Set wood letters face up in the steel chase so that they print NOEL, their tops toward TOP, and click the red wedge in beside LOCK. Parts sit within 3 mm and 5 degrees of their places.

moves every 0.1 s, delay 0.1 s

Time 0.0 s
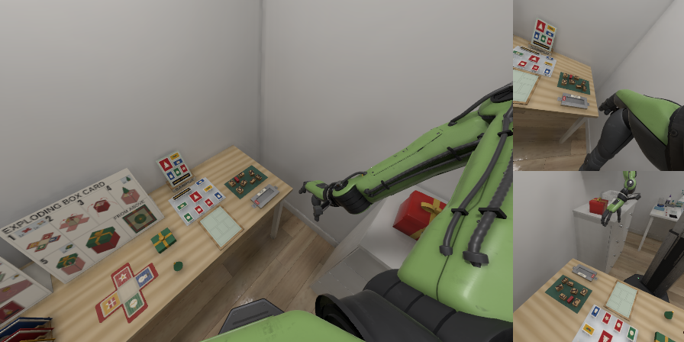C548 R552638335500600500473500596096t515488623i521606624m504606625r487607622e601530305 E485548

hold
E490500
E465501
E432501
E405502
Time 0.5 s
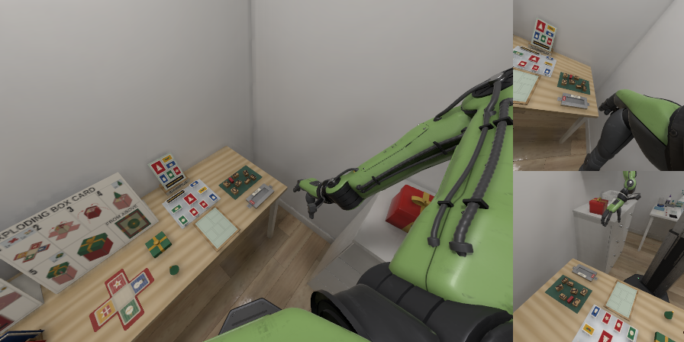C548 R539638340500600500462500592096t515488623i521606624m504606625r487607622e592530317 E478548

E394502
E404502
E433501
hold
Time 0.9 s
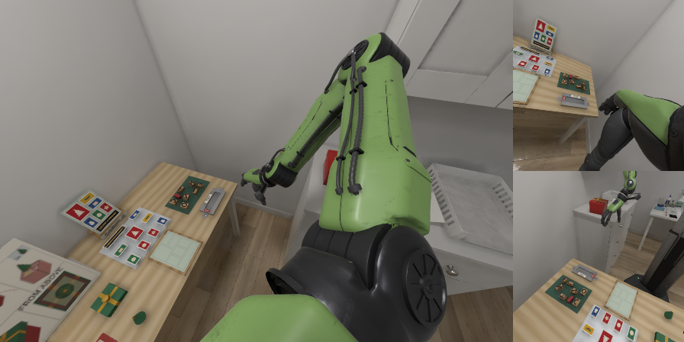C549 R492638344500600500428500569096t515488623i521606624m504606625r487607622e550530344 E454549

hold
hold
hold
hold
hold
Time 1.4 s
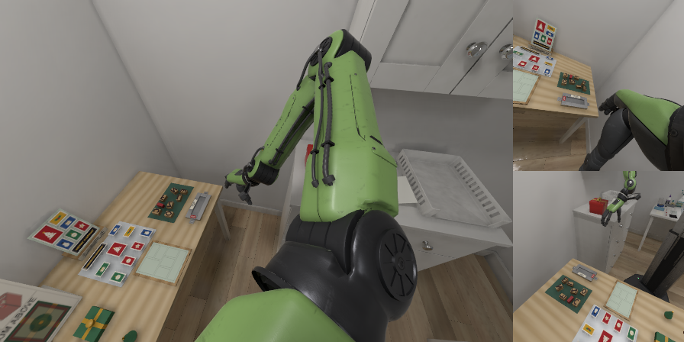C549 R486638344500600500425500566096t515488623i521606624m504606625r487607622e544530347 E451549

hold
Rm500497500
Ri498500500m500480498r500487501
Ri496500500m501453483r500460494
Ri495500500m502445459r502439468
Rm502462454r503450451
Ri498500500m501485468r503477454
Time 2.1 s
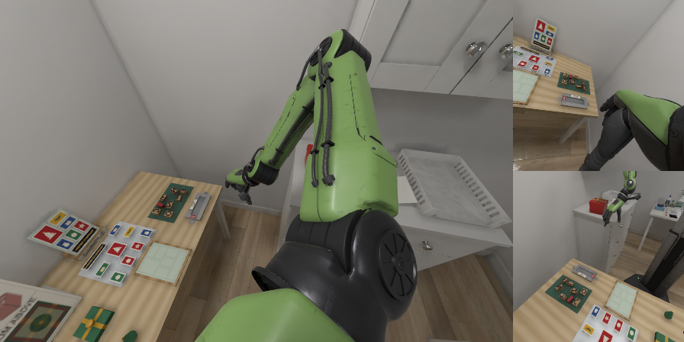C549 R486638344500600500425500566075t515488623i517605624m505550596r488551603e544530347 E451549

Rr501496475
hold
Rr500500497
Rr500500499 B505500506
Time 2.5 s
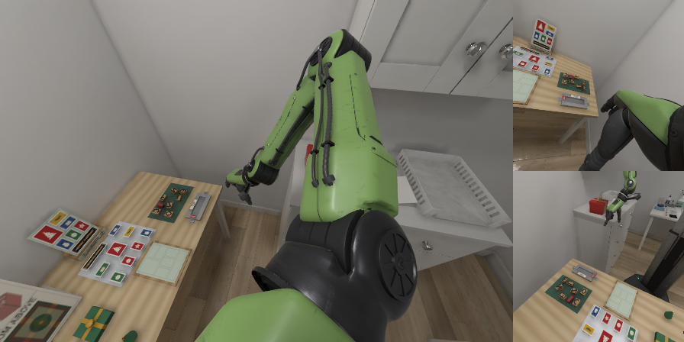C549 R486638344500600500425500566071t515488623i515605624m506543575r490540567e544530347 E451549

B517500519
B531501536
R494502503 B543502551
B552503561
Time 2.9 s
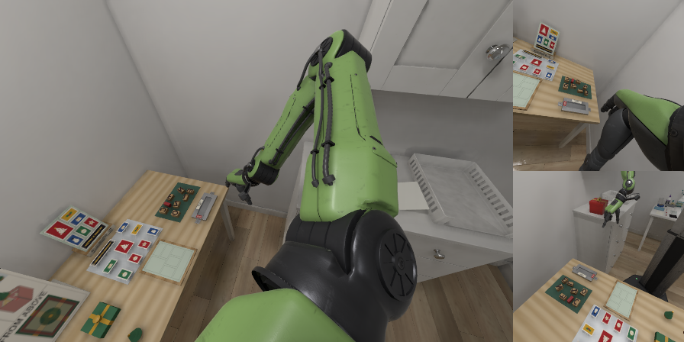C548 R486637344499600500425499566071t515488623i515605624m506543575r490540566e537530350 E451549

B558503566
B558503565
B555503563
B546503554
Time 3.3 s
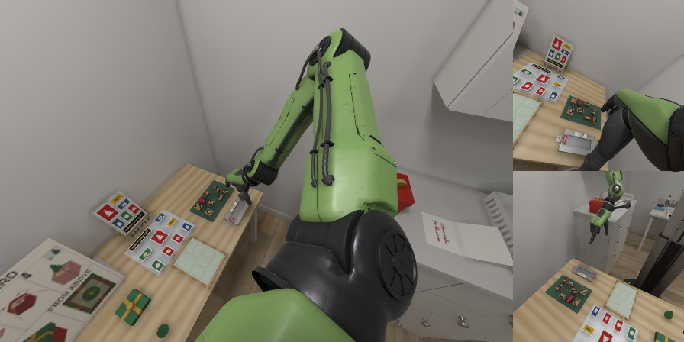C549 R486638343500600500425500566071t515488623i515606624m506543575r490540566e538529348 E451549

B536502541
B522501523
B508500510
R506498497 B500500513
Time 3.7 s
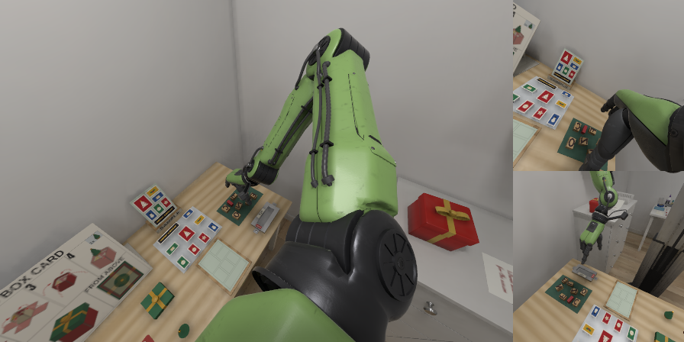C549 R487638343501600499425501566071t515488623i515606624m506543575r490540566e545529345 E451549

B499500526
R499499499 B499500534
B500500527
hold
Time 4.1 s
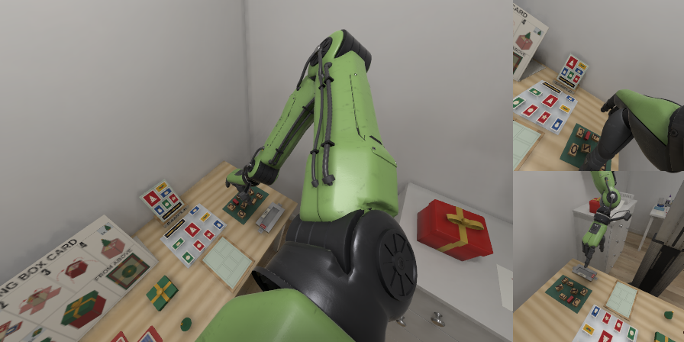C549 R486638344500600500425500566071t515488623i515606624m506543575r490540566e542529347 E451549

R502500500
hold
hold
hold
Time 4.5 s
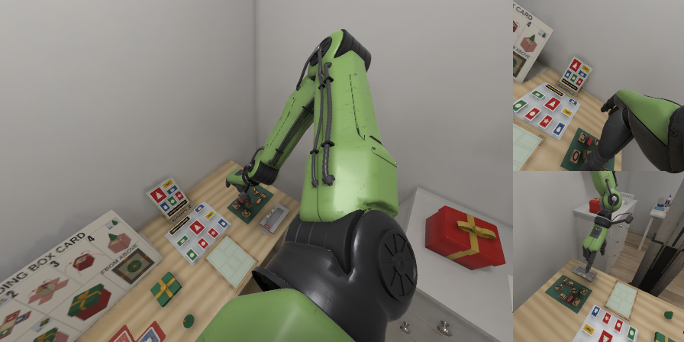C548 R486638344500600500425500566071t515488623i515606624m506543575r490540566e543530347 E451549

hold
hold
hold
hold
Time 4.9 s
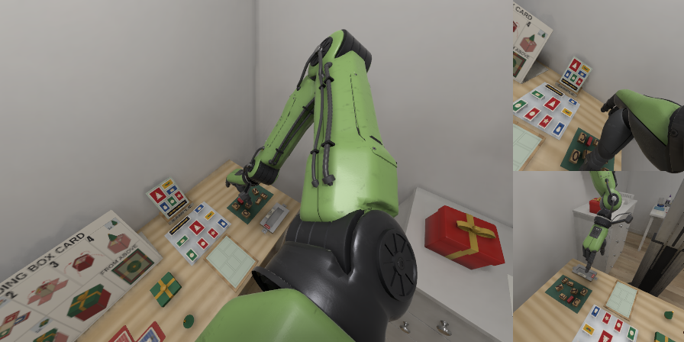C549 R487638344500600500425500566071t515488623i515606624m506543575r490540566e544530346 E451549

hold
R501503515500503502500t500506502i500494502
R504505530500506503500t500512501i500489501
R508505540500507504500i500488501
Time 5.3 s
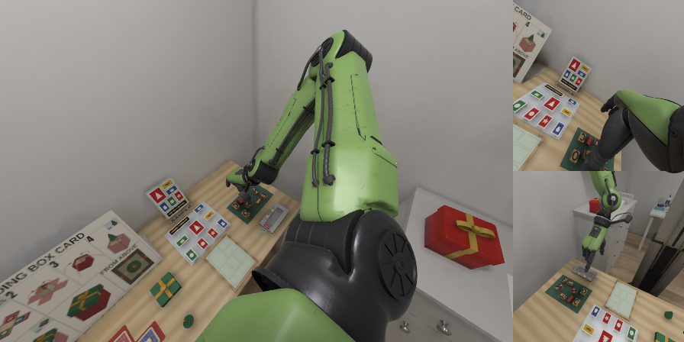C548 R487639348498600500427499568067t515491624i515602625m506543575r490540566e548532346 E451549

R511504544500507505500t500511500i500489500
R513503545500508505500t500511500i500488500
R513501544500508505500t500512500i500488500
R514499544500508505500t500512500i500489500
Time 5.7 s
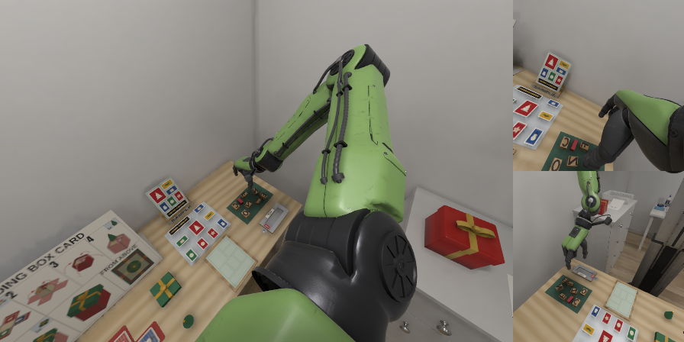C549 R491641367491600500435494576043t515506625i515585626m506543575r490540566e557537344 E451549

R516498542500508504500t500510500i500495500
R516497537500507504500t500503500i500496500
R515496532500506503500t500502500
R513496526500505503500i500497500
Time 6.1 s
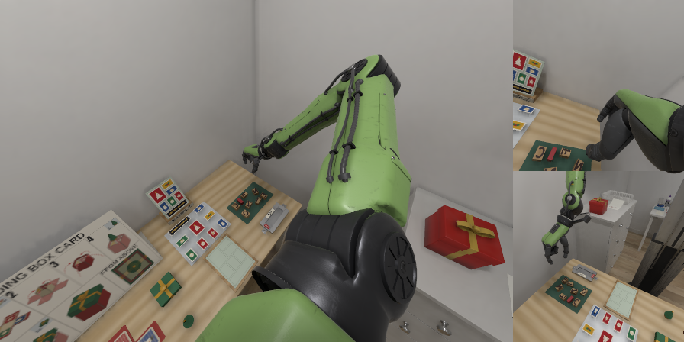C549 R497640385484599501444491582029t515516625i516577626m506543575r490540566e562540343 E451549

R510496519500504502500t500508499i500490499m501500498r500500498
R506498510t500502500i500497500m500501500r500500499
R502499503i500502500r500500501
Rt500497500r500500501
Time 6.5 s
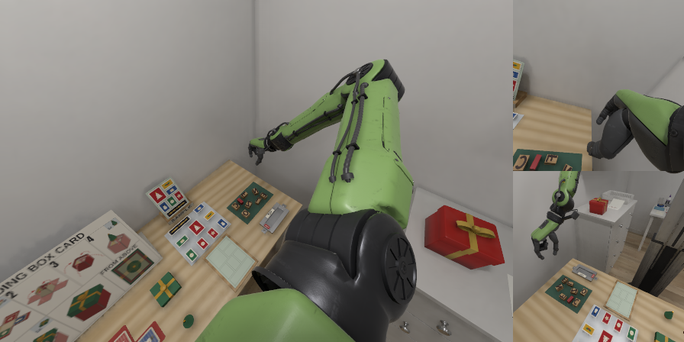C549 R501639392482598501448489585022t515520624i516572625m506543574r490540565e564540342 E451549

Ri499503500
R500500500
R500502500
R500507500e500507500
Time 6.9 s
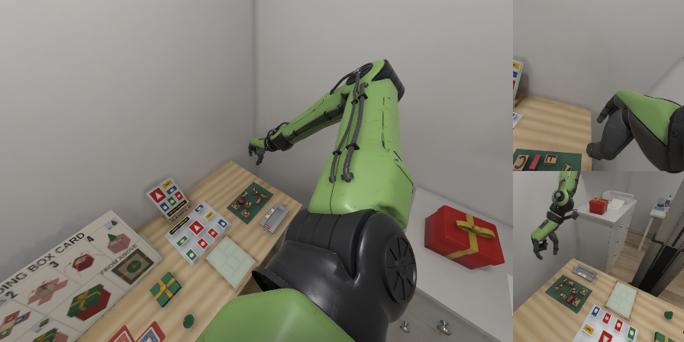C549 R501639392482598501448489585027t515518624i515576625m506544574r490540566e564540342 E451549

R500512500e500513500
R499517500e500517500
R499522500e499520501
R499526500e497521501
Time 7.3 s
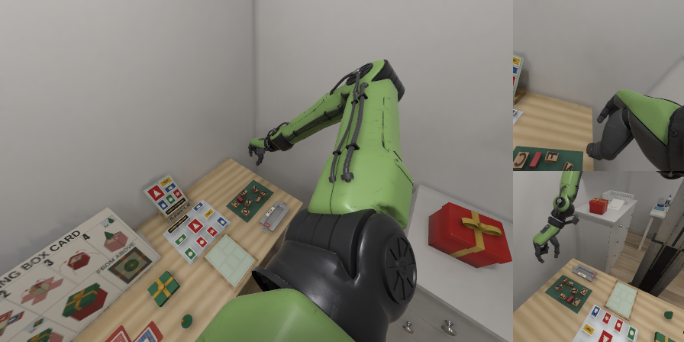C549 R501639392482598501448490585027t515518624i515576625m506544574r490540566e564540342 E451549

R499528500e496521502
R499526500e498521501
R499525501e499522500
R499524501e500522500
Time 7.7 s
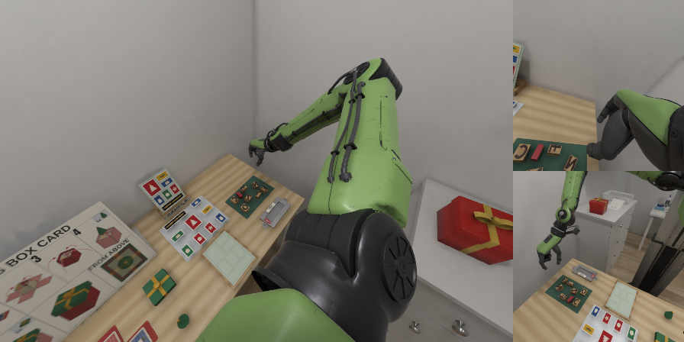C549 R501640391483599501448491585027t515518624i515576625m506544574r490540566e563540343 E451549

R499524501e500522500
R498524501e500522500
R498525501e499521500
R498525501e499522500
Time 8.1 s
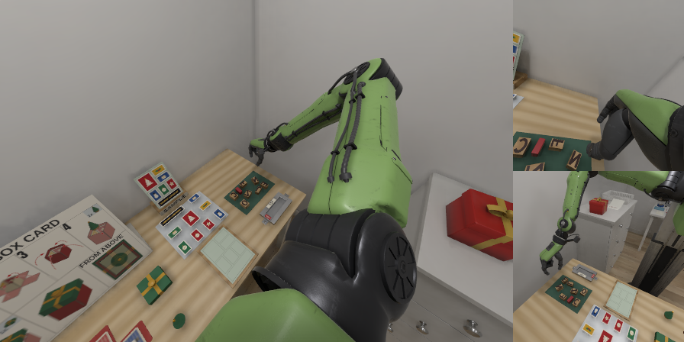C549 R501640391483599501448491585027t515518624i515576625m506544574r490540566e562540343 E451549

R499525501e500522500
R499524501e501522500
R499525501e500522500
R498525501e500522500
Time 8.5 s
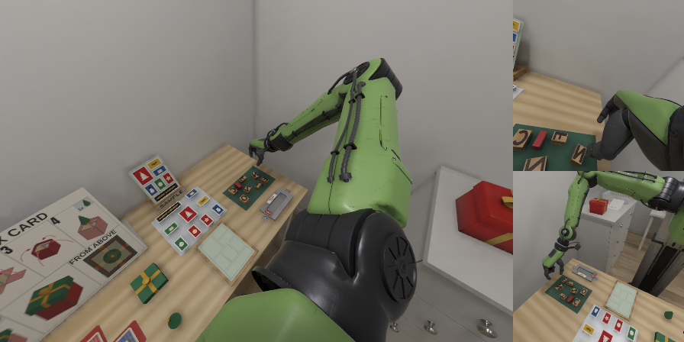C549 R501640391483599501448491585027t515518624i515576625m506544574r490540566e562540343 E451549

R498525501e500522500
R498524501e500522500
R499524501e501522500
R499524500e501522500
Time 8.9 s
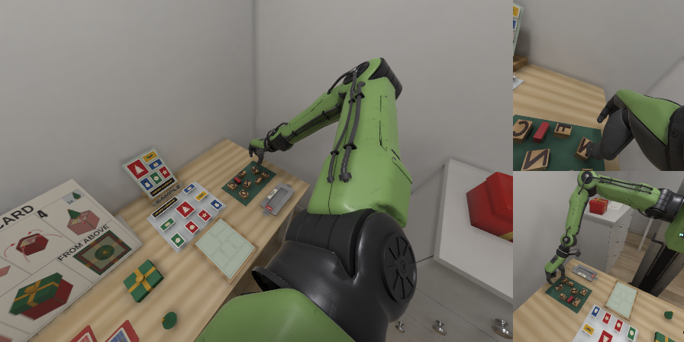C549 R501640391483599501448491585027t515518624i515576625m506544574r490540566e563540343 E451549

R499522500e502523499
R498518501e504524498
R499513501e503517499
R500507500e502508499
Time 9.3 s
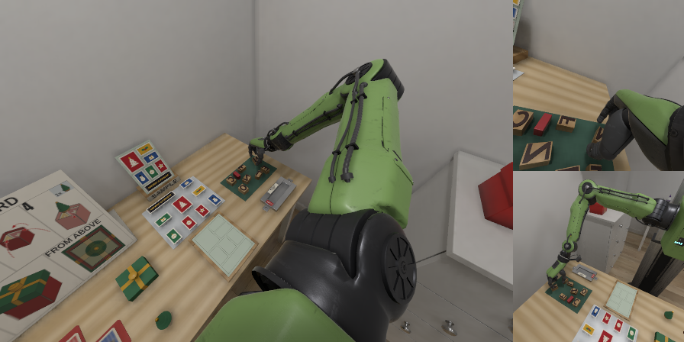C549 R501639392482598501448489585027t515518624i515576625m506544574r490540566e563540342 E451549

hold
hold
R502499508499503499500
R503499516498506499500
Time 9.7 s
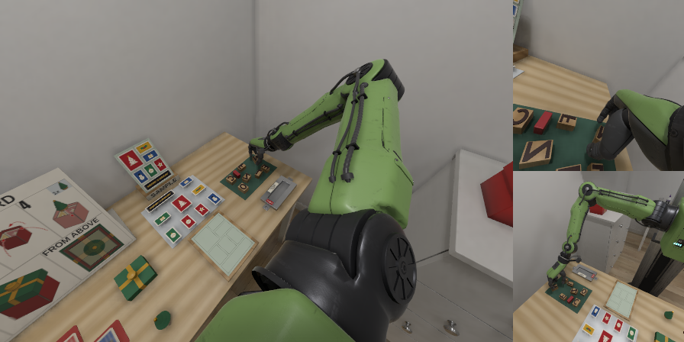C549 R501638393483598501449490586027t515518624i515576625m506544574r490540566e562540343 E451549

R503500517497506499500
R503501513498505499500
R503501508499503499500
hold
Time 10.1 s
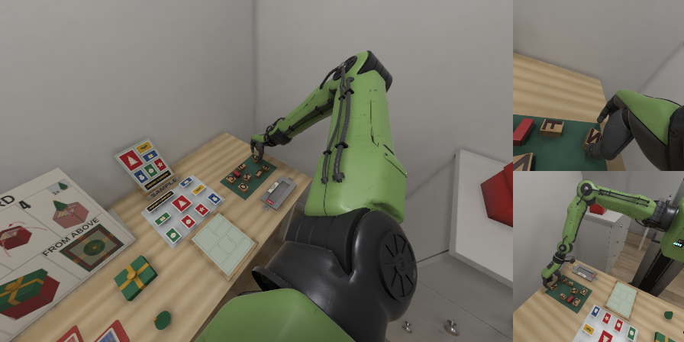C549 R503639399484599499456493589027t515518624i515576625m506544574r490540566e556537345 E451549

hold
hold
R499506500499500497500
R500512500498501494500
R499514501498501494500
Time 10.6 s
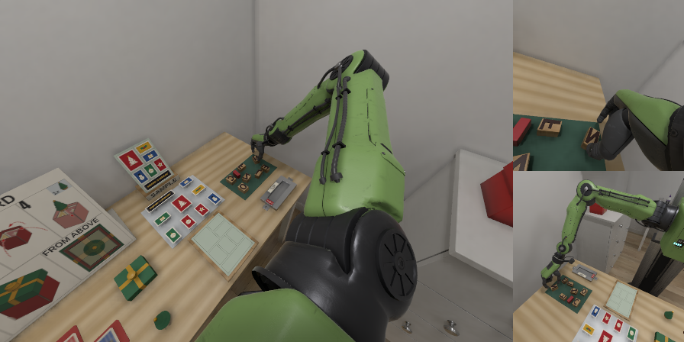C549 R503640399487599498456496590027t515518624i515576625m506544574r490540566e551537346 E451549

R499511501498501495500
R499506500
R500502499
hold
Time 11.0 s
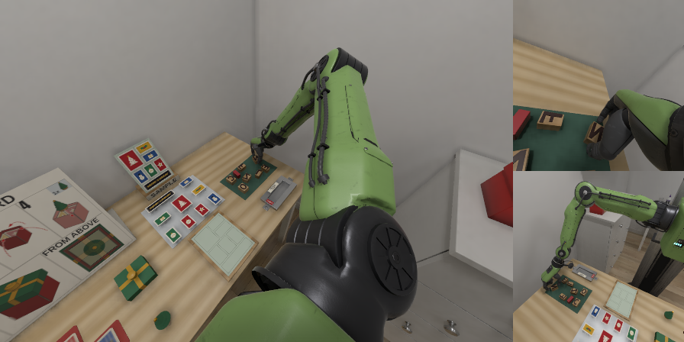C549 R503644399493600496457500590027t515518624i515576625m506544574r490540566e546537348 E451549

hold
Rt500504500i500496500
Rt500505500i500495500
Rt500505500i500495500
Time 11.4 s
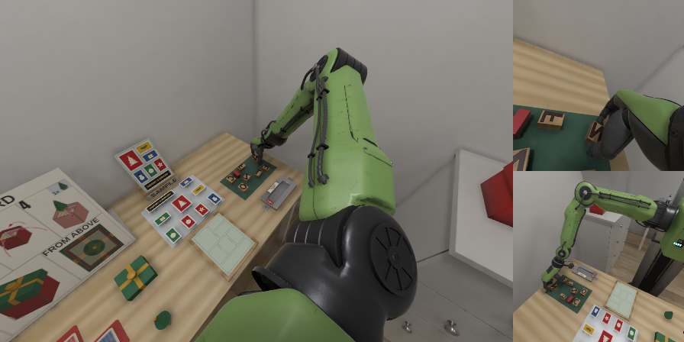C549 R503644399493600496457500590023t515521624i515573625m506544574r490540566e546537348 E451549

Rt500504500i500495500
Rt500504500i500495500
Rt500502499i500497499
R500500500t500506499i501493498m500500497r500500498
Rt500508499i501491498r500500497
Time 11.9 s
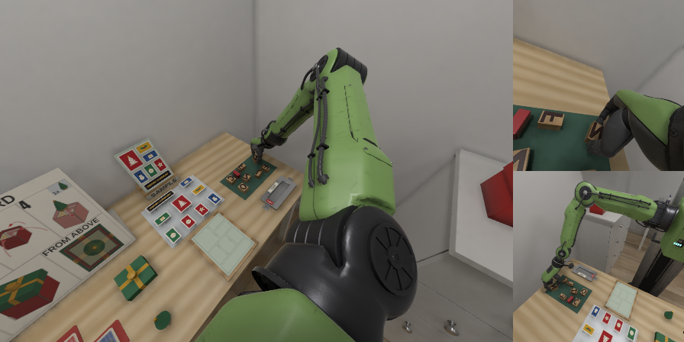C549 R503644399493600496457500590019t515523624i515570625m506544574r490540566e546537348 E451549

Rm500500497r500500497
Rt501509499m500500497r500500497
Rt501509498m500500497r500500497
Rm500500497r500500497
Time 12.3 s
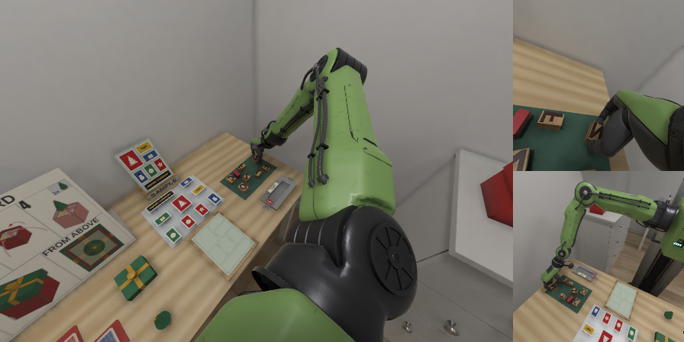C549 R503644399493600496457500590019t515523625i515570625m506544569r490540561e546537348 E451549

Rm500500497r500500497
hold
R500496500m501500497r500501497e500496500
R500490500e500490500
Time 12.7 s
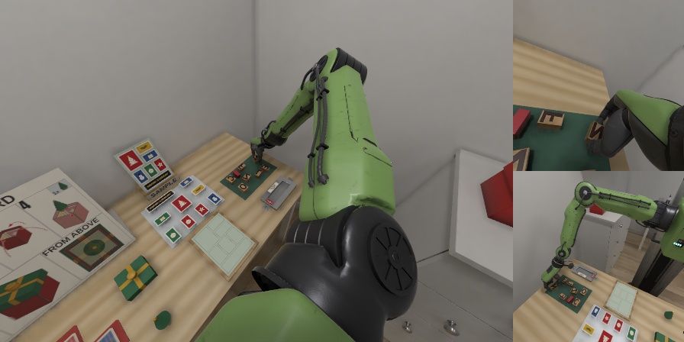C549 R503644399493600496457500590018t515523624i515570625m506544566r490540558e546537348 E451549

R500483500m500500497e500483500
R500477499m500501498r500501499e503479499
R500472499e506477499
R500472499e506477498
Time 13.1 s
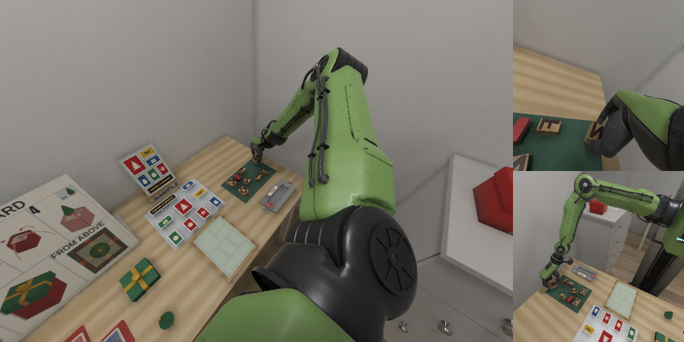C549 R503643399492600496456500590019t515523624i515570625m507545563r490542556e547537347 E451549

R500474499r500501499e503478499
R500477499e500478500
R500476499e500478500
R500476500e501478500
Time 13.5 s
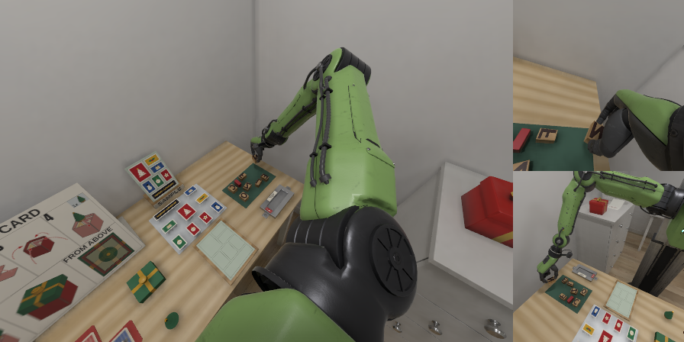C549 R503643399491600496456499590019t515523624i515570625m507545563r490543555e547537347 E451549

R500476499e500478500
R500476499e500478500
R500476499e501478500
R500478500e499478500
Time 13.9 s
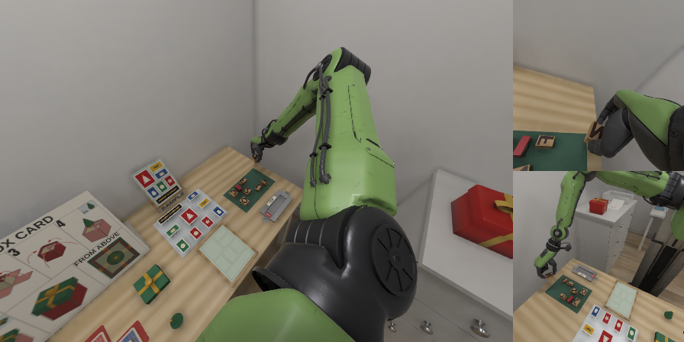C549 R503643399491600496456499590019t515523624i515570625m507545563r490543555e547537347 E451549

R501482499e495479501
R500488499e495485501
hold
hold
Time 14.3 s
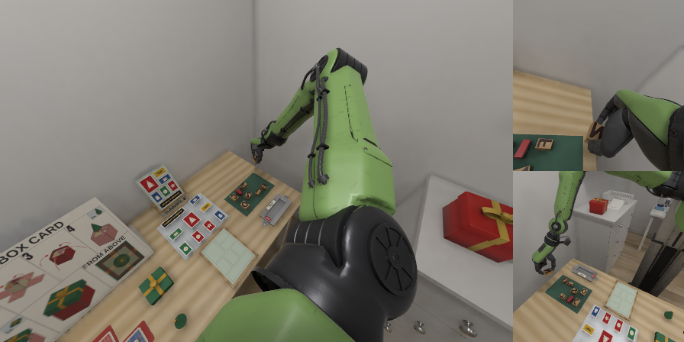C548 R503644399493600496457500590019t515523624i515570625m507545563r490543555e546537348 E451549

hold
hold
R500499500
R503501497500499500500
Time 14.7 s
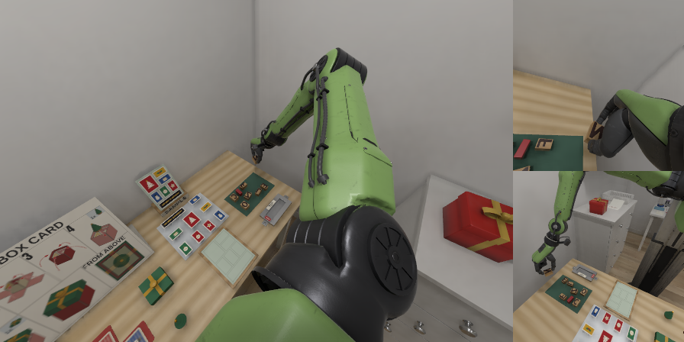C549 R503644399493600496457500590019t515523624i515570625m507545563r490543555e546537348 E451549

R513507487500495499500
R522514475499491499500
R529520467498489499500
R530524464499488500500
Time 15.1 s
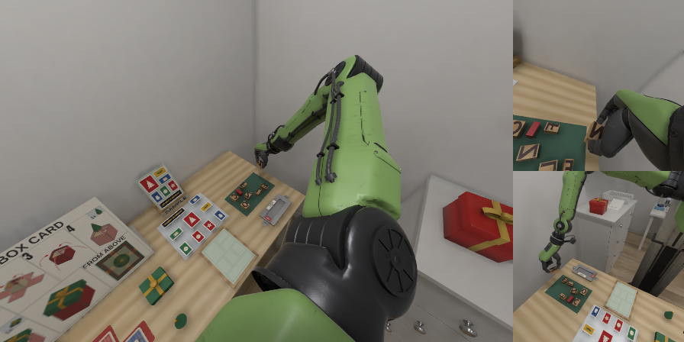C549 R512650390495600494447502585019t515523624i515570625m507545563r490543555e560542344 E451549

R529526464499487500500
R528528464499487500500
R526528465500487500500
R525527467500488500500
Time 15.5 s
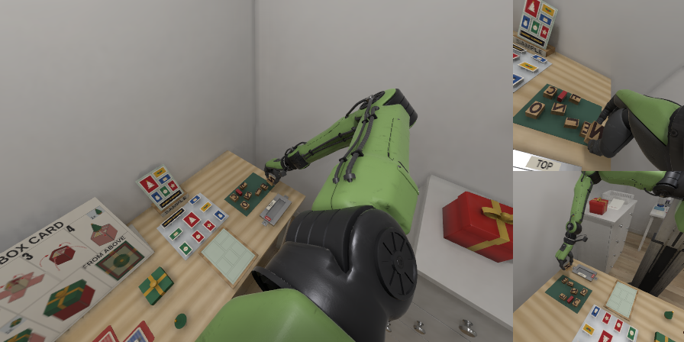C549 R524662374496600493432502573019t515523624i515570625m507545563r490543555e579556334 E451549

R522524471500489500500
R518520475501491500500
R513515481501494500500
R509510487500496500500
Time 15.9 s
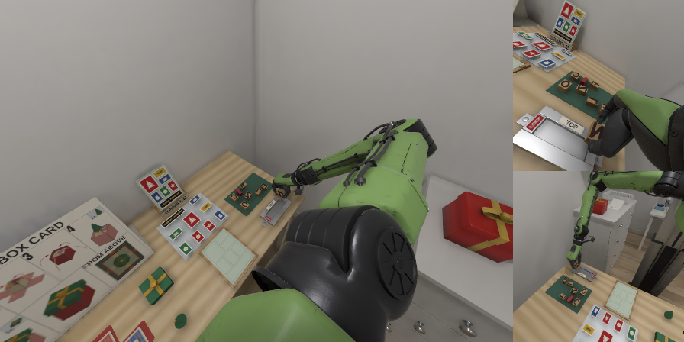C549 R532671363496600493422501563019t515523624i515570625m507545563r490543555e588565326 E451549

R504505494
R501501498
hold
hold
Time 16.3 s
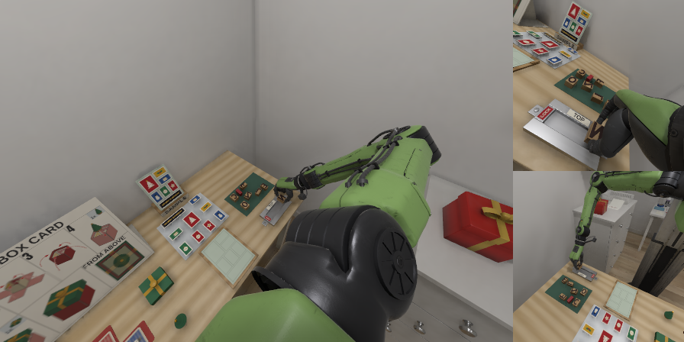C549 R533672362496600493421501562019t515523624i515570625m507545563r490543555e589565324 E451549

hold
hold
R500500499
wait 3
R500502500
R500508500e499508501
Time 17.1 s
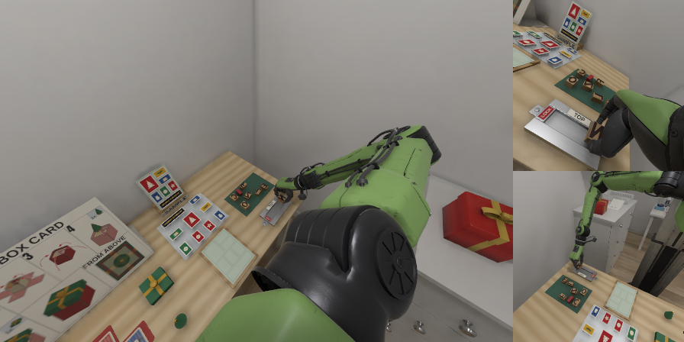C549 R533672361496600493421502562019t515523624i515570625m507545563r490543555e589566324 E451549

R499515500e499514502
R499517500e499517502
R499513501e499512501
hold
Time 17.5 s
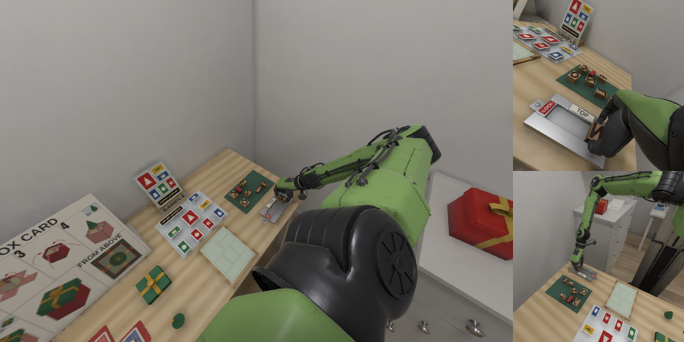C549 R533672361496600493421502562019t515523624i515570625m507545563r490543555e588565325 E451549

hold
hold
hold
Rt501508499i500494499
Rt500503500i500497500
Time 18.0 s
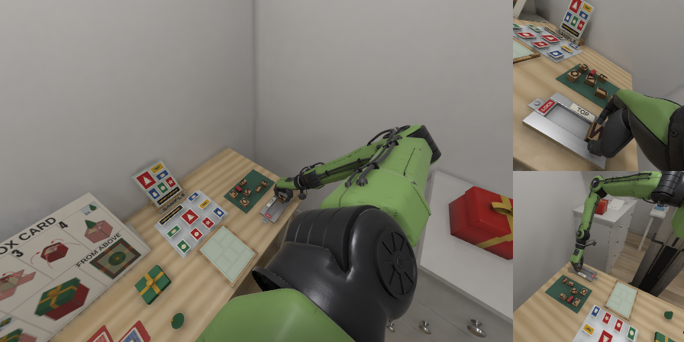C549 R533672362496600493421502562019t515523624i515569625m507545563r490543555e588565325 E451549

Rt500499500i500501500
Rt500498500i500502500
Rt500497500i500503500
Rt500496500i500504500
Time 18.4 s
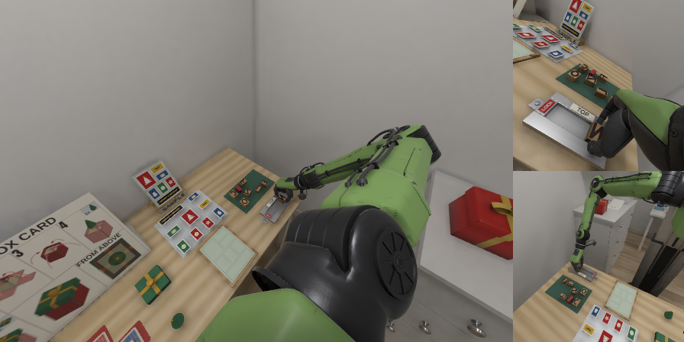C549 R533672362496600493421502562022t515521624i515571625m507545563r490543555e588565325 E451549

hold
Rt500498500m500499505r500498505
Ri500501500m500500506r500499506
Rm500500506r500500507
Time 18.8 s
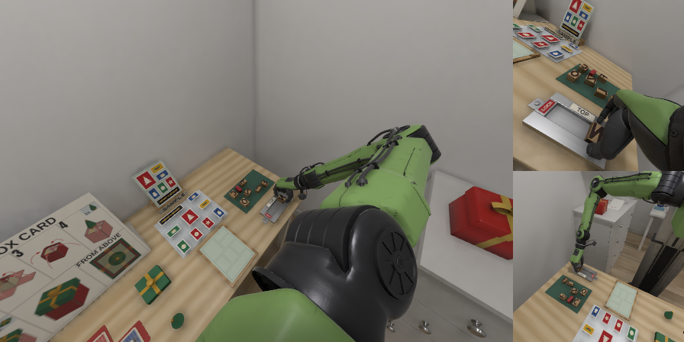C549 R533672362496600493421502562027t515518624i515575626m507544566r490541558e588565325 E451549

Rm500500506r500499506
hold
Rm500499503
Rr500500501
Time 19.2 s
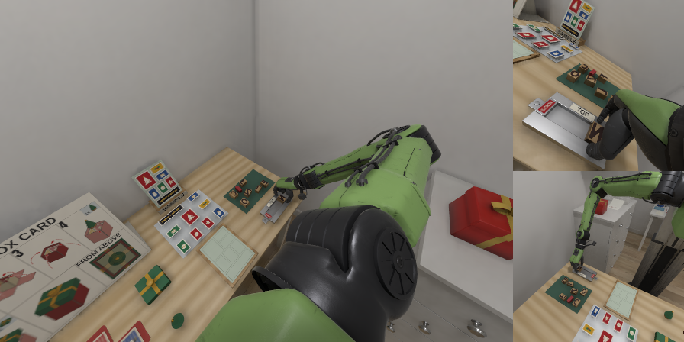C549 R533672362496600493421502562027t515517624i515575626m507544573r490540565e588565325 E451549

R500499499499499500500m499500501
R500497500497498501500
R500495502494497502500m500500501
R497491504493497503500
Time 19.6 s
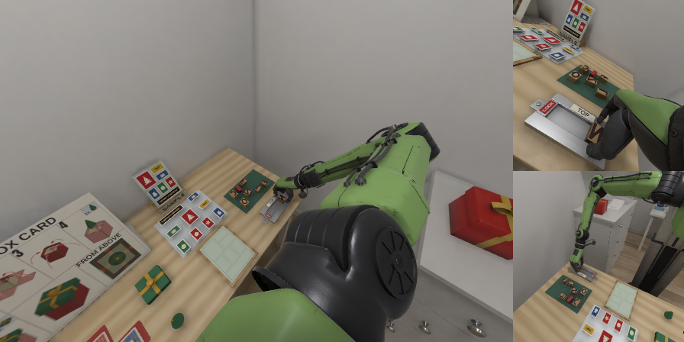C549 R533671362495599488420503559027t515517624i515575626m506544574r490540566e587563327 E451549

R492487507493497503500
R485484508495497503500
R478484507498498502500
R468483504502500501500
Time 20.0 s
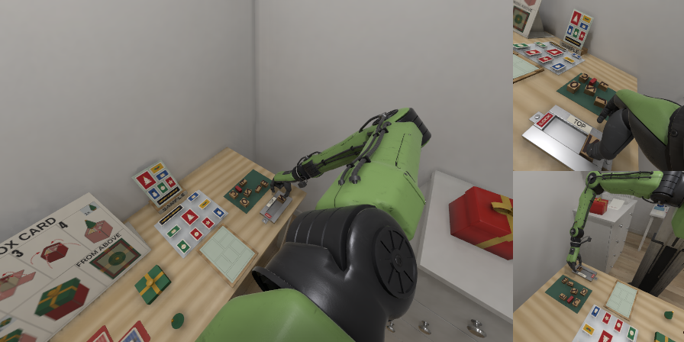C549 R527665364492598481417504556027t515517624i515575626m506544574r490540566e581558332 E451549

R459482500505501499500
R455479495507502498500
R455476492509503499500
R458472490510503499500
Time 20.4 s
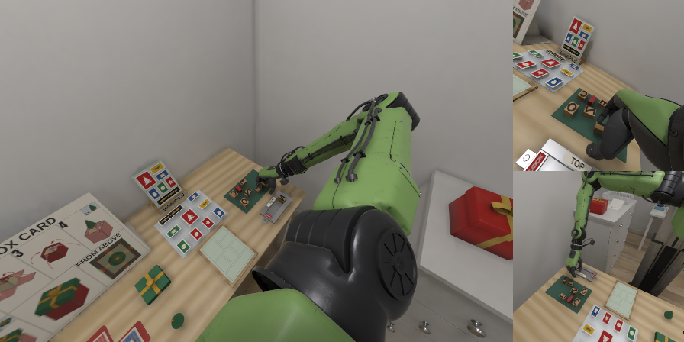C549 R508656363493599491419500559027t515517624i515575626m506544574r490540566e575552337 E451549

R462469488511503499500
R467469488510503499500
R473470488509503499500
R479474490507502499500
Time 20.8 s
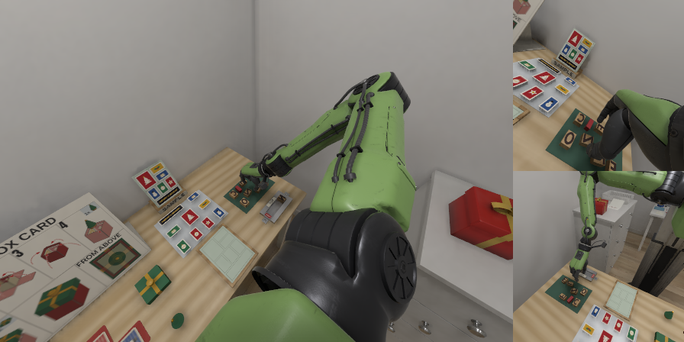C549 R494643359495600506422493562027t515517624i515575626m506544574r490540566e566543342 E451549

R485479491506502500500
R492487495
R497495498
hold
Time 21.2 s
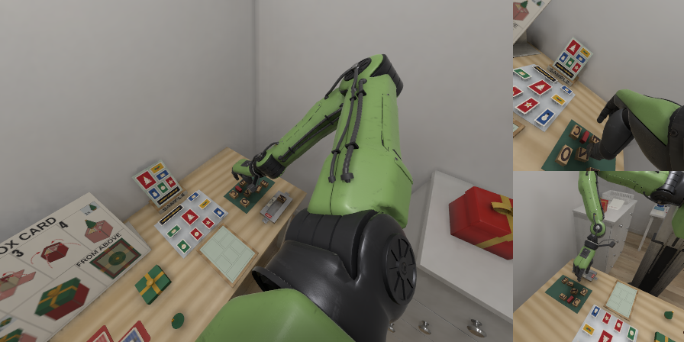C549 R490637357495599512423489563027t515517624i515575626m506544574r490540566e562538343 E451549

hold
hold
R500503500
R500509500e500509500
R500516500e500516500
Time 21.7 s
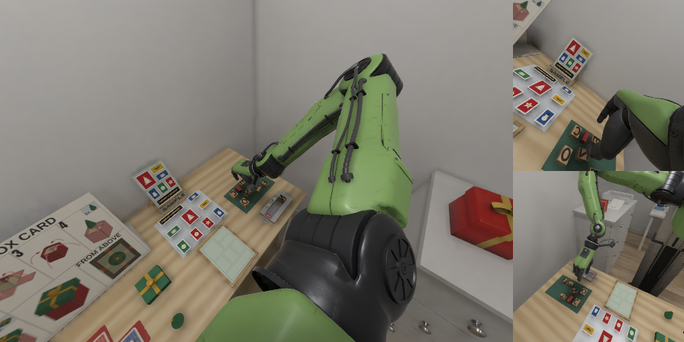C548 R490637357495599511423489562027t515517624i515575626m506544574r490540566e562539343 E451549

R500522500e499519500
R499527500e497521501
R499528500e497521501
R499526500e498521501
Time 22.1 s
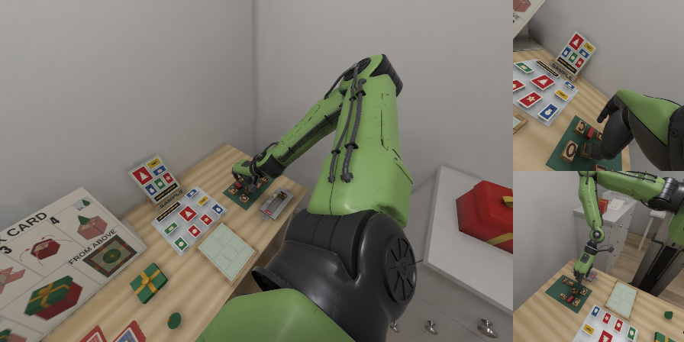C549 R490638357496599510422490562027t515517624i515575626m506544574r490540566e561539343 E451549

R498523499e500522500
R498524499e500522500
R498524500e500522500
R498525500e500522500
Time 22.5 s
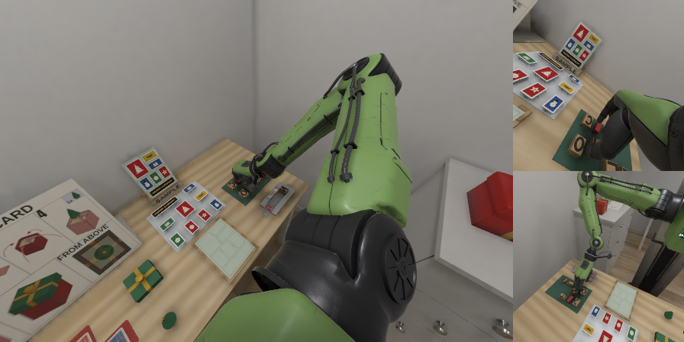C549 R490638357496599510422491562027t515517624i515575626m506544574r490540566e561539343 E451549

R498524500e500522500
R499520499e502522499
R499514499e503519499
R499506500e502509499
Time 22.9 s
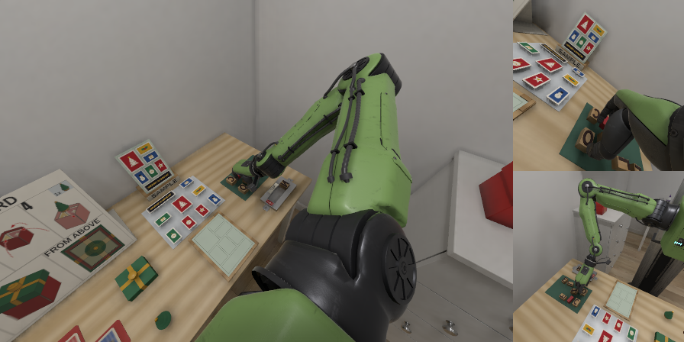C549 R490637356496599511423490563027t515517624i515575626m506544574r490540566e562539343 E451549

hold
hold
hold
hold
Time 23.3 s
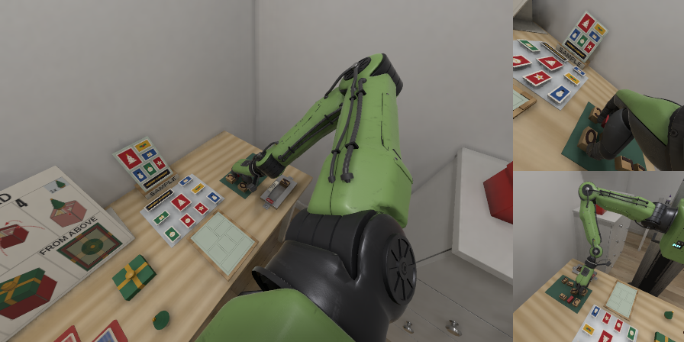C549 R490637357495599511423489562027t515517624i515575626m506544574r490540566e562538343 E451549

R501505500498500499500
R501509500496499498500
R500510501495499497500
R499509501494499497500
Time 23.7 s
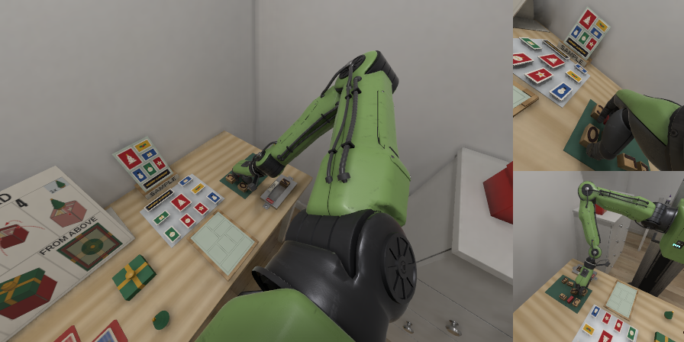C549 R490640357498600506422494562027t515517624i515575626m506544574r490540566e557536344 E451549

R499507501495500498500
R500505500497500499500
hold
R500501500
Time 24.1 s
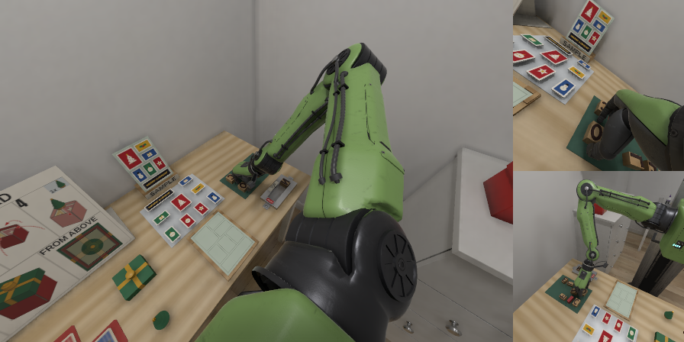C549 R490642357500600501422499562027t515517624i515575626m506544574r490540566e553535345 E451549

hold
hold
Rt500505500i500495500
hold
Rt500505500i500494500
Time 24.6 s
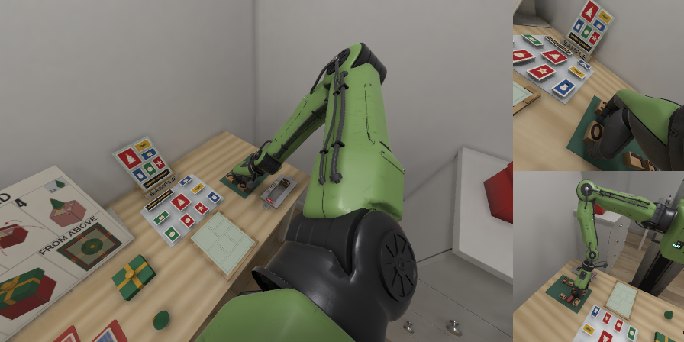C549 R490642357500600501422499562024t515520625i515573626m506544574r490540566e553535345 E451549

Rt500505500i500494500
Rt500500499i500498500
Rt500504499i500495499m500500499
Rt500509498i501491497m500500497r500500497
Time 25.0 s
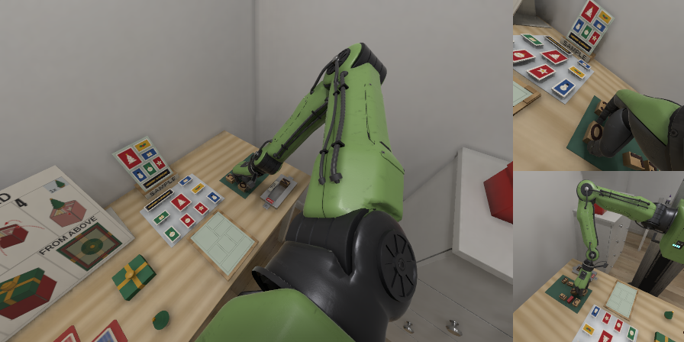C549 R490642357500600501422499562020t515522624i515570626m507544574r490540566e553535345 E451549

Rt501509499i501491498
Rt501510498m500500497r500500497
Rm500500497r500500497
Rm500500497
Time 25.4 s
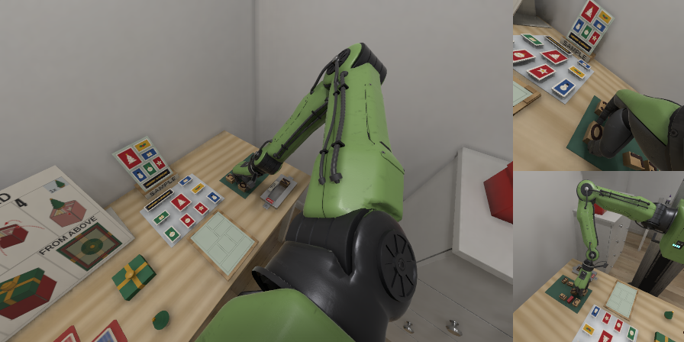C549 R490642357500600501422499562018t515523624i515569625m507544570r490541562e553535345 E451549

Ri501491498m500500497r500500497
hold
Rm500500497r500501497
R500496500e498495501
R500491500m500500497r500501498e498489501
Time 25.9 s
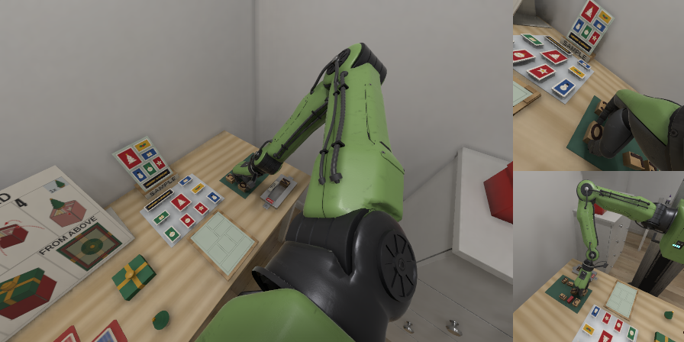C549 R490642357500600501422499562018t515523624i515569625m507544566r490541558e553534345 E451549

R500484499e499484500
R500479499t500508499m500501498r500501499e502481500
R500474500e504479499
R501473500e504479499
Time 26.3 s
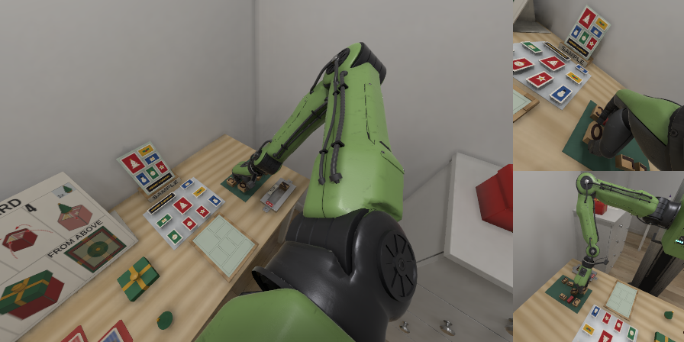C549 R490641357499600502422498562019t515523624i515569625m507545563r490542556e553534345 E451549

R501474500499500499500e503479499
R501474500e501478500
R501475500e500478500
R501475500e500478500
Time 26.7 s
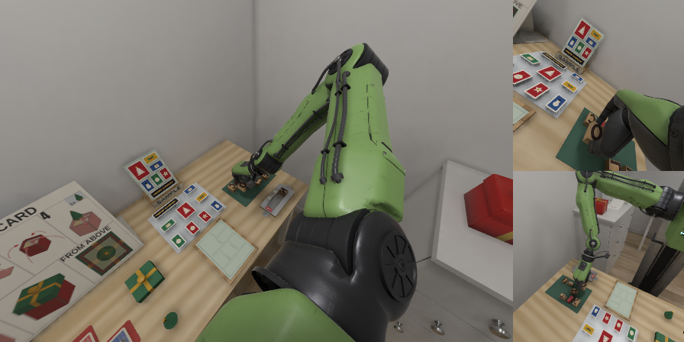C549 R490641357499600502422498562019t515522624i515569625m507545563r490543556e554535345 E451549

R501475500e501478500
R501475500e501478500
R502476500e500478500
R502476500e500478500
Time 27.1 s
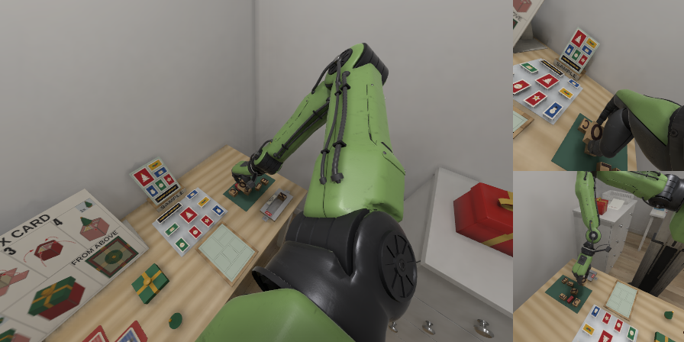C549 R490641357499600502422498562019t515522624i515569625m507545563r490543556e554535345 E451549

R501475500e500478500
R501477499e498478500
R501483499e495479501
R501490500e496486501
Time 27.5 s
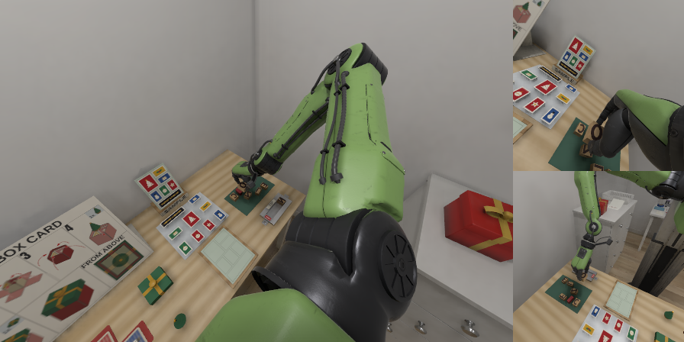C549 R490642357500600501422499562019t515522624i515569625m507545563r490543556e553534346 E451549

hold
hold
R513510501
R526520501
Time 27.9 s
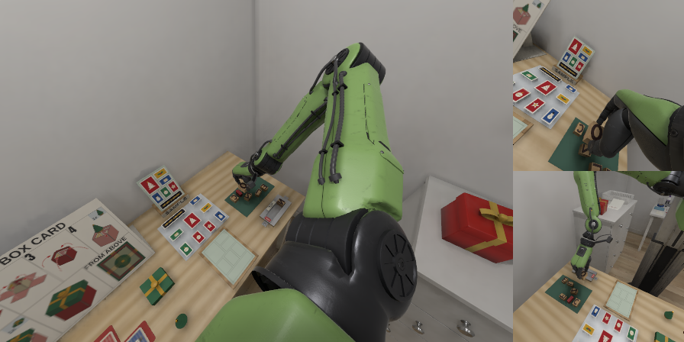C549 R492644357500600501421500562019t515523624i515569625m507545563r490543556e556537345 E451549

R535526501
R538529500
R538531500
R537531499
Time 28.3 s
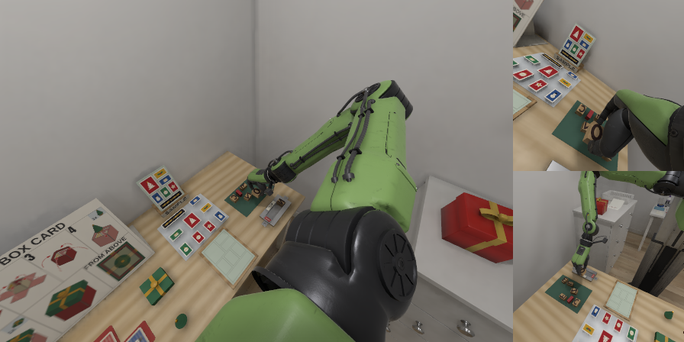C549 R508656357500600501421500562019t515523624i515569625m507545563r490543556e576553336 E451549

R536531498
R534529498501501501500
R529525498
R524520498
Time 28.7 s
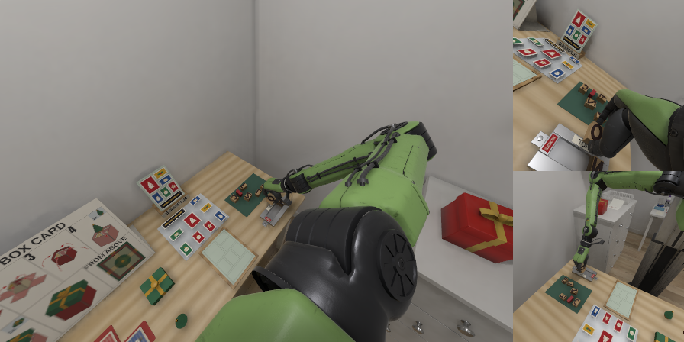C549 R522669357499600502422498563019t515523624i515569625m507545563r490543556e589567324 E451549

R518515498501500499500
R512511499
R506506499
hold
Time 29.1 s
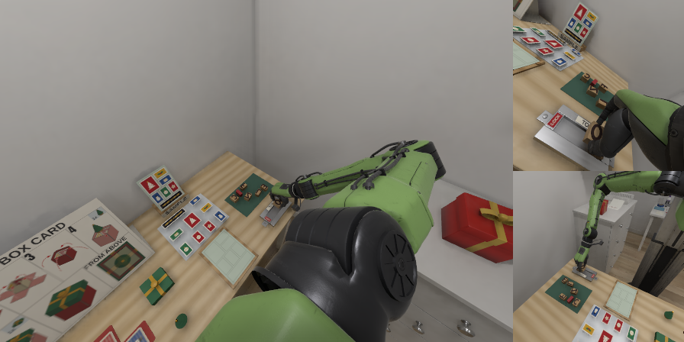C549 R528674356499600503422498563019t515523624i515569625m507545563r490543556e592571319 E451549

R501500500
hold
hold
R499504500e501506498
R499512500500500501500e501514498
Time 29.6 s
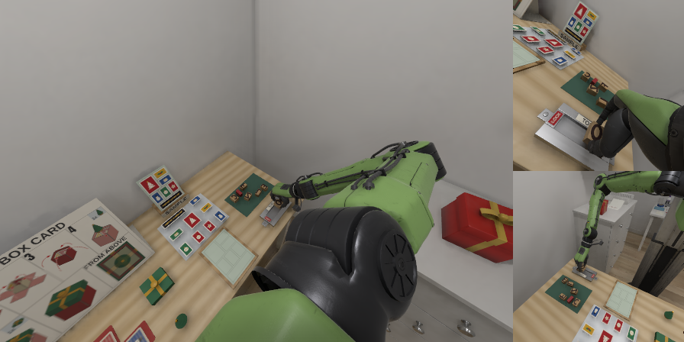C549 R529674356499600503422498562019t515523624i515569625m507545563r490543556e592572319 E451549

R500517500e500518499
R500516500e500516500
R499510500e500510501
hold
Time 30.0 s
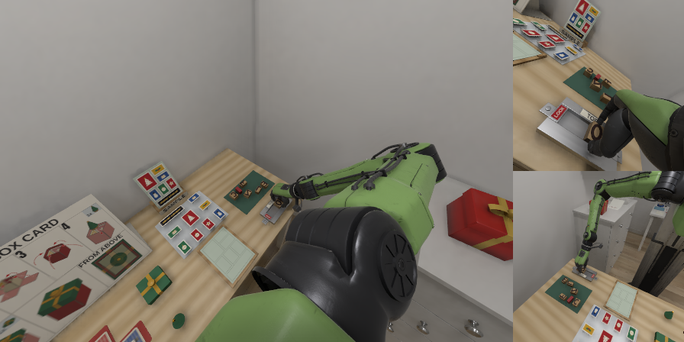C549 R528674356499600502422498563020t514522624i515568625m507545563r490543556e592572319 E451549

hold
hold
hold
R502500502
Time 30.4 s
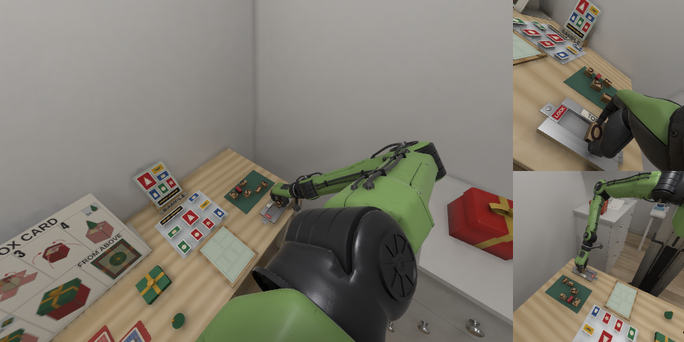C549 R528674356499600502422498563019t514522624i515569625m507545563r490543556e592571319 E451549

R503500503500500500500
R502500503
hold
hold
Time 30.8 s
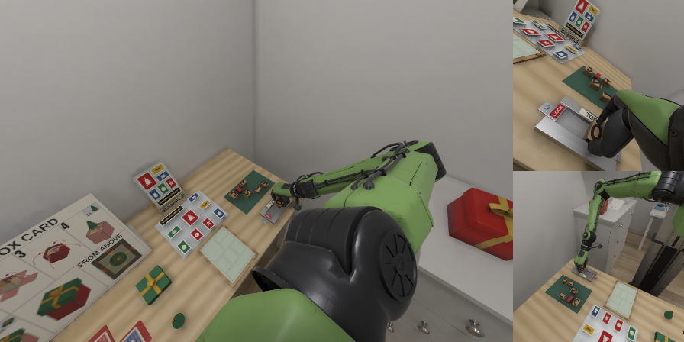C549 R529674357499600502422498563019t515522624i515569625m507545563r490543556e592571319 E451549

Rt500507499i501494499
Rt500502500i500498500
Rt500499500i500501500
Rt500498500i500502500
Rt500497500i500503500
Rt500496500i500504500
Rt500496500
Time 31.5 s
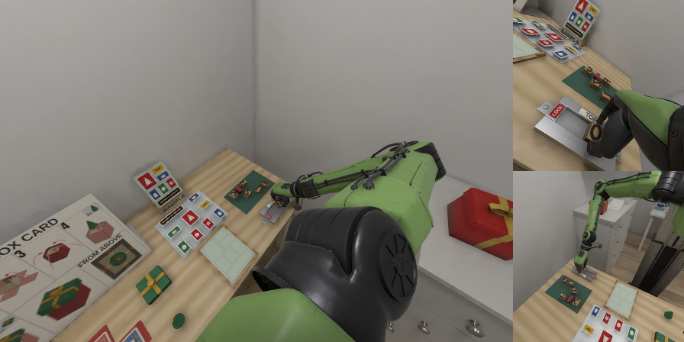C549 R529674357499600502422498563023t515520625i515572625m507545563r490543556e592571319 E451549

Rt500496500
Rt500497500
Rt500499500
hold
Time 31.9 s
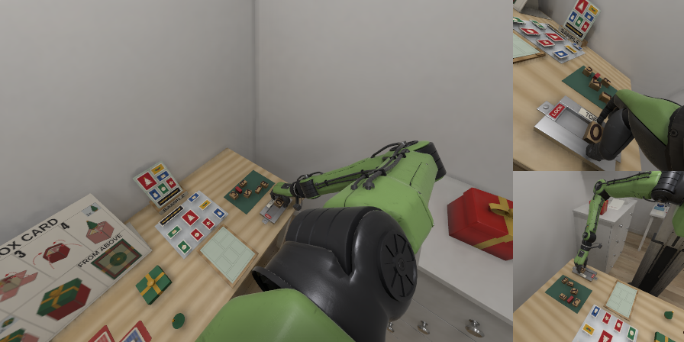C549 R529674357499600502422498563029t515516624i515574625m507545563r490543556e592571319 E451549

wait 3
R500500500500500499500
R499497500500501496500t500501500
R497493500501501493500t500502500i500501500m500499503r500499502
R494489502502501493500m500499506r500499505
R491486504502501494500i500501500m500499507r500499505
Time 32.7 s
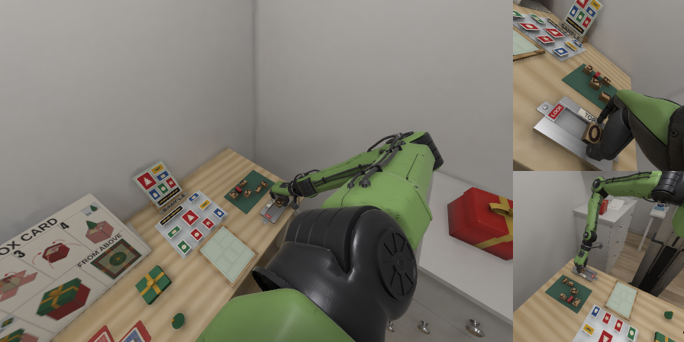C549 R529671357507600504423503564027t515517625i515575625m507544566r490542558e589566324 E451549

R488485508503501495500m500500506r500499506
R486483513504501496500m500500505r500499505
R484479521507501497500
R483476528509501498500
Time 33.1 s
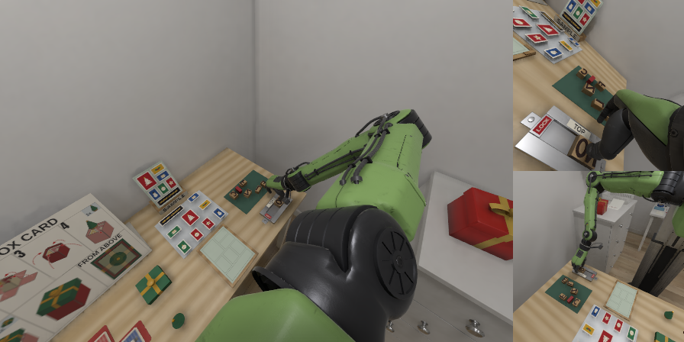C549 R523663364513599510424503565027t515517625i515575625m507543573r490540565e581558332 E451549

R483475531510501500500r500500501
R484475531510501500500
R487476528509501500500
R489478524508501500500
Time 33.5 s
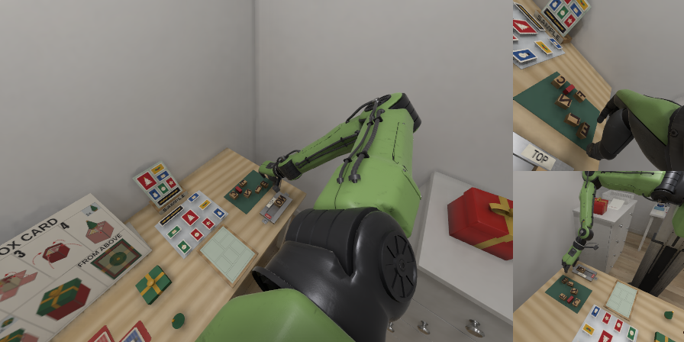C549 R516652377514596524425494566027t515517625i515575625m507543574r490540566e575552337 E451549

R491481520507501500500
R493485515505500501500
R497492508503500501500
hold
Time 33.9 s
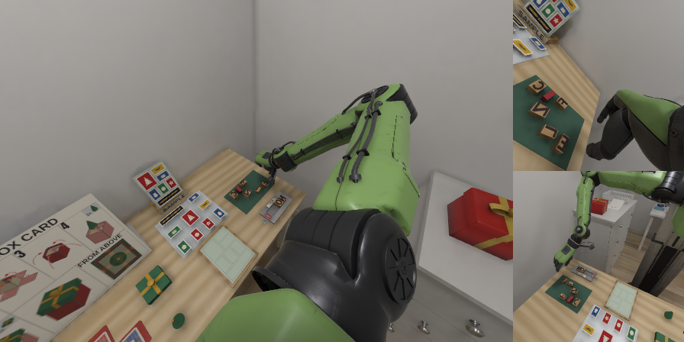C549 R513646384513594531426489566027t515517625i515575625m507543574r490540566e574550338 E451549

hold
hold
R499500500
R499504500e498502502
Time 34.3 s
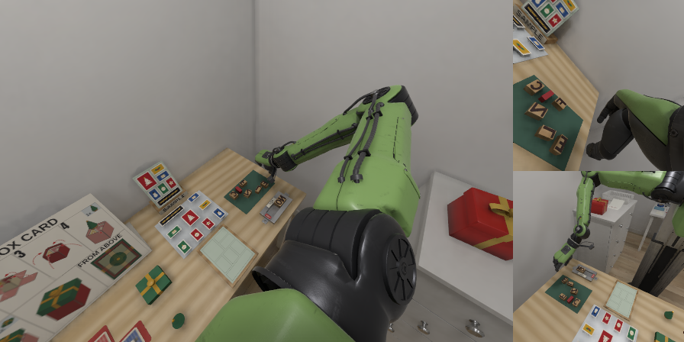C549 R513646384513594531426489566027t515517625i515575625m507543574r490540566e574550338 E451549

R500512500e498511501
R500520500e499518501
R500526500e499521501
R499528500e498521501
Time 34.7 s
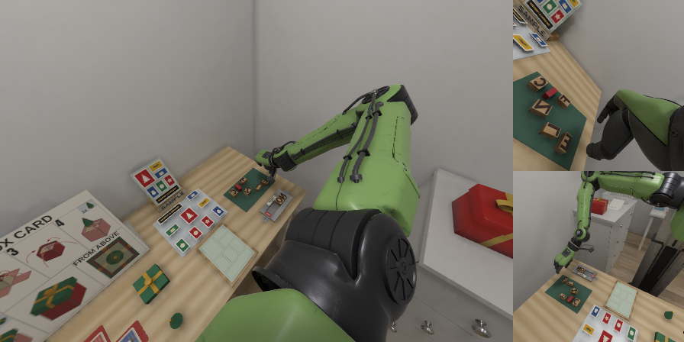C549 R513647384513594530426489566027t515517625i515575625m507543574r490540566e574550338 E451549

R499527500e499521501
R498525500e499521500
R498524500e500521500
R498522501e500521500
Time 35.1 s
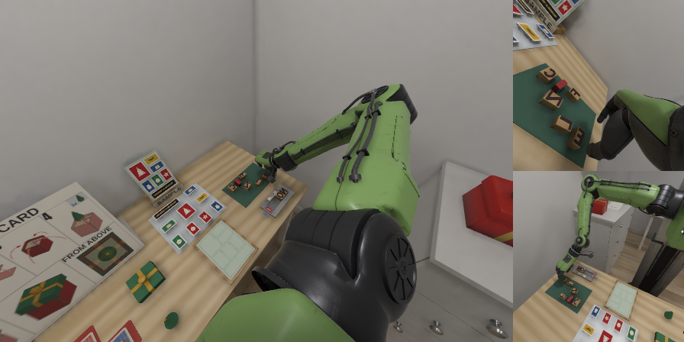C549 R514647384513595530425490566027t515517625i515575625m507543574r490540566e574550338 E451549

R498517501e500520500
hold
hold
hold
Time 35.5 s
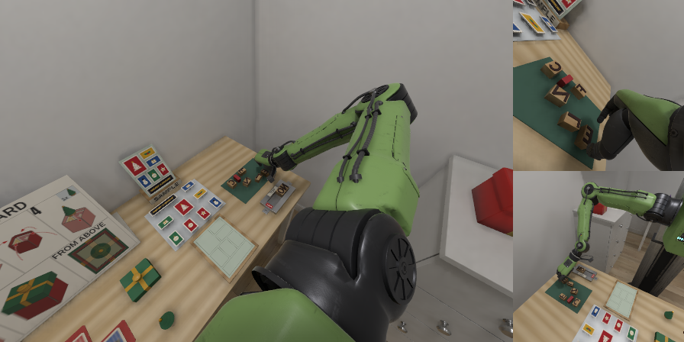C549 R513646384513594531426489566027t515517625i515575625m507543574r490540566e574549338 E451549

R501500499
hold
R500501500
R500504500497500501500
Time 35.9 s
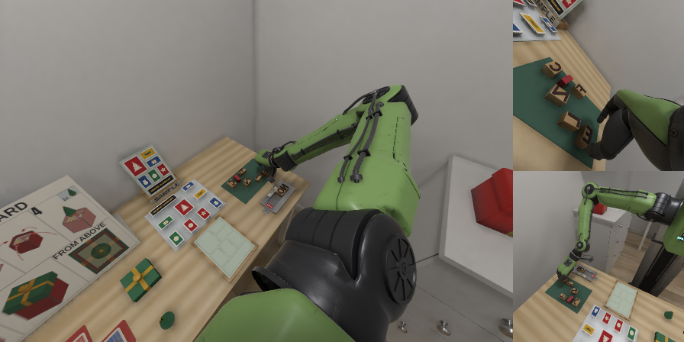C549 R513646384513594531426489566027t515517625i515575625m507543574r490540566e574550337 E451549

R500507500494499502500
R501509501491498504500
R501510501489498505500
R501508502489498503500
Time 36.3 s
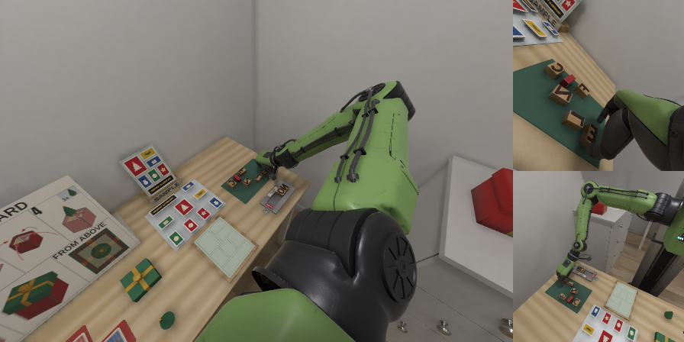C549 R513650384508598519425493565027t515517625i515575625m507543574r490540566e572548339 E451549

R500505501491498502500
R499504501493499501500
R500503501494499500500
hold
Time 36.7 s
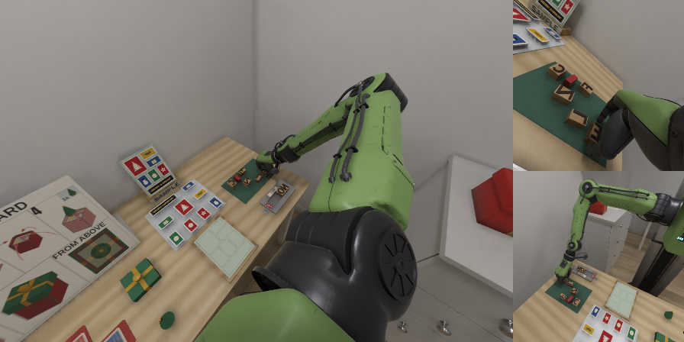C549 R513652384506600508423500564027t515517625i515575625m507543574r490540566e567545342 E451549

hold
hold
Rt500504500i500496500
Rt500505500i500495500
Rt500505500i500495500
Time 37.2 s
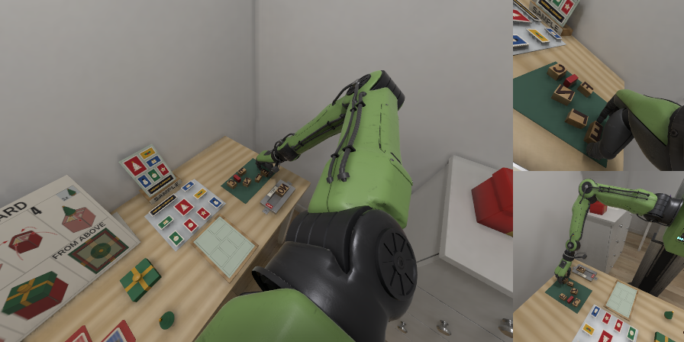C549 R513652384506600507423500564023t515520625i515572625m507543574r490540566e566545342 E451549

Rt500505500i500494500
Rt500501500i500494500
Rt500503499i501496499
Rt500508498i501492498m500500497r500500497
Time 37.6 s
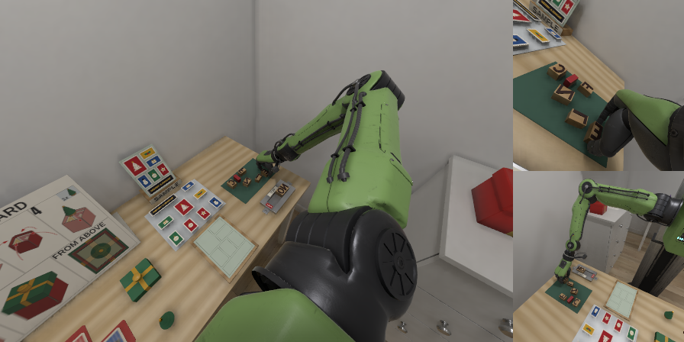C549 R513652384506600507423500564020t515521625i515569626m507543574r490540566e566545342 E451549

Rt501510498
Rt501510498i501492498m500500497r500500497
Rm500500497r500500497
Rm500500497r500500497
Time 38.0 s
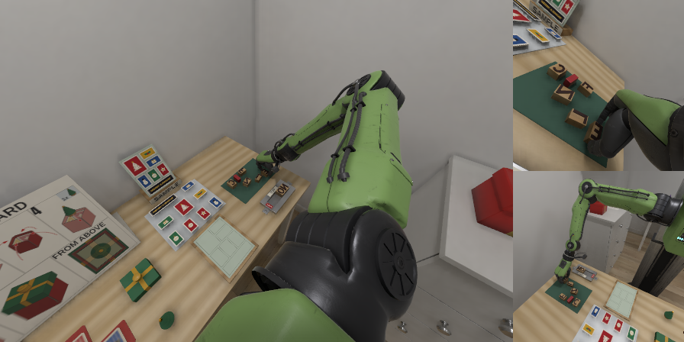C549 R513652384506600507423500564018t515523624i515569625m507544570r490540562e566545342 E451549

Ri501491498m500500497r500500497
hold
Rm500500497r500501497
R500496499e498495501
R500489499m500500497r500501498e498488501
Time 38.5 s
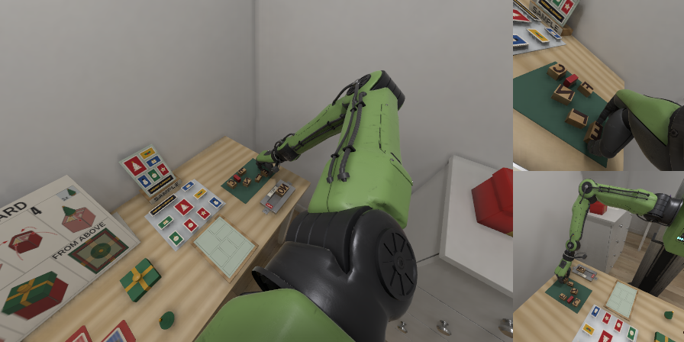C549 R513652384506600507423500564018t515523624i515569625m507544566r490541558e566545342 E451549

R500482500e499481501
R500476500m500501498r499501499e501480500
R500471499e503479499
R500473499e502479499
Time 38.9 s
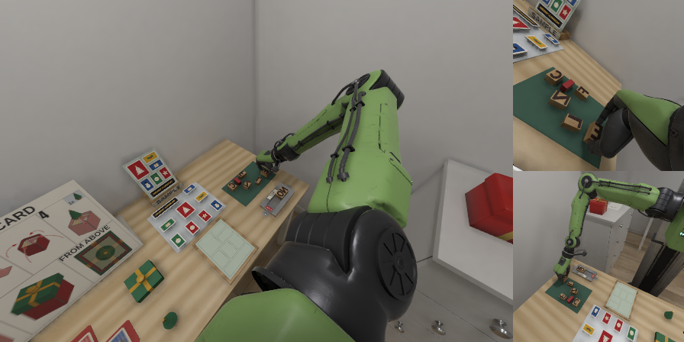C549 R513651384506600507423500564019t515523624i515569625m507544563r490542556e566544342 E451549

R502474499e500478500
R502474499e500478500
R501475498e500478500
R501474498e500478500
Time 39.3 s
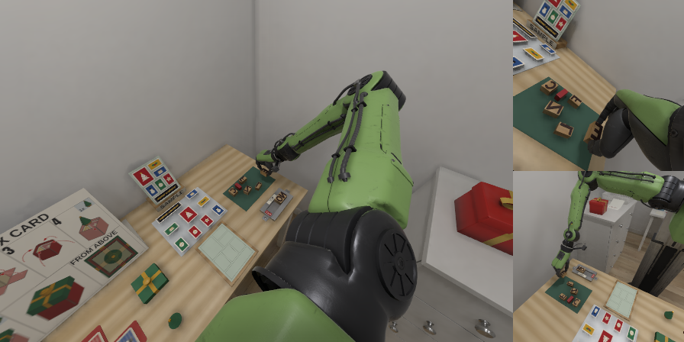C549 R513651385505600508423499564019t515523624i515569625m507545563r489542556e567544342 E451549

R502476498e499478501
R502481499e496477502
R501489499e496485502
hold
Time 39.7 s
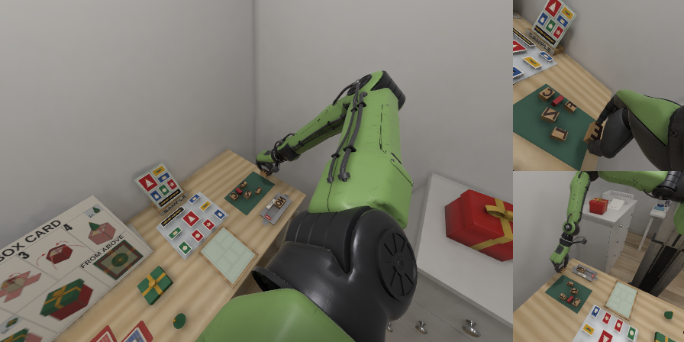C549 R513652384506600507423500564019t515523624i515569625m507545563r489542556e566545342 E451549

hold
hold
hold
R501501498
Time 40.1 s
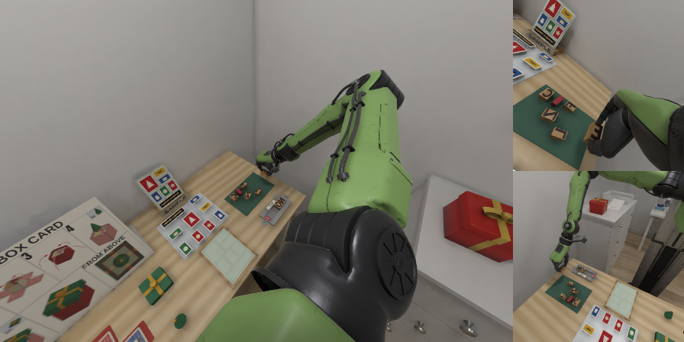C549 R513652384506600507423500564019t515523624i515569625m507545563r489542556e566545342 E451549

R505507486
R511515473
R515521464500499501500
R515524461
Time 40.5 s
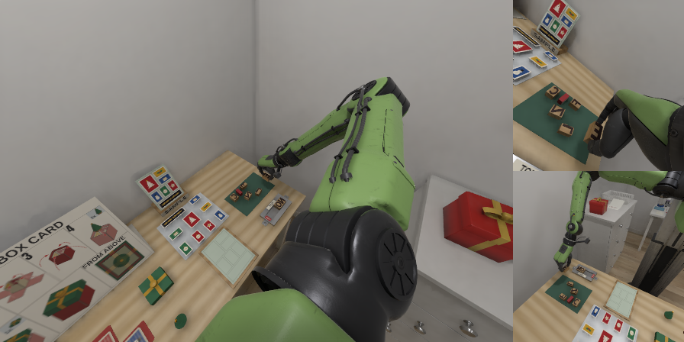C549 R517657376506600507423500564019t515523624i515569625m507545563r489542556e575552337 E451549

R514524460
R512522462
R510519467499499500500
R509516472
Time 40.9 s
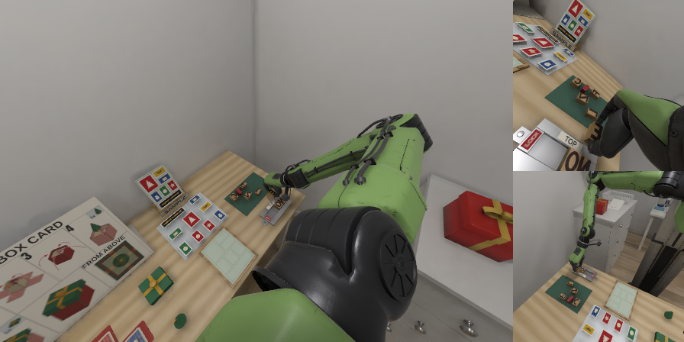C549 R522667360505600507423499563019t515523624i515569625m507545563r489542556e588566325 E451549

R507512479
R504509485
R502504492
hold
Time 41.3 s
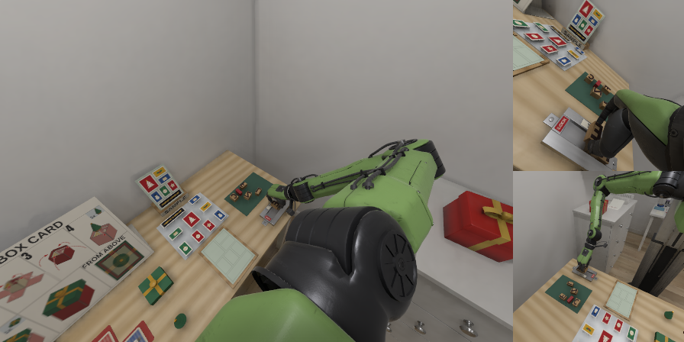C549 R525672352505600507422500563019t515523624i515569625m507545563r489542556e592572318 E451549

hold
R500500500
hold
hold
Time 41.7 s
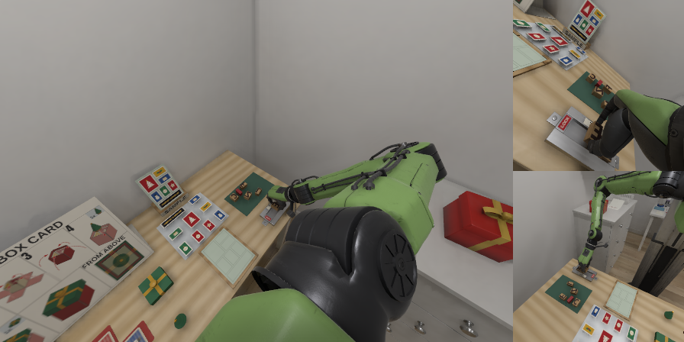C549 R525672351505600506422500563019t515523624i515569625m507545563r489542556e592572318 E451549

hold
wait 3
R499499500500499501500
hold
hold
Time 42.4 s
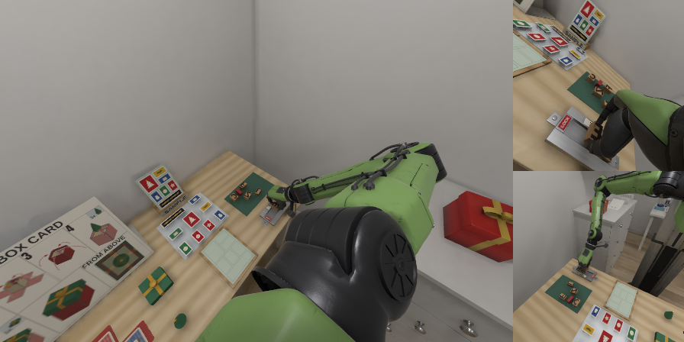C549 R525672351504600506422499562019t515523624i515569625m507545563r489542556e593572318 E451549

hold
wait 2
R500501500
R500505500e500506500
R499512500e500513501
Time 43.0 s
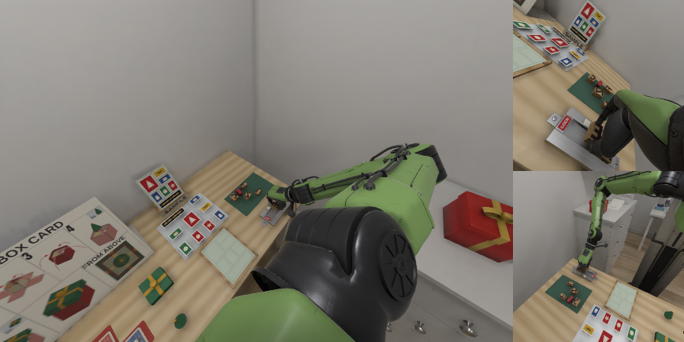C549 R525672351504600506422499562019t515523624i515569625m507545563r489542556e593573318 E451549

R499517500e500518501
R499516501e500516500
R500509501e500510500
R500502500e500503500
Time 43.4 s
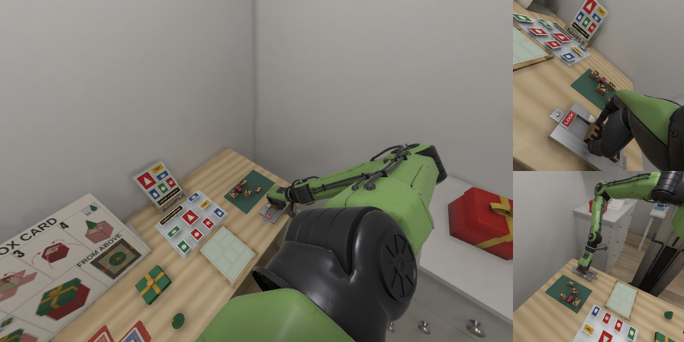C549 R525672352504600506422499562019t515522624i515569625m507545563r489542556e592572318 E451549

Re500501499
hold
hold
R501500501
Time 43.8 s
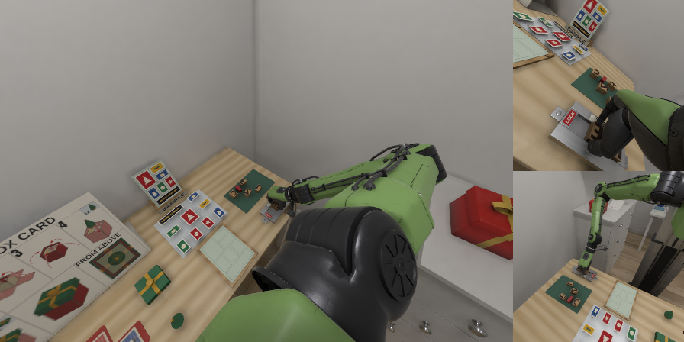C549 R525672352504600506422499562019t515522624i515569625m507545563r489542556e593572318 E451549

R501500502500500499500
R501500502
hold
hold
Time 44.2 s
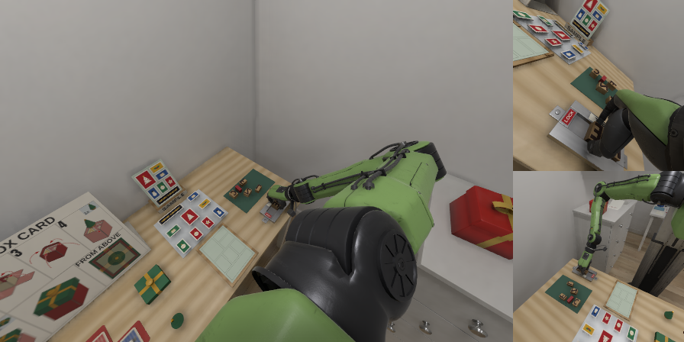C549 R525671352505600506422500562019t516522624i515568625m507545563r489542556e592571319 E451549

Rt500505499i500496499
Rt499500500i500499500
Rt500498500i500501500
Rt500497500i500503500
Rt500497500i500504500
Rt500497500
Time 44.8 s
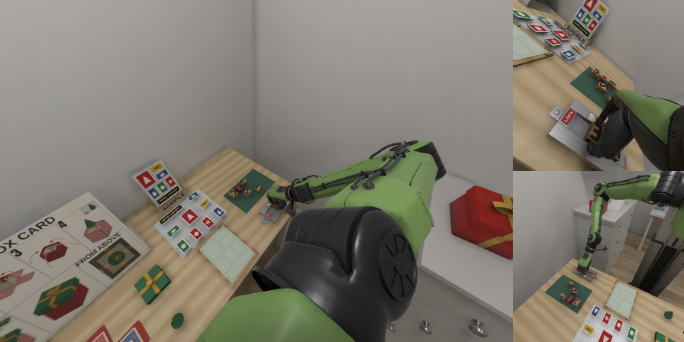C549 R526672352505600506422500562023t515519624i515570625m507545563r489542556e592571319 E451549

Rt500499500i500503500
Ri500503500
hold
Ri500501500
hold
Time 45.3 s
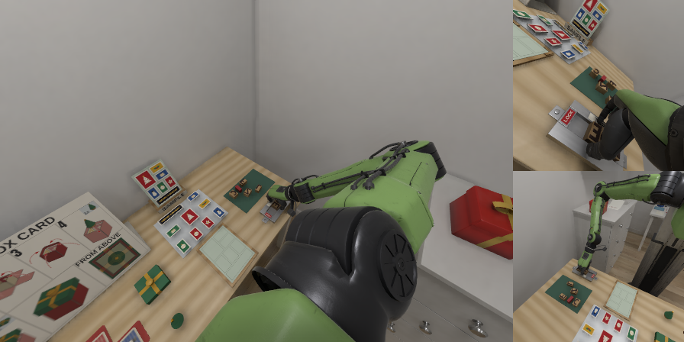C549 R525672352505600506422500562027t515518624i515575625m507545563r489542556e592571319 E451549

Ri500499500
R500497500501499498500
R499493500501496494500
R496489501501494493500i500501500m500499504r500499504
R491487503502492494500m500498507r501498506
R489488505502491495500i500502500m500498507r501498506
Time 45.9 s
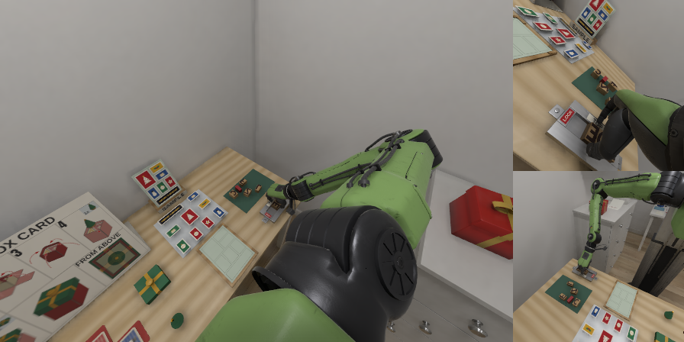C549 R525668353512599509418505557026t515518624i515574625m507544565r489542558e587564326 E451549

R489490506501490497500m499500506r500499505
R488492508501488499500m499501505r500500504
R487492510500484499500
R486492511500482500500
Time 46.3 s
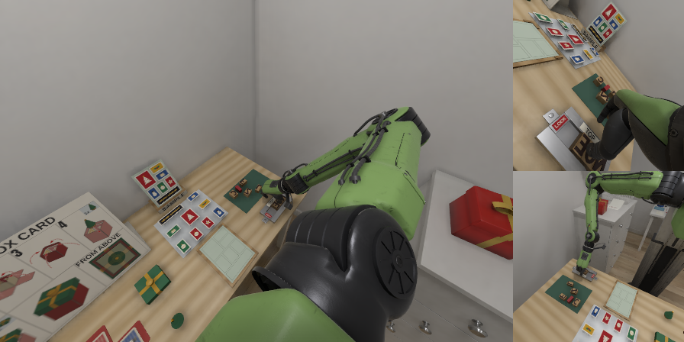C549 R520664356514598513410507542027t515518624i515576625m506543573r490540565e579556334 E451549

R487492512500482501500
R489491512499482501500
R491490511499482501500
R492490510499482502500
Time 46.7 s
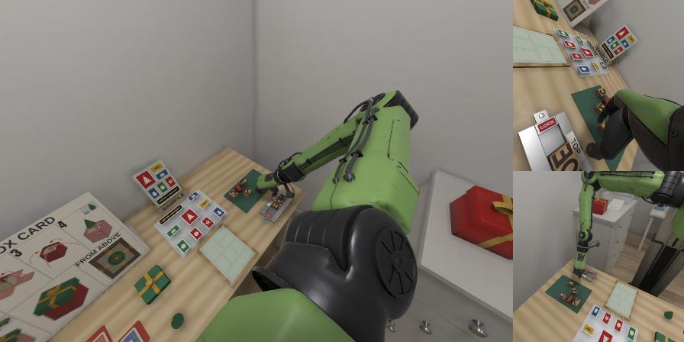C549 R514660361509598516401507516027t515518624i515576625m506543574r490540566e573551339 E451549

R492488510499481502500
R493487509499482502500
R494486509499482502500
R495485509499482502500
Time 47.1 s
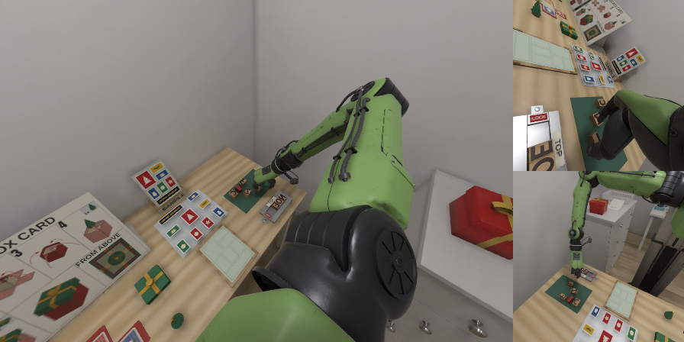C549 R511655365502599516401504488027t515518624i515576625m506543574r490540566e567546341 E451549

R496484509499482501500
R496483508499482501500
R497482507499482502500
R497482507499482502500
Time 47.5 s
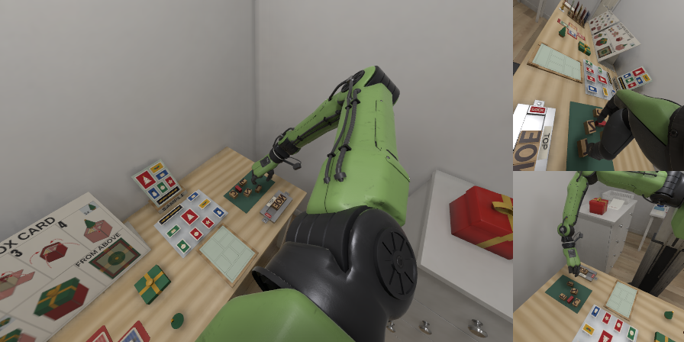C549 R509648369495599514408501461027t515518624i515576625m506543574r490540566e561542344 E451549

R498481507500481501500
R498480507500481501500
R498479507499482501500
R498479506499482501500
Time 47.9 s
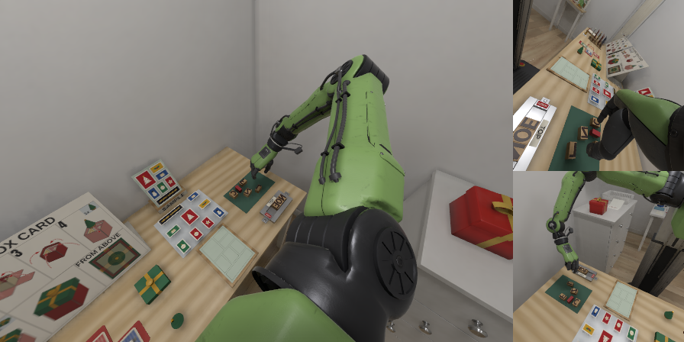C549 R507640372489599511423499437027t515518624i515576625m506543574r490540566e554538346 E451549

R499479505499482501500
R499479505499483501500
R499481505499485501500
R498484505500487501500
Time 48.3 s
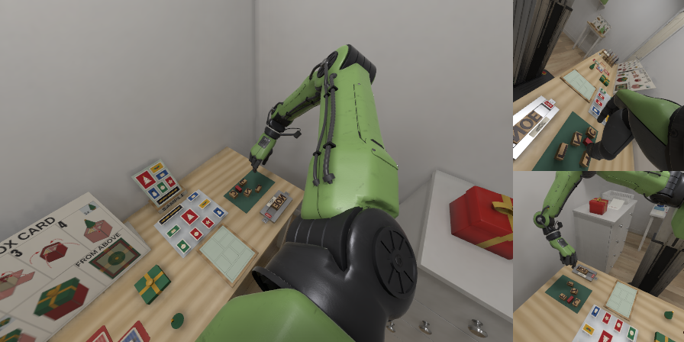C549 R507631375485599506442496419027t515518624i515576625m506543574r490540566e546534347 E451549

R498487503500489501500
R499492502499493500500
R500497501500497500500
hold
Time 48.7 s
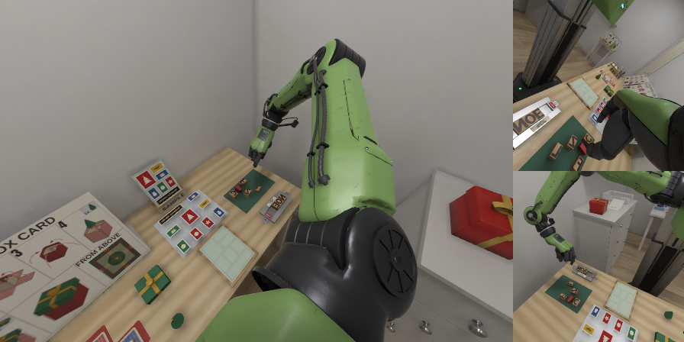C549 R506626376483599503454495412027t515518624i515576625m506543574r490540566e543533348 E451549

hold
hold
R500503499e500503500
R500508500e500509500
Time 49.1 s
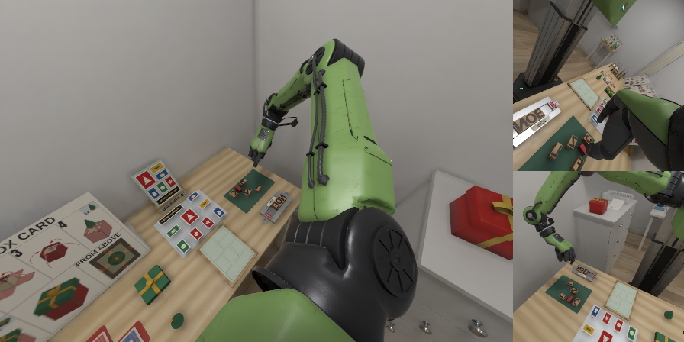C549 R506626376483598504454495411027t515518624i515576625m506543574r490540566e543533348 E451549

R500515500e500516500
R500520500e500520500
R499525500e499522500
R499526500e499523500
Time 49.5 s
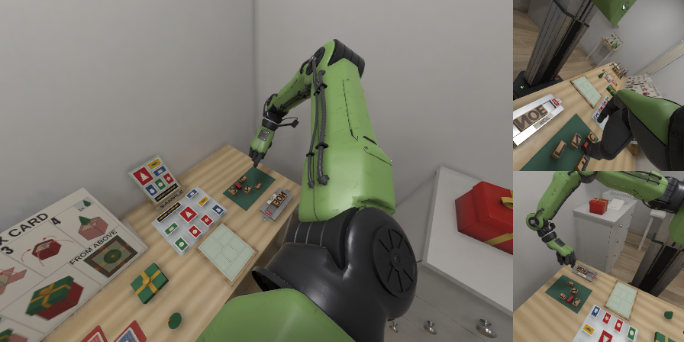C549 R506627376483598504454496411027t515518624i515576625m506543574r490540566e543534348 E451549

R499524500e500522500
R500523501e500522500
R500522501e500522500
R499523501e500522500
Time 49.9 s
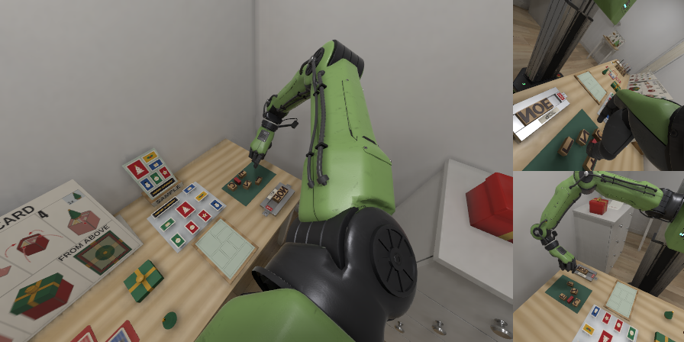C549 R506627376483598504454496411027t515518624i515576625m506543574r490540566e543534348 E451549

R499523500e500522500
R499523500e500522500
R499522501e500522500
R499523501e500522500
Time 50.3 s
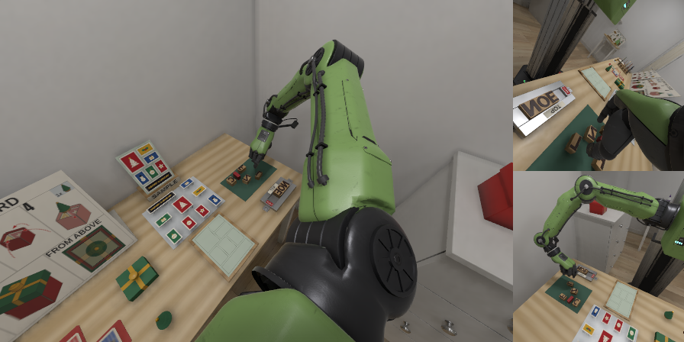C549 R506627376483598504454496411027t515518624i515576625m506543574r490540566e543534348 E451549

R500522501e500522500
R500522500e500522500
R499519500e500521500
R499515500e500518500
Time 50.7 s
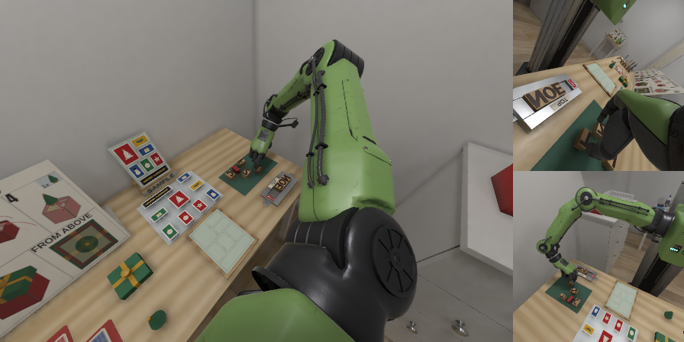C549 R506627376483598504454496411027t515518624i515576625m506543574r490540566e543533348 E451549

R500508500e500511500
Re500503500
hold
hold
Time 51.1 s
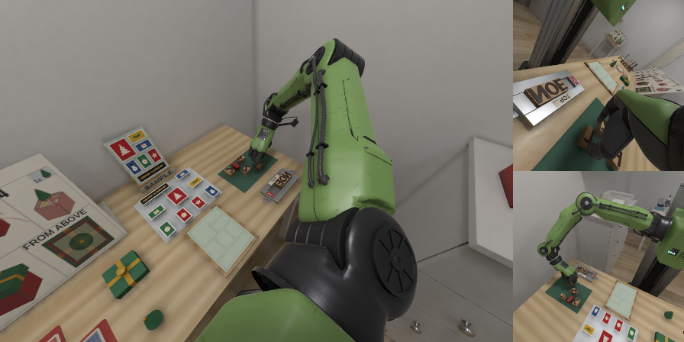C549 R506626376483598504454495411027t515518624i515576625m506543574r490540566e543533348 E451549

hold
R500507500501500499500
R500513500503501499500
R499513499503501499500
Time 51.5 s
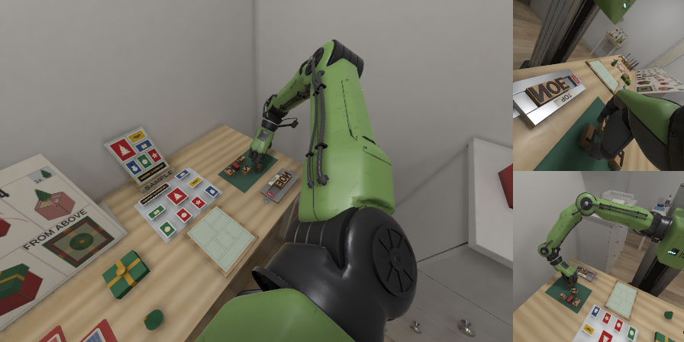C549 R506629376484599506453498412027t515518624i515576625m506543574r490540566e543534348 E451549

R500511499503501500500
R500506500502500500500
hold
hold
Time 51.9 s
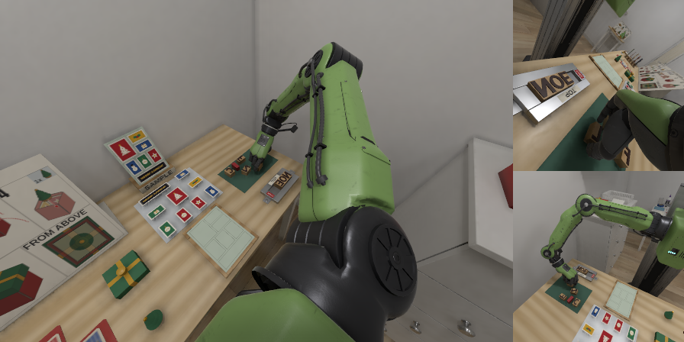C549 R506632376484598509453500412027t515518624i515576625m506543574r490540566e543535348 E451549

hold
Rt500505500i500496500
hold
Ri500496500
Rt500504500i500496500
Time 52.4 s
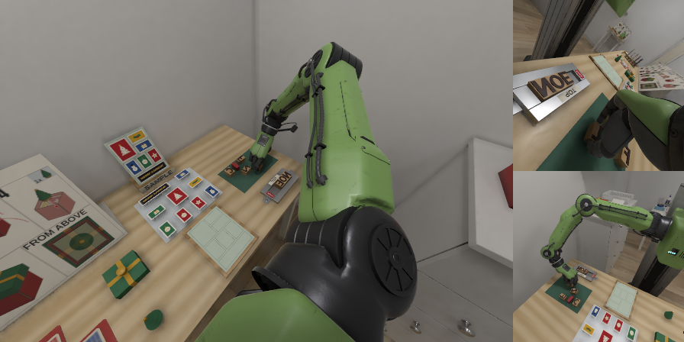C549 R506632376484598509453500412020t516523624i515572625m506543574r490540566e542535348 E451549

Ri500496500
Rt500499500i500501500
Rt500503499i500496499
Rt500508498i501492498m500500497r500500497
hold
Rm500500497r500500497
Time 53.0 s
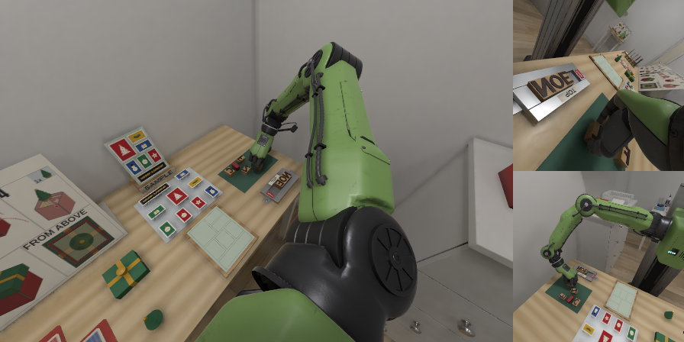C549 R506632376484598509453500412018t515524624i515571625m506543572r490541564e542535348 E451549

Rm500500497r500500497
Rm500500497
Rm500500497r500500497
R500499500m500500497r500501497
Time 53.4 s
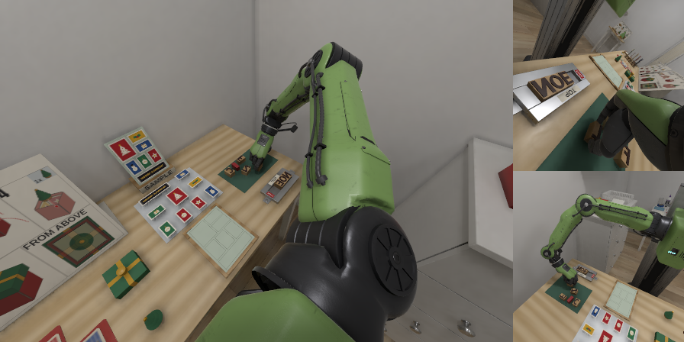C549 R506632376484598509453500412018t515524624i516571625m506543568r490541560e542535348 E451549

R500495500e500496500
R500489500m500500497r500501498e500489500
R500482499e500483500
R500477499t501507499m500501498r500501498e500479500
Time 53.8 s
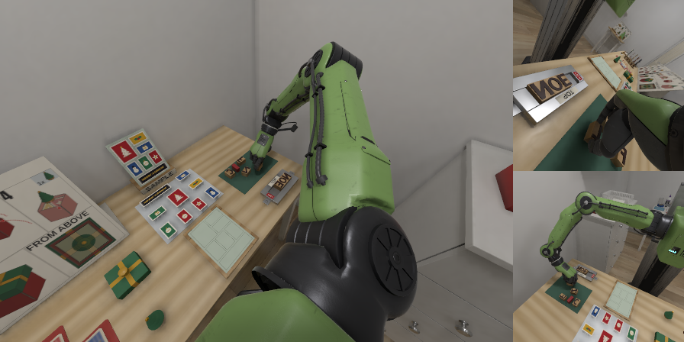C549 R506631376484598509453500412018t515524624i516571625m506544565r490542557e542534348 E451549

R500474499e500477500
R500472499e500476500
R500473499e500477500
R500476499e500478500
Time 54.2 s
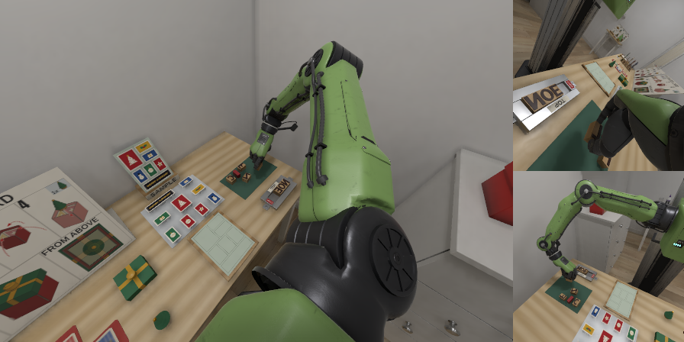C549 R506630376484598508453499412019t516524624i516571625m506544564r490543556e543534348 E451549

R501476499e500478500
R501477499e500478500
R501476499e500478500
R500477499e500478500
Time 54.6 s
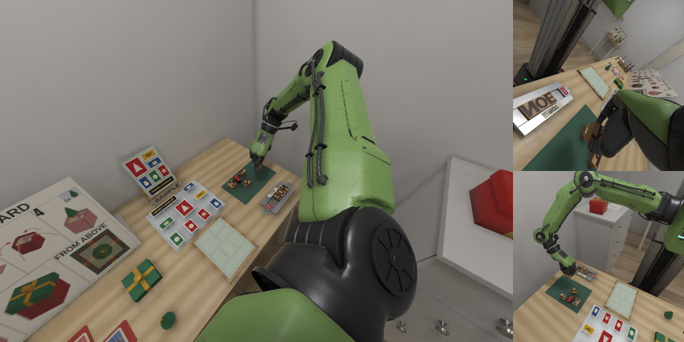C549 R506630376484598508453499412019t516524624i516571625m506544564r490543556e543534348 E451549

R500477499e500478500
R500477498e500478500
R501477499e500478500
R501476499e500478500
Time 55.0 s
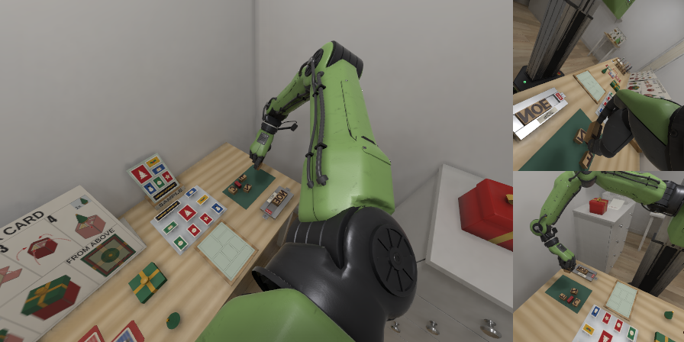C549 R506630376484598508453499412019t516524624i516571625m506544564r490543556e543534348 E451549

R501477499e500478500
R500480499e500479500
R500485499e499481500
R500491499e499489500
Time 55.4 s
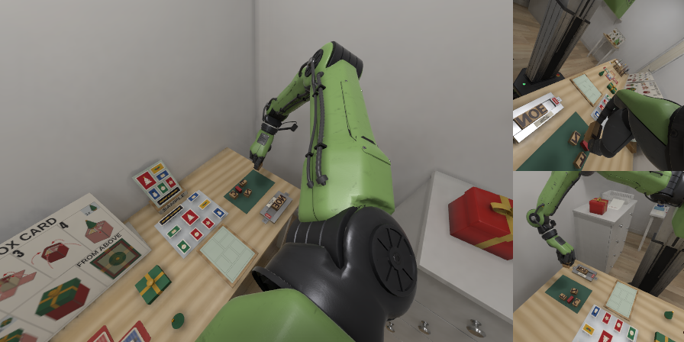C549 R506631376484598509453500412019t516524624i516571625m506544564r490543556e542534348 E451549

hold
hold
R501506497500506500500
R502512494500512500500
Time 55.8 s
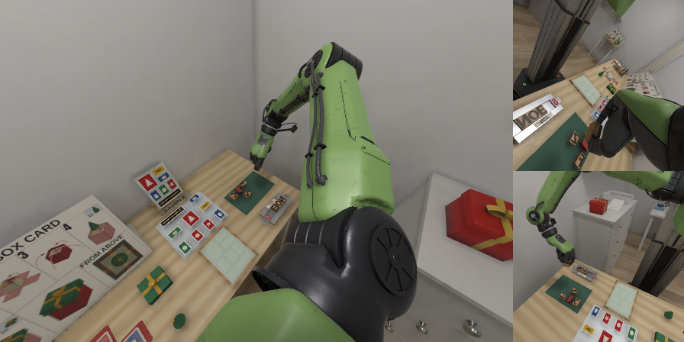C549 R507633375485598509450500413019t516524624i516571625m506544564r490543556e544535348 E451549

R503516492500516500500
R503517491500518501500
R503518491500518501500
R503518491499518500500
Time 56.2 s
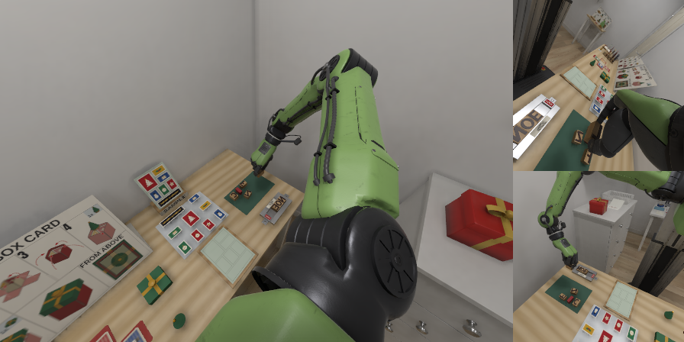C549 R508640372487598513430500429019t516524624i516571625m506544564r490543556e553538346 E451549

R502518491499518500500
R502518491500518501500
R503517491500518501500
R504516490500518500500
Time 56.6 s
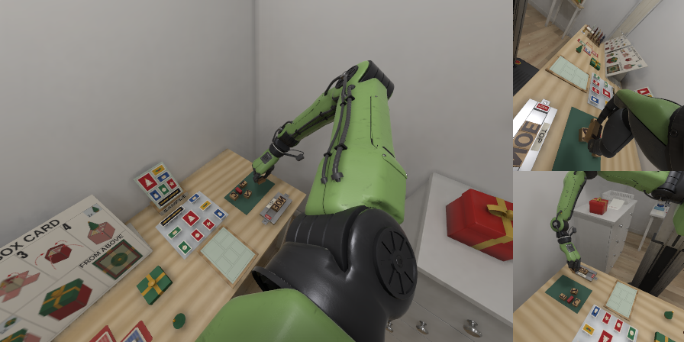C549 R509648368490598515413499451018t516524624i516571625m506544564r490543556e562543343 E451549

R503516490500519500500
R503516490500519500500
R504515490500518500500
R504515490500517500500
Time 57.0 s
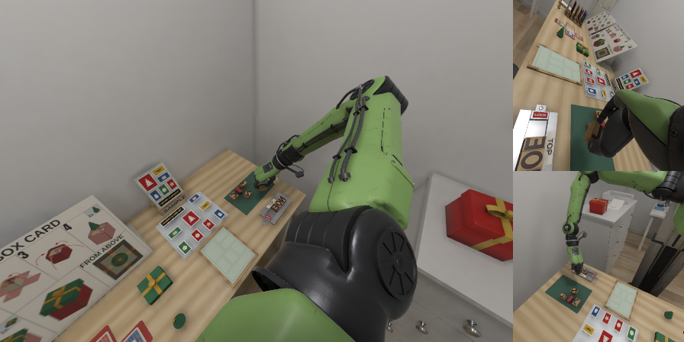C549 R511655364495599517403499477018t516524624i516571625m506544564r490543556e571549340 E451549

R504514489500518500500
R505512489500518500500
R506511489500518500500
R506511488500518500500
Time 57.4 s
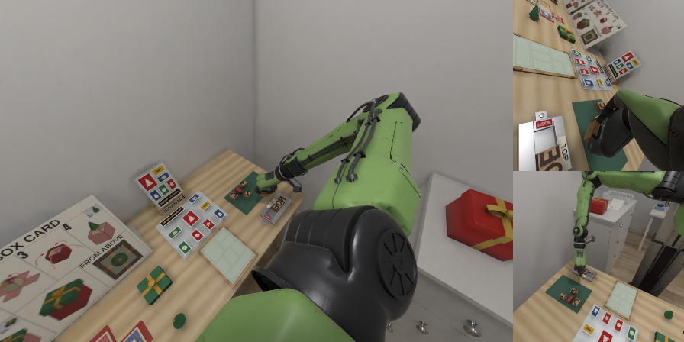C549 R514661359500599517400499504018t516524624i516571625m506544564r490543556e578555335 E451549

R506510488500518500500
R507509488500518500500
R508508488500518500500
R508507488500518500500
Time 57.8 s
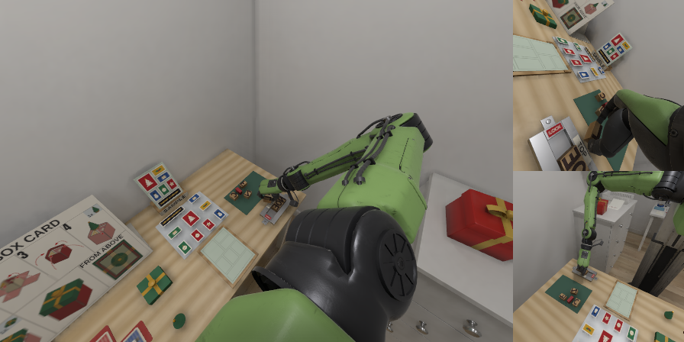C549 R517665354505599516405499532018t516524624i516571625m506544564r490543556e586563327 E451549

R507506488500517499500
R507505489500517499500
R506505490500515500500
R505504492500512500500
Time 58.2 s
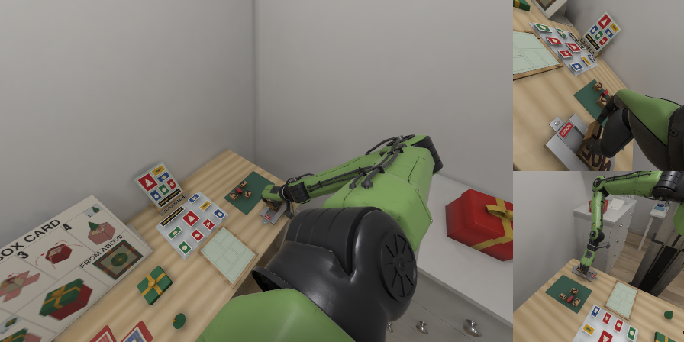C549 R520667349509599514416500554018t516524624i516571625m506544564r490543556e592571319 E451549

R504502494500509499500
R503501496500506499500
R502501497499503500500
hold
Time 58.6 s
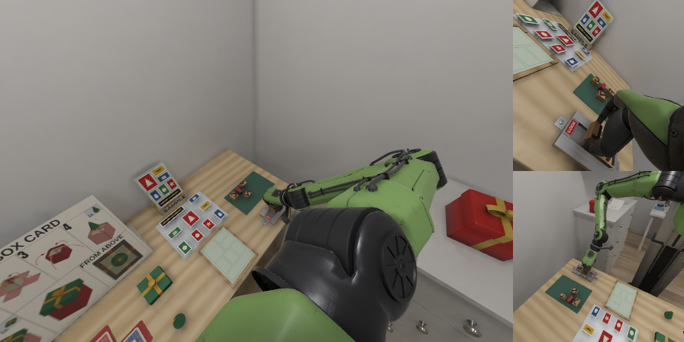C549 R522668347511599513422501562018t516524624i516571625m506544564r490543556e593574316 E451549

R500500500500500500500
hold
hold
R500505500e500506500
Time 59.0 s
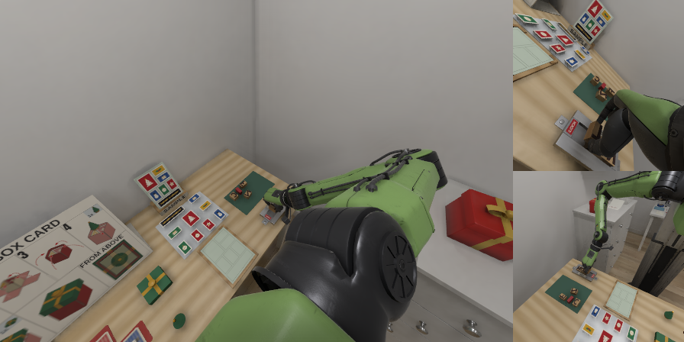C549 R522668347511599513422501562018t516524624i516571625m506544564r490543556e593574316 E451549

R500513500e500513500
R499518500e500519501
R499517500e499518501
R499512500e500512501
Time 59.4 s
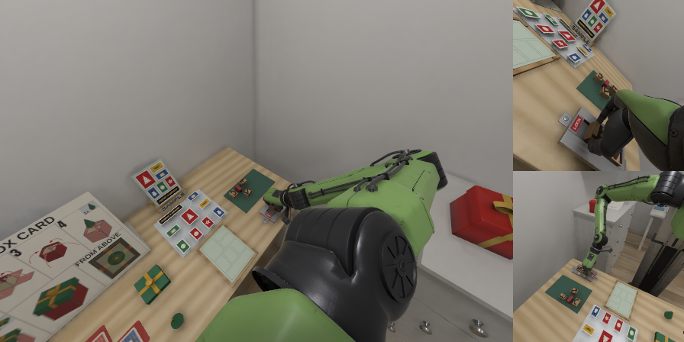C549 R522668347511599513422501562018t516524624i516571625m506544564r490543556e593575316 E451549

hold
hold
hold
hold
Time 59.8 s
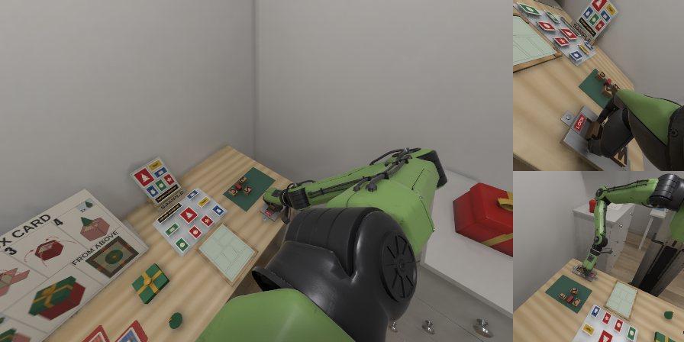C549 R522668347511599513422501562019t515524624i515570625m506544564r490543556e593574316 E451549

R502501501
R502500503
R502501503500500499500
hold
hold
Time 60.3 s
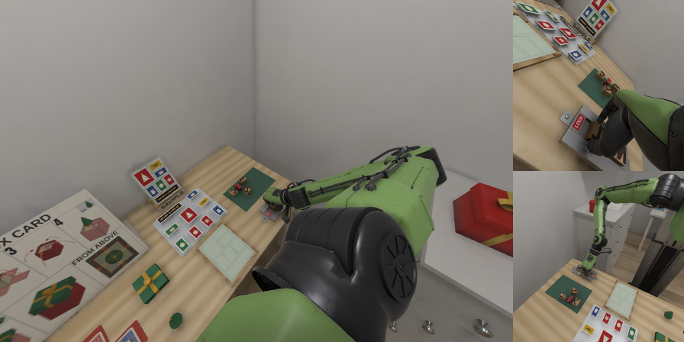C548 R522668348511599513422501562019t516523624i516570625m506544564r490543556e593573317 E451549

R502501502
R503500503
hold
hold
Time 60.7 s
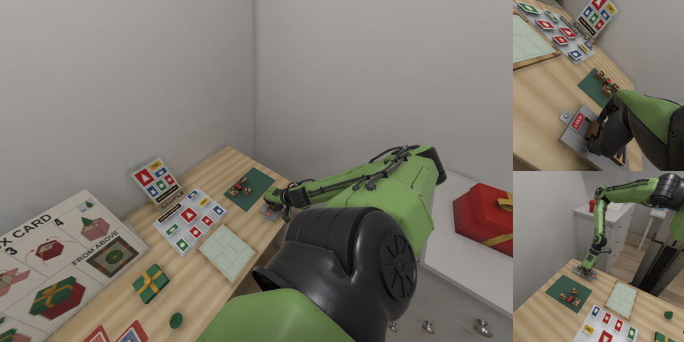C549 R523668348511599512422501562019t517524624i516570625m506544564r490543556e593573317 E451549

hold
Rt499504499i500497500
Rt500499500i500499500
Rt500498500i500501500
Rt500497500i500503500
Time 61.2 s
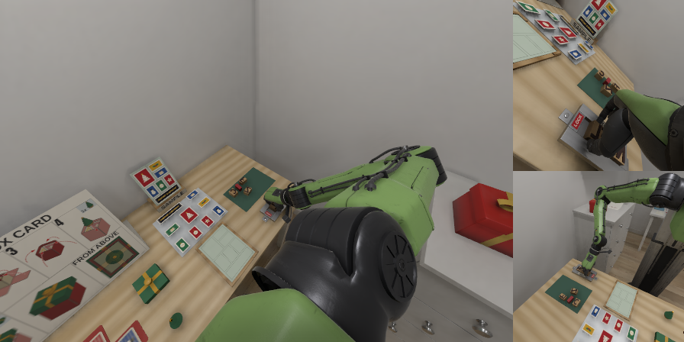C549 R523668348511599512422501562020t517522624i516571625m506544564r490543556e593573317 E451549

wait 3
Ri500502500
Ri500503500
hold
hold
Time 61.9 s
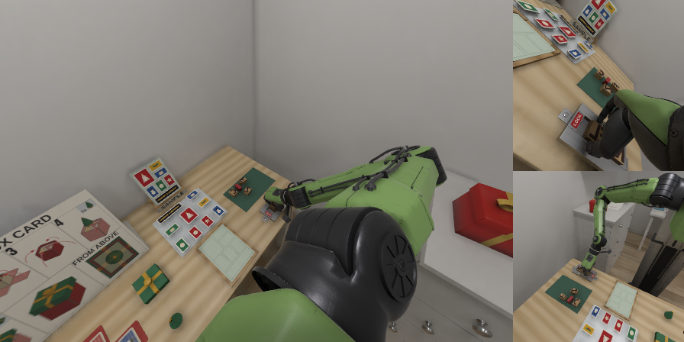C549 R523668348512599513422501562024t517520624i516574625m506544564r490543556e593573317 E451549

hold
R498495501499501498500
R495485503499502496500
R490480508500502496500t499498500i500500501m500499504r500499504
R485481513500502499500m500499507r500499505
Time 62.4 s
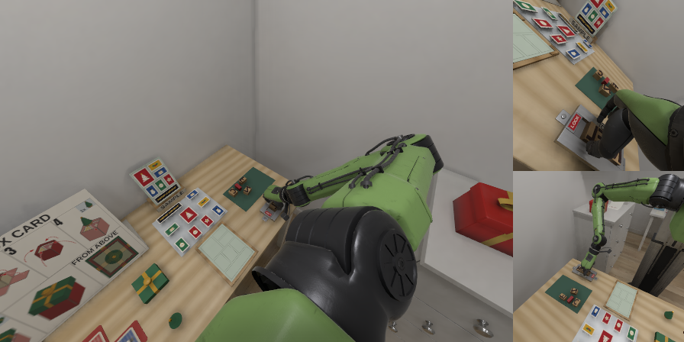C549 R521664349515598512423504564025t517520624i516575625m506544564r490543556e586563327 E451549

R479481520499502502500t498498500i499500500m500499507r500499505
R473479527499501504500m500500506r500499505
R467477530499501505500r500499505
R463475530499502505500
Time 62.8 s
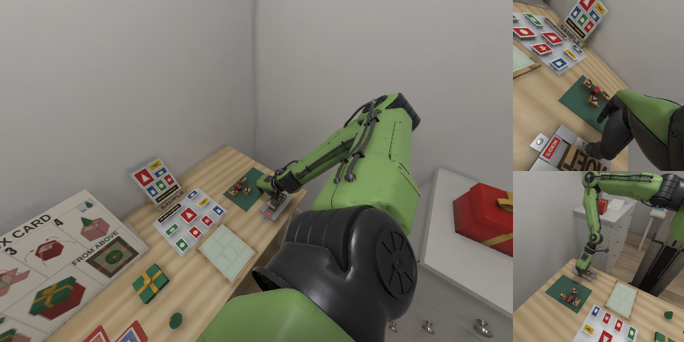C549 R511655359512599510424502565026t515518624i515575625m506543572r490541563e569548341 E451549

R462474527499502505500m500500501
R461474524499502505500r500500501
R463475521500502504500
R465477518500502504500
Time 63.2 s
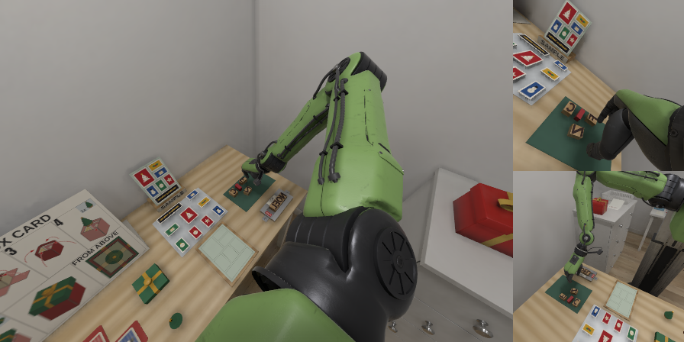C549 R495644371505600508426498567026t515518624i515575625m506543574r490540566e547533347 E451549

R469481515
R475484512500501503500
R484489507
hold
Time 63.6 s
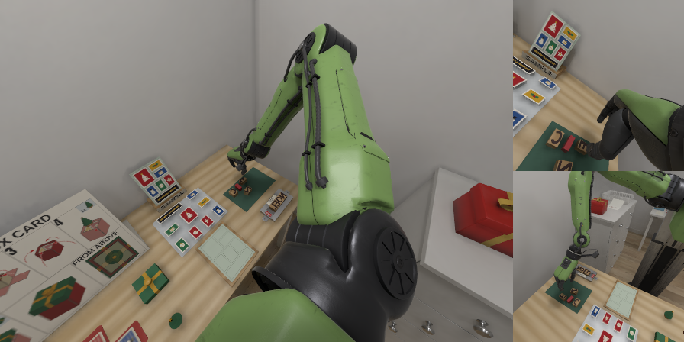C549 R482637376502600508428496569026t515518624i515575625m506543574r490540566e534526347 E451549

R499498500
hold
hold
hold
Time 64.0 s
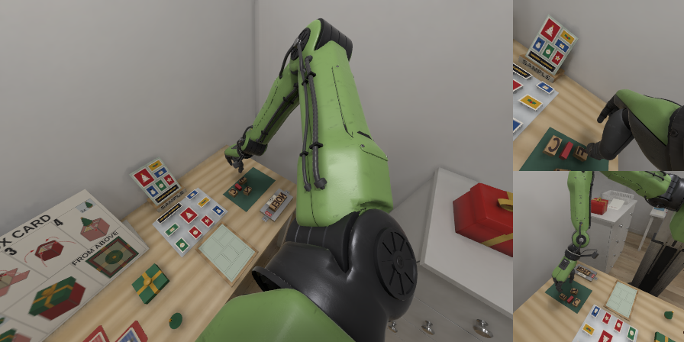C549 R481636377501600508428495569026t515518624i515575625m506543574r490540566e534526347 E451549

hold
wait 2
R500502500
R500507499e501508500
R500515500e503516500
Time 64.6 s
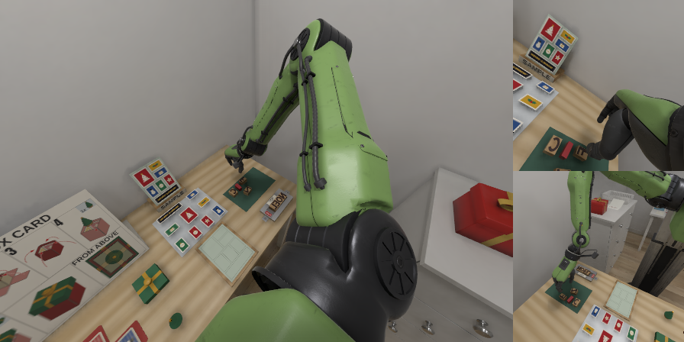C548 R481636377501600508428496569026t515518624i515575625m506543574r490540566e534526347 E451549

R500522500e499522500
R500527500e494523501
R499528500e493523501
R499525500500500501500e496523500
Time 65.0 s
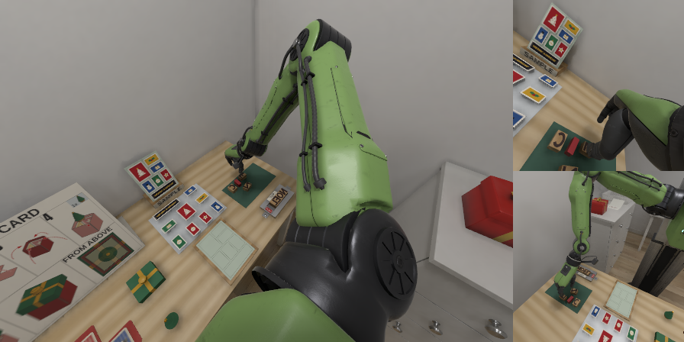C549 R481637376502600508428496569026t515518624i515575625m506543574r490540566e533526347 E451549

R500524500e498523500
R500523500e500522500
R500523500e500522500
R500521500e502522500
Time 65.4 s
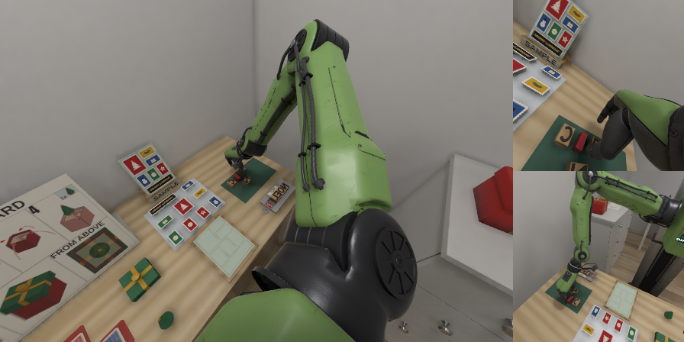C549 R481637376502600507428496570026t515518624i515575625m506543574r490540566e532526347 E451549

R500517500e507521499
R500510500e505513499
hold
hold
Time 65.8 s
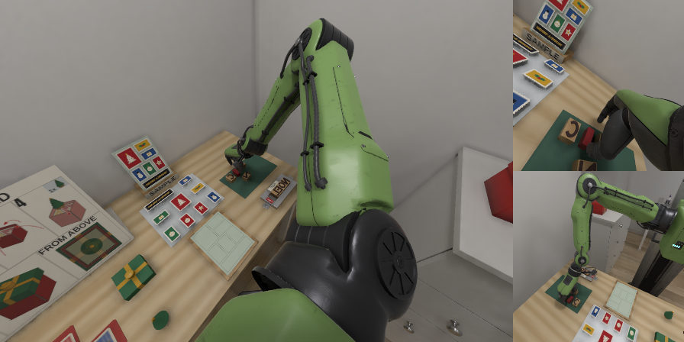C549 R481636377501600508428495569026t515518624i515575625m506543574r490540566e534526347 E451549

hold
hold
hold
R500506499499501498500
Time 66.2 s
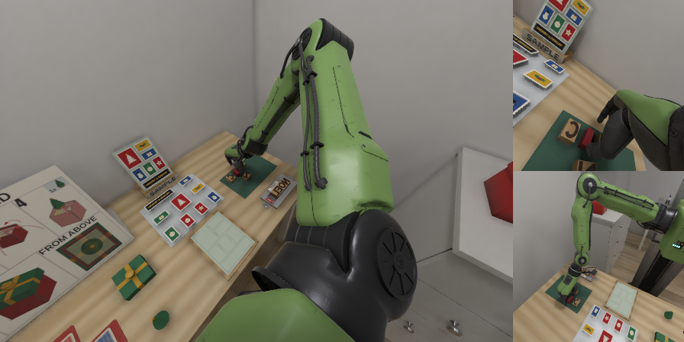C549 R481636377501600508428495569026t515518624i515575625m506543574r490540566e534526347 E451549

R499512497499501497500
R498513498499501497500
R499510500499501497500
R500506500
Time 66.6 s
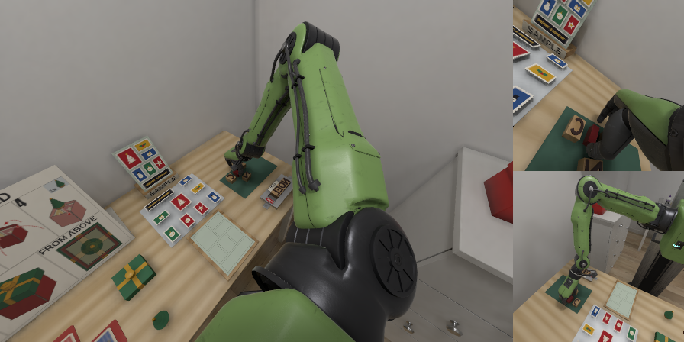C549 R481641376506600506429500570026t515518624i515575625m506543574r490540566e527527347 E451549

hold
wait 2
Rt500505500i500496500
hold
Ri500496500
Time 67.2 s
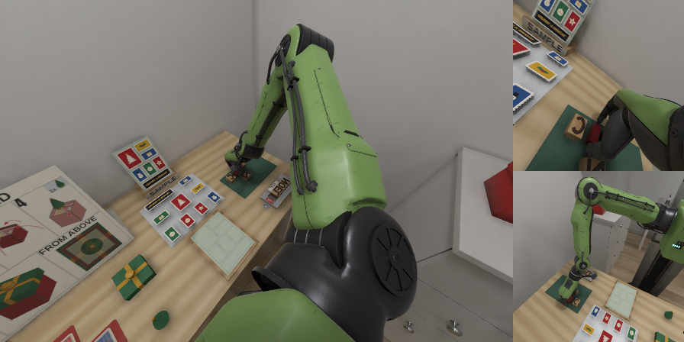C549 R481641376506600506429500570023t515520624i515574625m506543574r490540566e526528347 E451549

Rt500504500i500496500
hold
Rt500502500i500498500
Rt500509498i501491498m500500499r500500498
Rt501516496i502483496m500500497r500500497
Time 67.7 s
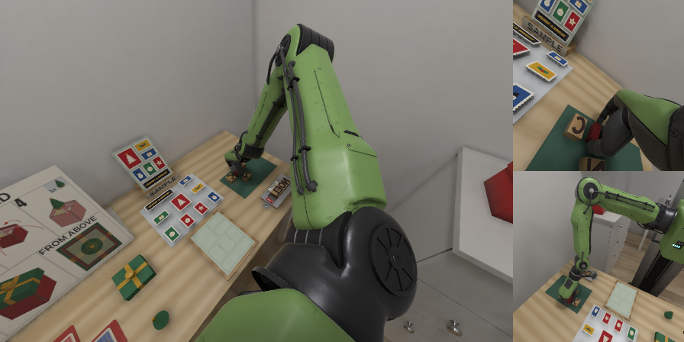C549 R481641376506600506429500570018t515523624i515571625m506543573r490540566e526527347 E451549

Rt502519495i503481495m500500497
Rt502519495i503480495m500500497r500500497
Rm500500497r500500497
Rm500500497
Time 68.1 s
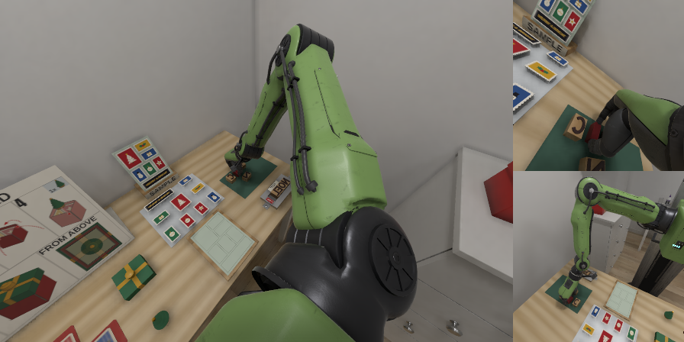C549 R481641376506600506429500570017t515524624i516570625m506543569r490540562e526527347 E451549

Rt502520495m500500497r500500497
hold
Rm500500497r500501497
R500500500
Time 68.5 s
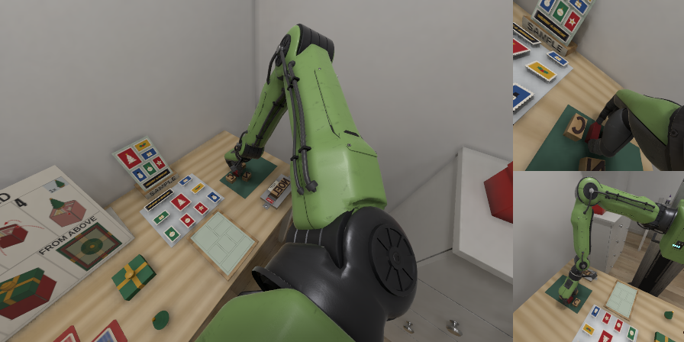C549 R481641376506600506429500570017t515524624i516570625m506543566r490541558e526527347 E451549

hold
Rm500501498r500501499
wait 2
R500499500m500501499r500501499
R500494500e500494500
R500487500e499486500
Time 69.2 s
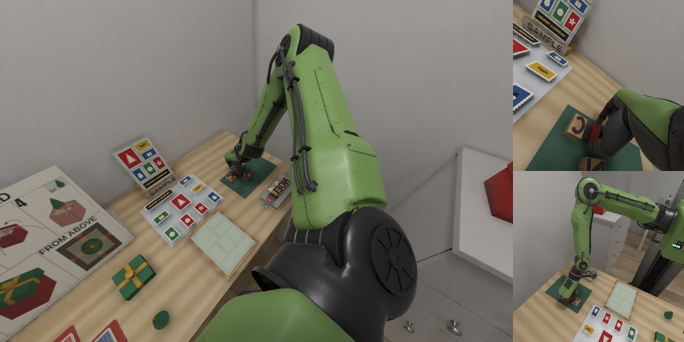C549 R481641376506600506429500570018t515525624i516570625m506545563r490543556e527527347 E451549

R500479500e501480500
R500474500e504477500
R500472499e507476499
R500474499e505476500
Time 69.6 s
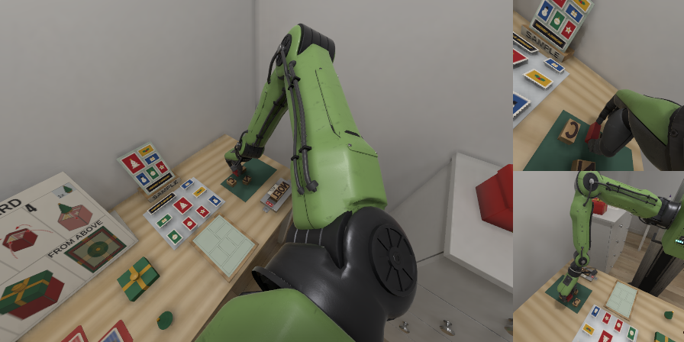C549 R481641376505600506429499570018t515525624i516570625m506545562r490543556e528526347 E451549

R500475500e502477500
R500476500e502478500
R500477500e500478500
R500476499t503520495e500478500
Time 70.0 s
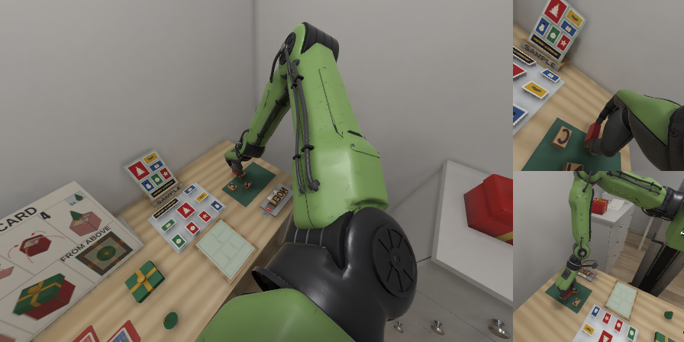C549 R481640376505600506429499570018t515525624i516570625m506545562r490543556e528526347 E451549

R500477499e500478500
R500477500e500478500
R500478500e499478500
R499481500e495480500
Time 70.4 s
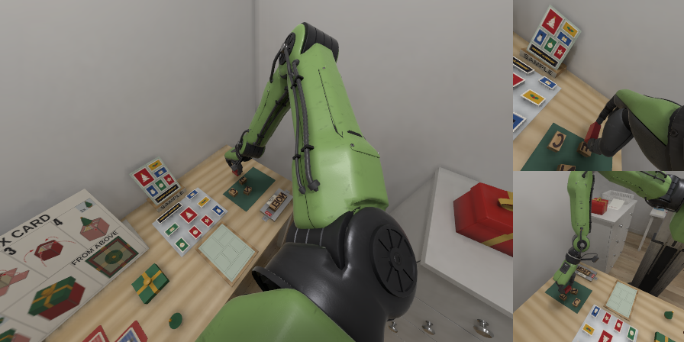C549 R481640376505600506429499570018t516525624i516570625m506545562r490543556e528526347 E451549

R499488500e493485500
R500495500e497494500
hold
hold
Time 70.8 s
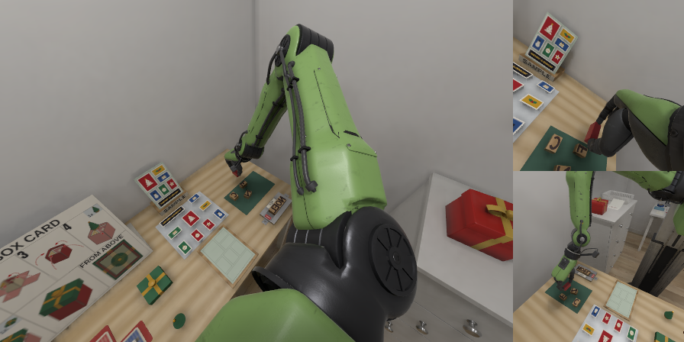C549 R481642376506600506429500570018t516525624i516570625m506545562r490543556e527528347 E451549

hold
hold
R512503491499499500500
R526508483499498500500
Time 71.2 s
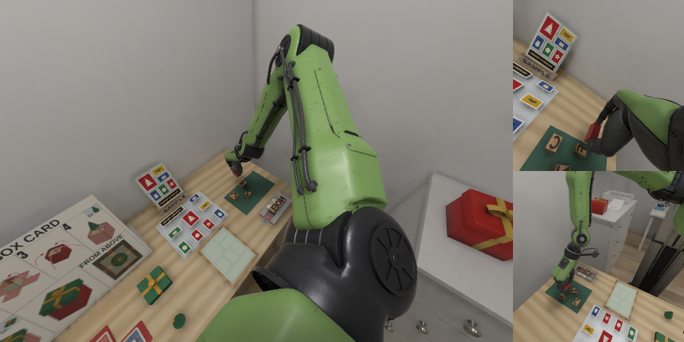C549 R482642376506600506429500570018t516525624i516570625m506545562r490543556e530528348 E451549

R536511478499497500500
R538514475499497500500
R537518473499497500500
R534520473500497500500
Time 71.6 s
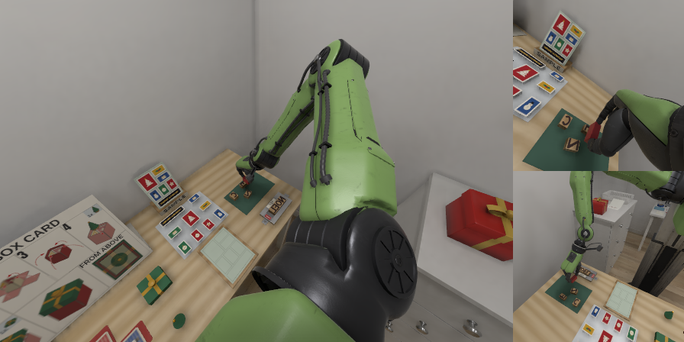C549 R497647366506600505426501567018t516525624i516570625m506545562r490543556e555539345 E451549

R531522472500497500500
R529523473500497500500
R526524474500498500500
R523523475501498500500
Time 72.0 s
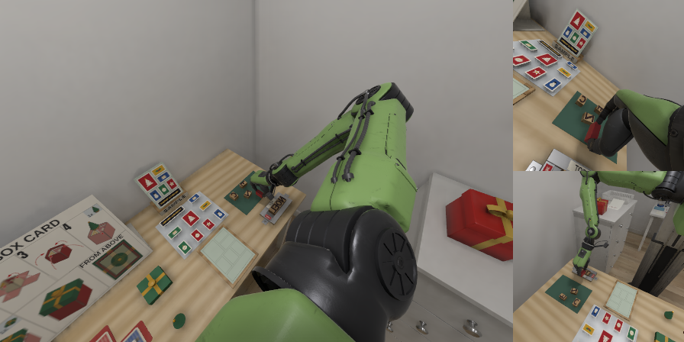C549 R510657354505600505423501564018t516525624i516570625m506545562r490543556e580557333 E451549

R518521478
R514518482
R510514486500499500500
R507511490500499499500
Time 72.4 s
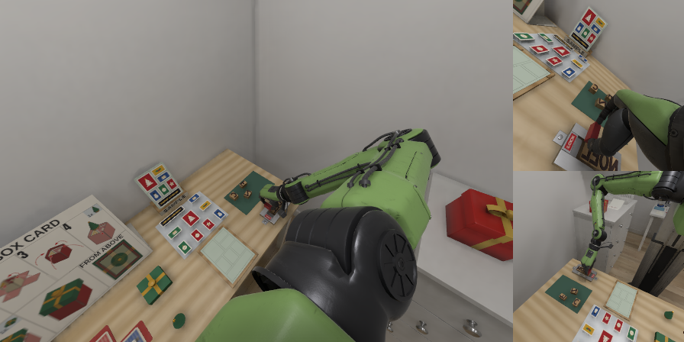C549 R518666346505600506422500563018t516525624i516570625m506545562r490543556e591570320 E451549

R504506495
hold
hold
R500499499501499500500
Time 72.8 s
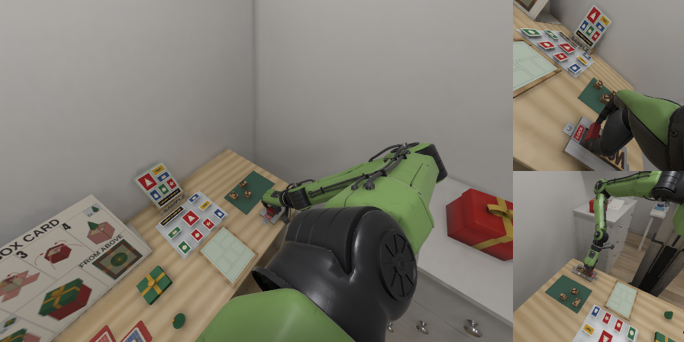C549 R519667344506600506422501562018t516525624i516570625m506545562r490543556e592572318 E451549

R500499499502499499500
hold
hold
hold
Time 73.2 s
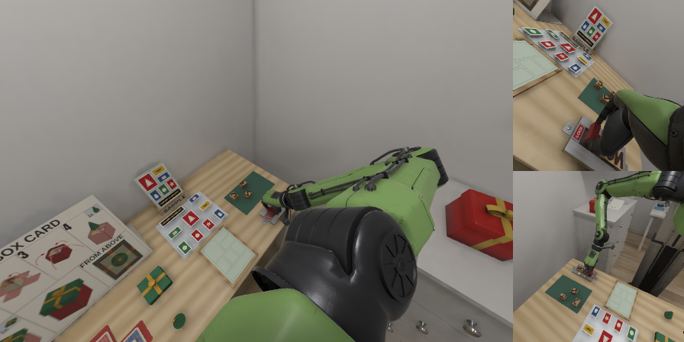C549 R520668344506599508421500562018t516525624i516570625m506545562r490543556e593574317 E451549

R500503500e500504500
R500509499e500510500
R500516499e500516500
R499518500e500518500
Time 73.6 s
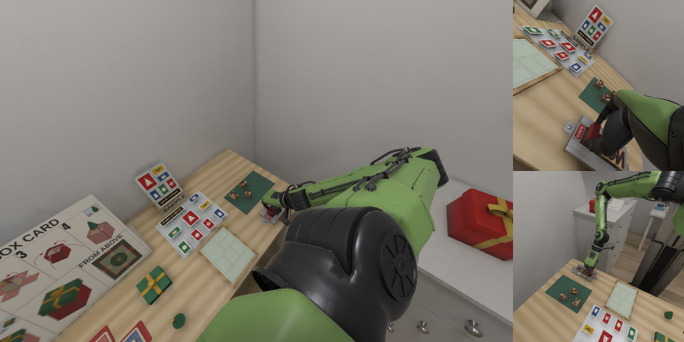C548 R520668343506599508421500562018t516525624i516570625m506545562r490543556e593575316 E451549

R499514501e500514500
hold
hold
hold
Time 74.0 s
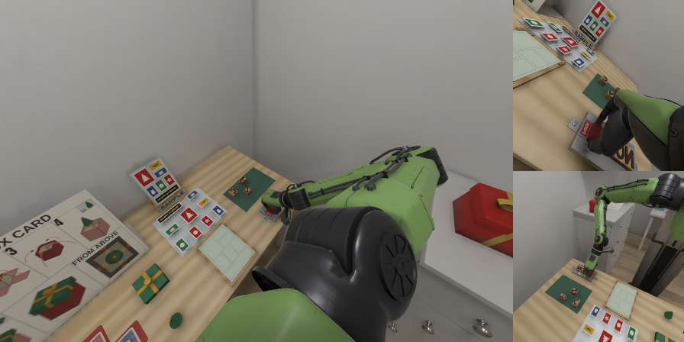C549 R520668343506599508421500562017t516525624i516570625m506545562r490543556e593573316 E451549

hold
hold
R500501499
R500503499e500504500
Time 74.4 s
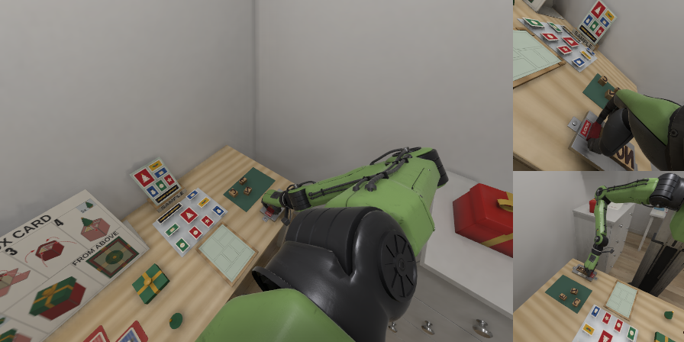C549 R520668343506599508421500562017t516525624i516570625m506545562r490543556e594574316 E451549

R500505499e500505501
hold
Rt502519495
hold
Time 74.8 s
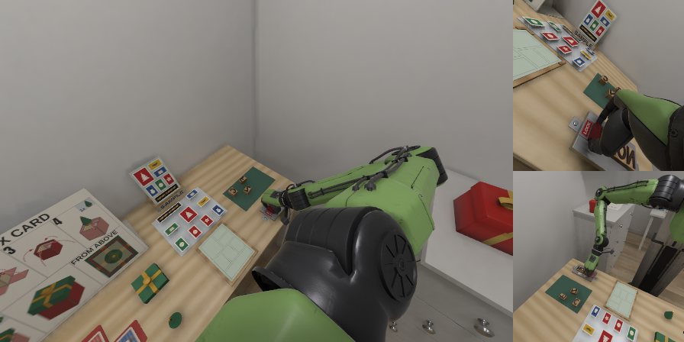C548 R519667344506599508421500562017t515525624i515570625m506545562r490543556e593573318 E451549

hold
Rt501517496i502483496
Rt501512497i501487497
Rt501509498i501490498
Rt502507499i502492499
Rt501506499i501494499m500500501
Rt501505499i501495499m500500502r500499501
Rt501504499i501496499m500499503r500499502
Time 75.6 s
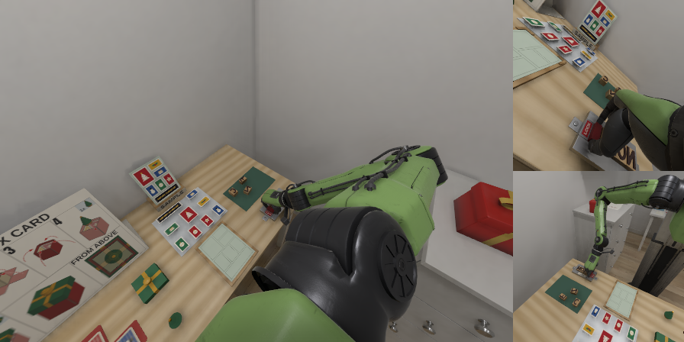C548 R519667344506599508421500562019t514524624i514570625m506545563r490543556e593573317 E451549

R502500500i501497500m500499503r500499503e501499497
R502496500t501503500m500499503r500499503e501496497
R501495500m500500503r500499503e501495498
Re500498499
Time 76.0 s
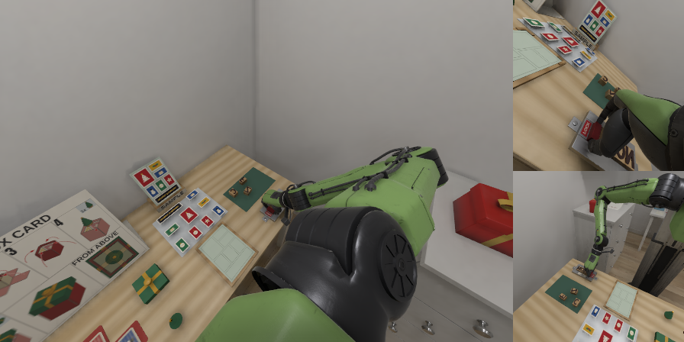C549 R520668343506599508421500562019t515524624i515572626m506544567r490541560e593573316 E451549

Rt500502499m500500502
Rr500500501
hold
Rt500502500m500500501r500500501
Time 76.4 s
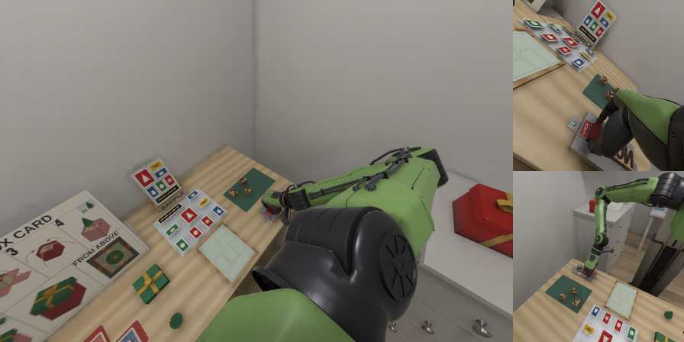C549 R520668343506599508421500562019t515524624i515572626m506544569r490541561e593573316 E451549

Rt500506499i501493498r500500501
Rt501512498i502486497m500500499r500500499
Rt502519495i503480494m500500497r500501498
Rt502519495i503480495r500500497
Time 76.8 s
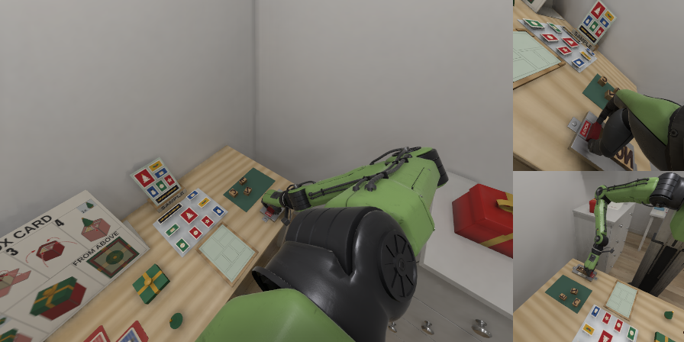C549 R520668343506599508421500562017t515525624i515571625m506544568r490541561e593573316 E451549

Rt501519495m500500497r500501497
Rm500500497
Rr500501498
R500498499
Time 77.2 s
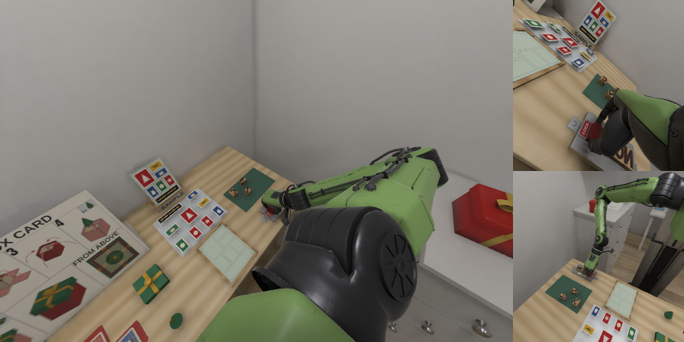C549 R520668343506599508421500562017t515525624i516571625m506544564r490542557e593573316 E451549

R500492499i502480494m500501499r500501498e500493499
R500485500e501486498
R501480500e501481499
R501482499e501482499
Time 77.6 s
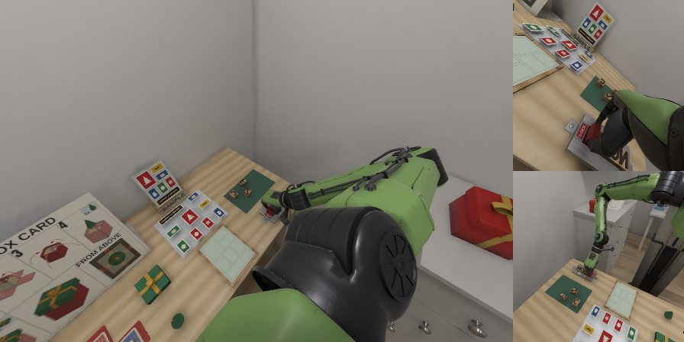C549 R519668344506599508421500562017t515525624i516570625m506545563r490543556e593573317 E451549

R500489500e501490499
hold
hold
hold
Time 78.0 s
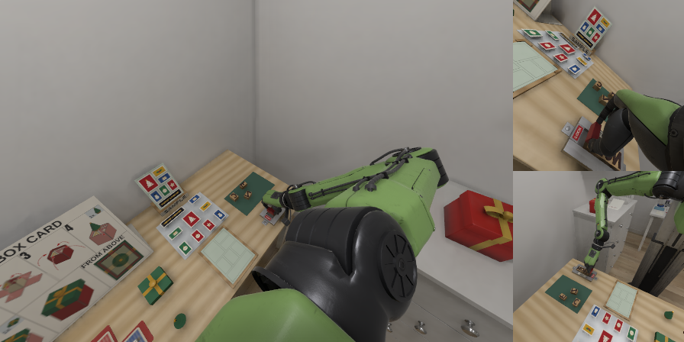C549 R520668343506599508421500562017t515525624i516570625m506545563r490543556e593574316 E451549

hold
R500501499500501501500
R500504499499502503500
R500504500499502503500t503519495
R500503501499501503500
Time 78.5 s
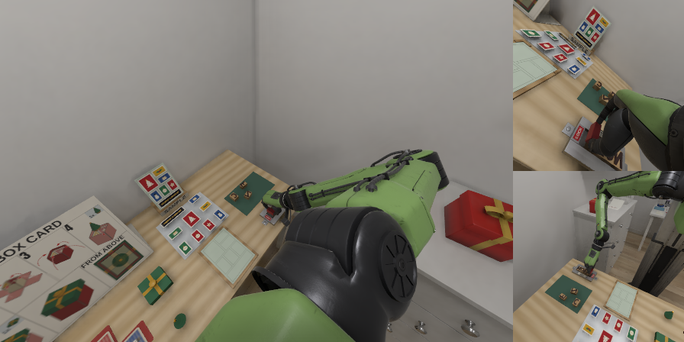C549 R520669343504600507423499563017t515525624i516570625m506545563r490543556e594576314 E451549

hold
hold
hold
R500500499
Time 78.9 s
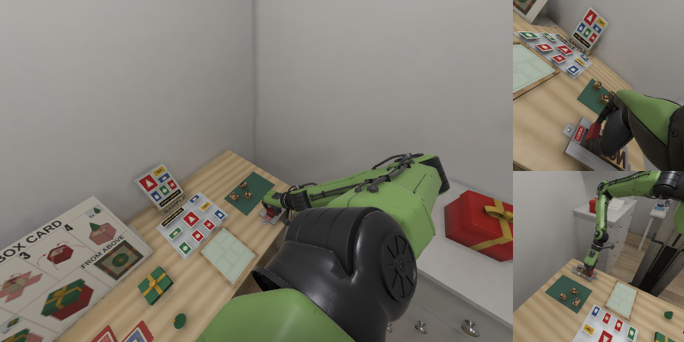C549 R519669343502600506423498564017t516525624i516570625m506545563r490543556e594576314 E451549

R500505499e501507498
R500512500e500514499
R499517501e500518501
R499517500e499517501
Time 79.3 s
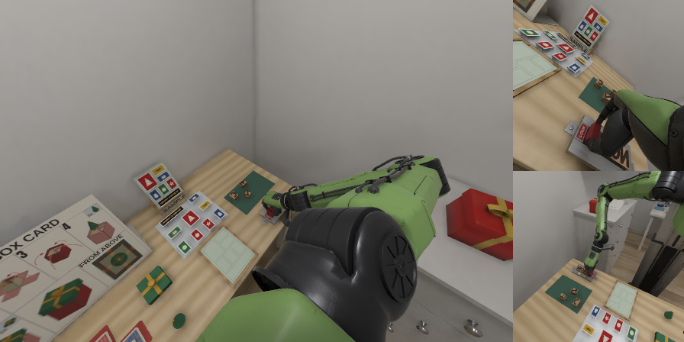C549 R519670343502600506423497564017t516525624i516570625m506545563r490543556e595577313 E451549

R499511500e500511501
hold
hold
R500499499
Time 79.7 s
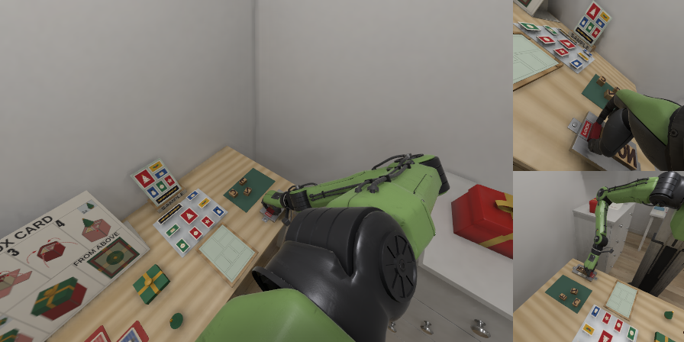C549 R519669343502600507423497564017t515525624i516570625m506545563r490543556e594576314 E451549

hold
hold
R500501499
R500503499e501505499
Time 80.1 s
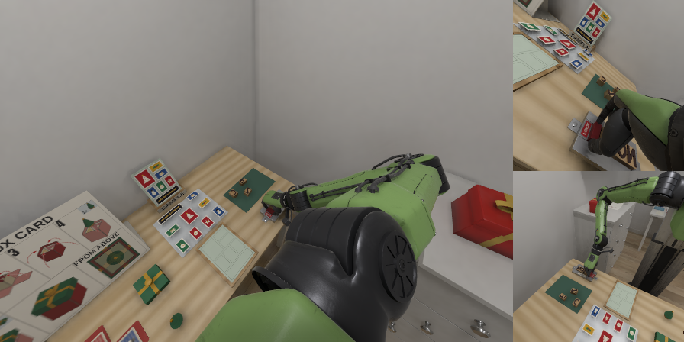C549 R519670343502600506423497564017t515525624i516570625m506545563r490543556e595576313 E451549

R500504500e500505500
Re500504500
hold
hold
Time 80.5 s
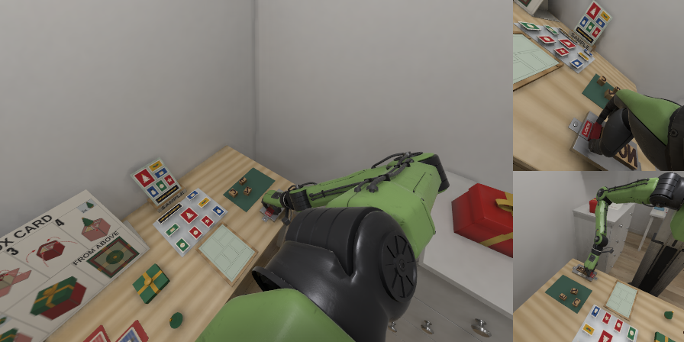C548 R519669344502600506423498564017t514525624i515570625m506545563r490543556e594575315 E451549

Rt504516496i502483496m500501499
Rt503512497i501487497
Rt503509498i501490498
Rt503507499i501492499
Rt503506499i501494499m500499501r500500501
Rt503505499i500495499m500499502r500499502
Rt503503500i500496499m500499503
R500500500m500499503r500499503
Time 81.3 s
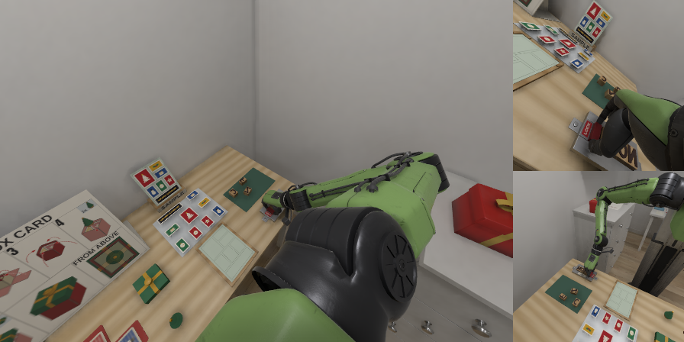C548 R519669344502600506423498564018t514525624i514571625m506545564r490543557e594575315 E451549

R500497500m500499503e502499495
R500495500t502503500i501496500m500500503r500499503e502498495
Ri501497500e501498498
Rm500500502
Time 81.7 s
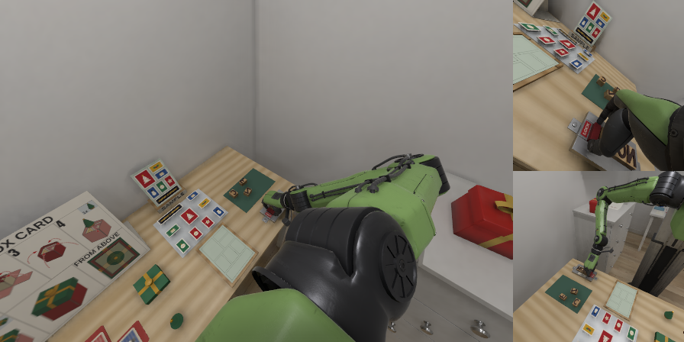C549 R519670343502600506423498564019t516524624i515571625m506544568r490542560e595576313 E451549

Rt500503499i500496499r500500501
hold
Rm500500501
Rt500502500i500498500
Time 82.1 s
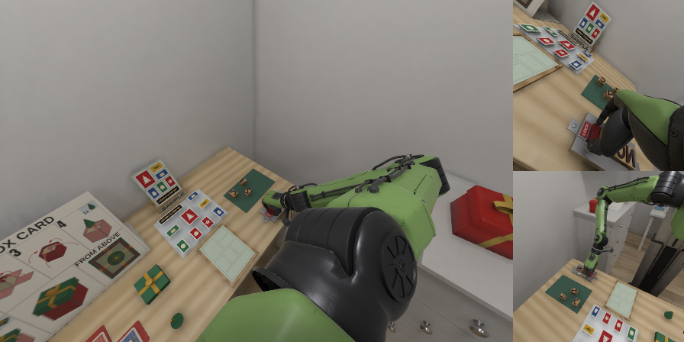C549 R519670343502600506423497564019t516523624i515571625m506543569r490541561e595577313 E451549

Rt500501500i501500500m500500499
Rt500499500i500501500m500500499
Rt500497500i500503500
Rt500496500i500504500
Rt500493500i500506500m500500501
Rt500492500i500507500m500500503r500499502
Ri500505500m500500504r500499503
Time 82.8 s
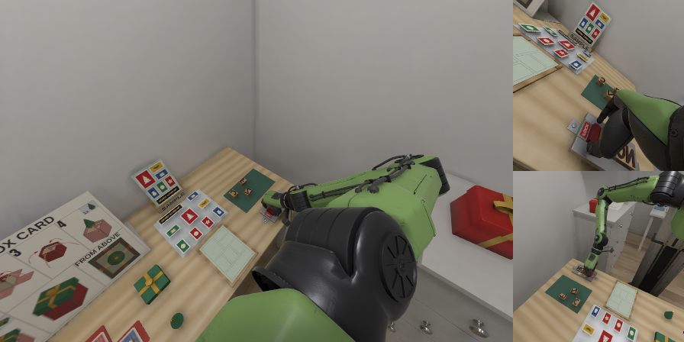C549 R519670343502600506423497564027t516518624i515577625m506543569r490541561e595576313 E451549

Rm500500504r500499504
Rt499499500
R499497500500500499500m500500502
R495488500500501497500
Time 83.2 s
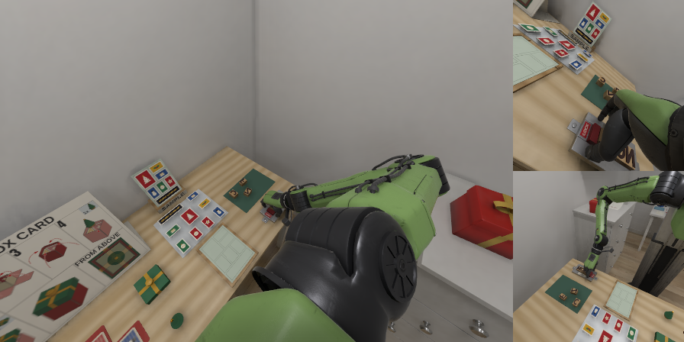C549 R519669343502600506423498564033t515513624i515580625m506543573r490540566e594576314 E451549

R488478501499501497500
R477469502
R469465503
R466464502500499501500
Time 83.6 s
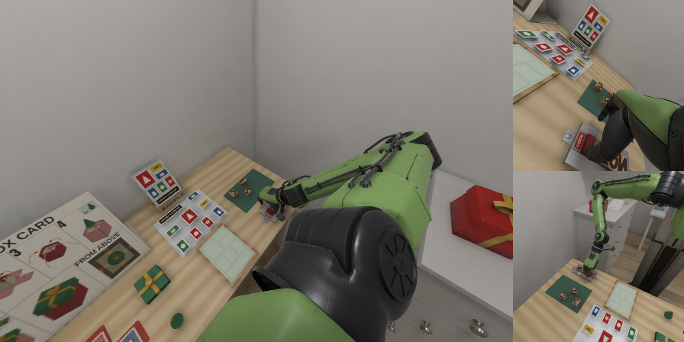C549 R512659344505600506424500564033t515513624i515580625m506543574r490540566e583560330 E451549

R467467501500499502500
R472472500501500502500
R480480500
R490490500
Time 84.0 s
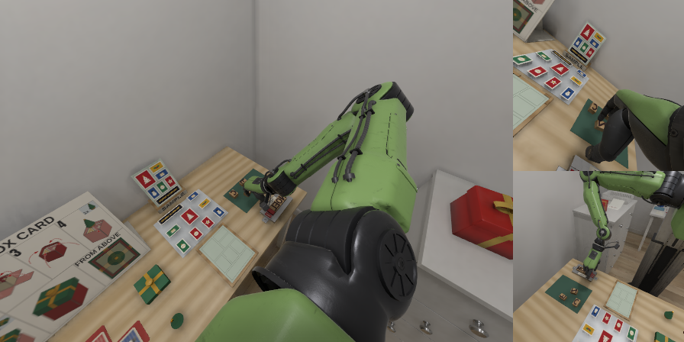C549 R499646344503600506423498564033t515513624i515580625m506543574r490540566e567545341 E451549

R497498500500500501500
hold
hold
hold
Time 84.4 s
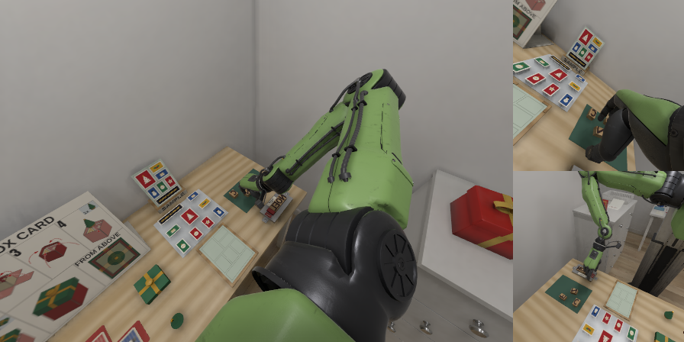C549 R498644344502600506423498564033t515513624i515580625m506543574r490540566e566545342 E451549

hold
hold
hold
hold
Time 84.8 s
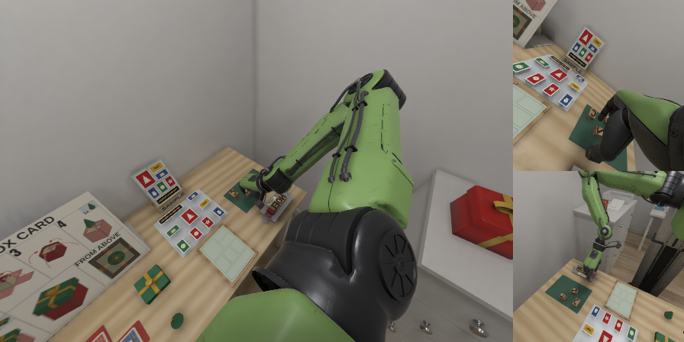C549 R498644345502600506423498564033t515513624i515580625m506543574r490540566e567545342 E451549

hold
hold
hold
hold
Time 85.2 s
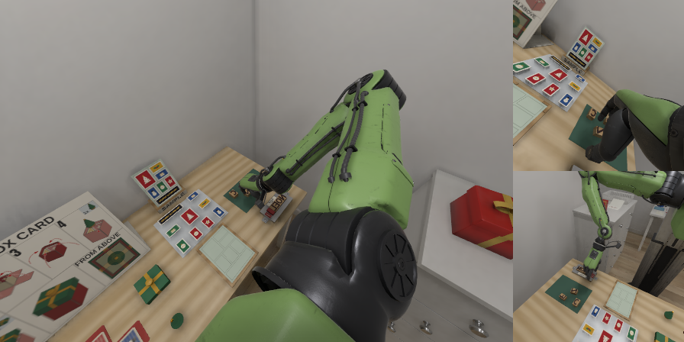C549 R498644345502600506423498564033t515513624i515580625m506543574r490540566e567545342 E451549

hold
hold
hold
hold
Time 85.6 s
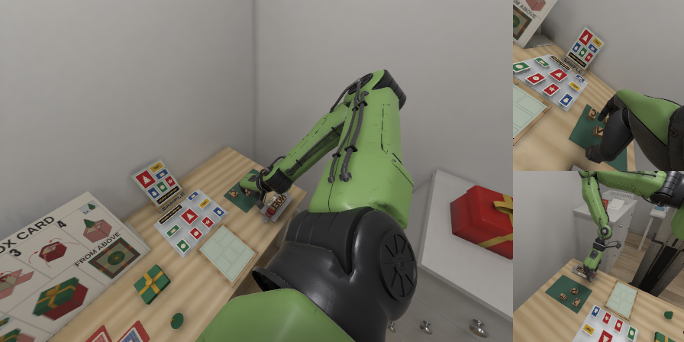C549 R498644345502600506423498564033t515513624i515580625m506543574r490540566e567545342 E451549

done
